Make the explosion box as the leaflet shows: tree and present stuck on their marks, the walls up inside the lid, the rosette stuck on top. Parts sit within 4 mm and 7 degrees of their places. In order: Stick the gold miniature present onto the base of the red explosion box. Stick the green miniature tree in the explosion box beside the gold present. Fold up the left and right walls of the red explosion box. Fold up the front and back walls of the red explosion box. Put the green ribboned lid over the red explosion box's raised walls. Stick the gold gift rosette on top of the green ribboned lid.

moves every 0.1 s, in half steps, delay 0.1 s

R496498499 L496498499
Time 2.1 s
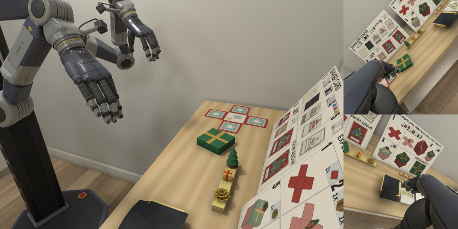C526 R458556368500600500575500434096t515488623i521606624m504606625r487607622l472604602e386562389 L469547464500600500425500566096t515512623i521394624m504394625r487393622l472396602e439559523

L497500501
L497504503502498501500
R497500501 L497512508503496503500
L497522514504492506500
L497532520506490508500
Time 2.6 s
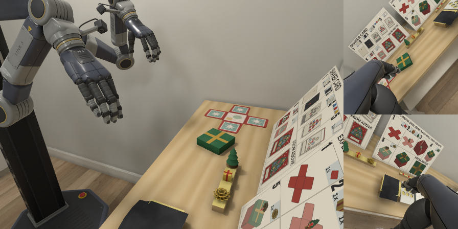C526 R458556368499600500575500434096t515488623i521606624m504606625r487607622l472604602e386562389 L469550465497600502423496564096t515512623i521394624m504394625r487393622l472396602e437560523

L495542526508488509500e470518515
L494550530509484511500e465520518
L489558532508482513500e458524518
L484564535509482516500e452526516
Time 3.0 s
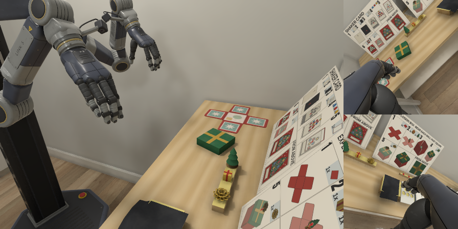C526 R458556368499600500575500434096t515488623i521606624m504606625r487607622l472604602e386562389 L468561472487599507417486554096t515512623i521394624m504394625r487393622l472396602e430565527

L479570537511480516500e447528514
L472576539511480518500e442532510
L464580537511480518500e439534507
L457582532510480520500e435534503
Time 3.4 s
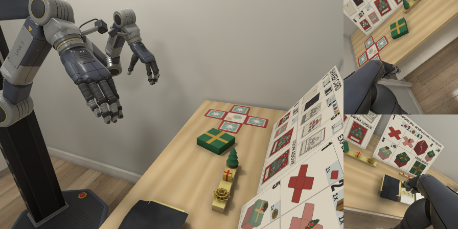C526 R458556368499600500575501434096t515488623i521606624m504606625r487607622l472604602e386562389 L463576480474596511413472541096t515512623i521394624m504394625r487393622l472396602e416572529

L449582527510480520500e432534496
L443580519510482520500e430534489
L440576509508484520500e432534483
L437572500504484518500
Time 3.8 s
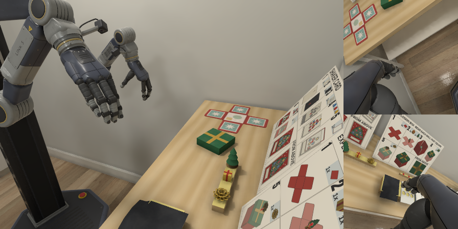C526 R458556368499600500575500434096t515488623i521606624m504606625r487607622l472604602e386562389 L450596485455589513415454524096t515512623i521394624m504394625r487393622l472396602e400580527

L436564489502486518500
L438556477501488515500e439534461
L441550467498490512500e443534451
L449540457497490509500e451532445
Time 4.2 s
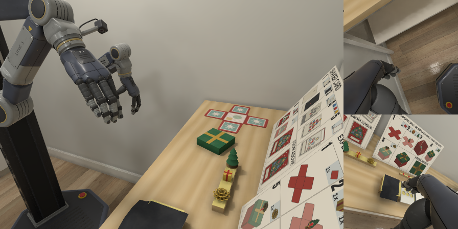C526 R458556368499600500575500434096t515488623i521606624m504606625r487607622l472604602e386562389 L437608481445583509419444517096t515512623i521394624m504394625r487393622l472396602e386588518

L458528450496492505500e460530442
L469518443494494500500e466528438
L480510440492492497500e476528433
L491500440493492496500e487526432
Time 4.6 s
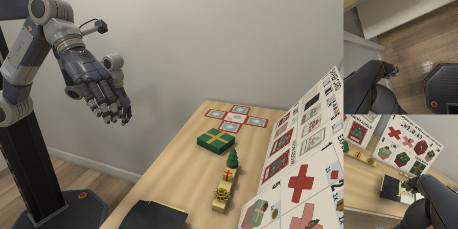C526 R458556368499600500575501434096t515488623i521606624m504606625r487607622l472604602e386562389 L429614470443582502419443514096t515512623i521394624m504394625r487393622l472396602e378594505

L500492443492494491500e493520434
L508488450494496487500e497516440
L513486462498496489500e503514446
L518486472499496489500e508512452
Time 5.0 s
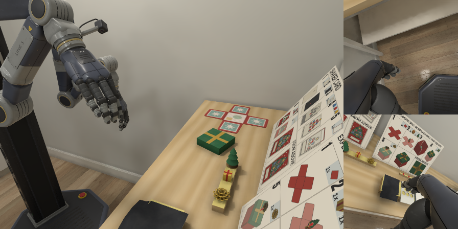C526 R458556368499600500575500434096t515488623i521606624m504606625r487607622l472604602e386562389 L431612457449586495414450512096t515512623i521394624m504394625r487393622l472396602e377598492

L522486480500496487500e508510458
L524484485503496486500e510508463
L525482489503496486500e515506469
L525482494503496486500e517506474
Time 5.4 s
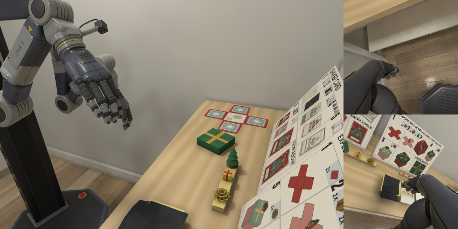C526 R458556368499600500575500434096t515488623i521606624m504606625r487607622l472604602e386562389 L436609453457590495410458509096t515512623i521394624m504394625r487393622l472396602e380599484

L527482496504496487500e518504477
L525480500504498487500e519502481
L525480502504498487500
L522482503504496489500
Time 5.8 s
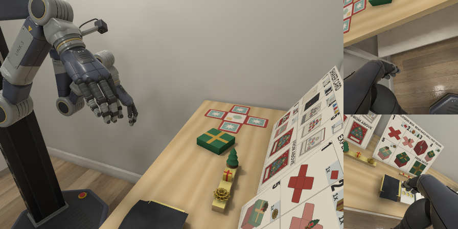C526 R458556368499600500575500434096t515488623i521606624m504606625r487607622l472604602e386562389 L444605453468595497405468505096t515512623i521394624m504394625r487393622l472396602e384600479

L518484504505498491500
L516486503505498491500
L511488504504498493500
L508490503502498494500
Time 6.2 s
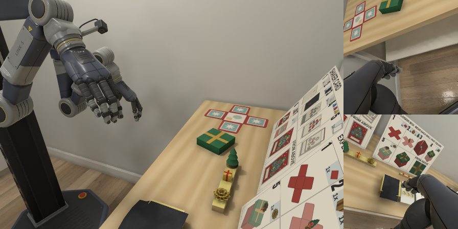C526 R458556368499600500575500434096t515488623i521606624m504606625r487607622l472604602e386562389 L448603454473596500404473503096t515512623i521394624m504394625r487393622l472396602e387600477

L506494502501498496500
hold
L497498501501500498500
hold
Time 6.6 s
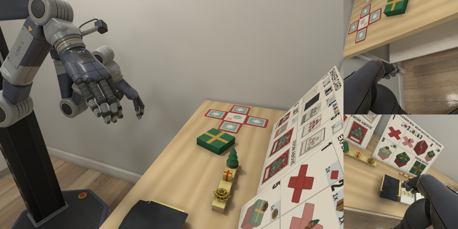C526 R458556368499600500575500434096t515488623i521606624m504606625r487607622l472604602e386562389 L449602454476597500403476501096t515512623i521394624m504394625r487393622l472396602e387600477

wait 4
L496498499
hold
L496498501
hold
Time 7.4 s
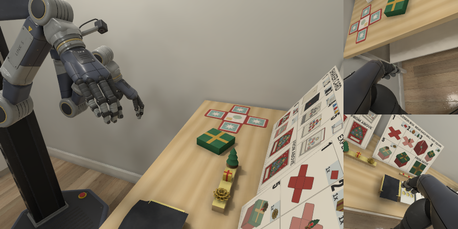C526 R458556368499600500575500434096t515488623i521606624m504606625r487607622l472604602e386562389 L449601454476597500403476502096t515512623i521394624m504394625r487393622l472396602e387600477

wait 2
Ri499500500m500496500
Ri497500500m500476497r500484501l500495502
Ri496500500m501449480r500456492l502471507
Ri495500500m502445456r502438465l506442491
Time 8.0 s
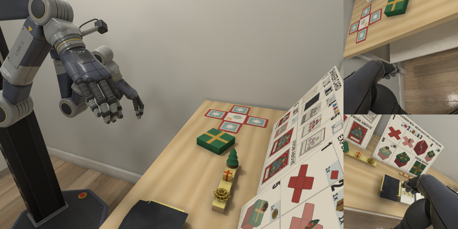C526 R458556368499600500575500434094t515488623i519606624m504590624r487597623l472600604e386562389 L449601455476597500403476501096t515512623i521394624m504394625r487393622l472396602e387600477

Rm502466457r503453448l507442463
Rm501488474r502479458l505468455
Rm501497492l501493470
Rm500499495l500500490
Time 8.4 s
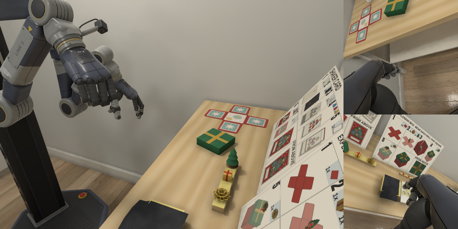C526 R458556368499600500575500434071t515488623i515605624m506544579r490540570l478539565e386562389 L449601455476597500403476501096t515512623i521394624m504394625r487393622l472396602e387600477

Rr500500498l501500498
Rr500500498l501500498
R496490499r500500498e500492500 L498490499e503492499
R496474499r500500498l500500498e500476500 L498476499e503476499
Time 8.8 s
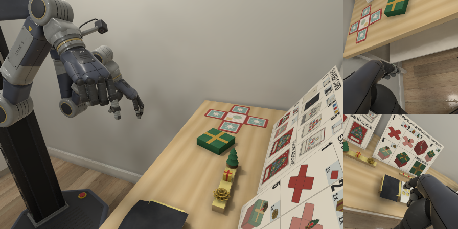C526 R458556368499600500575501434071t515488623i515605624m506543575r490540568l479539562e386561389 L449601454476597500403476502096t515512623i521394624m504394625r487393622l472396602e387600477

R497458501l500500498e501462498 L498460499e503464497
R497450501e503454499 L496450501e511460493
R496450499r500501499e503454499 L496450501e513460492
R496456499l500500499e501458498 L498456499e508462496
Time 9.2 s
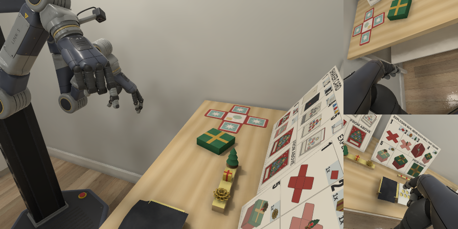C526 R458547368499600500575500434071t515488623i515605624m506543575r490539567l479539560e386552389 L449592454476597500403476502096t515512623i521394624m504394625r487393622l472396602e389592476

R498460499e500462500 L498460499e503460499
R497462501e500462500 L497462501e500460500
R496470501e496468501 L497470501e492460506
R496484501e494482500 L498484499e487470508
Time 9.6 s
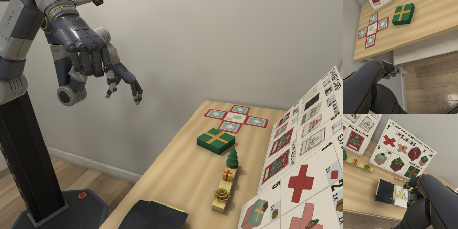C526 R458538368499600500575501434071t515488623i515605624m506543575r490540566l479539560e386544389 L449583454476597500403476502096t515512623i521394624m504394625r487393622l472396602e388583477

hold
hold
hold
L497498501
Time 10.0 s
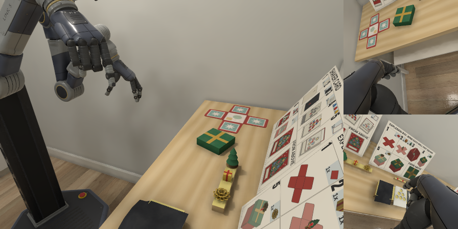C526 R458537368500600500575500434071t515488623i515605624m506543575r490540566l478539560e385543389 L449583454476597500403476501096t515512623i521394624m504394625r487393622l472396602e387582477

hold
hold
B504500505
B511500514
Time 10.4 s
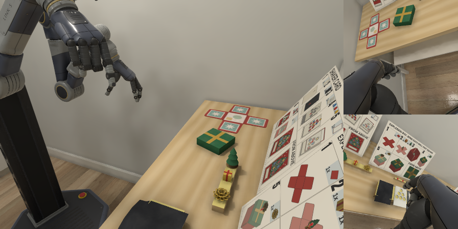C526 R458537369500600500575500434071t515488623i515605624m506543575r490540566l478539560e386543389 L449582455476597500403476501096t515512623i521394624m504394625r487393622l472396602e387581477

B519500523
B525500531
B532500539
B538500547
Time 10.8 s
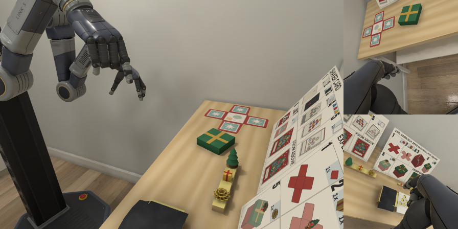C526 R474537373500600500581500441071t515488623i515605624m506543575r490540566l478539560e400543386 L457583458476597498403476492096t515512623i521394624m504394625r487393622l472396602e393582474

B543501554
B547501560
B552502565
B555502569
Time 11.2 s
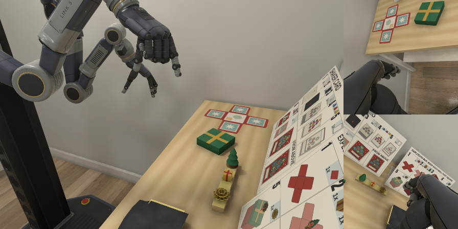C526 R498537383500600500589500455071t515488623i515605624m506543575r490540566l478539560e427543385 L468583464477597494406476477096t515512623i521394624m504394625r487393622l472396602e404582471

R500500500 B557502571
B558502573
B559502573
B559502573
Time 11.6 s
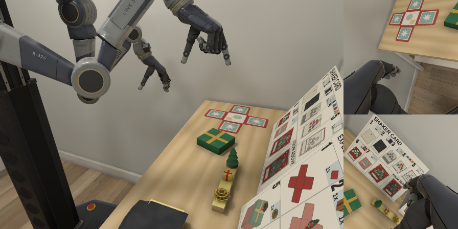C526 R529537404499600500597501475071t515488623i515605624m506543575r490540566l478539560e460543391 L482583477478597489413476457096t515512623i521394624m504394625r487393622l472396602e418581469

B557503572
B555502569
B552502565
L496498499 B548501560
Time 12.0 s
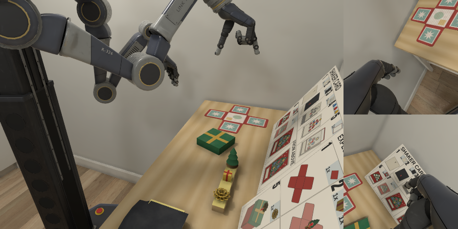C526 R558538435499600500600501499071t515488623i515605624m506543575r490540566l478539560e489543403 L494583494482597484426476437096t515512623i521394624m504394625r487393622l472396602e432581470

B543501554
B538501547
B532500540
B525500532
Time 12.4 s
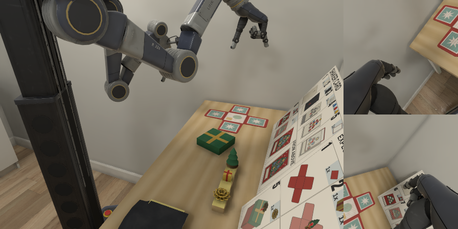C526 R571538457499600500599501514071t515488623i515605624m506543575r490540566l478539560e508543415 L499583506484597482436476427096t515512623i521394624m504394625r487393622l472396602e441581473

B518500523
B511500514
B505500506
hold
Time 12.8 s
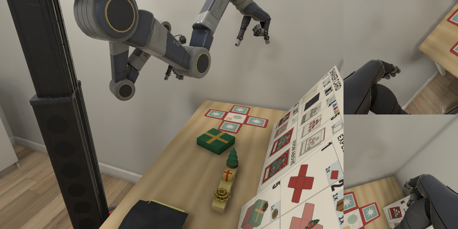C526 R574537464499600499598501519071t515488623i515605624m506543575r490540566l479539560e514543419 L500583510485597481440476424096t515512623i521394624m504394625r487393622l472396602e444581474

hold
hold
hold
hold
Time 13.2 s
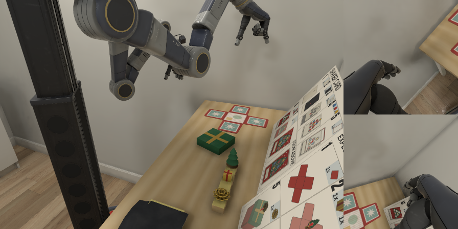C526 R574537464500600500598500519071t515488623i515605624m506543575r490540566l479539560e514543419 L500583510485597481440476424096t515512623i521394624m504394625r487393622l472396602e444581474

hold
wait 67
Lm500502500
Li498500500m500519499r500511501l500502501
Li496500500m500544485r500542494l502524507
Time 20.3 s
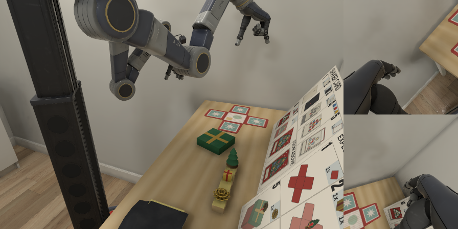C526 R574537464500600500598500519071t515488623i515605624m506543575r490540566l478539560e514543419 L500583510485597481440476424096t515512623i521394624m504399625r488396622l472396603e444581474

Li495500500m501555462r502563467l506554496
Lm502541456r503551448l507561468
Li498500500m502518469l505539455
Lm501504487l501511465
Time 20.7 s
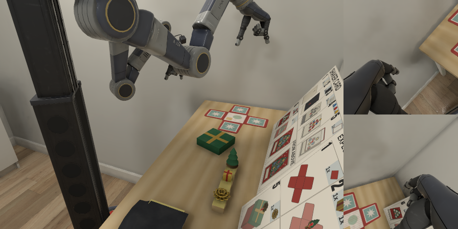C526 R574537464500600500598500519071t515488623i515605624m506543575r490540566l478539560e514543419 L500583510485597481440476424071t515512623i516396624m506456581r490460575l479462577e444581474

Lm500501494l500499484
Lm500500496r500499495l500499494
Lm500500497
hold
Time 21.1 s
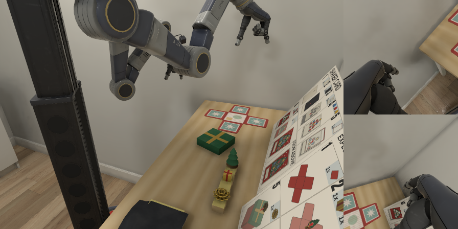C526 R574537464500600500598500519071t515488623i515605624m506543575r490540566l478539560e514543419 L500583510485597481440476424072t515512623i515394624m506457575r490460568l478461561e444581474

Rt500502501i500498501 Lt500499500i500501500
R494502479500502500500i500499501 L499502497t500496501i500504501m500500499l500500499
R493508453500506500500t500501500i500496501 L498506499t500487503i500512503m500500497r500500498l501500498
R489514427500510500500t500506501i500496501m500500499 L496508499t500490503i500510503m500500498
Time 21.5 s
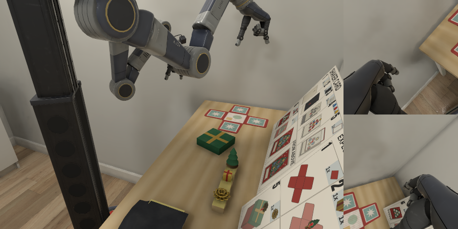C526 R574538461500600499598501518069t515489623i515604624m506543575r490540566l479539560e514546417 L500583510485597481440476424068t515510624i516397625m506456574r490460566l478461560e444581474

R487518407500514500500t500517504i500487503m500500497r500500498l500501498 L496510499t500497501i500503501m500500501r499500500l501500500
R483522399500514500500t500508502i500497500m500500499r500500499l501500500 L498510499t500503499i500497499r500500501l500500501
R481526399500514500500t500518503i500486502m500500498r500500498l501500498 L498510499t500505499i500496499
R480532403500516500500t500495498i500507498m500500502r500500501l500500501 L498510499t500499499i500498499
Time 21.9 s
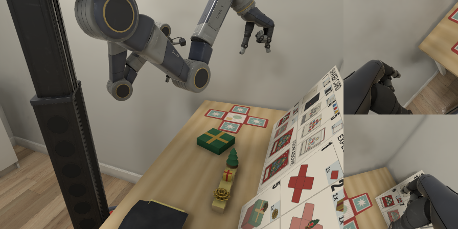C526 R571543441500600500600500508050t515501626i515590628m506543573r490540565l479539559e511556408 L500585510485597481440476424059t515504625i516405627m506456574r490460566l479461559e441581473

R476538408499516502500t500495498l500500501 L498510499500498500500
R471542410499514502500i500512497 L497510501
R468548413498514499500t500499499i500506498r500500501 L497510501t500497499i500503499
R468552415498516499500t500502499i500499498 L497510501t500496500
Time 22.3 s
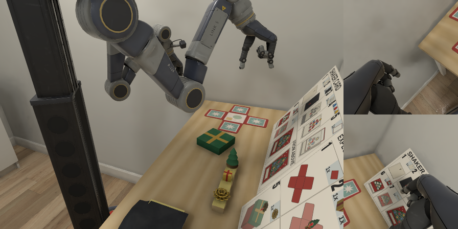C526 R565553419500600500600500495054t515498625i515592627m506543575r490540566l479539560e504567398 L500588510485597481440476424057t515502624i516404626m506456574r490460566l479461559e439581473

R467554417500516500500t500503500i500502499 L498510499t500495500i500503500
R464554418499514502500t500504500i500509498 L498510499t500498500
R464554418499514502500i500508499 L498510499t500487501i500513501m500500499r500500499l500500499
R466554419500514500500t500513500i500488501m500500498r500500499l500500499 L497506501t499498500i499504500m501500500r499500500l500499500
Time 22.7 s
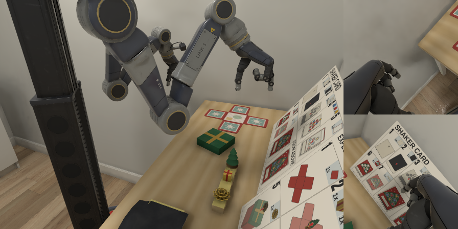C526 R557565401500600500599500484054t515503625i515600625m506543575r490540566l479539560e490577387 L500591511485597481440476424048t515496625i516410626m506456574r490460566l479461559e437581472

R467554417500516500500t500503500i500497500m500500499r500501500l501500500 Lt500488500i500510500m500500499r500500499l500500499
R464554418500516500500t500503500i500496499m500500501r500500501 L498500499t500504499i500496499m500500501r500500501l500500501
R464556420498514499500t500502499m500500501r500500501
R463560428498514499500t500503500i500499498
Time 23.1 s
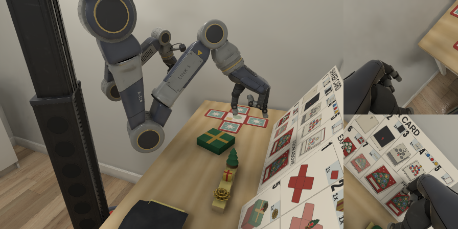C526 R550578383500600500596500473042t515509625i515590627m506543574r490540567l479539560e472581376 L500591511485597481440476424043t515493624i515413626m506456574r490460566l478461560e436581472

R460564436500516500500t500503500i500495499 Lt500503500
R456568449500516500500t500504500i500491499
R454574461500514500500i500490500
R456570474500512500500i500490500
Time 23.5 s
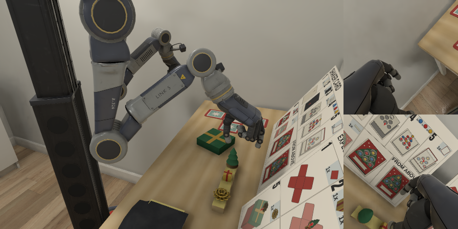C526 R541593371500600500592500462034t515513624i515582625m506544574r490540567l479539560e449579368 L500591511485597481440476424047t515496624i515411625m506456575r490460566l478461560e436581472

R463558485500510500500t500503500i500495500
R477536494500506500500i500496500
R491514497t500503500
Rt500507499i500491498m500500499r500500498l500500499
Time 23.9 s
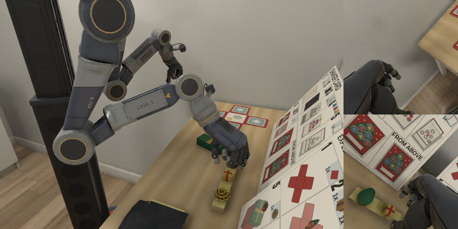C526 R535601369500600500590500457028t515516624i515576626m506543574r490540567l479539560e439576364 L500591511485597481440476424047t515496624i515411625m506456575r490460566l478461560e436581472

R498500499t501517497i502482496m500500497r500500497l500500497
Rt499500500i500502500m500500501r499500500l499500500
Rt499495501m500500501r500500501l500500501
hold
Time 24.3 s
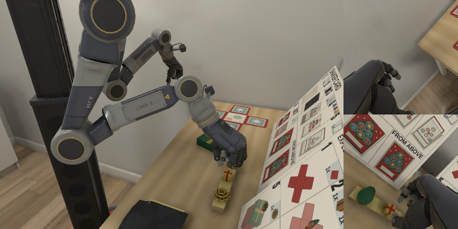C526 R535602369500600500590500457016t515524623i516568624m506543573r490540565l478539559e439576364 L500591511485597481440476424047t515496624i515411625m506456575r490460566l478461560e436581472

L497500501
R498498499
hold
hold
R498502499
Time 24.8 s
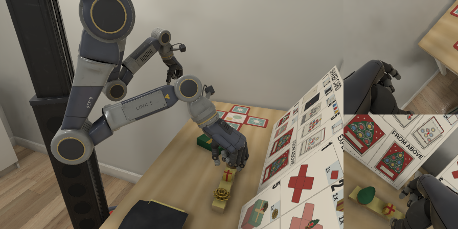C526 R535601369500600500590500457026t514518624i516575625m506543574r490540566l479539560e439576364 L500591511485597481440476424047t515496624i515411625m506456575r490460566l478461560e436581472

R501512503
R503524503
R502528501499500497500
R500526500
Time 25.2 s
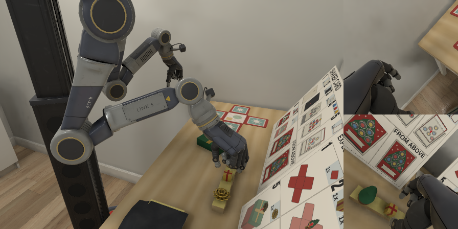C526 R536605370500600500590500457026t514518624i516575625m506543574r490540566l479539560e438575363 L500591511485597481440476424047t515496624i515411625m506456575r490460566l478461560e436581472

R498522499
R498518499
R498510499
hold
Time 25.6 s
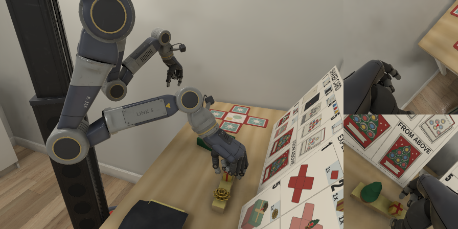C526 R536610370501600500590499457026t514518624i516575625m506543574r490540566l479539560e437574363 L500591511485597481440476424047t515496624i515411625m506456575r490460566l478461560e436581472

hold
Rt501505500i500497500
Rt501513500i500489500
Rt500513500
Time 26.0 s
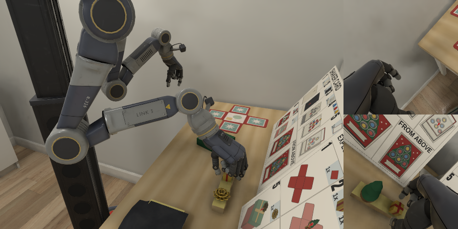C526 R536610370501600500590499457019t515523624i516572625m506543574r490540566l479539560e436574363 L500591511485597481440476424047t515496624i515411625m506456575r490460566l478461560e436581472

Rt500511500i500488500
Rt500501499i500498499
Rt501506498i501493498m500500498r500500498l500500499
Rt501512496i501489496m500500497r500500497l501500497
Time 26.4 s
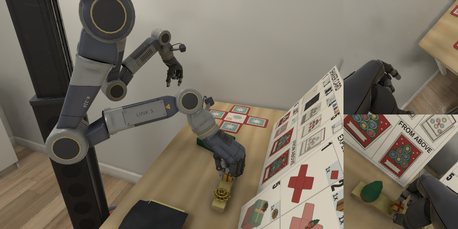C526 R536610370501600500590499457008t515530624i516564625m506544573r490540565l479539559e436574363 L500591511485597481440476424047t515496624i515411625m506456575r490460566l478461560e436581472

Rt501514496i501488496m500500497
Rm500500497r500500497l501501497
R500494500i502488497m500500497r500500497l501500497
R500486500m500500497
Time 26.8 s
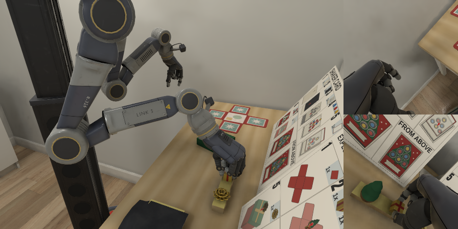C526 R536609370501600500590499457007t515531624i515563625m506544569r490540561l479539555e437574363 L500591511485597481440476424047t515496624i515411625m506456575r490460566l478461560e436581472

R498476499m500500497r500500497l500500498
R498468499
R498464499m500500497r500501497l500501498
R498464499
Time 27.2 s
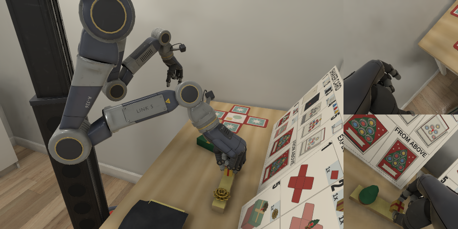C526 R536603370501600500590499457007t515531624i516563625m506544566r490540559l479540553e438575364 L500591511485597481440476424047t515496624i515411625m506456575r490460566l478461560e436581472

R498478499m500500497l500501498
hold
Rm500501498r499501499l500501499
hold
R496496501
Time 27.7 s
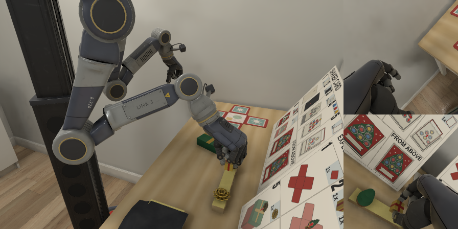C526 R536600370501600500590499457007t515531624i516563625m506545563r490542557l478541551e440576364 L500591511485597481440476424047t515496624i515411625m506456575r490460566l478461560e436581472

R476486502500492500500i502488496r500502499l500501500
R452472505500482500500
R430460508500476500500 L498498499
R421454515500470500500e422444457
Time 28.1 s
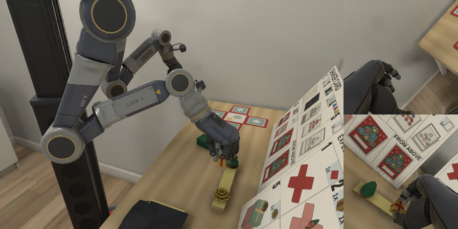C526 R525594371501600499596499470007t515531624i516563625m506545563r490543556l478542551e430571360 L500591511485597481440476424047t515496624i515411625m506456575r490460566l478461560e436581472

R432460534502466501500e436446453
R451468551502464501500e465462459
R476480572500464500500e506494468
R496492587500466500500e544528483
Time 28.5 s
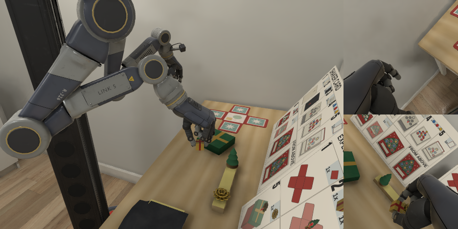C526 R516588384501600500600499497007t515531624i516563625m506545563r490543556l478542551e423563351 L500591511485597481440476424047t515496624i515411625m506456575r490460566l478461560e436580472

R512502597502466501500
R521506600502468501500
R523506601500468500500
R523506601500468500500
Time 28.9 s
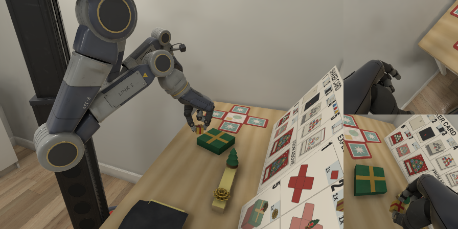C526 R520589404501600500598499519007t515531624i516563625m506545563r490543556l478542551e440574355 L500591511485597481440476424047t515496624i515411625m506456575r490460566l478461560e437581472

R523506601503468499500
R523506601503468499500
R528510598500468500500
R534514594500468500500
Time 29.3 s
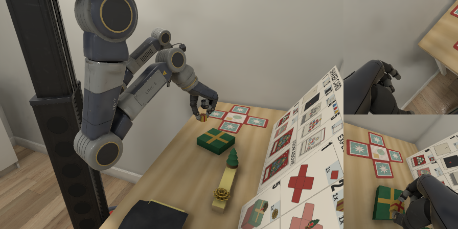C526 R527591429501600500589499545007t515531624i516563625m506545563r490543556l478542551e457581365 L500591511485597481440476423047t515496624i515411625m506456575r490460566l478461560e436581472

R541518590503468499500
R550522584503468499500
R558526577503470499500
R564530572503470499500
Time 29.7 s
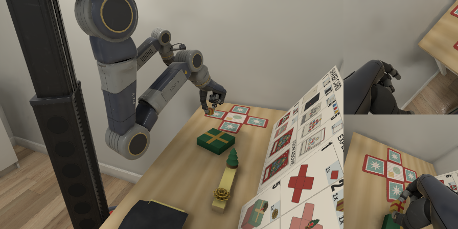C526 R537596445501600501577499563007t515531624i516563625m506545563r490543556l478542551e472581376 L500591511485597481440476424047t515496624i515411625m506456575r490460566l478461560e436581472

R567534569503468499500
R568534567503468499500
R566536567503470499500
R563536564503472499500
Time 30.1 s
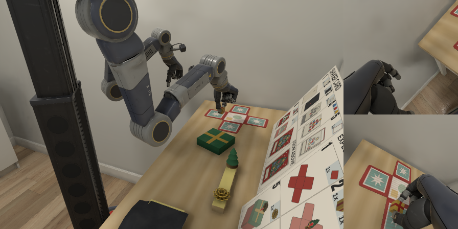C526 R552603461500600501560499580007t515531624i516563625m506545563r490543556l478542551e487578386 L500591511485597481440476424047t515496624i515411625m506456575r490460566l478461560e436581472

R549536548503476499500
R532532530503484497500
R515520511503492499500
hold
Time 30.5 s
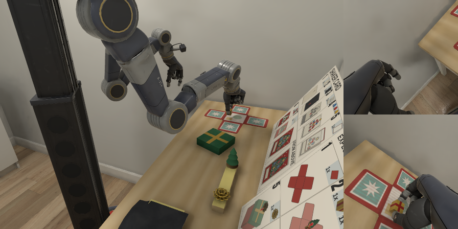C526 R560610469500600502548498588007t515531624i516563625m506545563r490543556l478542551e495574391 L500591511485597481440476424047t515496624i515411625m506456575r490460566l478461560e436581472

hold
hold
R499500497
hold
R498500499501500498500
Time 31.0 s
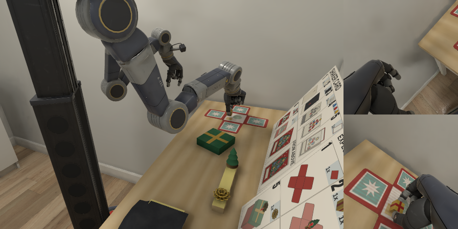C526 R560610469500600502548498587007t515531624i516563625m506545563r490543556l478542551e495574391 L500591511485597481440476424047t515496624i515411625m506456575r490460566l478461560e436581472

hold
R499500497
hold
hold
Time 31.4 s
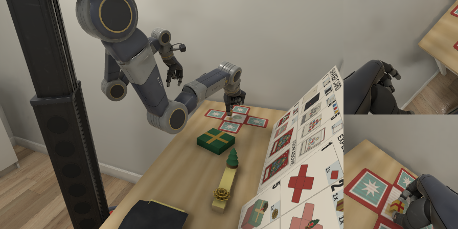C526 R560610469501600502548497588007t515531624i516563625m506545563r490543556l478542551e495574391 L500591511485597481440476424047t515496624i515411625m506456575r490460566l478461560e436581472

hold
R498510499500502500500
R498522499
R498522499
R498514499
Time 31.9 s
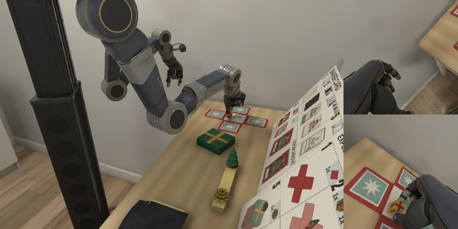C526 R560613469501600502549498587007t515531624i516563625m506545563r490543556l478542551e494574391 L500591511485597481440476424047t515496624i515411625m506456575r490460566l478461560e436581472

R496510499498500499500
R497508497
R499506497500500500500
hold
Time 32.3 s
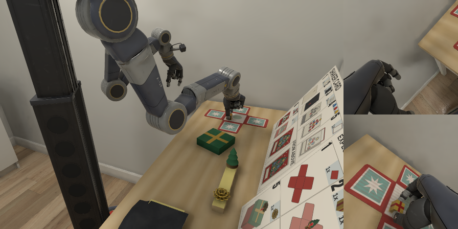C526 R560615469501600502549498587007t515531624i516563625m506545563r490543556l478542551e494574391 L500591511485597481440476424047t515496624i515411625m506456575r490460566l478461560e436581472

hold
R498500499500500500500
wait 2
R499500497
R498498499
Rt502512496
hold
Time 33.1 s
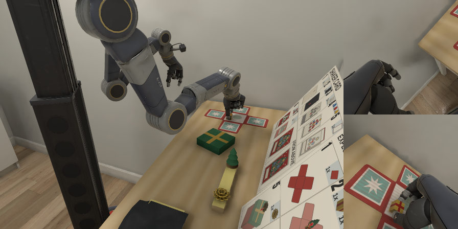C526 R560615470501600502549498587007t515531624i516563625m506545563r490543556l478542551e494574391 L500591511485597481440476424047t515496624i515411625m506456575r490460566l478461560e436581472

hold
Rt502509498i501492498
Rt500503500i500498500
Rt500499500i500501500
R499500497t500498500i500502500
Rt500497500i500503500
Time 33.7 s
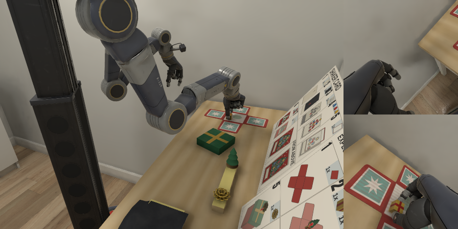C526 R560615470501600502549498587010t515529624i516565625m506545563r490543556l478542551e494574391 L500591511485597481440476424047t515496624i515411625m506456575r490460566l478461560e436581472

Rt500495500i500504500m500500501
Rt500495500i500505500m500499505r500500503l500500503
Rt500495500m500500506r500497506l501498505
Ri499502500m500500506r500498504l501497506
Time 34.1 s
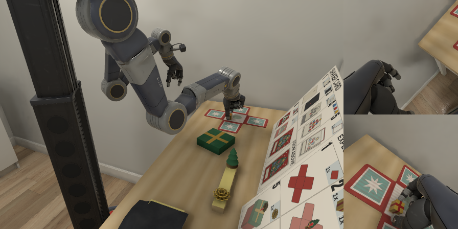C526 R560615469501600502549498587018t515524624i516570625m506544568r490541560l478541555e494574391 L500591511485597481440476424047t515496624i515411625m506456575r490460566l478461560e436581472

Rm500500506r500498506l500499503
R498496499t500498500i499502500m500499505r500499505l500500502
R499486497i500502500l500500502
R499476497t500497500i500503500m500500502l501499503
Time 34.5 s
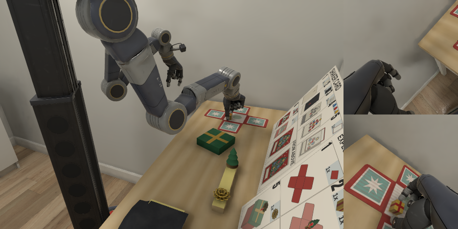C526 R560614469501600502549498587021t515522624i515572625m506543573r490540565l478540558e494574391 L500591511485597481440476424047t515496624i515411625m506456575r490460566l478461560e436581472

R499472497l500500501
R497468495l500499501
R494460479
R492452461
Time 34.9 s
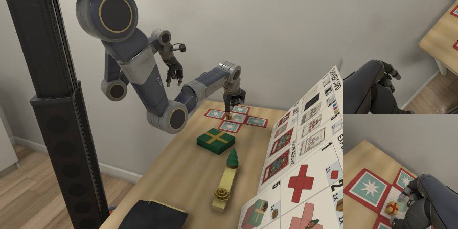C526 R559605467502600502549497587024t515520624i515574625m506544574r490540566l478539560e494574390 L500591511485597481440476424047t515496624i515411625m506456575r490460566l478461560e436581472

R487444439499502502500
R484438423
R481442413
R481452407497500501500
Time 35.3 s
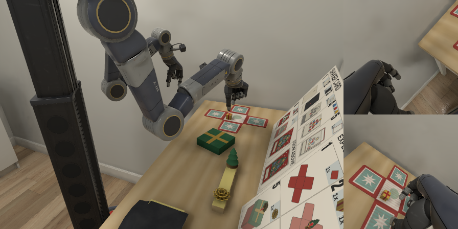C526 R556593450501600502550498586024t515520624i515574625m506544574r490540566l478539560e490577385 L500591511485597481440476424047t515496624i515411625m506456575r490460566l478461560e436581472

R480464403
R479472400
R478476397499502502500
R478478396
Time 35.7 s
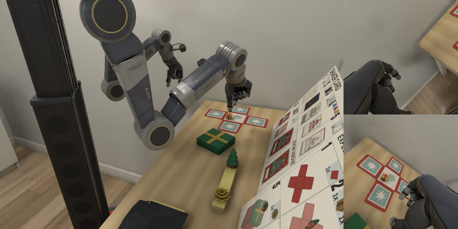C526 R552587430501600501551498586024t515520624i515574625m506544574r490540566l478539560e484579379 L500591511485597481440476424047t515496624i515411625m506456575r490460566l478461560e436581472

R478482396
R478486396497500501500
R478494396
R478504397499502504500
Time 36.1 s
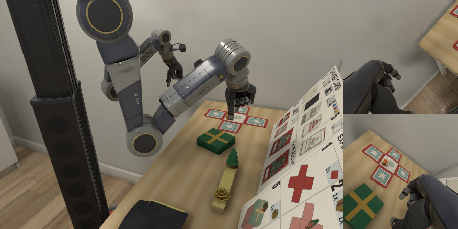C526 R547584408501600501551499586024t515520624i515574625m506544574r490540566l478539560e477581375 L500591511485597481440476424047t515496624i515411625m506456575r490460566l478461560e436581472

R479520400
R481532407
R485534425
R488530449498500499500
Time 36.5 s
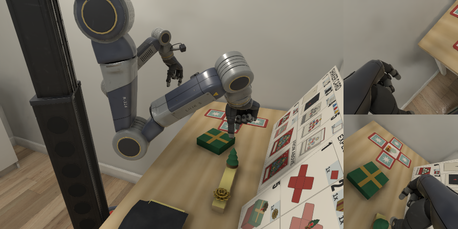C526 R543590388500600501552499585024t515520624i515574625m506544574r490540566l478539560e471581374 L500591511485597481440476424047t515496624i515411625m506456575r490460566l478461560e436581472

R494518475
R498504493
hold
hold
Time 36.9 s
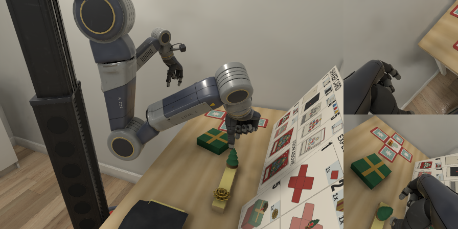C526 R543592385500600500552500585024t515520624i515574625m506544574r490540566l478539560e470581374 L500591511485597481440476424047t515496624i515411625m506456575r490460566l478461560e436581472

hold
R498502499
R498518499
R498534499
R497538501
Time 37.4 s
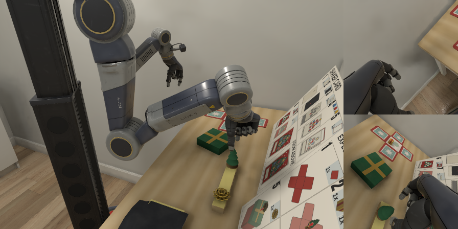C526 R543596385500600500552500585024t515520624i515574625m506544574r490540566l478539560e467582374 L500591511485597481440476424047t515496624i515411625m506456575r490460566l478461560e436581472

R500534500
R498528499
R498522499500502500500
R498514499
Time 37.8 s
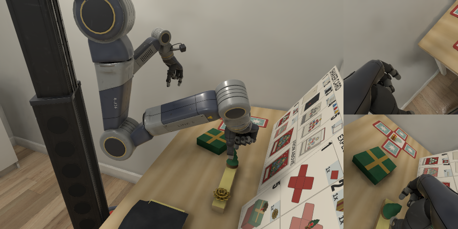C526 R543603385499600500553500585024t515520624i515574625m506544574r490540566l478539560e464581374 L500591511485597481440476424047t515496624i515411625m506456575r490460566l478461560e436581472

hold
hold
Rt500504500i500496500
Rt500512500i500488500
hold
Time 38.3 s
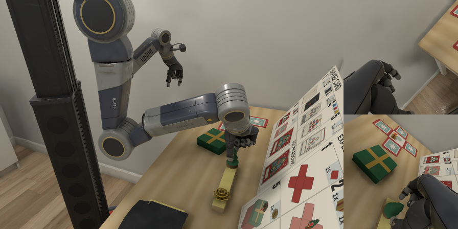C526 R543604385500600500553500585021t515522624i515572625m506544574r490540566l478539560e464581374 L500591511485597481440476424047t515496624i515411625m506456575r490460566l478461560e436581472

Rt500510500i501488500
Rt500508500i500495500
Rt500497500i500497500
Rt501502499i501496498
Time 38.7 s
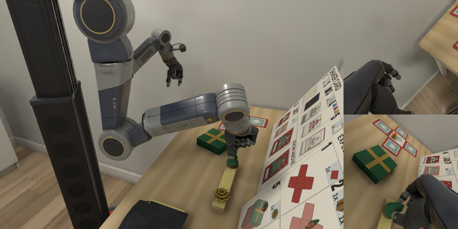C526 R543603385500600500553500585006t515531625i515562626m507544574r490540566l478539560e464581374 L500591511485597481440476424047t515496624i515411625m506456575r490460566l478461560e436581472

Rt501506498i501491497m500500497r500501498l501501498
Rt501511497i502489496r500500497
R498494499i502491497m500500497r500500497l501501497
R498486499t501511497i502491497m500500497r500500497
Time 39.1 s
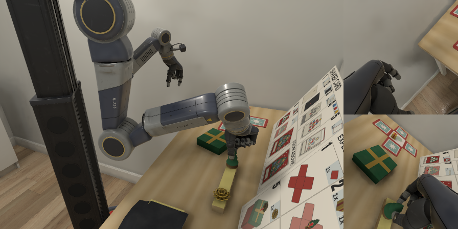C526 R543603385500600500553500585005t515531624i516559625m507544571r490540563l479540557e464581374 L500591511485597481440476424047t515496624i515411625m506456575r490460566l478461560e436581472

R498476499m500500497r500500497l501500498
R498468499m500500497r500500497l500500498
R498464499m500500497r500500497l500500498
R500464500
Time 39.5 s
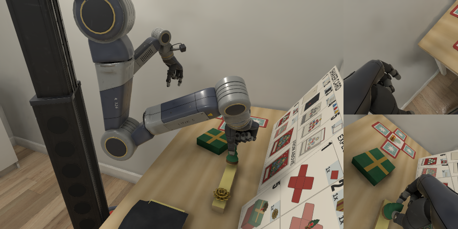C526 R543598385500600500553500585005t515531624i517559625m507544568r490540560l479540555e467582374 L500591511485597481440476424047t515496624i515411625m506456575r490460566l478461560e436581472

R498478499m500500497r500501497l500501498
R498492499
Rm500500497l500501498
hold
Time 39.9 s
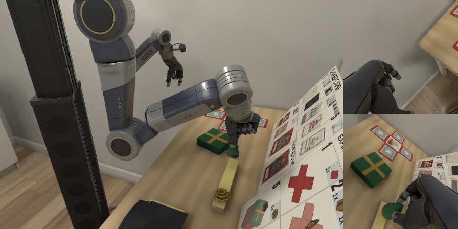C526 R543594385500600500553500585005t515531624i517559625m507544565r490541557l478541552e469582374 L500591511485597481440476424047t515496624i515411625m506456575r490460566l478461560e436581472

R500500506t502511497m500501498r499501499l500501498
R509500535500502500500
R518502565500506500500
R524502586500508500500r500502499
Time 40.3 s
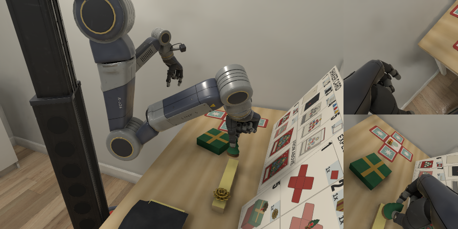C526 R545594390499600500554500584005t515531624i517559625m507545563r490542556l478542551e469582374 L500591511485597481440476424047t515496624i515411625m506456575r490460566l478461560e436581472

R527502596501508498500
R527502596501508498500
R527502596503510499500
R527502596503510497500
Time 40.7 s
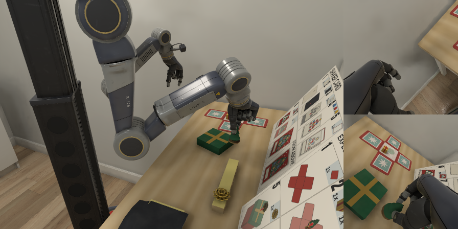C526 R551595411499600500559501581005t515531624i517559625m507545563r490543556l478542550e474581375 L500591511485597481440476424047t515496624i515411625m506456575r490460566l478461560e436581472

R527502596501508496500
R529502596501508498500
R529500596503510499500
R529500596503510499500
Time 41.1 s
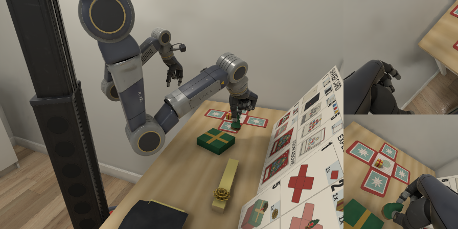C526 R557596432500600500564500577005t515531624i517559625m507545563r490543556l478542550e484579379 L500591511485597481440476424047t515496624i515411625m506456575r490460566l478461560e436581472

R527502596501510498500
R527502596501510496500
R527502594503510497500
R527504594503508499500
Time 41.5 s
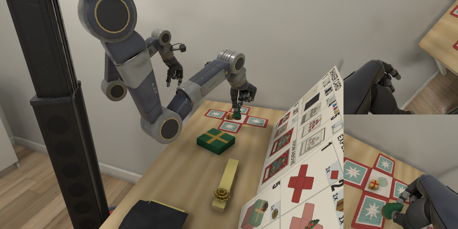C526 R564597454501600501570499572005t515531624i517559625m507545563r490543556l478542550e494575388 L500591511485597481440476424047t515496624i515411625m506456575r490460566l478461560e436581472

R527506589503508499500
R521512570503508499500
R514518545501506498500
R506512521
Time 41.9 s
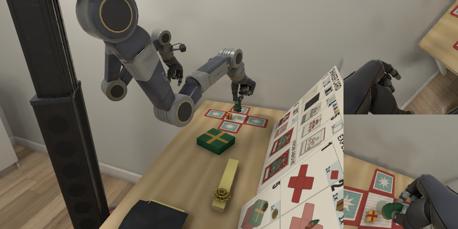C526 R569599471501600502574498568005t515531624i517559625m507545563r490543556l478542550e501569396 L500591511485597481440476424047t515496624i515411625m506456575r490460566l478461560e436581472

hold
R499498497
hold
hold
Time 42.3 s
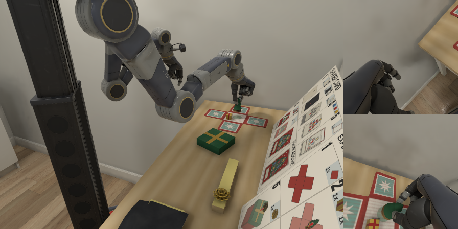C526 R570600473501600502574498567005t515531624i517559625m507545563r490543556l478542550e501569397 L500591511485597481440476424047t515496624i515411625m506456575r490460566l478461560e436581472

hold
R501510496503502499500
R502522494
R501528496
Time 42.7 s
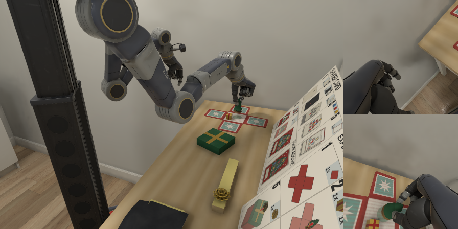C526 R570603473502600503575497566005t515531624i517559625m507545563r490543556l478542550e500570396 L500591511485597481440476424047t515496624i515411625m506456575r490460566l478461560e436581472

R501526498
R498522499
R496514499
R496510499501500498500
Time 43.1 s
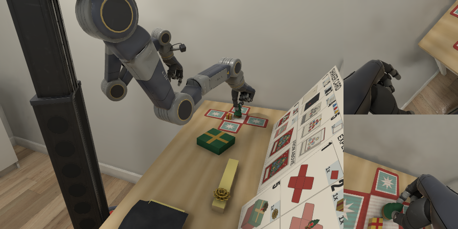C526 R570608473502600503575497566005t515531624i517559625m507545563r490543556l478542550e499570396 L500591511485597481440476424047t515496624i515411625m506456575r490460566l478461560e436581472

R499508497
R499506497t502511497i500492498
hold
hold
hold
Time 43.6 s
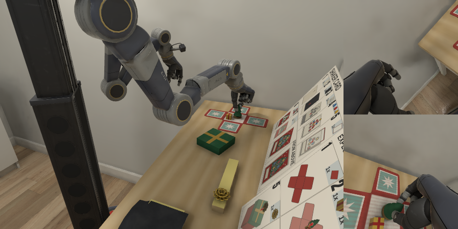C526 R570608473503600503575496566005t515531624i516559625m507545563r490543556l478542550e499571396 L500591511485597481440476424047t515496624i515411625m506456575r490460566l478461560e436581472

R499500497
R499494497
R501488498
R501480498
R499468497
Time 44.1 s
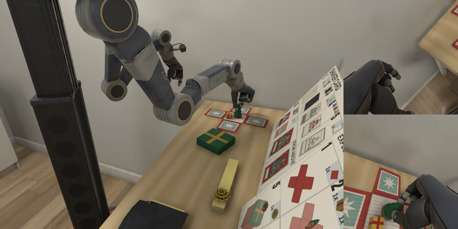C526 R571606473503600503575496566005t516532624i516560625m507545563r490543556l478542550e499570396 L500591511485597481440476424047t515496624i515411625m506456575r490460566l478461560e436581472

R496460499
R498460499
R499464497
R499476497
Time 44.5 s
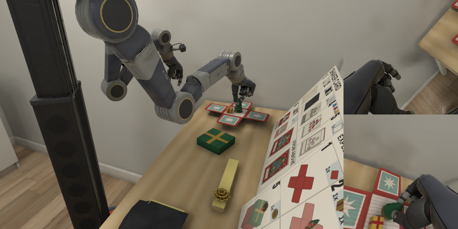C526 R570598473503600503575496566005t516532624i516560625m507545563r490543556l478542550e501569397 L500591511485597481440476424047t515496624i515411625m506456575r490460566l478461560e436581472

hold
hold
hold
R484494499500488500500
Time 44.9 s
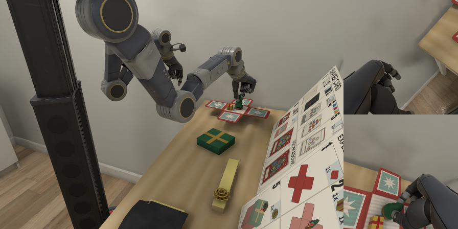C526 R570597473503600503574496567005t516532624i516560625m507545563r490543556l478542550e501569397 L500591511485597481440476424047t515496624i515411625m506456575r490460566l478461560e436581472

R470490500502474501500
R465488499502470501500
R465488499502470501500
R464490500502470501500
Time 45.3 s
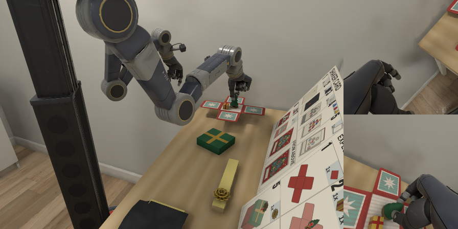C526 R562595473502600505557495582005t516532624i516560625m507545563r490543556l478542550e500571394 L500591511485597481440476424047t515496624i515411625m506456575r490460566l478461560e436581472

R464490500500468500500
R465490499500468500500
R466490499502470501500
R466494499502470501500
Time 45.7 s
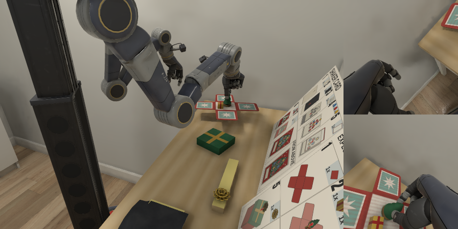C526 R556593473501600505539495592005t516532624i516560625m507545563r490543556l478542550e500571393 L500591511485597481440476424047t515496624i515411625m506456575r490460566l478461560e436581472

R466496499502470501500
R473504499502472501500t500510497i502490497
R481510500500476500500
R490508499500486500500
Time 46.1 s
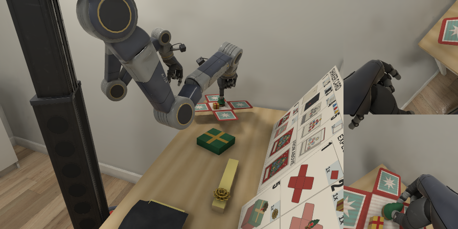C526 R550594474500600506518494598005t515532624i516560625m507545563r490543556l478542550e500571392 L500591511485597481440476424047t515496624i515411625m506456575r490460566l478461560e436581472

hold
hold
hold
R498516499502508501500
R498534499502514501500
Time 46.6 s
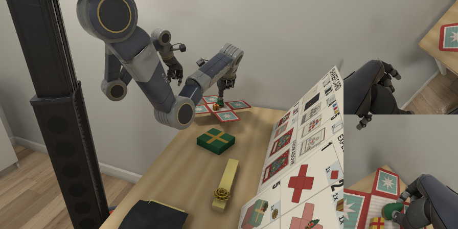C526 R550594474500600506517494598005t515532624i516560625m507545563r490543556l478542550e499572391 L500591511485597481440476424047t515496624i515411625m506456575r490460566l478461560e436581472

R497542497
R497540497
R499536497
R498530499
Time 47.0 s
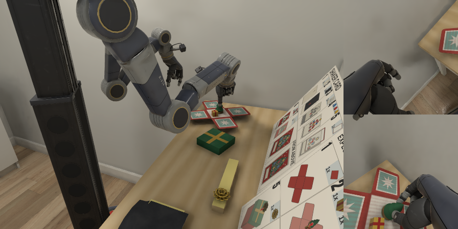C526 R550605474499600507522494597005t515532624i516560625m507545563r490543556l478542550e496574390 L500591511485597481440476424047t515496624i515411625m506456575r490460566l478461560e436581472

R498520499
R498514499
hold
hold
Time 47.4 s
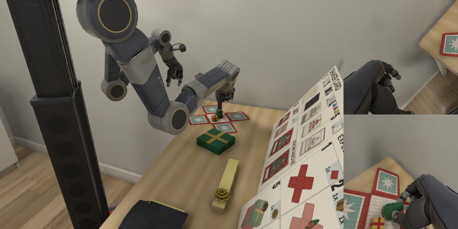C526 R550608474500600507522493597005t515532624i516560625m507545563r490543556l478542550e495574389 L500591511485597481440476424047t515496624i515411625m506456575r490460566l478461560e436581472

Rt501508498i501493498
Rt500503499i500497499
Rt500499500i500501500
Rt500498500i500502500
Rt500497500i500503500
R499500497t500496500i500504500
Rt500491500i499509500m500499505r500498504l500498504
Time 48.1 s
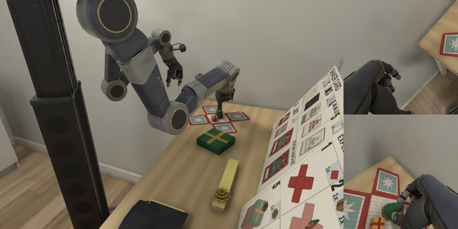C526 R550608474499600507522494597012t515527624i516564626m507545563r490543556l478542551e495574389 L500591511485597481440476424047t515496624i515411625m506456575r490460566l478461560e436581472

Rt500494500m500499506l500499503
Rm500500506r500498507l501498506
Rm499500506r500499504l501499503
R498496499t500499501i500501500m499500505r500500504l500500502 L501500496
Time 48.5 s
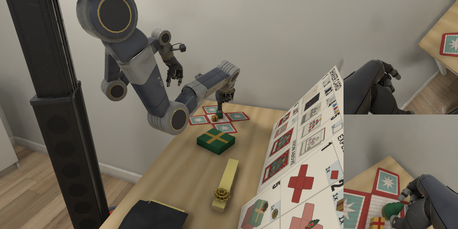C526 R550608474499600507522493597020t515522624i515571626m507544570r490541562l479539556e495574389 L500591511485597481440476424047t515496624i515411625m506456575r490460566l478461560e436581472

R498482499i500501500m500499504r500500502l500500502 L522506493
R498468499t500498500i500502500m500500502r500500502 L545514486
R500456500r500500502 L568520479
R499452496500502500500t500497500i499503500l500500502 L580522474
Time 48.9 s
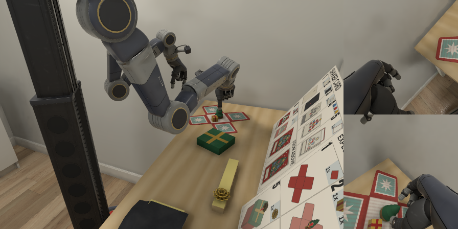C526 R550602474500600507522493597022t515521624i515573626m506543574r490541565l478539558e496573390 L509594508485597481440476424047t515496624i515411625m506456575r490460566l478461560e441581474

R503458484502508501500i500503500r500499501 L585524474
R506470470503512499500t501496500i500503500l501500501 L585526474
R508480458503514497500t500496500i500503500 L583528473
R510486453503516497500t500497500 L576528475501498498500
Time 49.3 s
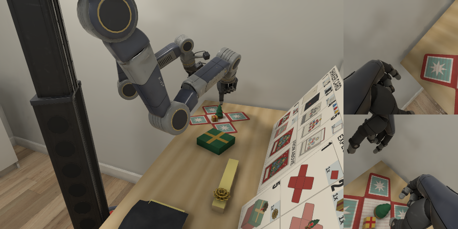C526 R552595467502600509532491594029t515516624i515577626m506544574r490540566l479539559e495575388 L531601502485597481441475424047t515496624i515411625m506456575r490460566l478461560e453581477

R513494449503518499500t500496500i500504500 L554530483
R513500449503518499500 L531528489
R514504448503518497500t500495500i500505500 L513518494
R512508447503518497500t500497500
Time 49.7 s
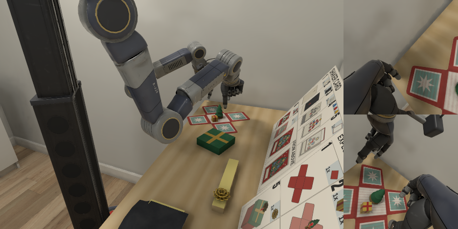C526 R555595456505599511544488589036t515512624i515582626m506544574r490540566l479539559e489578383 L537606500485597481441476423047t515496624i515411625m506456575r490460566l478461560e458581478

R511514449503518497500t500495500i500504500
R512518453503518497500i500503500 L498498499
R510528457503518497500t500495500i500504500
R508536465503516497500i500504500
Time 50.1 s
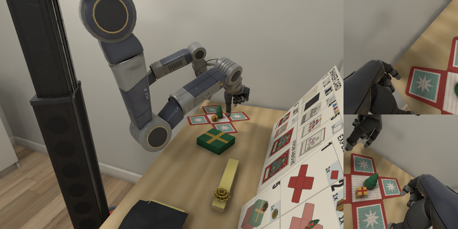C526 R558599447508599513554485582042t515508625i515586626m506544574r490540566l479539559e481580378 L537606500485597481441476423047t515496624i515411625m506456575r490460566l478461560e458581478

R505542474503514499500t500497500i500504500
R501540485503510499500
R500524494
R499506497501502498500
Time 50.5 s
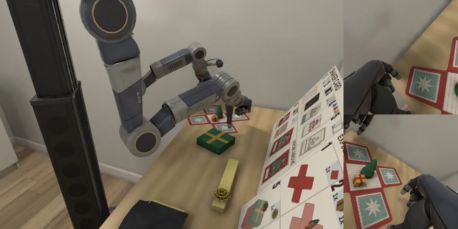C526 R559607443510598514560483578046t515505625i515589626m506544574r490540566l479539559e476581376 L537606500485597481441476423047t515496624i515411625m506456575r490460566l478461560e458581478

hold
hold
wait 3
R497498501
hold
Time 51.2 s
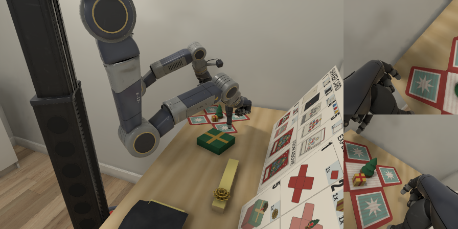C526 R558607444511598514561483578046t515505625i515589626m506544574r490540566l479539559e475581376 L537606500485597481441476423047t515496624i515411625m506456575r490460566l478461560e458581478

hold
hold
R502514501 L499514497
R504528501 L499528497500502500500
R502530501 L499532496
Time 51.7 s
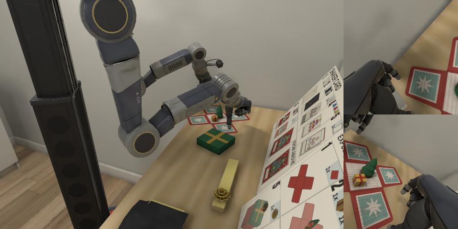C526 R559610444511598514561483578046t515505625i515589626m506544574r490540566l479539559e475581376 L537609500485597481440476423047t515496624i515411625m506456575r490460566l478461560e456581477

R498524499 L497526497
R497516501 L497518497
R497508503 L499510497
R497502508 L501504492
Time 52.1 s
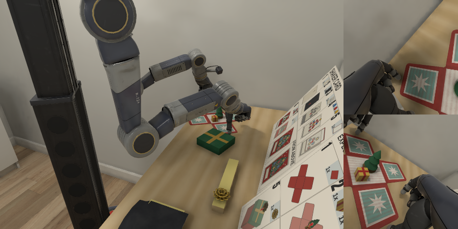C526 R559614445511598514561483578046t515505625i515589626m506544574r490540566l479539559e475581376 L537614499485597481440476424047t515496624i515411625m506456575r490460566l478461560e455581477

R498500512 L500500487
R498498512 L499500485
R496498511 L501500485
R497496508 L499498489
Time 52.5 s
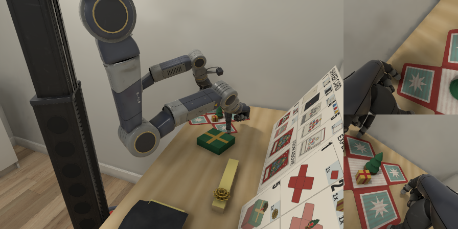C526 R559614447511598514561483578047t514504624i515589626m506544574r490540566l479539559e476581376 L538614497485597481440476423048t515496624i515409625m506456575r490460566l478461560e454581477

R496494505 L498496493
R497492503t503503500 L499492496i501504501
R497490501 L499486496i501505501
R497480501t505505501 L499478496
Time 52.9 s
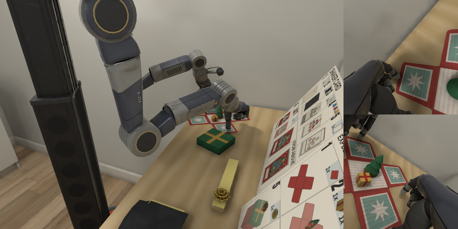C526 R559613448511599514561483578050t512501624i515589626m506544574r490540566l479539559e476581376 L538613496485597481441476423049t515496624i514407625m506456575r490460566l478461560e455581477

R497474503t505506501 L500474494i502506501
R497482503t505506501 L502480494i502507501
Rt506507501
R499498502 Li502508501
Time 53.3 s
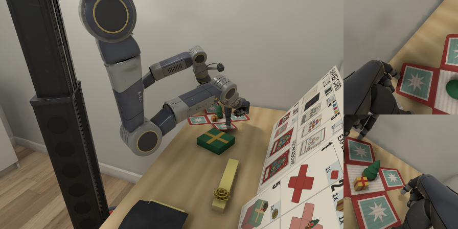C526 R558610448511599514560483578050t513501624i515589626m506544574r490540566l479539559e477581377 L538609496485597481441476423049t515496624i514408625m506456575r490460566l478461560e456581477

Rt506508501
R497496503t506509500 L497496495i503508500
R496480507t506510500 L499482489
R495464515t507510500 L501466484i503508500
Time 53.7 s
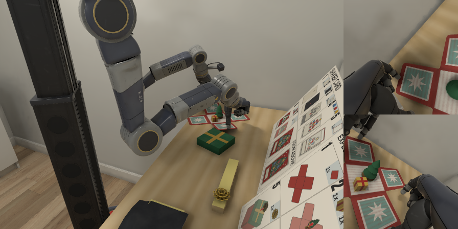C526 R559608448511599513560483578049t513502624i515589626m506544574r490540566l479539559e477581377 L538607496485597481441476423048t515496624i514409625m506456575r490460566l478461560e457581477

R495460521 L501460477i503509501
R496462524t507510501 L503462473i503509501
R495466528t507511501 L503470472
R494474530 L502474469i503509501
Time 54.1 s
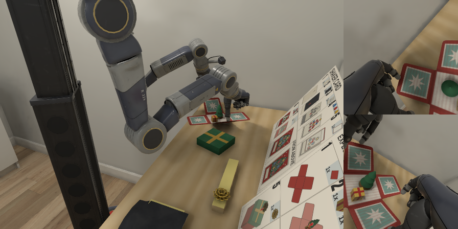C526 R558600452511599513560483578048t515503624i515589626m506544574r490540566l479539559e481580379 L538600492486597482441477423048t515496624i515410625m506456575r490460566l478461560e461580477

R494480525t506511500 L501480471
R495490520 L501488477
R495502509 L499502489
R496514492502502501500 L496514505497504503500
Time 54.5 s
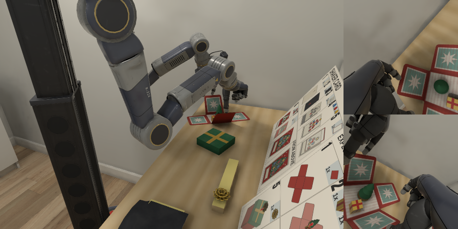C526 R557596456511599513560483578046t516506624i515589626m506544574r490540566l479539559e484579381 L539595488487597482441478423047t515496624i516413626m506456575r490460566l478461560e463580477

R500520470 L493518527i502506500
R503522454t505507501 L492522544i501505500
R505536447 L492536550
R505552449t499498501 L490550547i499498500
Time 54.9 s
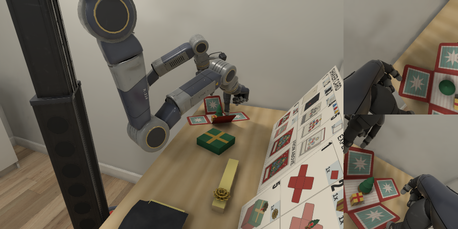C526 R558600449510599514561483577039t520512625i515589626m506544574r490540566l479539559e479581378 L538600495485597481440476424044t515496624i517417626m506456575r490460566l478461560e460580478

R500560464t496493500 L491558533i498495500
R499556483t495492500 L494556517i499494500
R501540496503500503500 L497540503497500495500i499496500
R501518504506500508500 L497522495493500489500
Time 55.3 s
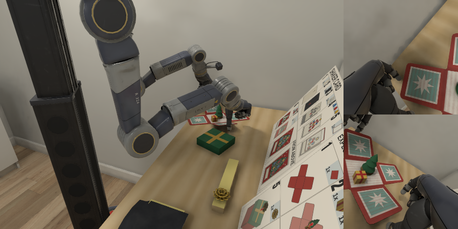C526 R559613443510599514561483577045t516506625i515589626m506544574r490540566l479539559e474581375 L537612501485597480439475424047t515496624i515412626m506456575r490460566l478461560e455581477

R500504513507500511500t499499499 L498506487492500487500
R499498516507500511500 L498498482493500489500
R497492516507500511500 L499490485493500489500
R500486513509500511500 L497484490491500489500
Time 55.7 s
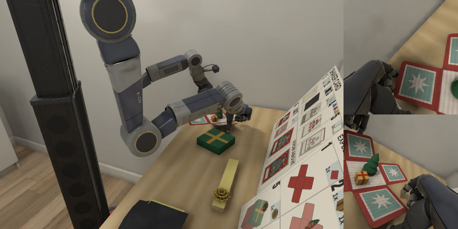C526 R559614446502598519562484576047t515504624i515589626m506544574r490540566l479539559e478581377 L537613498493597475437476426047t515496624i515411626m506456575r490460566l478461560e450581476

R499474515508500513500 L496472488489498488500
R500464519508500515500 L498464482489500488500
R499460527509500516500 L498460474488500485500
R497462535513500517500 L499462466487500483500
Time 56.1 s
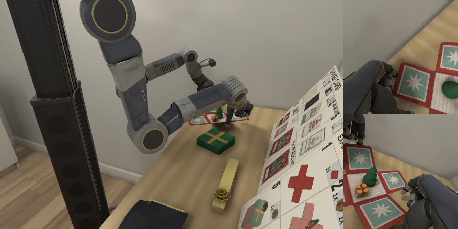C526 R558607451490596526564486575047t515504624i515589626m506544574r490540566l479539559e483579379 L537606494503594466435476428048t515496624i515411626m506456575r490460566l478461560e447582476

R497468541513500519500 L498468457487500483500
R498476544512500521500 L499476453485500482500
R499484542514498520500 L499484453486500480500
R499490535513498517500 L500492458486500480500
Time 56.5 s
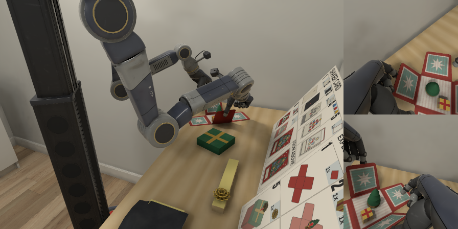C526 R558601460477591534566488574047t515504624i515589626m506544574r490540566l479539559e490577383 L538600485515589457432478430048t515496624i515411626m506456575r490460566l478461560e440581475

R497496527510500514500 L500496468488500485500
R498498518508500509500 L498498480492500491500
Rt501501501 L498498489
Li500500499
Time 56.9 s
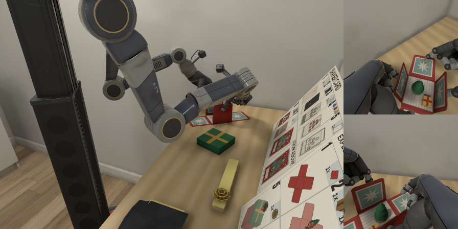C526 R557600466469586540566489574047t515504624i515589626m506544574r490540566l479539559e493576385 L538599479523584451430479431048t515496624i515411626m506456575r490460566l478461560e435581475

R498498499500500500500
hold
hold
R497506508500490500500 L499508485500490500500i500500501
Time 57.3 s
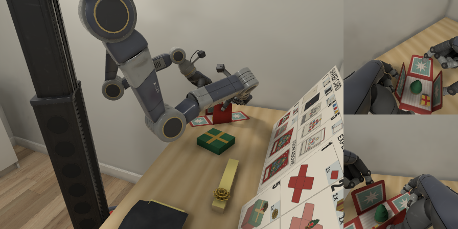C526 R557600466469586540566490574047t515504625i515589626m506544574r490540566l479539559e493576385 L538599478523584451430479431048t515496624i515410625m506456575r490460566l478461560e435581475

R497514516500482500500 L499514472499482497500
R496516513500488500500 L501514473501486498500
R496512507t500500499 L502512482i500501500
R497506495 L497506497500500500500i500501500
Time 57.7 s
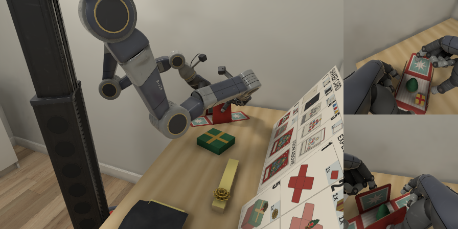C526 R557603468465586537560490580047t515505625i515589626m506544574r490540566l479539559e496574387 L539602474528584454437479425048t515496624i515410626m506456575r490460566l478461560e433580476

R501498484 L494500513i500501500
R502494475496500492500 L495494521504500508500
R501492473492500485500 L498492525509500516500
R502494469490500480500 L497494533513500519500
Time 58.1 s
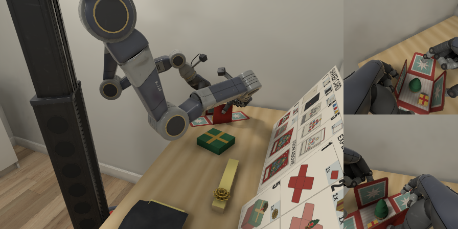C526 R558603463472590534559488580047t515504624i515589626m506544574r490540566l479539559e494576385 L538602479521588457438478424047t515496624i515411626m506456575r490460566l478461560e436581476

R502498463487502477500 L495500539514500522500
R502502456487502477500 L493502544515500524500
R504502451487500477500 L493500546515500524500
R503494453487500477500 L494494542516500522500
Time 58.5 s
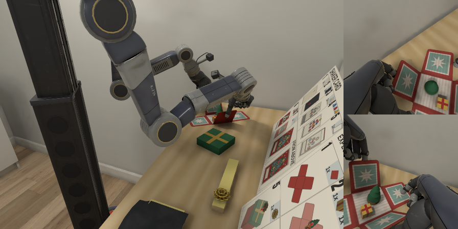C526 R559603454487596526558486581047t515504624i515589626m506544574r490540566l479539559e488578381 L536602488507594466442476422047t515496624i515411626m506456575r490460566l478461560e446582476

R505486455487500477500 L493486538516502520500
R513480456486500487500 L483480539515500511500
R526478460484498499500 L468480538516498501500
R553478482479498506500 L446482516523498495500
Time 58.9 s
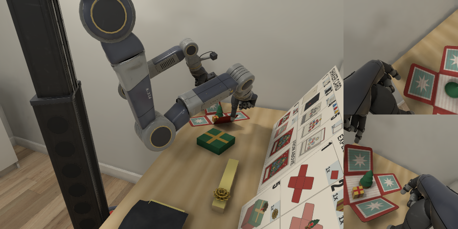C526 R563600444497599515556489582047t515504624i515589626m506544574r490540566l479539559e488578380 L532599497499597477444481419047t515496624i515411626m506456575r490460566l478461560e450581477

R568482510471498509500e597456543 L431486485530498491500
R563492551470498509500 L436500447530498491500
R548504584474498508500 L450514416526500492500
R528518598475498506500 L470524401525500494500
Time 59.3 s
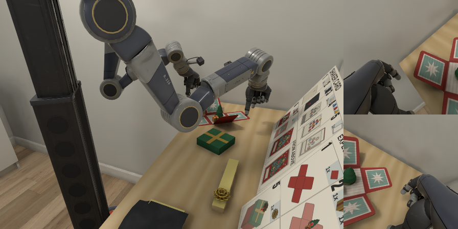C526 R577599456488599492554513583047t515504624i515589626m506544574r490540566l479539559e509566391 L519600485506600501445504417047t515496624i515411626m506456575r490460566l478461560e430580478

R511526599478498503500 L485530402523498493500
R502534575482500502500 L493534426519498494500
R500534544489500501500 L497534453514500496500
R497522520496500501500 L498522476
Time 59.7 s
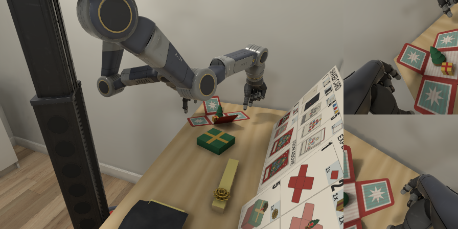C526 R578605469486597480553524581047t515504624i515589626m506544574r490540566l479539559e516554404 L518606473510598514446517418047t515496624i515411626m506456575r490460566l478461560e432580481

hold
R496500499501500498500
hold
R498502499 L500502500
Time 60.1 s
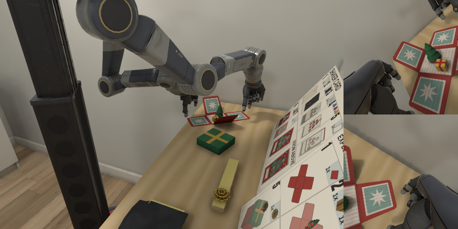C526 R578606470486597479553525581047t515504624i515589626m506544574r490540566l479539559e516553405 L518607472510598514446517418047t515496624i515411626m506456575r490460566l478461560e432580481

R499514502501500498500 L501516503
R497528501 L501528503499498502500
R496530499501500498500 L499530502
R496524499 L500524500
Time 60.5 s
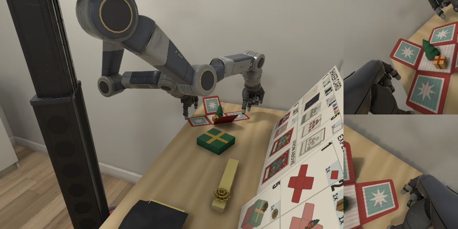C526 R578612470487597480553524581047t515504624i515589626m506544574r490540566l479539559e516554405 L518613472509599514446517417047t515496624i515411626m506456575r490460566l478461560e432580481

R496518499 L500518500
R496510499 L500510500
R491504497 L506502500
R485500495 L513500500
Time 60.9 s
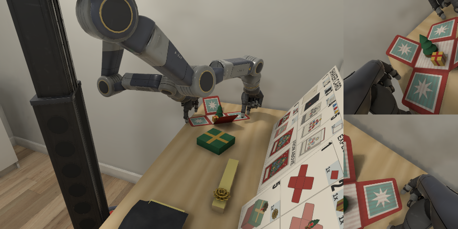C526 R577614470488597480553524581047t515504624i515590626m506544574r490540566l479539559e515555405 L519615472509599514446516417048t515496624i515411626m506456575r490460566l478461560e432580481

R485500495 L514500503
R487500496 L512498502
R489498496
R492496497i501498500 L503496499501500498500
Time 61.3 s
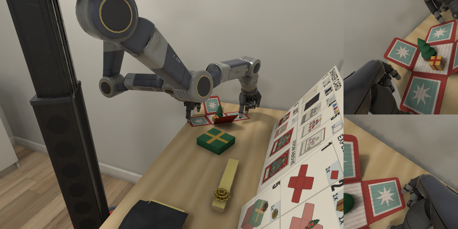C526 R575614469488597480554523581048t515504624i514593625m506544574r490540566l479539559e513557403 L522615473509599514446516417050t513499624i515411626m506456575r490460566l478461560e434580480

R494492500i502496500 L500492500t503496501
R496488501i502495500 L500488500
R494480498i502494500 L502480501t504494501
R492474497i502494500 L504474499t505493501
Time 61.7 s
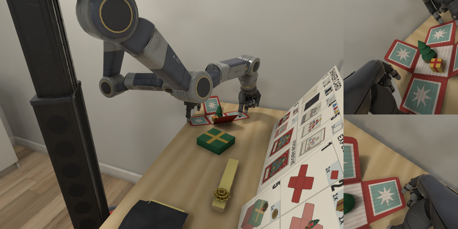C526 R574611469488597480554523581048t515504624i514592625m506544574r490540566l479539559e513558403 L522612473509599514446517417051t512499624i515411626m506456575r490460566l478461560e434580480

R494482498i502493501 L503480499
Lt506492501
Ri502492501 Lt507492500
Ri502492501 Lt507491500
R494496498 L503494499
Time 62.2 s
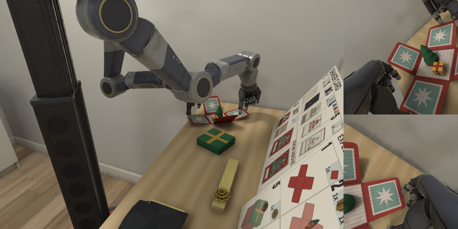C526 R574609469488597480554523581048t515504624i514592625m506544574r490540566l479539559e513558403 L522610473509599514446516418050t513498624i515411626m506456575r490460566l478461560e435580480

R489482496i502491501 L508480501t507491500
R483468494 L515464501t508491500
R477464494i503490501 L520458503t508490501
R473466493 L524460504t509489501
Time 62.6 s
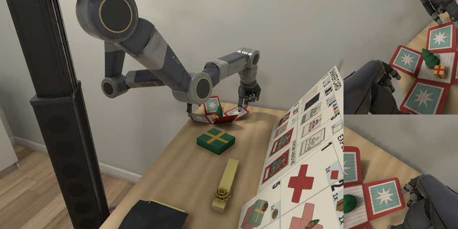C526 R573604469488597481554523581047t515504624i514591625m506544574r490540566l479539559e512559402 L524605473509599514446516418049t513498624i515411626m506456575r490460566l478461560e438581480

R471470492 L528466505
R469478492 L528472505
R471484492 L525478506t510489501
R477492492 L521486505
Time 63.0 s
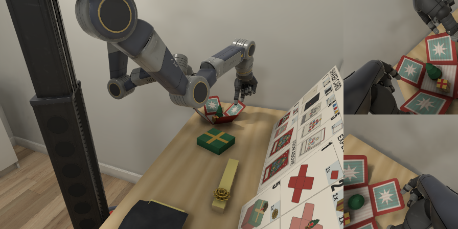C526 R567596468489598481554522581046t515504624i515589625m506544574r490540566l479539559e510561401 L529597474509599513445516418048t514496624i515411626m506456575r490460566l478461560e445582478

R491504495 L509500505
R507516498 L492512504
R527520503 L471518499t509490500
R544522507 L455522491t508490500
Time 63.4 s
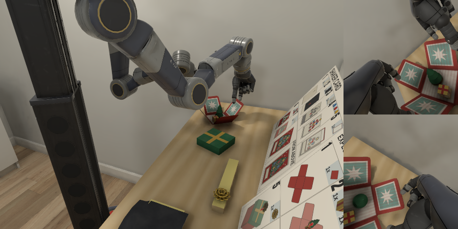C526 R569597468488597481554523581046t515504624i516588626m506544574r490540566l479539559e511560402 L527598475508599513446516418046t518494625i515411626m506456575r490460566l478461560e443581479

R550536508i501494500 L449536489
R547550510i500499500 L451552490t501498500
R530556506i498505500 L463558490t494506500
R514554503i498507500 L481556494t492508500
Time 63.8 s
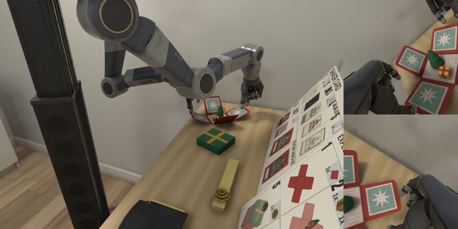C526 R578608470487597479553525581044t515504624i516584626m506544574r490540566l479539559e516553406 L518608473509599514446517417040t521488625i515411626m506456575r490460566l478461560e432580481

R503540499505500504500 L494540498497500495500t494507500
R495520496508500509500 L503520503492498491500
R490506492509500510500 L509504505491498489500
R484498492508500509500 L515498505491500489500
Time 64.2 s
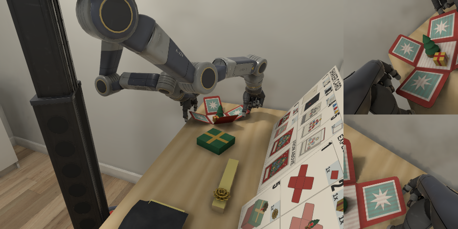C526 R578614470482597484552524582046t515505624i515589626m506544574r490540566l479539559e517552406 L519614473515598510448516416046t515495625i515411626m506456575r490460566l478461560e427579482

R485490493507500511500 L513492504491502489500
R490484492508500513500 L511486506491500489500
R488472492508500513500 L513474506491500489500
R482462492508500513500 L517464506492500487500
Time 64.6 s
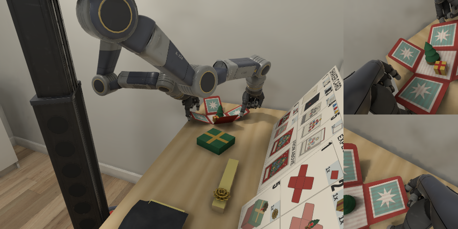C526 R575610469473596489550523584046t515505624i515589626m506544574r490540566l479539559e517554404 L522611474523597503449515415047t515495625i515411626m506456575r490460566l478461560e425578481

R474460489509500516500 L525462506488500485500
R467462487513500517500 L533464509487500483500
R458470486513500519500 L538468513487500481500
R455476485512498521500 L542474512486502480500
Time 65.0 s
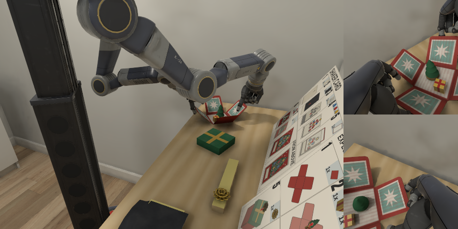C526 R569603467463593497547522585046t515505624i515589626m506544574r490540566l479539559e514558401 L529604476533594495450513414047t515495625i515411626m506456575r490460566l478461560e426578480

R456484485512498521500 L539484511486502480500
R460492487512500521500i500500499 L532492511487500481500
R468496489509500516500 L525496508490500486500
R479498493507500511500 L517498506492500491500
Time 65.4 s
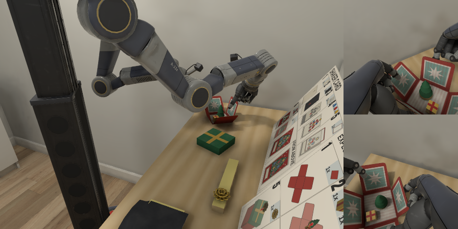C526 R559600464449586505544521588047t515505624i515589625m506544574r490540566l479539559e511562398 L538601478546587485451510413047t515496625i515411626m506456575r490460566l478461560e426579479

R489500496 L508500503496500494500t500500499
hold
hold
hold
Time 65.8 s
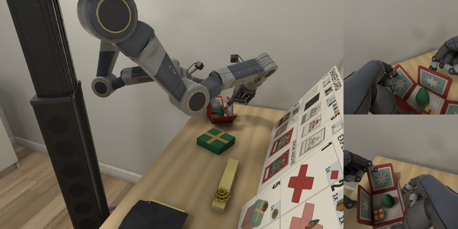C526 R558600464447584506543520588047t515505624i515590625m506544574r490540566l479539559e510563398 L540601479548586483451510413047t515496624i515411626m506456575r490460566l478461560e426579478

Ri501500501
R496500499500504500500 L503500499500504500500
R487506494500514500500 L517506499502516501500t500500501
R480510489499520502500i500499500 L527510503503522499500
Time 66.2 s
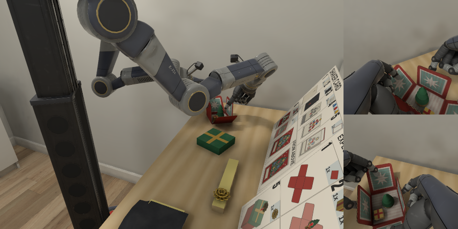C526 R557601464447584509547521586047t515504624i516590626m506544574r490540566l479539559e508565397 L541602479547586481447510416048t515496624i515411626m506456575r490460566l478461560e427579478

R484510492499514502500i500498500 L521510501501514498500
R491510497 L511508499t500499500
R504504499 L496504501t501498500
R515498501499500497500i499499500 L482498498502500501500
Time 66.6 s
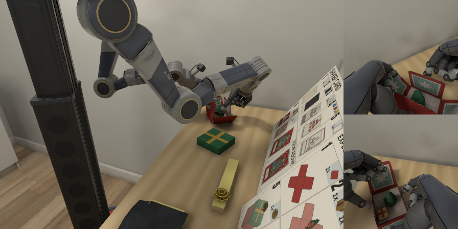C526 R555603463447584512552521583046t515504624i516589625m506544574r490540566l479539559e505567395 L544604479546586478442511420048t515496624i515411626m506456575r490460566l478461560e427579478

R522494503494500492500 L474494495508500507500
R526494505490500486500 L471494492514498513500
R532494506486500480500 L467496491518498517500
R538498507482500479500i500501500 L463500490519500519500t500501500
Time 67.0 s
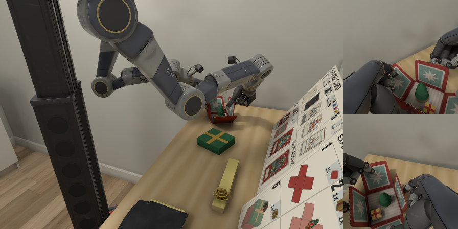C526 R562602464455589506554522581046t515504624i515588625m506544574r490540566l479539559e509564397 L538603478539591487441513420047t515495624i515411626m506456575r490460566l478461560e426579479

R544502508482500479500 L455502489518500521500
R544500508484500478500 L451500490518498521500
R539492509484500478500 L453492490519498519500
R535486501486500480500 L459484490518504517500t500501500i500498500
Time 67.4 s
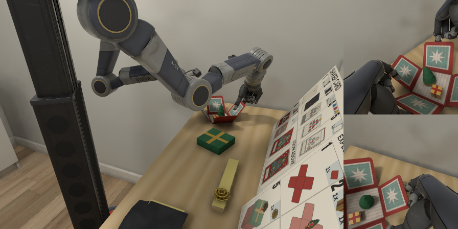C526 R571602465468595495558524578047t515504624i515589625m506544574r490540566l479539559e513559401 L528603477526596498440515421047t515496624i515411626m506456575r490460566l478461560e426578480

R535486482494504487500 L473482491513520513500
R529488457502508494500 L486482491508532507500t500502500i500497500
R510482427506512496500 L490480486505536504500t500502500
R485474406506514496500 L489478482503536503500t500503500i500498500
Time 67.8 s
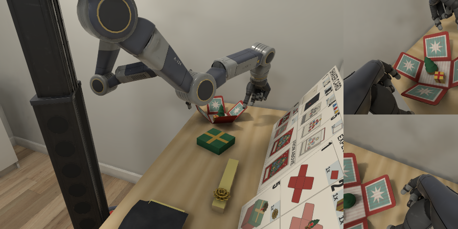C526 R578599460475597493562522575047t515504624i515589625m506544574r490540566l479539559e513561397 L523599475519598504427517434050t515497624i515408626m506456575r490460566l478461560e421577481

R466470400506514496500 L489478475503536503500
R459468404508512496500 L491480470505536504500t500503500i500497500
R456470405507512498500 L496482463505536504500
R456470407504512499500 L500486456503536503500t500503500i500497500
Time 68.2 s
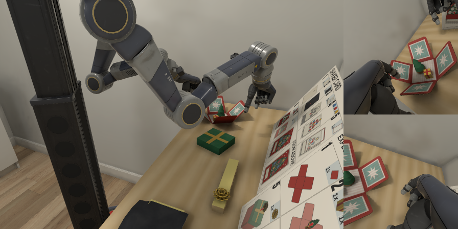C526 R570592436479598501572514568047t515504624i515589625m506544574r490540566l479539559e502572385 L521594468517599502409516461055t515501624i515405626m506456575r490460566l478461560e419576483

R456470407504512499500 L503490448503536503500
R454470406505512497500 L505494441503536503500t500503500i500498500
R454470404505512497500 L509500436503536503500
R454468404507510498500 L512504432505536504500t500503500i500498500
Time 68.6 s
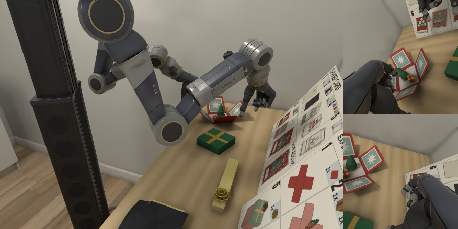C526 R561586416482598507579510561047t515504624i515589625m506544574r490540566l479539559e491578378 L523593456514599500402514488060t515504624i515402626m506456575r490460566l478461560e424578483

R456468407506510500500 L516510429505536504500
R459476414504510499500 L517514430503536503500t500502500i500498500
R467490434503510499500 L521516433503536503500
R477502456503506499500 L522518436503536503500t500502500i500498500
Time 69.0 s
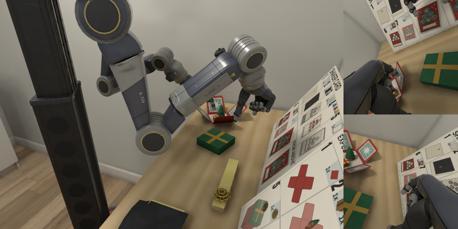C526 R553581399485598512583506556047t515504624i515589625m506544574r490540566l479539559e483580375 L526596442512599501401511512064t515507624i515400625m506456575r490460566l478461560e434580482

R488502479502502501500 L521520439503536503500
R496500494 L520520446503536503500t500502499i500497499
L520520452503536503500
L518520460503536503500t500503499i500496498
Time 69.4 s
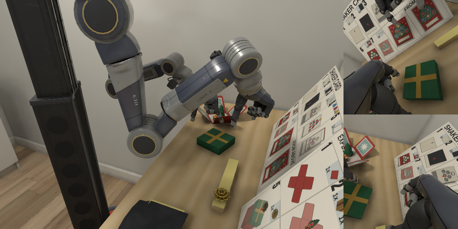C526 R551581395485598514584505554047t515504624i515589625m506544574r490540566l479539559e481580375 L531601429509600501408508539066t515508624i515399625m506456575r490460566l478461560e444582479

L515518467503536503500
L513514473503536503500t500503500i501496499
L509512480503536503500
L506508487501532503500
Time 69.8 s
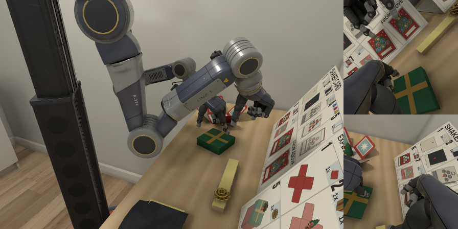C526 R551582395485598514584506554047t515504624i515589625m506544574r490540566l479539559e481580375 L535605421506600503425503566071t515512623i515396624m506456575r490460566l478461560e452581476

L504504495499518502500i500498499
hold
L498498499500500500500
hold
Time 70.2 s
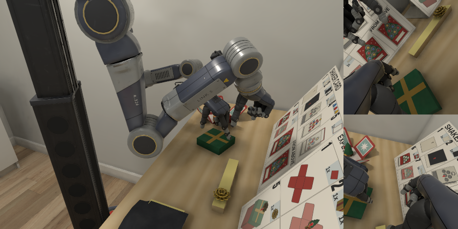C526 R551581395485598514584506554047t515504624i515589625m506544574r490540566l479539559e481580375 L536606421505600502431502572070t515512623i515398625m506456575r490460566l478461560e454581476

hold
L497500501
Li501496499m499499511r500501505l501500501
Li504496499m498491531r499498525l502503513
Li505496499m498462546r496473550l499491537
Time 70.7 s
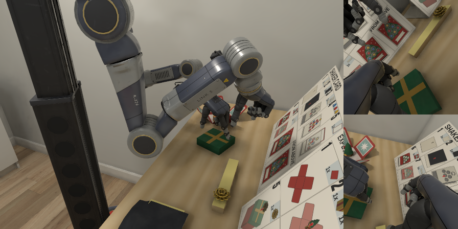C526 R551582395485598514584506554047t515504624i515589625m506544574r490540566l479539559e481580375 L535606421505600502431502572070t515512623i516397625m506457582r490461570l479461561e454581476

Lm498441537r497442548l493459546
Lm500448518r499442528l492435528
Lm501475502r501465507l492447506
Lm500491499r501484498l499476495
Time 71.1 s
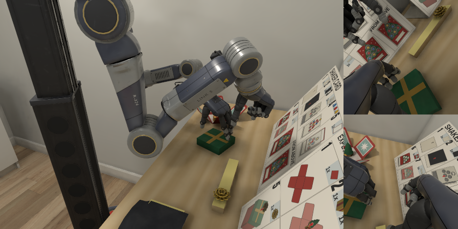C526 R551582395485598514584506554047t515504624i515589625m506544574r490540566l479539559e481580375 L535606421505600502431502572096t515512623i520396625m504399626r487405623l472412609e453581476

Lr500491498l501492496
L497508501m500497500l501495497
L497522501
L499530502
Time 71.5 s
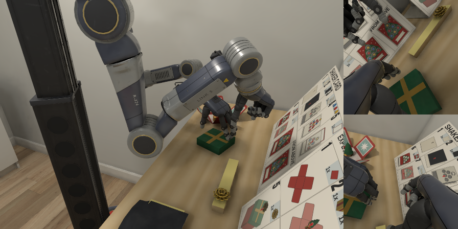C526 R551582395485598514584506554047t515504624i515589625m506544574r490540566l479539559e481580375 L535607421505600502431502572096t515512623i520396625m504394625r488394622l472398604e453581476

L499528502
L497526501
L497522501
L497516501
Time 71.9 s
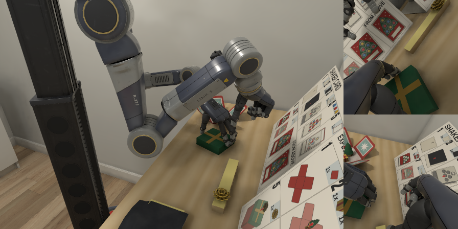C526 R551582395485598514584506554047t515504624i515589625m506544574r490540566l479539559e481580375 L536613421505600502431502572096t515512623i520396625m504394625r488393622l472397603e451581476

L497508501
Li501499500
hold
Li501500500m500505500r500505500l500505502
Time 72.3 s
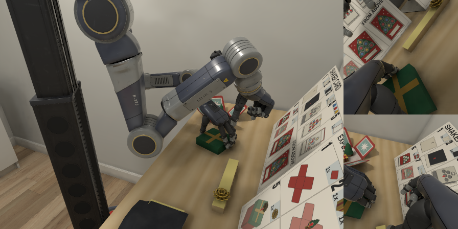C526 R551581395485598514584506554047t515504624i515589625m506544574r490540566l479539559e481580375 L535615421505600502430502572096t515513623i521394624m504394625r488393622l472397603e451582477

hold
Lm500505500r500505500
Lm500505500r500505500
Lt500494502i500507502m500501500r500501500l500498499
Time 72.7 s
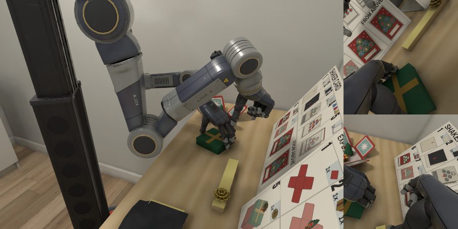C526 R551582395485598514584506554047t515504624i515589625m506544574r490540566l479539559e481580375 L535615421505600502430502572096t515514622i521394624m504398625r488398621l473405607e451582477

Lt500491503i499508503r500501500
L498496499t500490503i499506502
L498490499t500492502i500504501m500501500
L500478500t500492502
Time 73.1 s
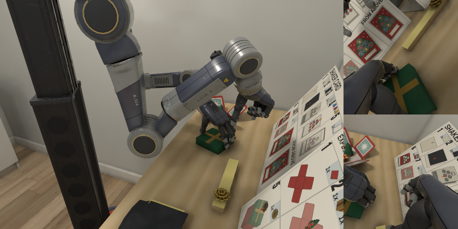C526 R551581395485598514584506554047t515504624i515589625m506544574r490540566l479539559e481580375 L535614421505600502431502572096t515512623i521396625m504398625r488399621l473405607e451582476

L500464500m500502500r500502501
L497458501
L497458501t500493502i500504500m500504500r500501500l499500500
L498466499i500501499r500499500l499497499
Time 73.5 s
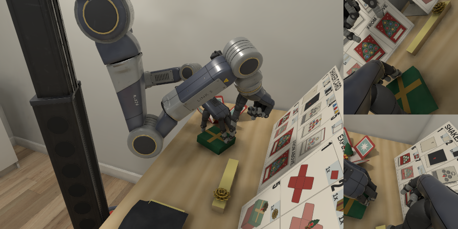C526 R551581395485598514584506554047t515504624i515589625m506544574r490540566l479539559e481580375 L536606421505600502430502572087t515505625i521405627m504401625r488401622l473406607e453581476

Lt500499499i500494498r500502500
Lt500500499i500493497r500502500
L497500501t500500499
Lt500503500m500498500r500498500l500497499
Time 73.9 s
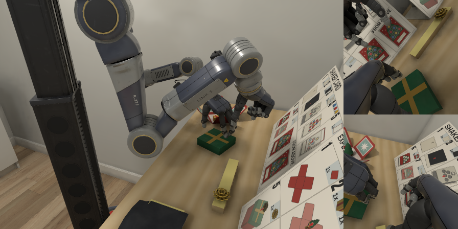C526 R551582395485598514584506554047t515504624i515589625m506544574r490540566l479539559e481580375 L536604421505600502431502572085t515503624i521405627m504403625r488402622l472403606e454581476

L498504499
L498510499t500503500i500495498m500497500r500497500l500497499
L498514499t500503499i500493498m500496500r500497500l500497498
L500514500r500497500l500497498
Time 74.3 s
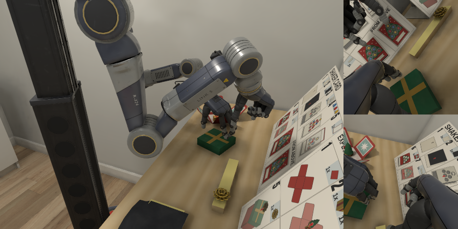C526 R551582395485598514584506554047t515504624i515589625m506544574r490540566l479539559e481580375 L536606421505600502430502572090t515507624i521404627m504400625r488399622l472400605e454581476

L500514500t500504499i501492498m500496500r500496500l500496498
L499516502t500501500i500495499m500499500r500499500l500500501
L499518502t500503499i500494498m500496500r500496500l500498499
L498522499500502500500
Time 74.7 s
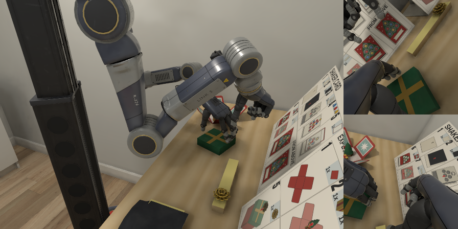C526 R551582395485598514584506554047t515504624i515589625m506544574r490540566l479539559e481580375 L536610421505600502431502572096t515510624i521397625m504396625r488395622l472398604e453581476

L498526499
L497526501
L497518501
hold
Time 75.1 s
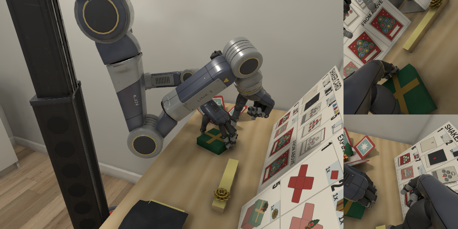C526 R551582395485598514584506554047t515504624i515589625m506544574r490540566l479539559e481580375 L536615420505600502431502573096t515512623i521394624m504394625r488393622l472396602e451581476

hold
Lt500491502i500504501m500505500r500505500l500503502
hold
Lt500494501m500506500
Lt500495501i500505501m500501500r500506500l500504502
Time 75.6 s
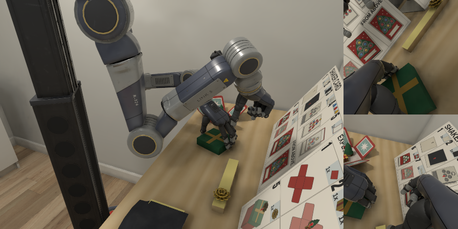C526 R551582395485598514584506554047t515504624i515589625m506544574r490540566l479539559e481580375 L536615420505600502431502573096t515509623i521396624m504397625r488398622l472400605e451581476

Lt500490502i500507502m500502500r500500499l500504502
Lt500489502i500507502
Lm500502501r500501500
L500492500i500506502r500503501
L500482500
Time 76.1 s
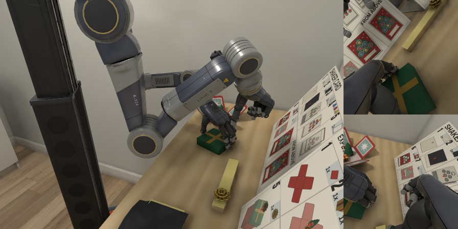C526 R551581395485598514584506554047t515504624i515589625m506544574r490540566l479539559e481580375 L536614420505600502431502573096t515508623i521396624m504397625r488397621l472403606e452581476

L497468501
L497460501
L498456499
L498460499
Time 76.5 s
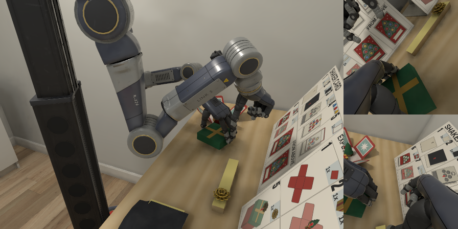C526 R551581395485598514584506554047t515504624i515589625m506544574r490540566l479539559e481580375 L536605420505600502431502572096t515508623i521395624m504397626r487397621l472403606e454581476

L497478501
L497494501
hold
hold
L500474513496492501500
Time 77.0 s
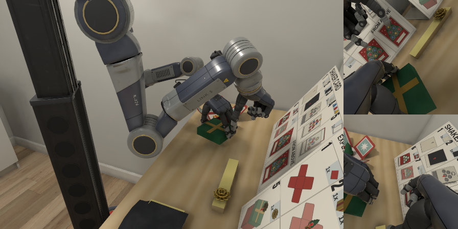C526 R551582395485598514584506554047t515504624i515589625m506544574r490540566l479539559e481580375 L536603421505600502431502572096t515508623i521395624m504397626r487397621l472403606e455581475

L504446527494486500500
L506424538493480502500
R496500505 L507414549490474503500t499490502m500502500
R494512532504500506500 L507414559490472505500
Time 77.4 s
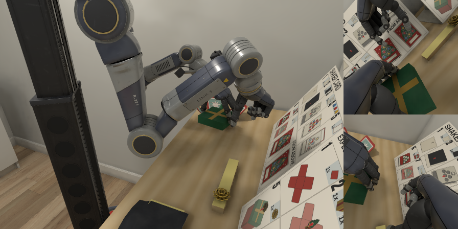C526 R551582396484598514584506554047t515504624i515589625m506544574r490540566l479539559e481580375 L538586430504600496419506559096t515508623i521396624m504397626r487398621l472403606e458581475

R488524561509500510500 L509424573490472505500
R483532581513498513500 L512438584490472505500
R482536591516498516500 L515452594490472505500
R480538597516500516500 L515466600490472503500
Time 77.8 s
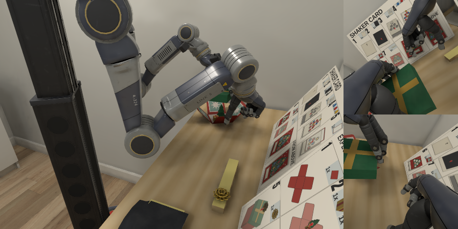C526 R548588412475594522583509556047t515504624i515589625m506544574r490540566l479539559e478581375 L540575446502599489409506542096t515509623i521396625m504397625r487398621l472403606e463580475

R481538595516500516500 L514478602490474503500
R484532583514500513500 L515486604490474503500
R487526570511500510500 L515496604490472503500
R491516539507500504500 L515516600490470505500
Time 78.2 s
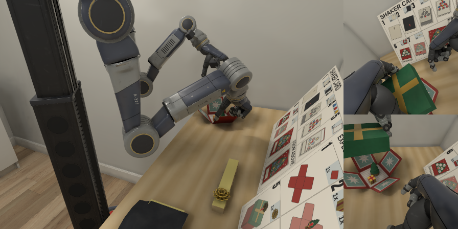C526 R544596432464588531581513557047t515504624i515589625m506544574r490540566l479539559e476581376 L545572471503598481402506519096t515509623i521396625m504397625r487398621l472403606e466579477

R494504511504500501500 L513536593490470505500
L509560579490470503500
R499498497 L508574564490472503500
L505570548493478502500
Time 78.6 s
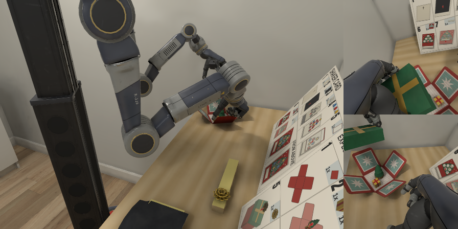C526 R544596433464588532581512557047t515504624i515589625m506544574r490540566l479539559e476581376 L547585488504596473400504497096t515509623i521396625m504397625r487398621l472403606e461580478

L504554533496482501500
L501528515
L499508504
L498500499500500500500
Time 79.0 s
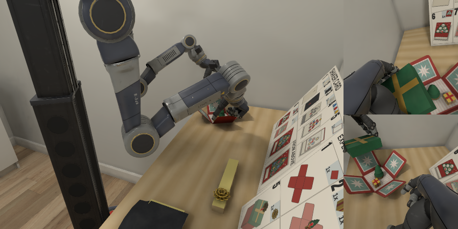C526 R544596433464588532581512557047t515504624i515589625m506544574r490540566l479539559e476581376 L548591491506596472400503491096t515509623i521396625m504397625r487398621l472403606e457581477

hold
R498502499 L499500497
R497518501 L499512496
R497532503 L500528494500498500500
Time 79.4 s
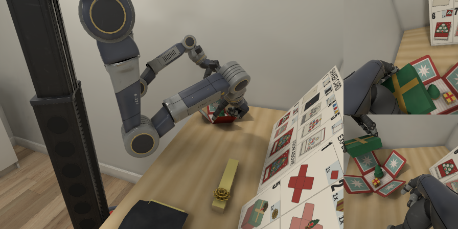C526 R544598433464588532581512557047t515504624i515589625m506544574r490540566l479539559e475581376 L548592491506596472400503491096t515509623i521396625m504397625r487398621l472403606e457581477

R497532508 L500530487
R498526512 L499522483
R497508522505502504500 L501506473503500499500
R495492532512502508500 L501492465
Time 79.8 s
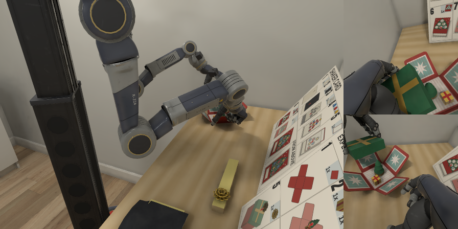C526 R544603436463587534581512557047t515504624i515589625m506544574r490540566l479539559e474581376 L548597487506596473401503490096t515509623i521396625m504397625r487398621l472403606e453581476

R497486533516502510500 L501482465504500501500
R499490529516504510500 L500482468504500501500
R499494529515504511500 L500484468504500499500
R496498530515502511500 L500486468
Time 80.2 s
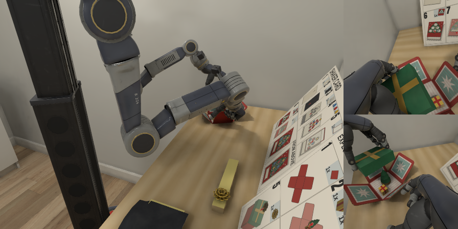C526 R544601444457579544581513557047t515504624i515589625m506544574r490540566l479539559e476581377 L549594480506597475401503490096t515509623i521396625m504397625r487398621l472403606e453581476

R497500528516502510500 L501488471502502501500
R497502522514502509500 L502492475504500501500
R499502516514502509500 L502494475
R497500514513502506500 L499496478503500499500
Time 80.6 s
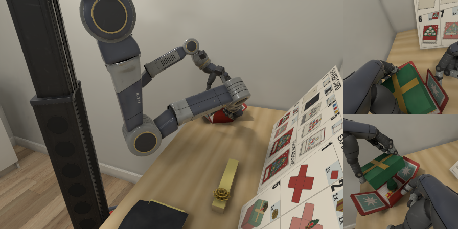C526 R543601449452570553581512557047t515504624i515589625m506544574r490540566l479539559e477581377 L550592474505597477401503490096t515509623i521396625m504397625r487398621l472403606e454581476

R498500512509502505500 L499498483
R497500509507502504500 L499500485504500501500
R498500506505502504500 L498502487515500501500
L500506487527500503500
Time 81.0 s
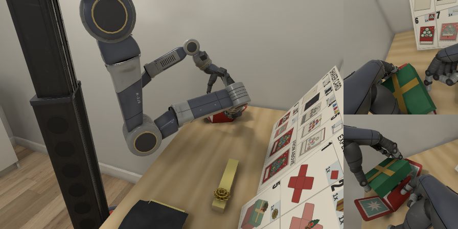C526 R543601452450565557582512557047t515504624i515589625m506544574r490540566l479539559e477581377 L550593471505598483401503490096t515509623i521396625m504397625r487398621l472403606e453581476

L500506487531500502500
R503498499 L499504489529500501500
R520500490497498495500 L496502494519500494500
R546504484494498492500 L494500498509500486500
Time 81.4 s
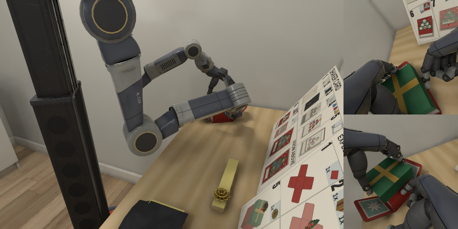C526 R547601450452567556581511557047t515504624i515589625m506544574r490540566l479539559e479581378 L550594470507600503401507491096t515509623i521396625m504397625r487398621l472403606e453581476

R574506493496500494500 L494500500504500482500
R595508507 L494500500500502481500
R600510517 L496500501500502481500t501489502i499506501
R588510526499500497500 L496500501503500480500
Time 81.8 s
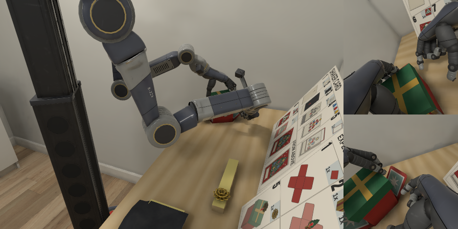C526 R567604452452568555581511557047t515504624i515589625m506544574r490540566l479539559e495575383 L550594470521598504403522492096t515508623i520396624m504397625r487398622l472403606e444582477

R548506544497500495500 L494500498503500480500
R506504557497500495500 L492500497501500484500
R474500540501500498500 L494500498499500489500
R458496513503498503500
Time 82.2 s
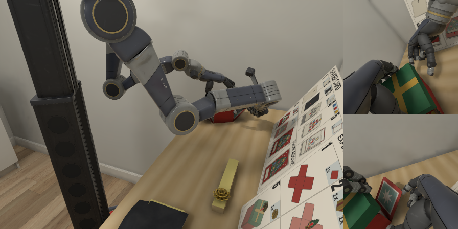C526 R568604461452569555581510558047t515504624i515589625m506544574r490540566l479539559e501572387 L549594470531595505405532492096t516508624i520396624m504397625r487397621l472403606e436581478

R456496500504494508500
R461496497505494510500
R467494497504494512500 Lt499490502
R473494497505494510500
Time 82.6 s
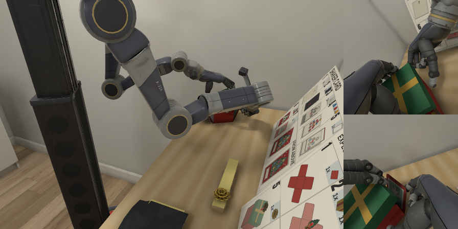C526 R560604461446564555578514561047t515504624i515590625m506544574r490540566l479539559e497574386 L549594470531595505405532492096t516508624i520396624m504397625r487397622l472403606e436581478

R479494499506494508500
R481496500504496508500
R485498499504496508500 L498498499
R488498498503496505500
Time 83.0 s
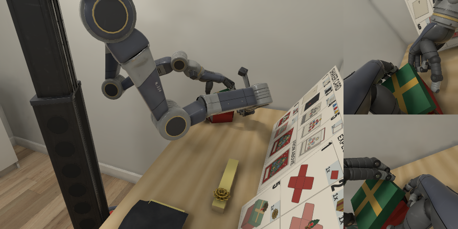C526 R556603461440558555574516565047t515504624i515590625m506544574r490540566l479539559e497574385 L549594470531595505405531492096t515508624i520396624m504397625r487397622l472403606e436581478

Ri501499500 L502500501500500506500
L504504499499500515500
L504504499499498516500
R500500500 L504504499499500516500
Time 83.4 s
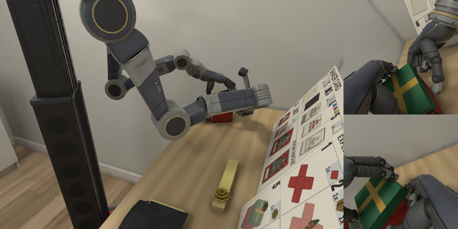C526 R556603461439558554574517565047t515504624i515589625m506544574r490540566l479539559e497574385 L550595470521598504403522491096t515508624i520396624m504397625r487397622l472403606e441581477

hold
Lt498490502i500505502
hold
hold
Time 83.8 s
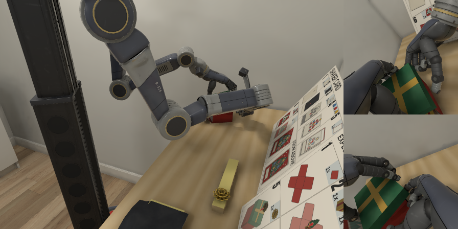C526 R556603461439558554574517565047t515504624i515589625m506544574r490540566l479539559e497574385 L550595470519598504402519492096t514508624i520396624m504397625r487397621l472403606e444582477

R498498499
hold
R499498497500504500500 L498500499501500503500
R497500490499514496500 L498496499501498509500
R496502482499526491500 L499494497500498513500t501490502
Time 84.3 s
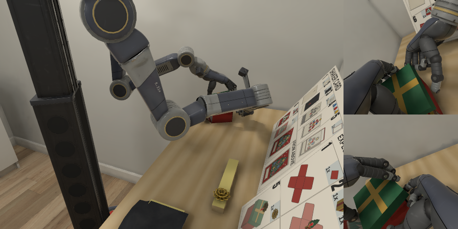C526 R556603460443559557577516561047t515504624i515589625m506544574r490540566l479539559e494576385 L550595470516599505402516491096t514509624i520396624m504397625r487397621l472403606e446582477

R497500478499532491500 L499492497500500513500
R497498478499532491500 L498494499499500515500
R497500478499530491500 L500494500499500515500
R492502480499530491500 L500494500500500513500
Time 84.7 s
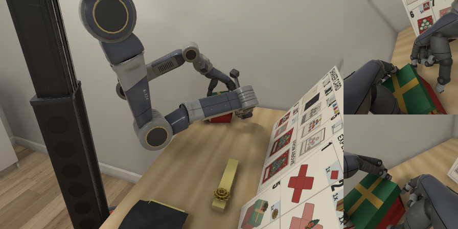C526 R557603455465563569592510538046t515504624i515589625m506544574r490540566l479539559e481580380 L550594470504600504400504491096t515508624i520396624m504397625r487397622l472403606e453581476

R480502483501530492500
R464502488501530492500 L498498499499500502500
R441504493499530491500
R424504493499530491500
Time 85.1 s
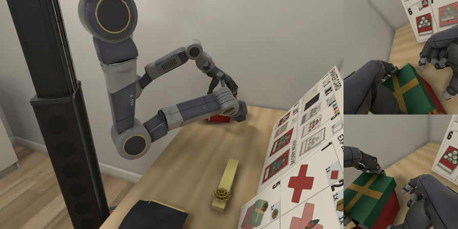C526 R548604453486566574599504516046t515504624i515589625m506544574r490540566l479539559e465582372 L550594470502600504400502491096t515508624i520396624m504397625r487397622l472403606e455581476

R417504495501532492500
R420504498500532494500
R435504503500530494500
R454504510502528494500e458488492
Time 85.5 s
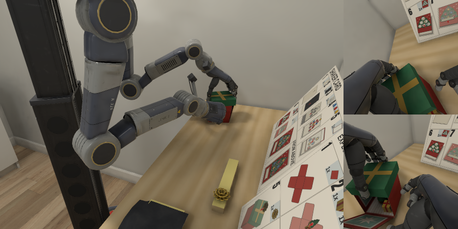C526 R533605453507566575600498492046t515504624i515589625m506544574r490540566l479539559e449578361 L550594470502600504400502491096t515508624i520396624m504397625r487397622l472403606e456581476

R471504516499530496500i500501500
R484502522497532495500
R492500525499532496500
R501498523499532496500
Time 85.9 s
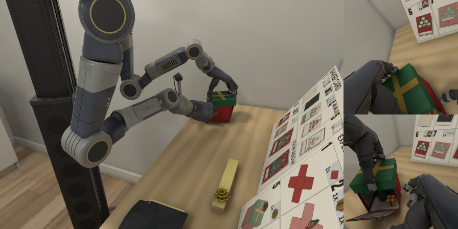C526 R531606458526566570595495469047t515504624i515590625m506544574r490540566l479539559e447578364 L550594470502600504400502491096t515508624i520396624m504397625r487397622l472403606e456581476

R524494517500522494500
R544492508501512492500
R541494503502506494500
R528494503502504494500 L498498499499500502500
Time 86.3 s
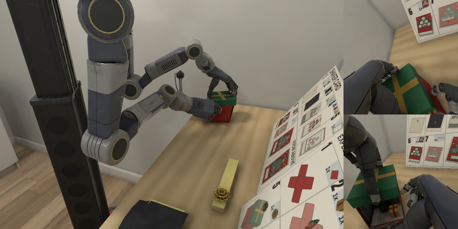C526 R539604460536564568591491460047t515504624i515590625m506544574r490540566l479539559e458581367 L550594470502600504400502491096t515508624i520395624m504397625r487397622l472403606e456581476

R520494503502506494500 L500498500499500516500
R518496504501506496500 L504498501498500531500
R516496503501504496500 L506498500497500535500
R512496502499504496500 L506500500497500535500
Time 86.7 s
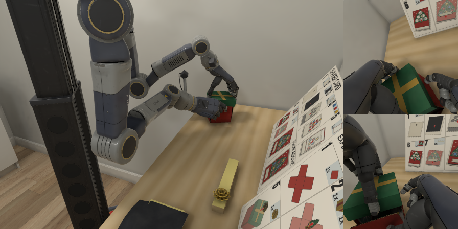C526 R544604460541562567589488457047t515504624i515590625m506544574r490540566l479539559e463581368 L550594470480598502402480491096t515508624i520395624m504397625r487397621l472403606e467579475

R508496503499504496500t500500501 L503498499499500523500
R508496503501504496500
R506496502501504496500
R506496502501502496500t500501500
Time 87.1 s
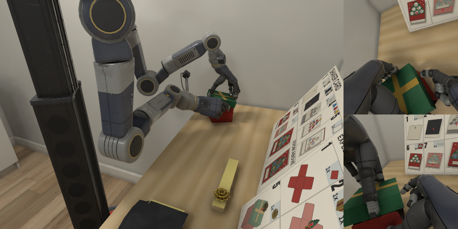C526 R545603461544561566588486454048t515504625i515590625m506544574r490540566l479539559e466581369 L550594470473596502404474491096t515508624i520395624m504397625r487397621l472403606e473577475

hold
R504498499 L498500499501500498500
L496502501501500492500
R498500499t501501500 L492504499501500485500
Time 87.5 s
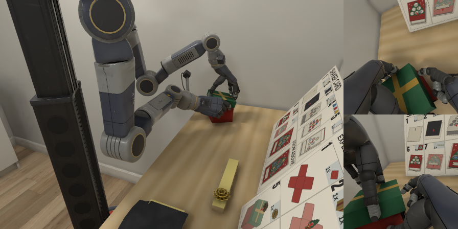C526 R547603461545560566588485454047t514504625i515590625m506544574r490540566l479539559e467581369 L550594470476597502403476491096t515508624i520395624m504397625r487397621l472403606e471578475

L490504499501500484500
R492498497 L492504499501500484500
R484496486 L494502498
R476494471 L496500499501500496500
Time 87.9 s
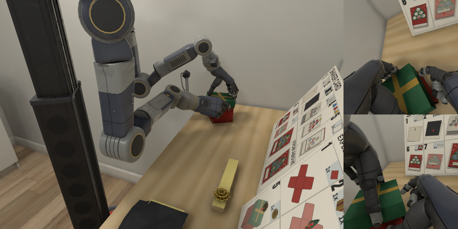C526 R544602459545560566588485454047t515504625i515590625m506544574r490540566l479539559e464581369 L549595470487599503401487491096t515508624i520395624m504397625r487397622l472403606e464580475

R479486451 L498498499501500490500
R486478434 L498498499501500484500
R490478435 L496498499502500482500
R491482451 L496498499502500482500
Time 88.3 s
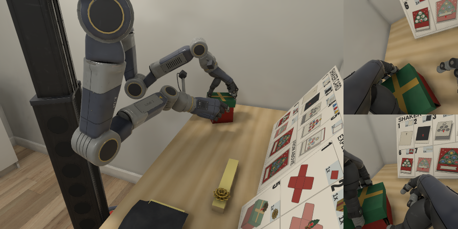C526 R541598446545561566588485454047t515505625i515590625m506544574r490540566l479539559e446578365 L549595470498600504400499491096t515508624i520395624m504397625r487397622l472403606e458581476

R496490473 L498500499500500487500
hold
hold
hold
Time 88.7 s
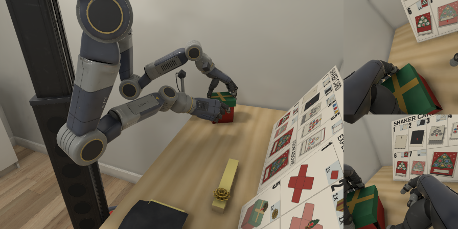C526 R541598444545560566588485454047t515505625i515590625m506544574r490540566l479539559e443577365 L550595470502600504400502491096t515508624i520395624m504397625r487397622l472403606e455581476

hold
L497502501
L499508502
L499510502
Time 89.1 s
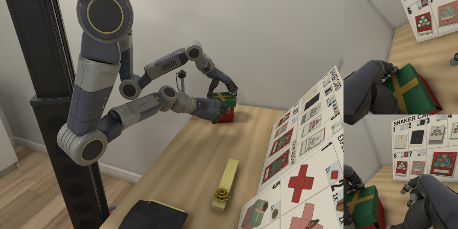C526 R541598444545560566588485454047t515505625i515590625m506544574r490540566l479539559e443577365 L550596470502600504400502491096t515508624i520395624m504397625r487397622l472403606e455581476

L499508502499500497500
L501508503
L499508502500500500500
L499506502
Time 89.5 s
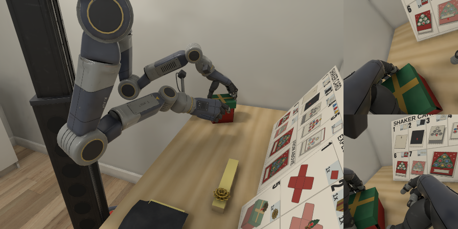C526 R541598444545560566588485454047t515505625i515590625m506544574r490540566l479539559e443577365 L550598470503600503400503491096t515508624i520395624m504397625r487397622l472403606e453581476

L499504502
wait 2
Lt500495501i500503501m500501500r500501500
Lt500501500i500501500m500501500r500501500
Lt500501500i500499500m500498500r500498500l500499499
Lt500502500i500497499m500497500r500497500l500498499
Lt500502500i500497499r500496500l500496498
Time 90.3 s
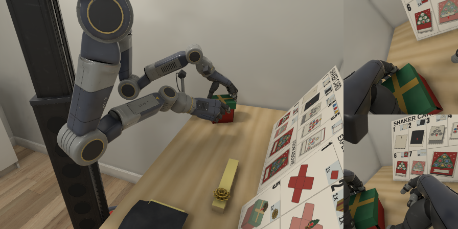C526 R541598444545560566588485454047t515505625i515590625m506544574r490540566l479539559e443577365 L550599471503600503400503491096t515512623i521392623m504395625r487395621l472401605e453581476

Lt500502499
Lt500502499i500499499
Li500498499
Lt500501500
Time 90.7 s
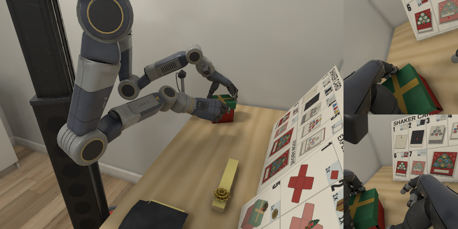C526 R541598444545560566588485454047t515505625i515590625m506544574r490540566l479539559e443577365 L551599471503600503400503491096t515514622i520393624m504394625r487393621l472399604e453581476

hold
Li500497499
Li500496498
R499498491499502502500t500502500i500497500 L498496499t500499500
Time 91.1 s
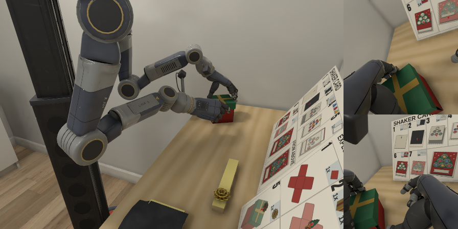C526 R541598444545561566588485454047t515505625i515590625m506544574r490540566l479539559e443577365 L550599471502600503400503491096t515515622i520391623m504394625r487393621l472399604e453581476

R497496478496504505500t500507500i500492500m500500498r500501498l500500498 L498486499i500499500
R496494463494506506500t500501500i500498500m500500501r500501500l500499500 L498472499
R495492452492508510500i500502500m500500501r500500501l500500501 L498456499i501500500l500498499
R493490441492510512500i500503500 L489448507i500502501l500497498
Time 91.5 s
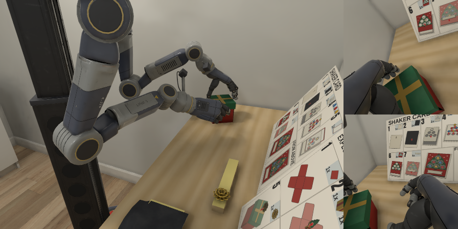C526 R541597437544566561586488451042t515507625i515586625m506544574r490540566l479539559e439576364 L550593471503600503400503491096t515514622i521391623m504394625r487393621l472398604e456581476

R493490434490510511500 L471448524502502501500t500499501i500502501
R491490425489512513500t500502500i500496500 L448464542502508501500i500502501
R490490418489512513500t500507500i500492500m500500498r500500498l500500498 L433488555500514500500
R488490411489512513500t500502500i500498500m500499500r500500499l500500499 L424502563500516500500l500501501
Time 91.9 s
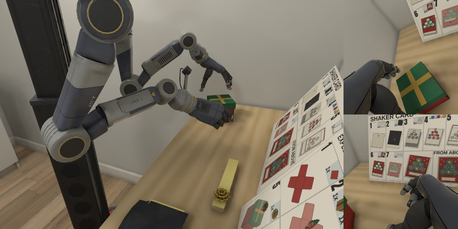C526 R539595420542574552583493444040t515508625i515583625m506544574r490540566l479539560e431572363 L540586479503600504400503497096t515513623i521394624m504394625r487393621l472396602e451581476

R489492408489514515500t500499500i500502500m500500501 L423506565500516500500
R488494403488514517500t500498500m500500501r500500501l500500501 L423506565499518502500l500499500
R489496401488514517500 L423506565499518502500
R487496403486514516500i499500500 L429506560500516500500
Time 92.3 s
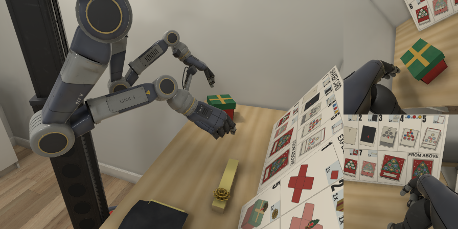C526 R536594399537583542577497437041t515508625i515585625m506543574r490540566l478539559e425568364 L524587494503600503401503510096t515513623i521394624m504394625r487393621l472396603e439581474

R486500404486514516500 L438506553500512500500
R487502409485514518500t500502500i500497500 L456504536502510501500
R487506413485516518500t500507500i501493500m500500498r500500498l501500498 L482502515
R490510418485516518500t500501500i501499500m500500499r499500500l501500500 L497500503499500502500
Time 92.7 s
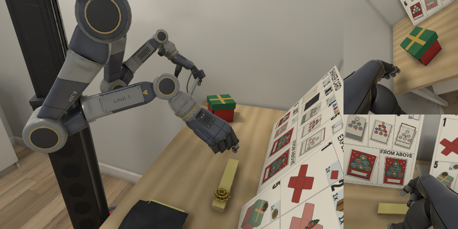C526 R533595376528592527569501428035t515512625i515581625m506544573r490540565l479539559e424568367 L514588502504600503402503518096t515513623i521394624m504394625r487393621l472396603e437581471

R490512425485516518500i500501500m500500501r500500501
R489514433485516518500t500498500m500500501r500500501l500500501
R490514444485516520500
R491516451485516520500t500502500i500497500
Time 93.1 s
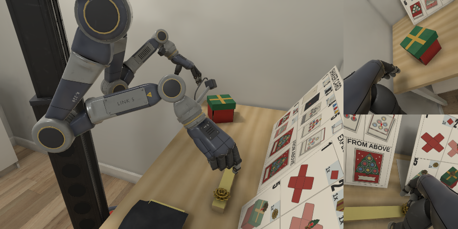C526 R530599361516598514560502420037t515511625i515583625m506544574r490540566l479539560e429571370 L514588502503600503401503517096t515513623i521394624m504394625r487393621l472396603e437581471

R494518460483518520500t500507500i500493500m500500498r500500498l500500499
R496516469482518521500t500502500i500498500m501500500r500501500l500499500
R498514476484516522500i500501500m500500501r500500501l500499500 L498500499
R499510485489512515500i500503500m500500501r500500501l500500501
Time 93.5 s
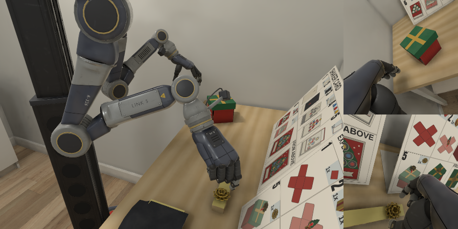C526 R529602355503600503550501413032t515514625i515580626m507543574r490540566l478539559e439576371 L515588502503600503401503517096t515513623i521394624m504394625r487393621l472396603e437581471

R498504493494506506500
hold
hold
hold
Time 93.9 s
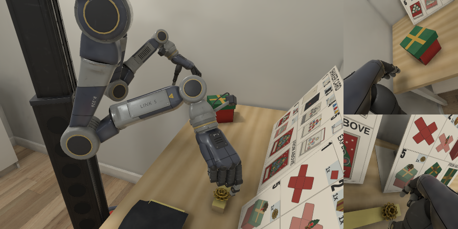C526 R529603354500600500547500412034t515513625i515581626m506544574r490540566l478539560e441577371 L514588502503600503401503517096t515513623i521394624m504394625r487393621l472396603e437581471

R498512499
R500526500
R500528500502500501500
R498526499
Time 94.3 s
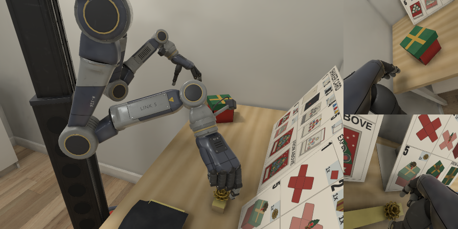C526 R529608354500600500548500412034t515513625i515581626m506544574r490540566l478539560e440577371 L515588502503600503401503517096t515513623i521394624m504394625r487393621l472396603e437581471

R498522499500500500500
R498518499
hold
R498502499
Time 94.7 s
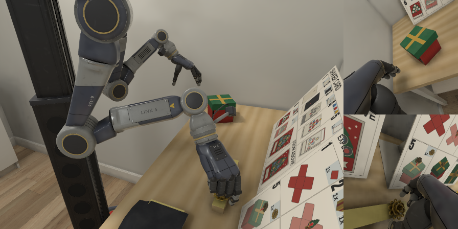C526 R529611354500600500548500412034t515513625i515581626m506544574r490540566l478539560e439576371 L514588502503600503401503517096t515513623i521394624m504394625r487393621l472396603e437581471

hold
Rt500509500i500492500
Rt500502500i500498500
Rt500507499i500493499m500500498r500500498l501500498
Rt500504500i500494500m499500500r500500499l501500500
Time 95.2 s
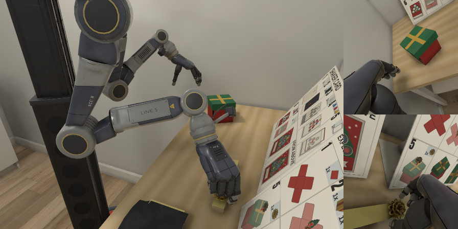C526 R529611354500600500548500412027t515517625i515576625m506544574r490540566l478539560e439576371 L515588502503600503401503517096t515513623i521394624m504394625r487393621l472396603e437581471

Rt500504500i500495500m500500501r500500501
Rt500498500i500496500m500500501r500500501
R498500499t500503499i500497499
Rt500508499i500493499m500500498r500500497l500500498
Rt500512498i501489498m500500497
Rm500500497r500500497l501500497
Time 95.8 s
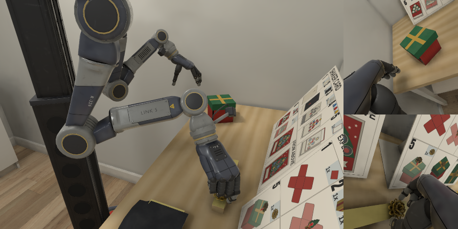C526 R529611354500600500548500412023t515520624i515572625m506543572r490540564l479539558e439576371 L515588502503600503401503517096t515513623i521394624m504394625r487393621l472396603e437581471

R498496499t501512498i502488498m500500497r500500497l501500497
R498490499m500500497r500500497
R498482499m500500497r500500497l500500498
R498472499m500500497r500500497l500500498
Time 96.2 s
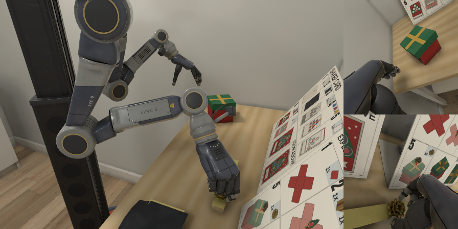C526 R529609354500600500548500412022t515520624i516571625m506544569r490540561l479539555e439576371 L515588502503600503401503517096t515513623i521394624m504394625r487393621l472396603e437581471

R500466500
R500462500m500500497r500501497l500501498
R498470499
Rm500500497l500501498
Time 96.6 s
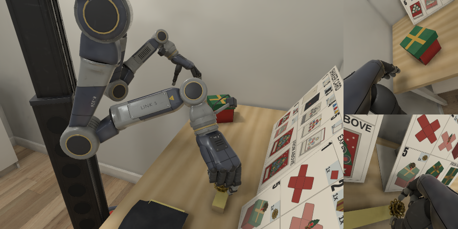C526 R529602354500600500548500412022t515520624i516571625m506544566r491540558l479540553e442577371 L515588502503600503401503517096t515513623i521394624m504394625r487393621l472396603e437581471

hold
Rm500501498r499501499l500501499
hold
R502496507500492500500
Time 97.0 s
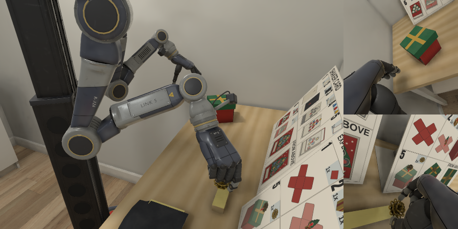C526 R529602354500600500548500412023t515520624i516571625m506544563r490541557l478541551e442577371 L514588502503600503401503517096t515513623i521394624m504394625r487393621l472396603e437581471

R504490518500482500500m500501500r500502499l500501499
R507486528500474500500
R511484537500470500500
R512482546500470500500
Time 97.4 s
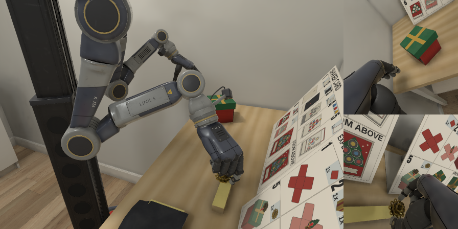C526 R531599360500600500562500422023t515520624i516571625m506545563r490543556l478542551e442577370 L514588502503600503401503517096t515513623i521394624m504394625r487393621l472396603e437581471

R514480553500470500500
R515478562500472500500
R514476570501472498500
R516476577501470498500
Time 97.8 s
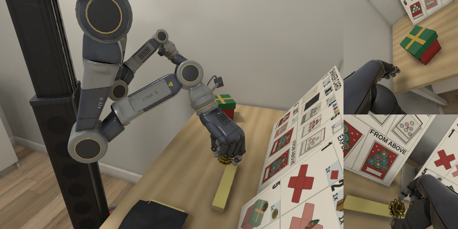C526 R535594376500600500580500440023t515520624i516571625m506545563r490543556l478542551e447579368 L515588502503600503401503517096t515513623i521394624m504394625r487393621l472396603e437581471

R516478584500470500500
R515478592502472501500
R515478598502472501500
R517480601500470500500
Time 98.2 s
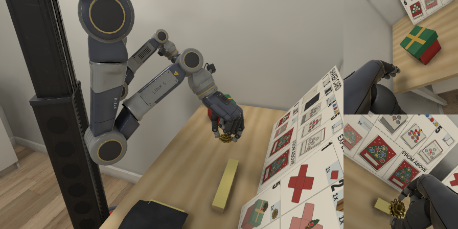C526 R538590394500600500590500456023t515520624i516571625m506545563r490543556l478542551e459581369 L515588502503600503401503517096t515513623i521394624m504394625r487393621l472396603e437581471

R515482604500470500500
R515484606502470501500
R514486608502472501500
R512488608502472501500
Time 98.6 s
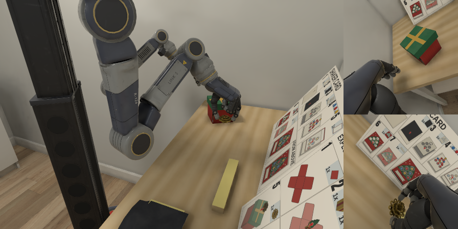C526 R542586417500600499597500478023t515520624i516571625m506545563r490543556l478542551e475581375 L515588502503600503401503517096t515513623i521394624m504394625r487393621l472396603e437581471

R513490606502470501500
R512492601501470498500
R512496597501470498500
R510498590502472501500t502512498i500489497
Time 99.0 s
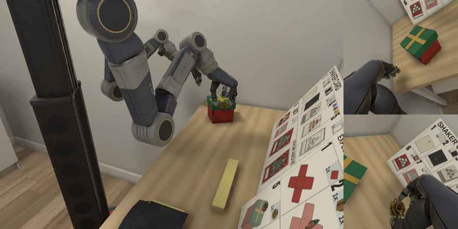C526 R545585440500600499600500500023t515520624i516571625m506545563r490543556l478542551e487578384 L515588502503600503401503517096t515513623i521394624m504394625r487393621l472396603e437581471

R510500584502472501500
R510504577503470499500
R508506570503470499500
R509506560503470499500
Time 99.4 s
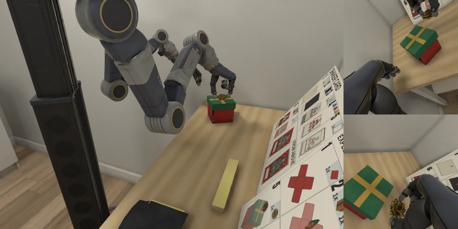C526 R548586460500600499597500525023t516520624i514571625m506545563r490543556l478542551e494574391 L514588502503600503401503517096t515513623i521394624m504394625r487393621l472396603e437581471

R508506551503470499500
R506508544502472501500
R505508535502472501500
R506508527503470499500
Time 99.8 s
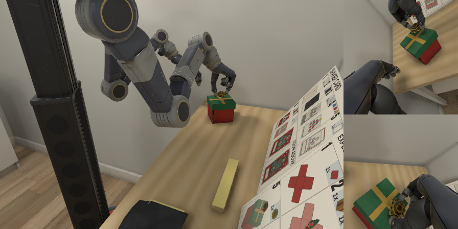C526 R550588470500600499589501546023t516520624i514571625m506545563r490543556l478542551e498572393 L514588502503600503401503517096t515513623i521394624m504394625r487393621l472396603e437581471

R506508521501470498500
R501504515500478500500
Rt500512498i502489498
hold
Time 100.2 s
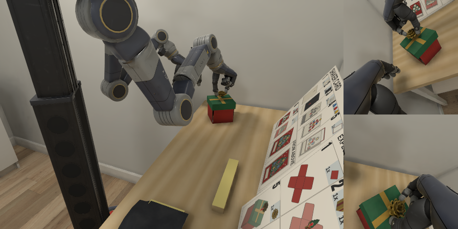C526 R550589473500600499582501557023t516520624i514571625m506545563r490543556l478542551e499571393 L515588502503600503401503517096t515513623i521394624m504394625r487393621l472396603e437581471

R499498497503500499500
hold
hold
R499512496
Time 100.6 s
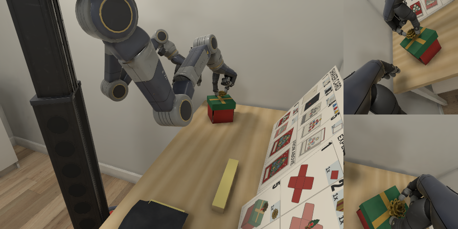C526 R550589473500600500582500557023t515520624i515571625m506545563r490543556l478542551e499571393 L514588502503600503401503517096t515513623i521394624m504394625r487393621l472396603e437581471

R499524496
R499522496
R497514497
R497510497
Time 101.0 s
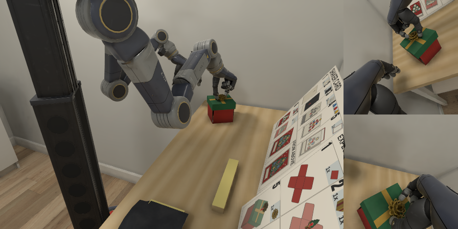C526 R551593472500600500582499557023t515520624i515571625m506545563r490543556l478542551e497573392 L514588502503600503401503517096t515513623i521394624m504394625r487393621l472396603e437581471

R498508499
R498508499
hold
hold
R500500500500500500500
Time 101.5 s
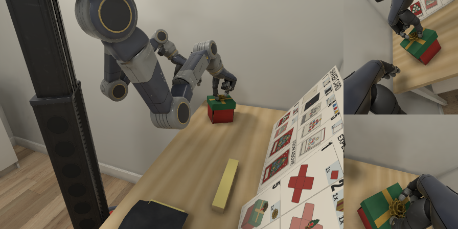C526 R551593472501600501582499557023t515520624i515571625m506545563r490543556l478542551e497573392 L514588502503600503401503517096t515513623i521394624m504394625r487393621l472396603e437581471

hold
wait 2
R498498499
hold
hold
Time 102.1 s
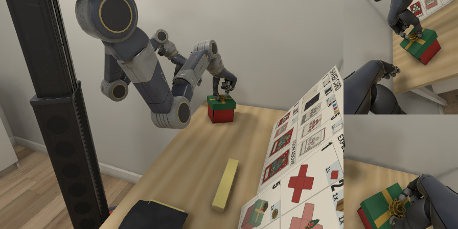C526 R551593472500600500582499557023t515520624i515571625m506545563r490543556l478542551e498572392 L515588502503600503401503517096t515513623i521394624m504394625r487393621l472396603e437581471

R499500497
hold
Rt500506499i501494499
Rt499500500i500499500
Rt500498500i500501500
Rt500497500i500503500
Rt500496500i500504500
Rt500496500i500506500m500499503r500499502l500499501
Rm500499506r500497504l501498505
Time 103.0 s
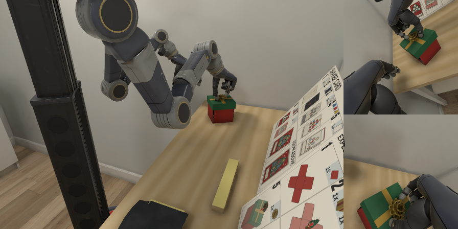C526 R551593472500600500582499557030t515515624i515576625m506545563r490543556l478542551e497573392 L514588502503600503401503517096t515513623i521394624m504394625r487393621l472396603e437581471

Rt500499500r500499505l500499504
Rm500500506r500499503l500500504
Rm500500505r500501504l501499504
R499492497t500499500i500502500m500499505l501499504
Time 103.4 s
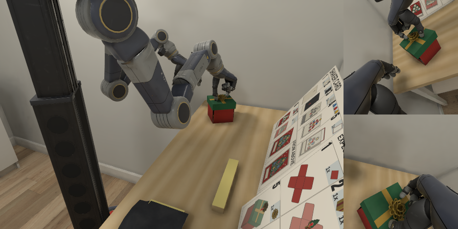C526 R551593472500600500582499557032t515514624i515579625m506544571r490541561l478540556e497573392 L514588502503600503401503517096t515513623i521394624m504394625r487393621l472396603e437581471

R497482497r500500503l501499503
R497474497t500497500i500503500r500500502
R497470497
R492470485r500499501
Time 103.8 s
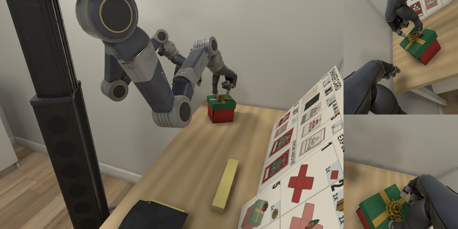C526 R551588472501600500582499557035t515512624i515582625m506543574r490541565l479539559e499572393 L514588502503600503401503517096t515513623i521394624m504394625r487393621l472396603e437581471

R482474466r500499501
R471474444
R463468428
R459466423
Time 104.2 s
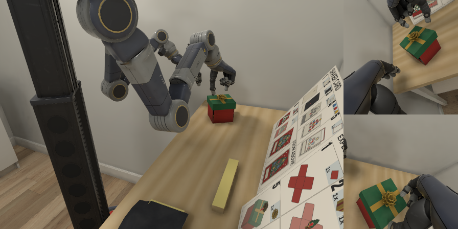C526 R545582461501600501582499557036t515511624i515582625m506543574r490540565l479539559e494575388 L514588502503600503401503517096t515513623i521394624m504394625r487393621l472396603e437581471

R459466421
R463468428
R468472439
R477482456
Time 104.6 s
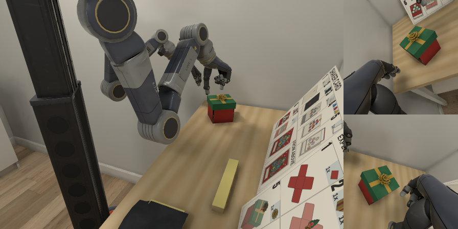C526 R536575445501600501582499557036t515511624i515582625m506543574r490540565l479539559e488578382 L514588502503600503401503517096t515513623i521394624m504394625r487393621l472396603e437581471

hold
R497498497
hold
hold
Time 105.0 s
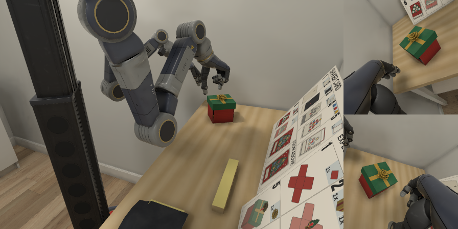C526 R536574444501600501582499557036t515511624i515582625m506543574r490540565l479539559e487578381 L515588502503600503401503517096t515513623i521394624m504394625r487393621l472396603e437581471

hold
hold
hold
hold
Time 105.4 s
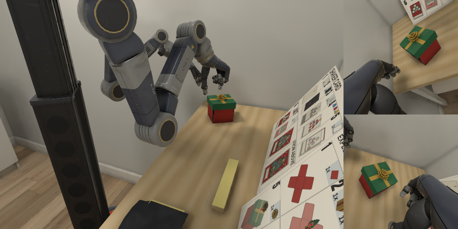C526 R536574444500600500582499557036t515511624i515582625m506543574r490540565l479539559e487578381 L514588502503600503401503517096t515513623i521394624m504394625r487393621l472396603e437581471

hold
hold
hold
hold
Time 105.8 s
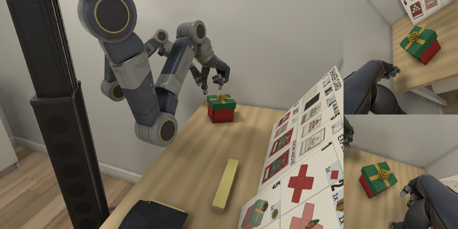C526 R536574444500600500582499557036t515511624i515582625m506543574r490540565l479539559e487578381 L514588502503600503401503517096t515513623i521394624m504394625r487393621l472396603e437581471

done
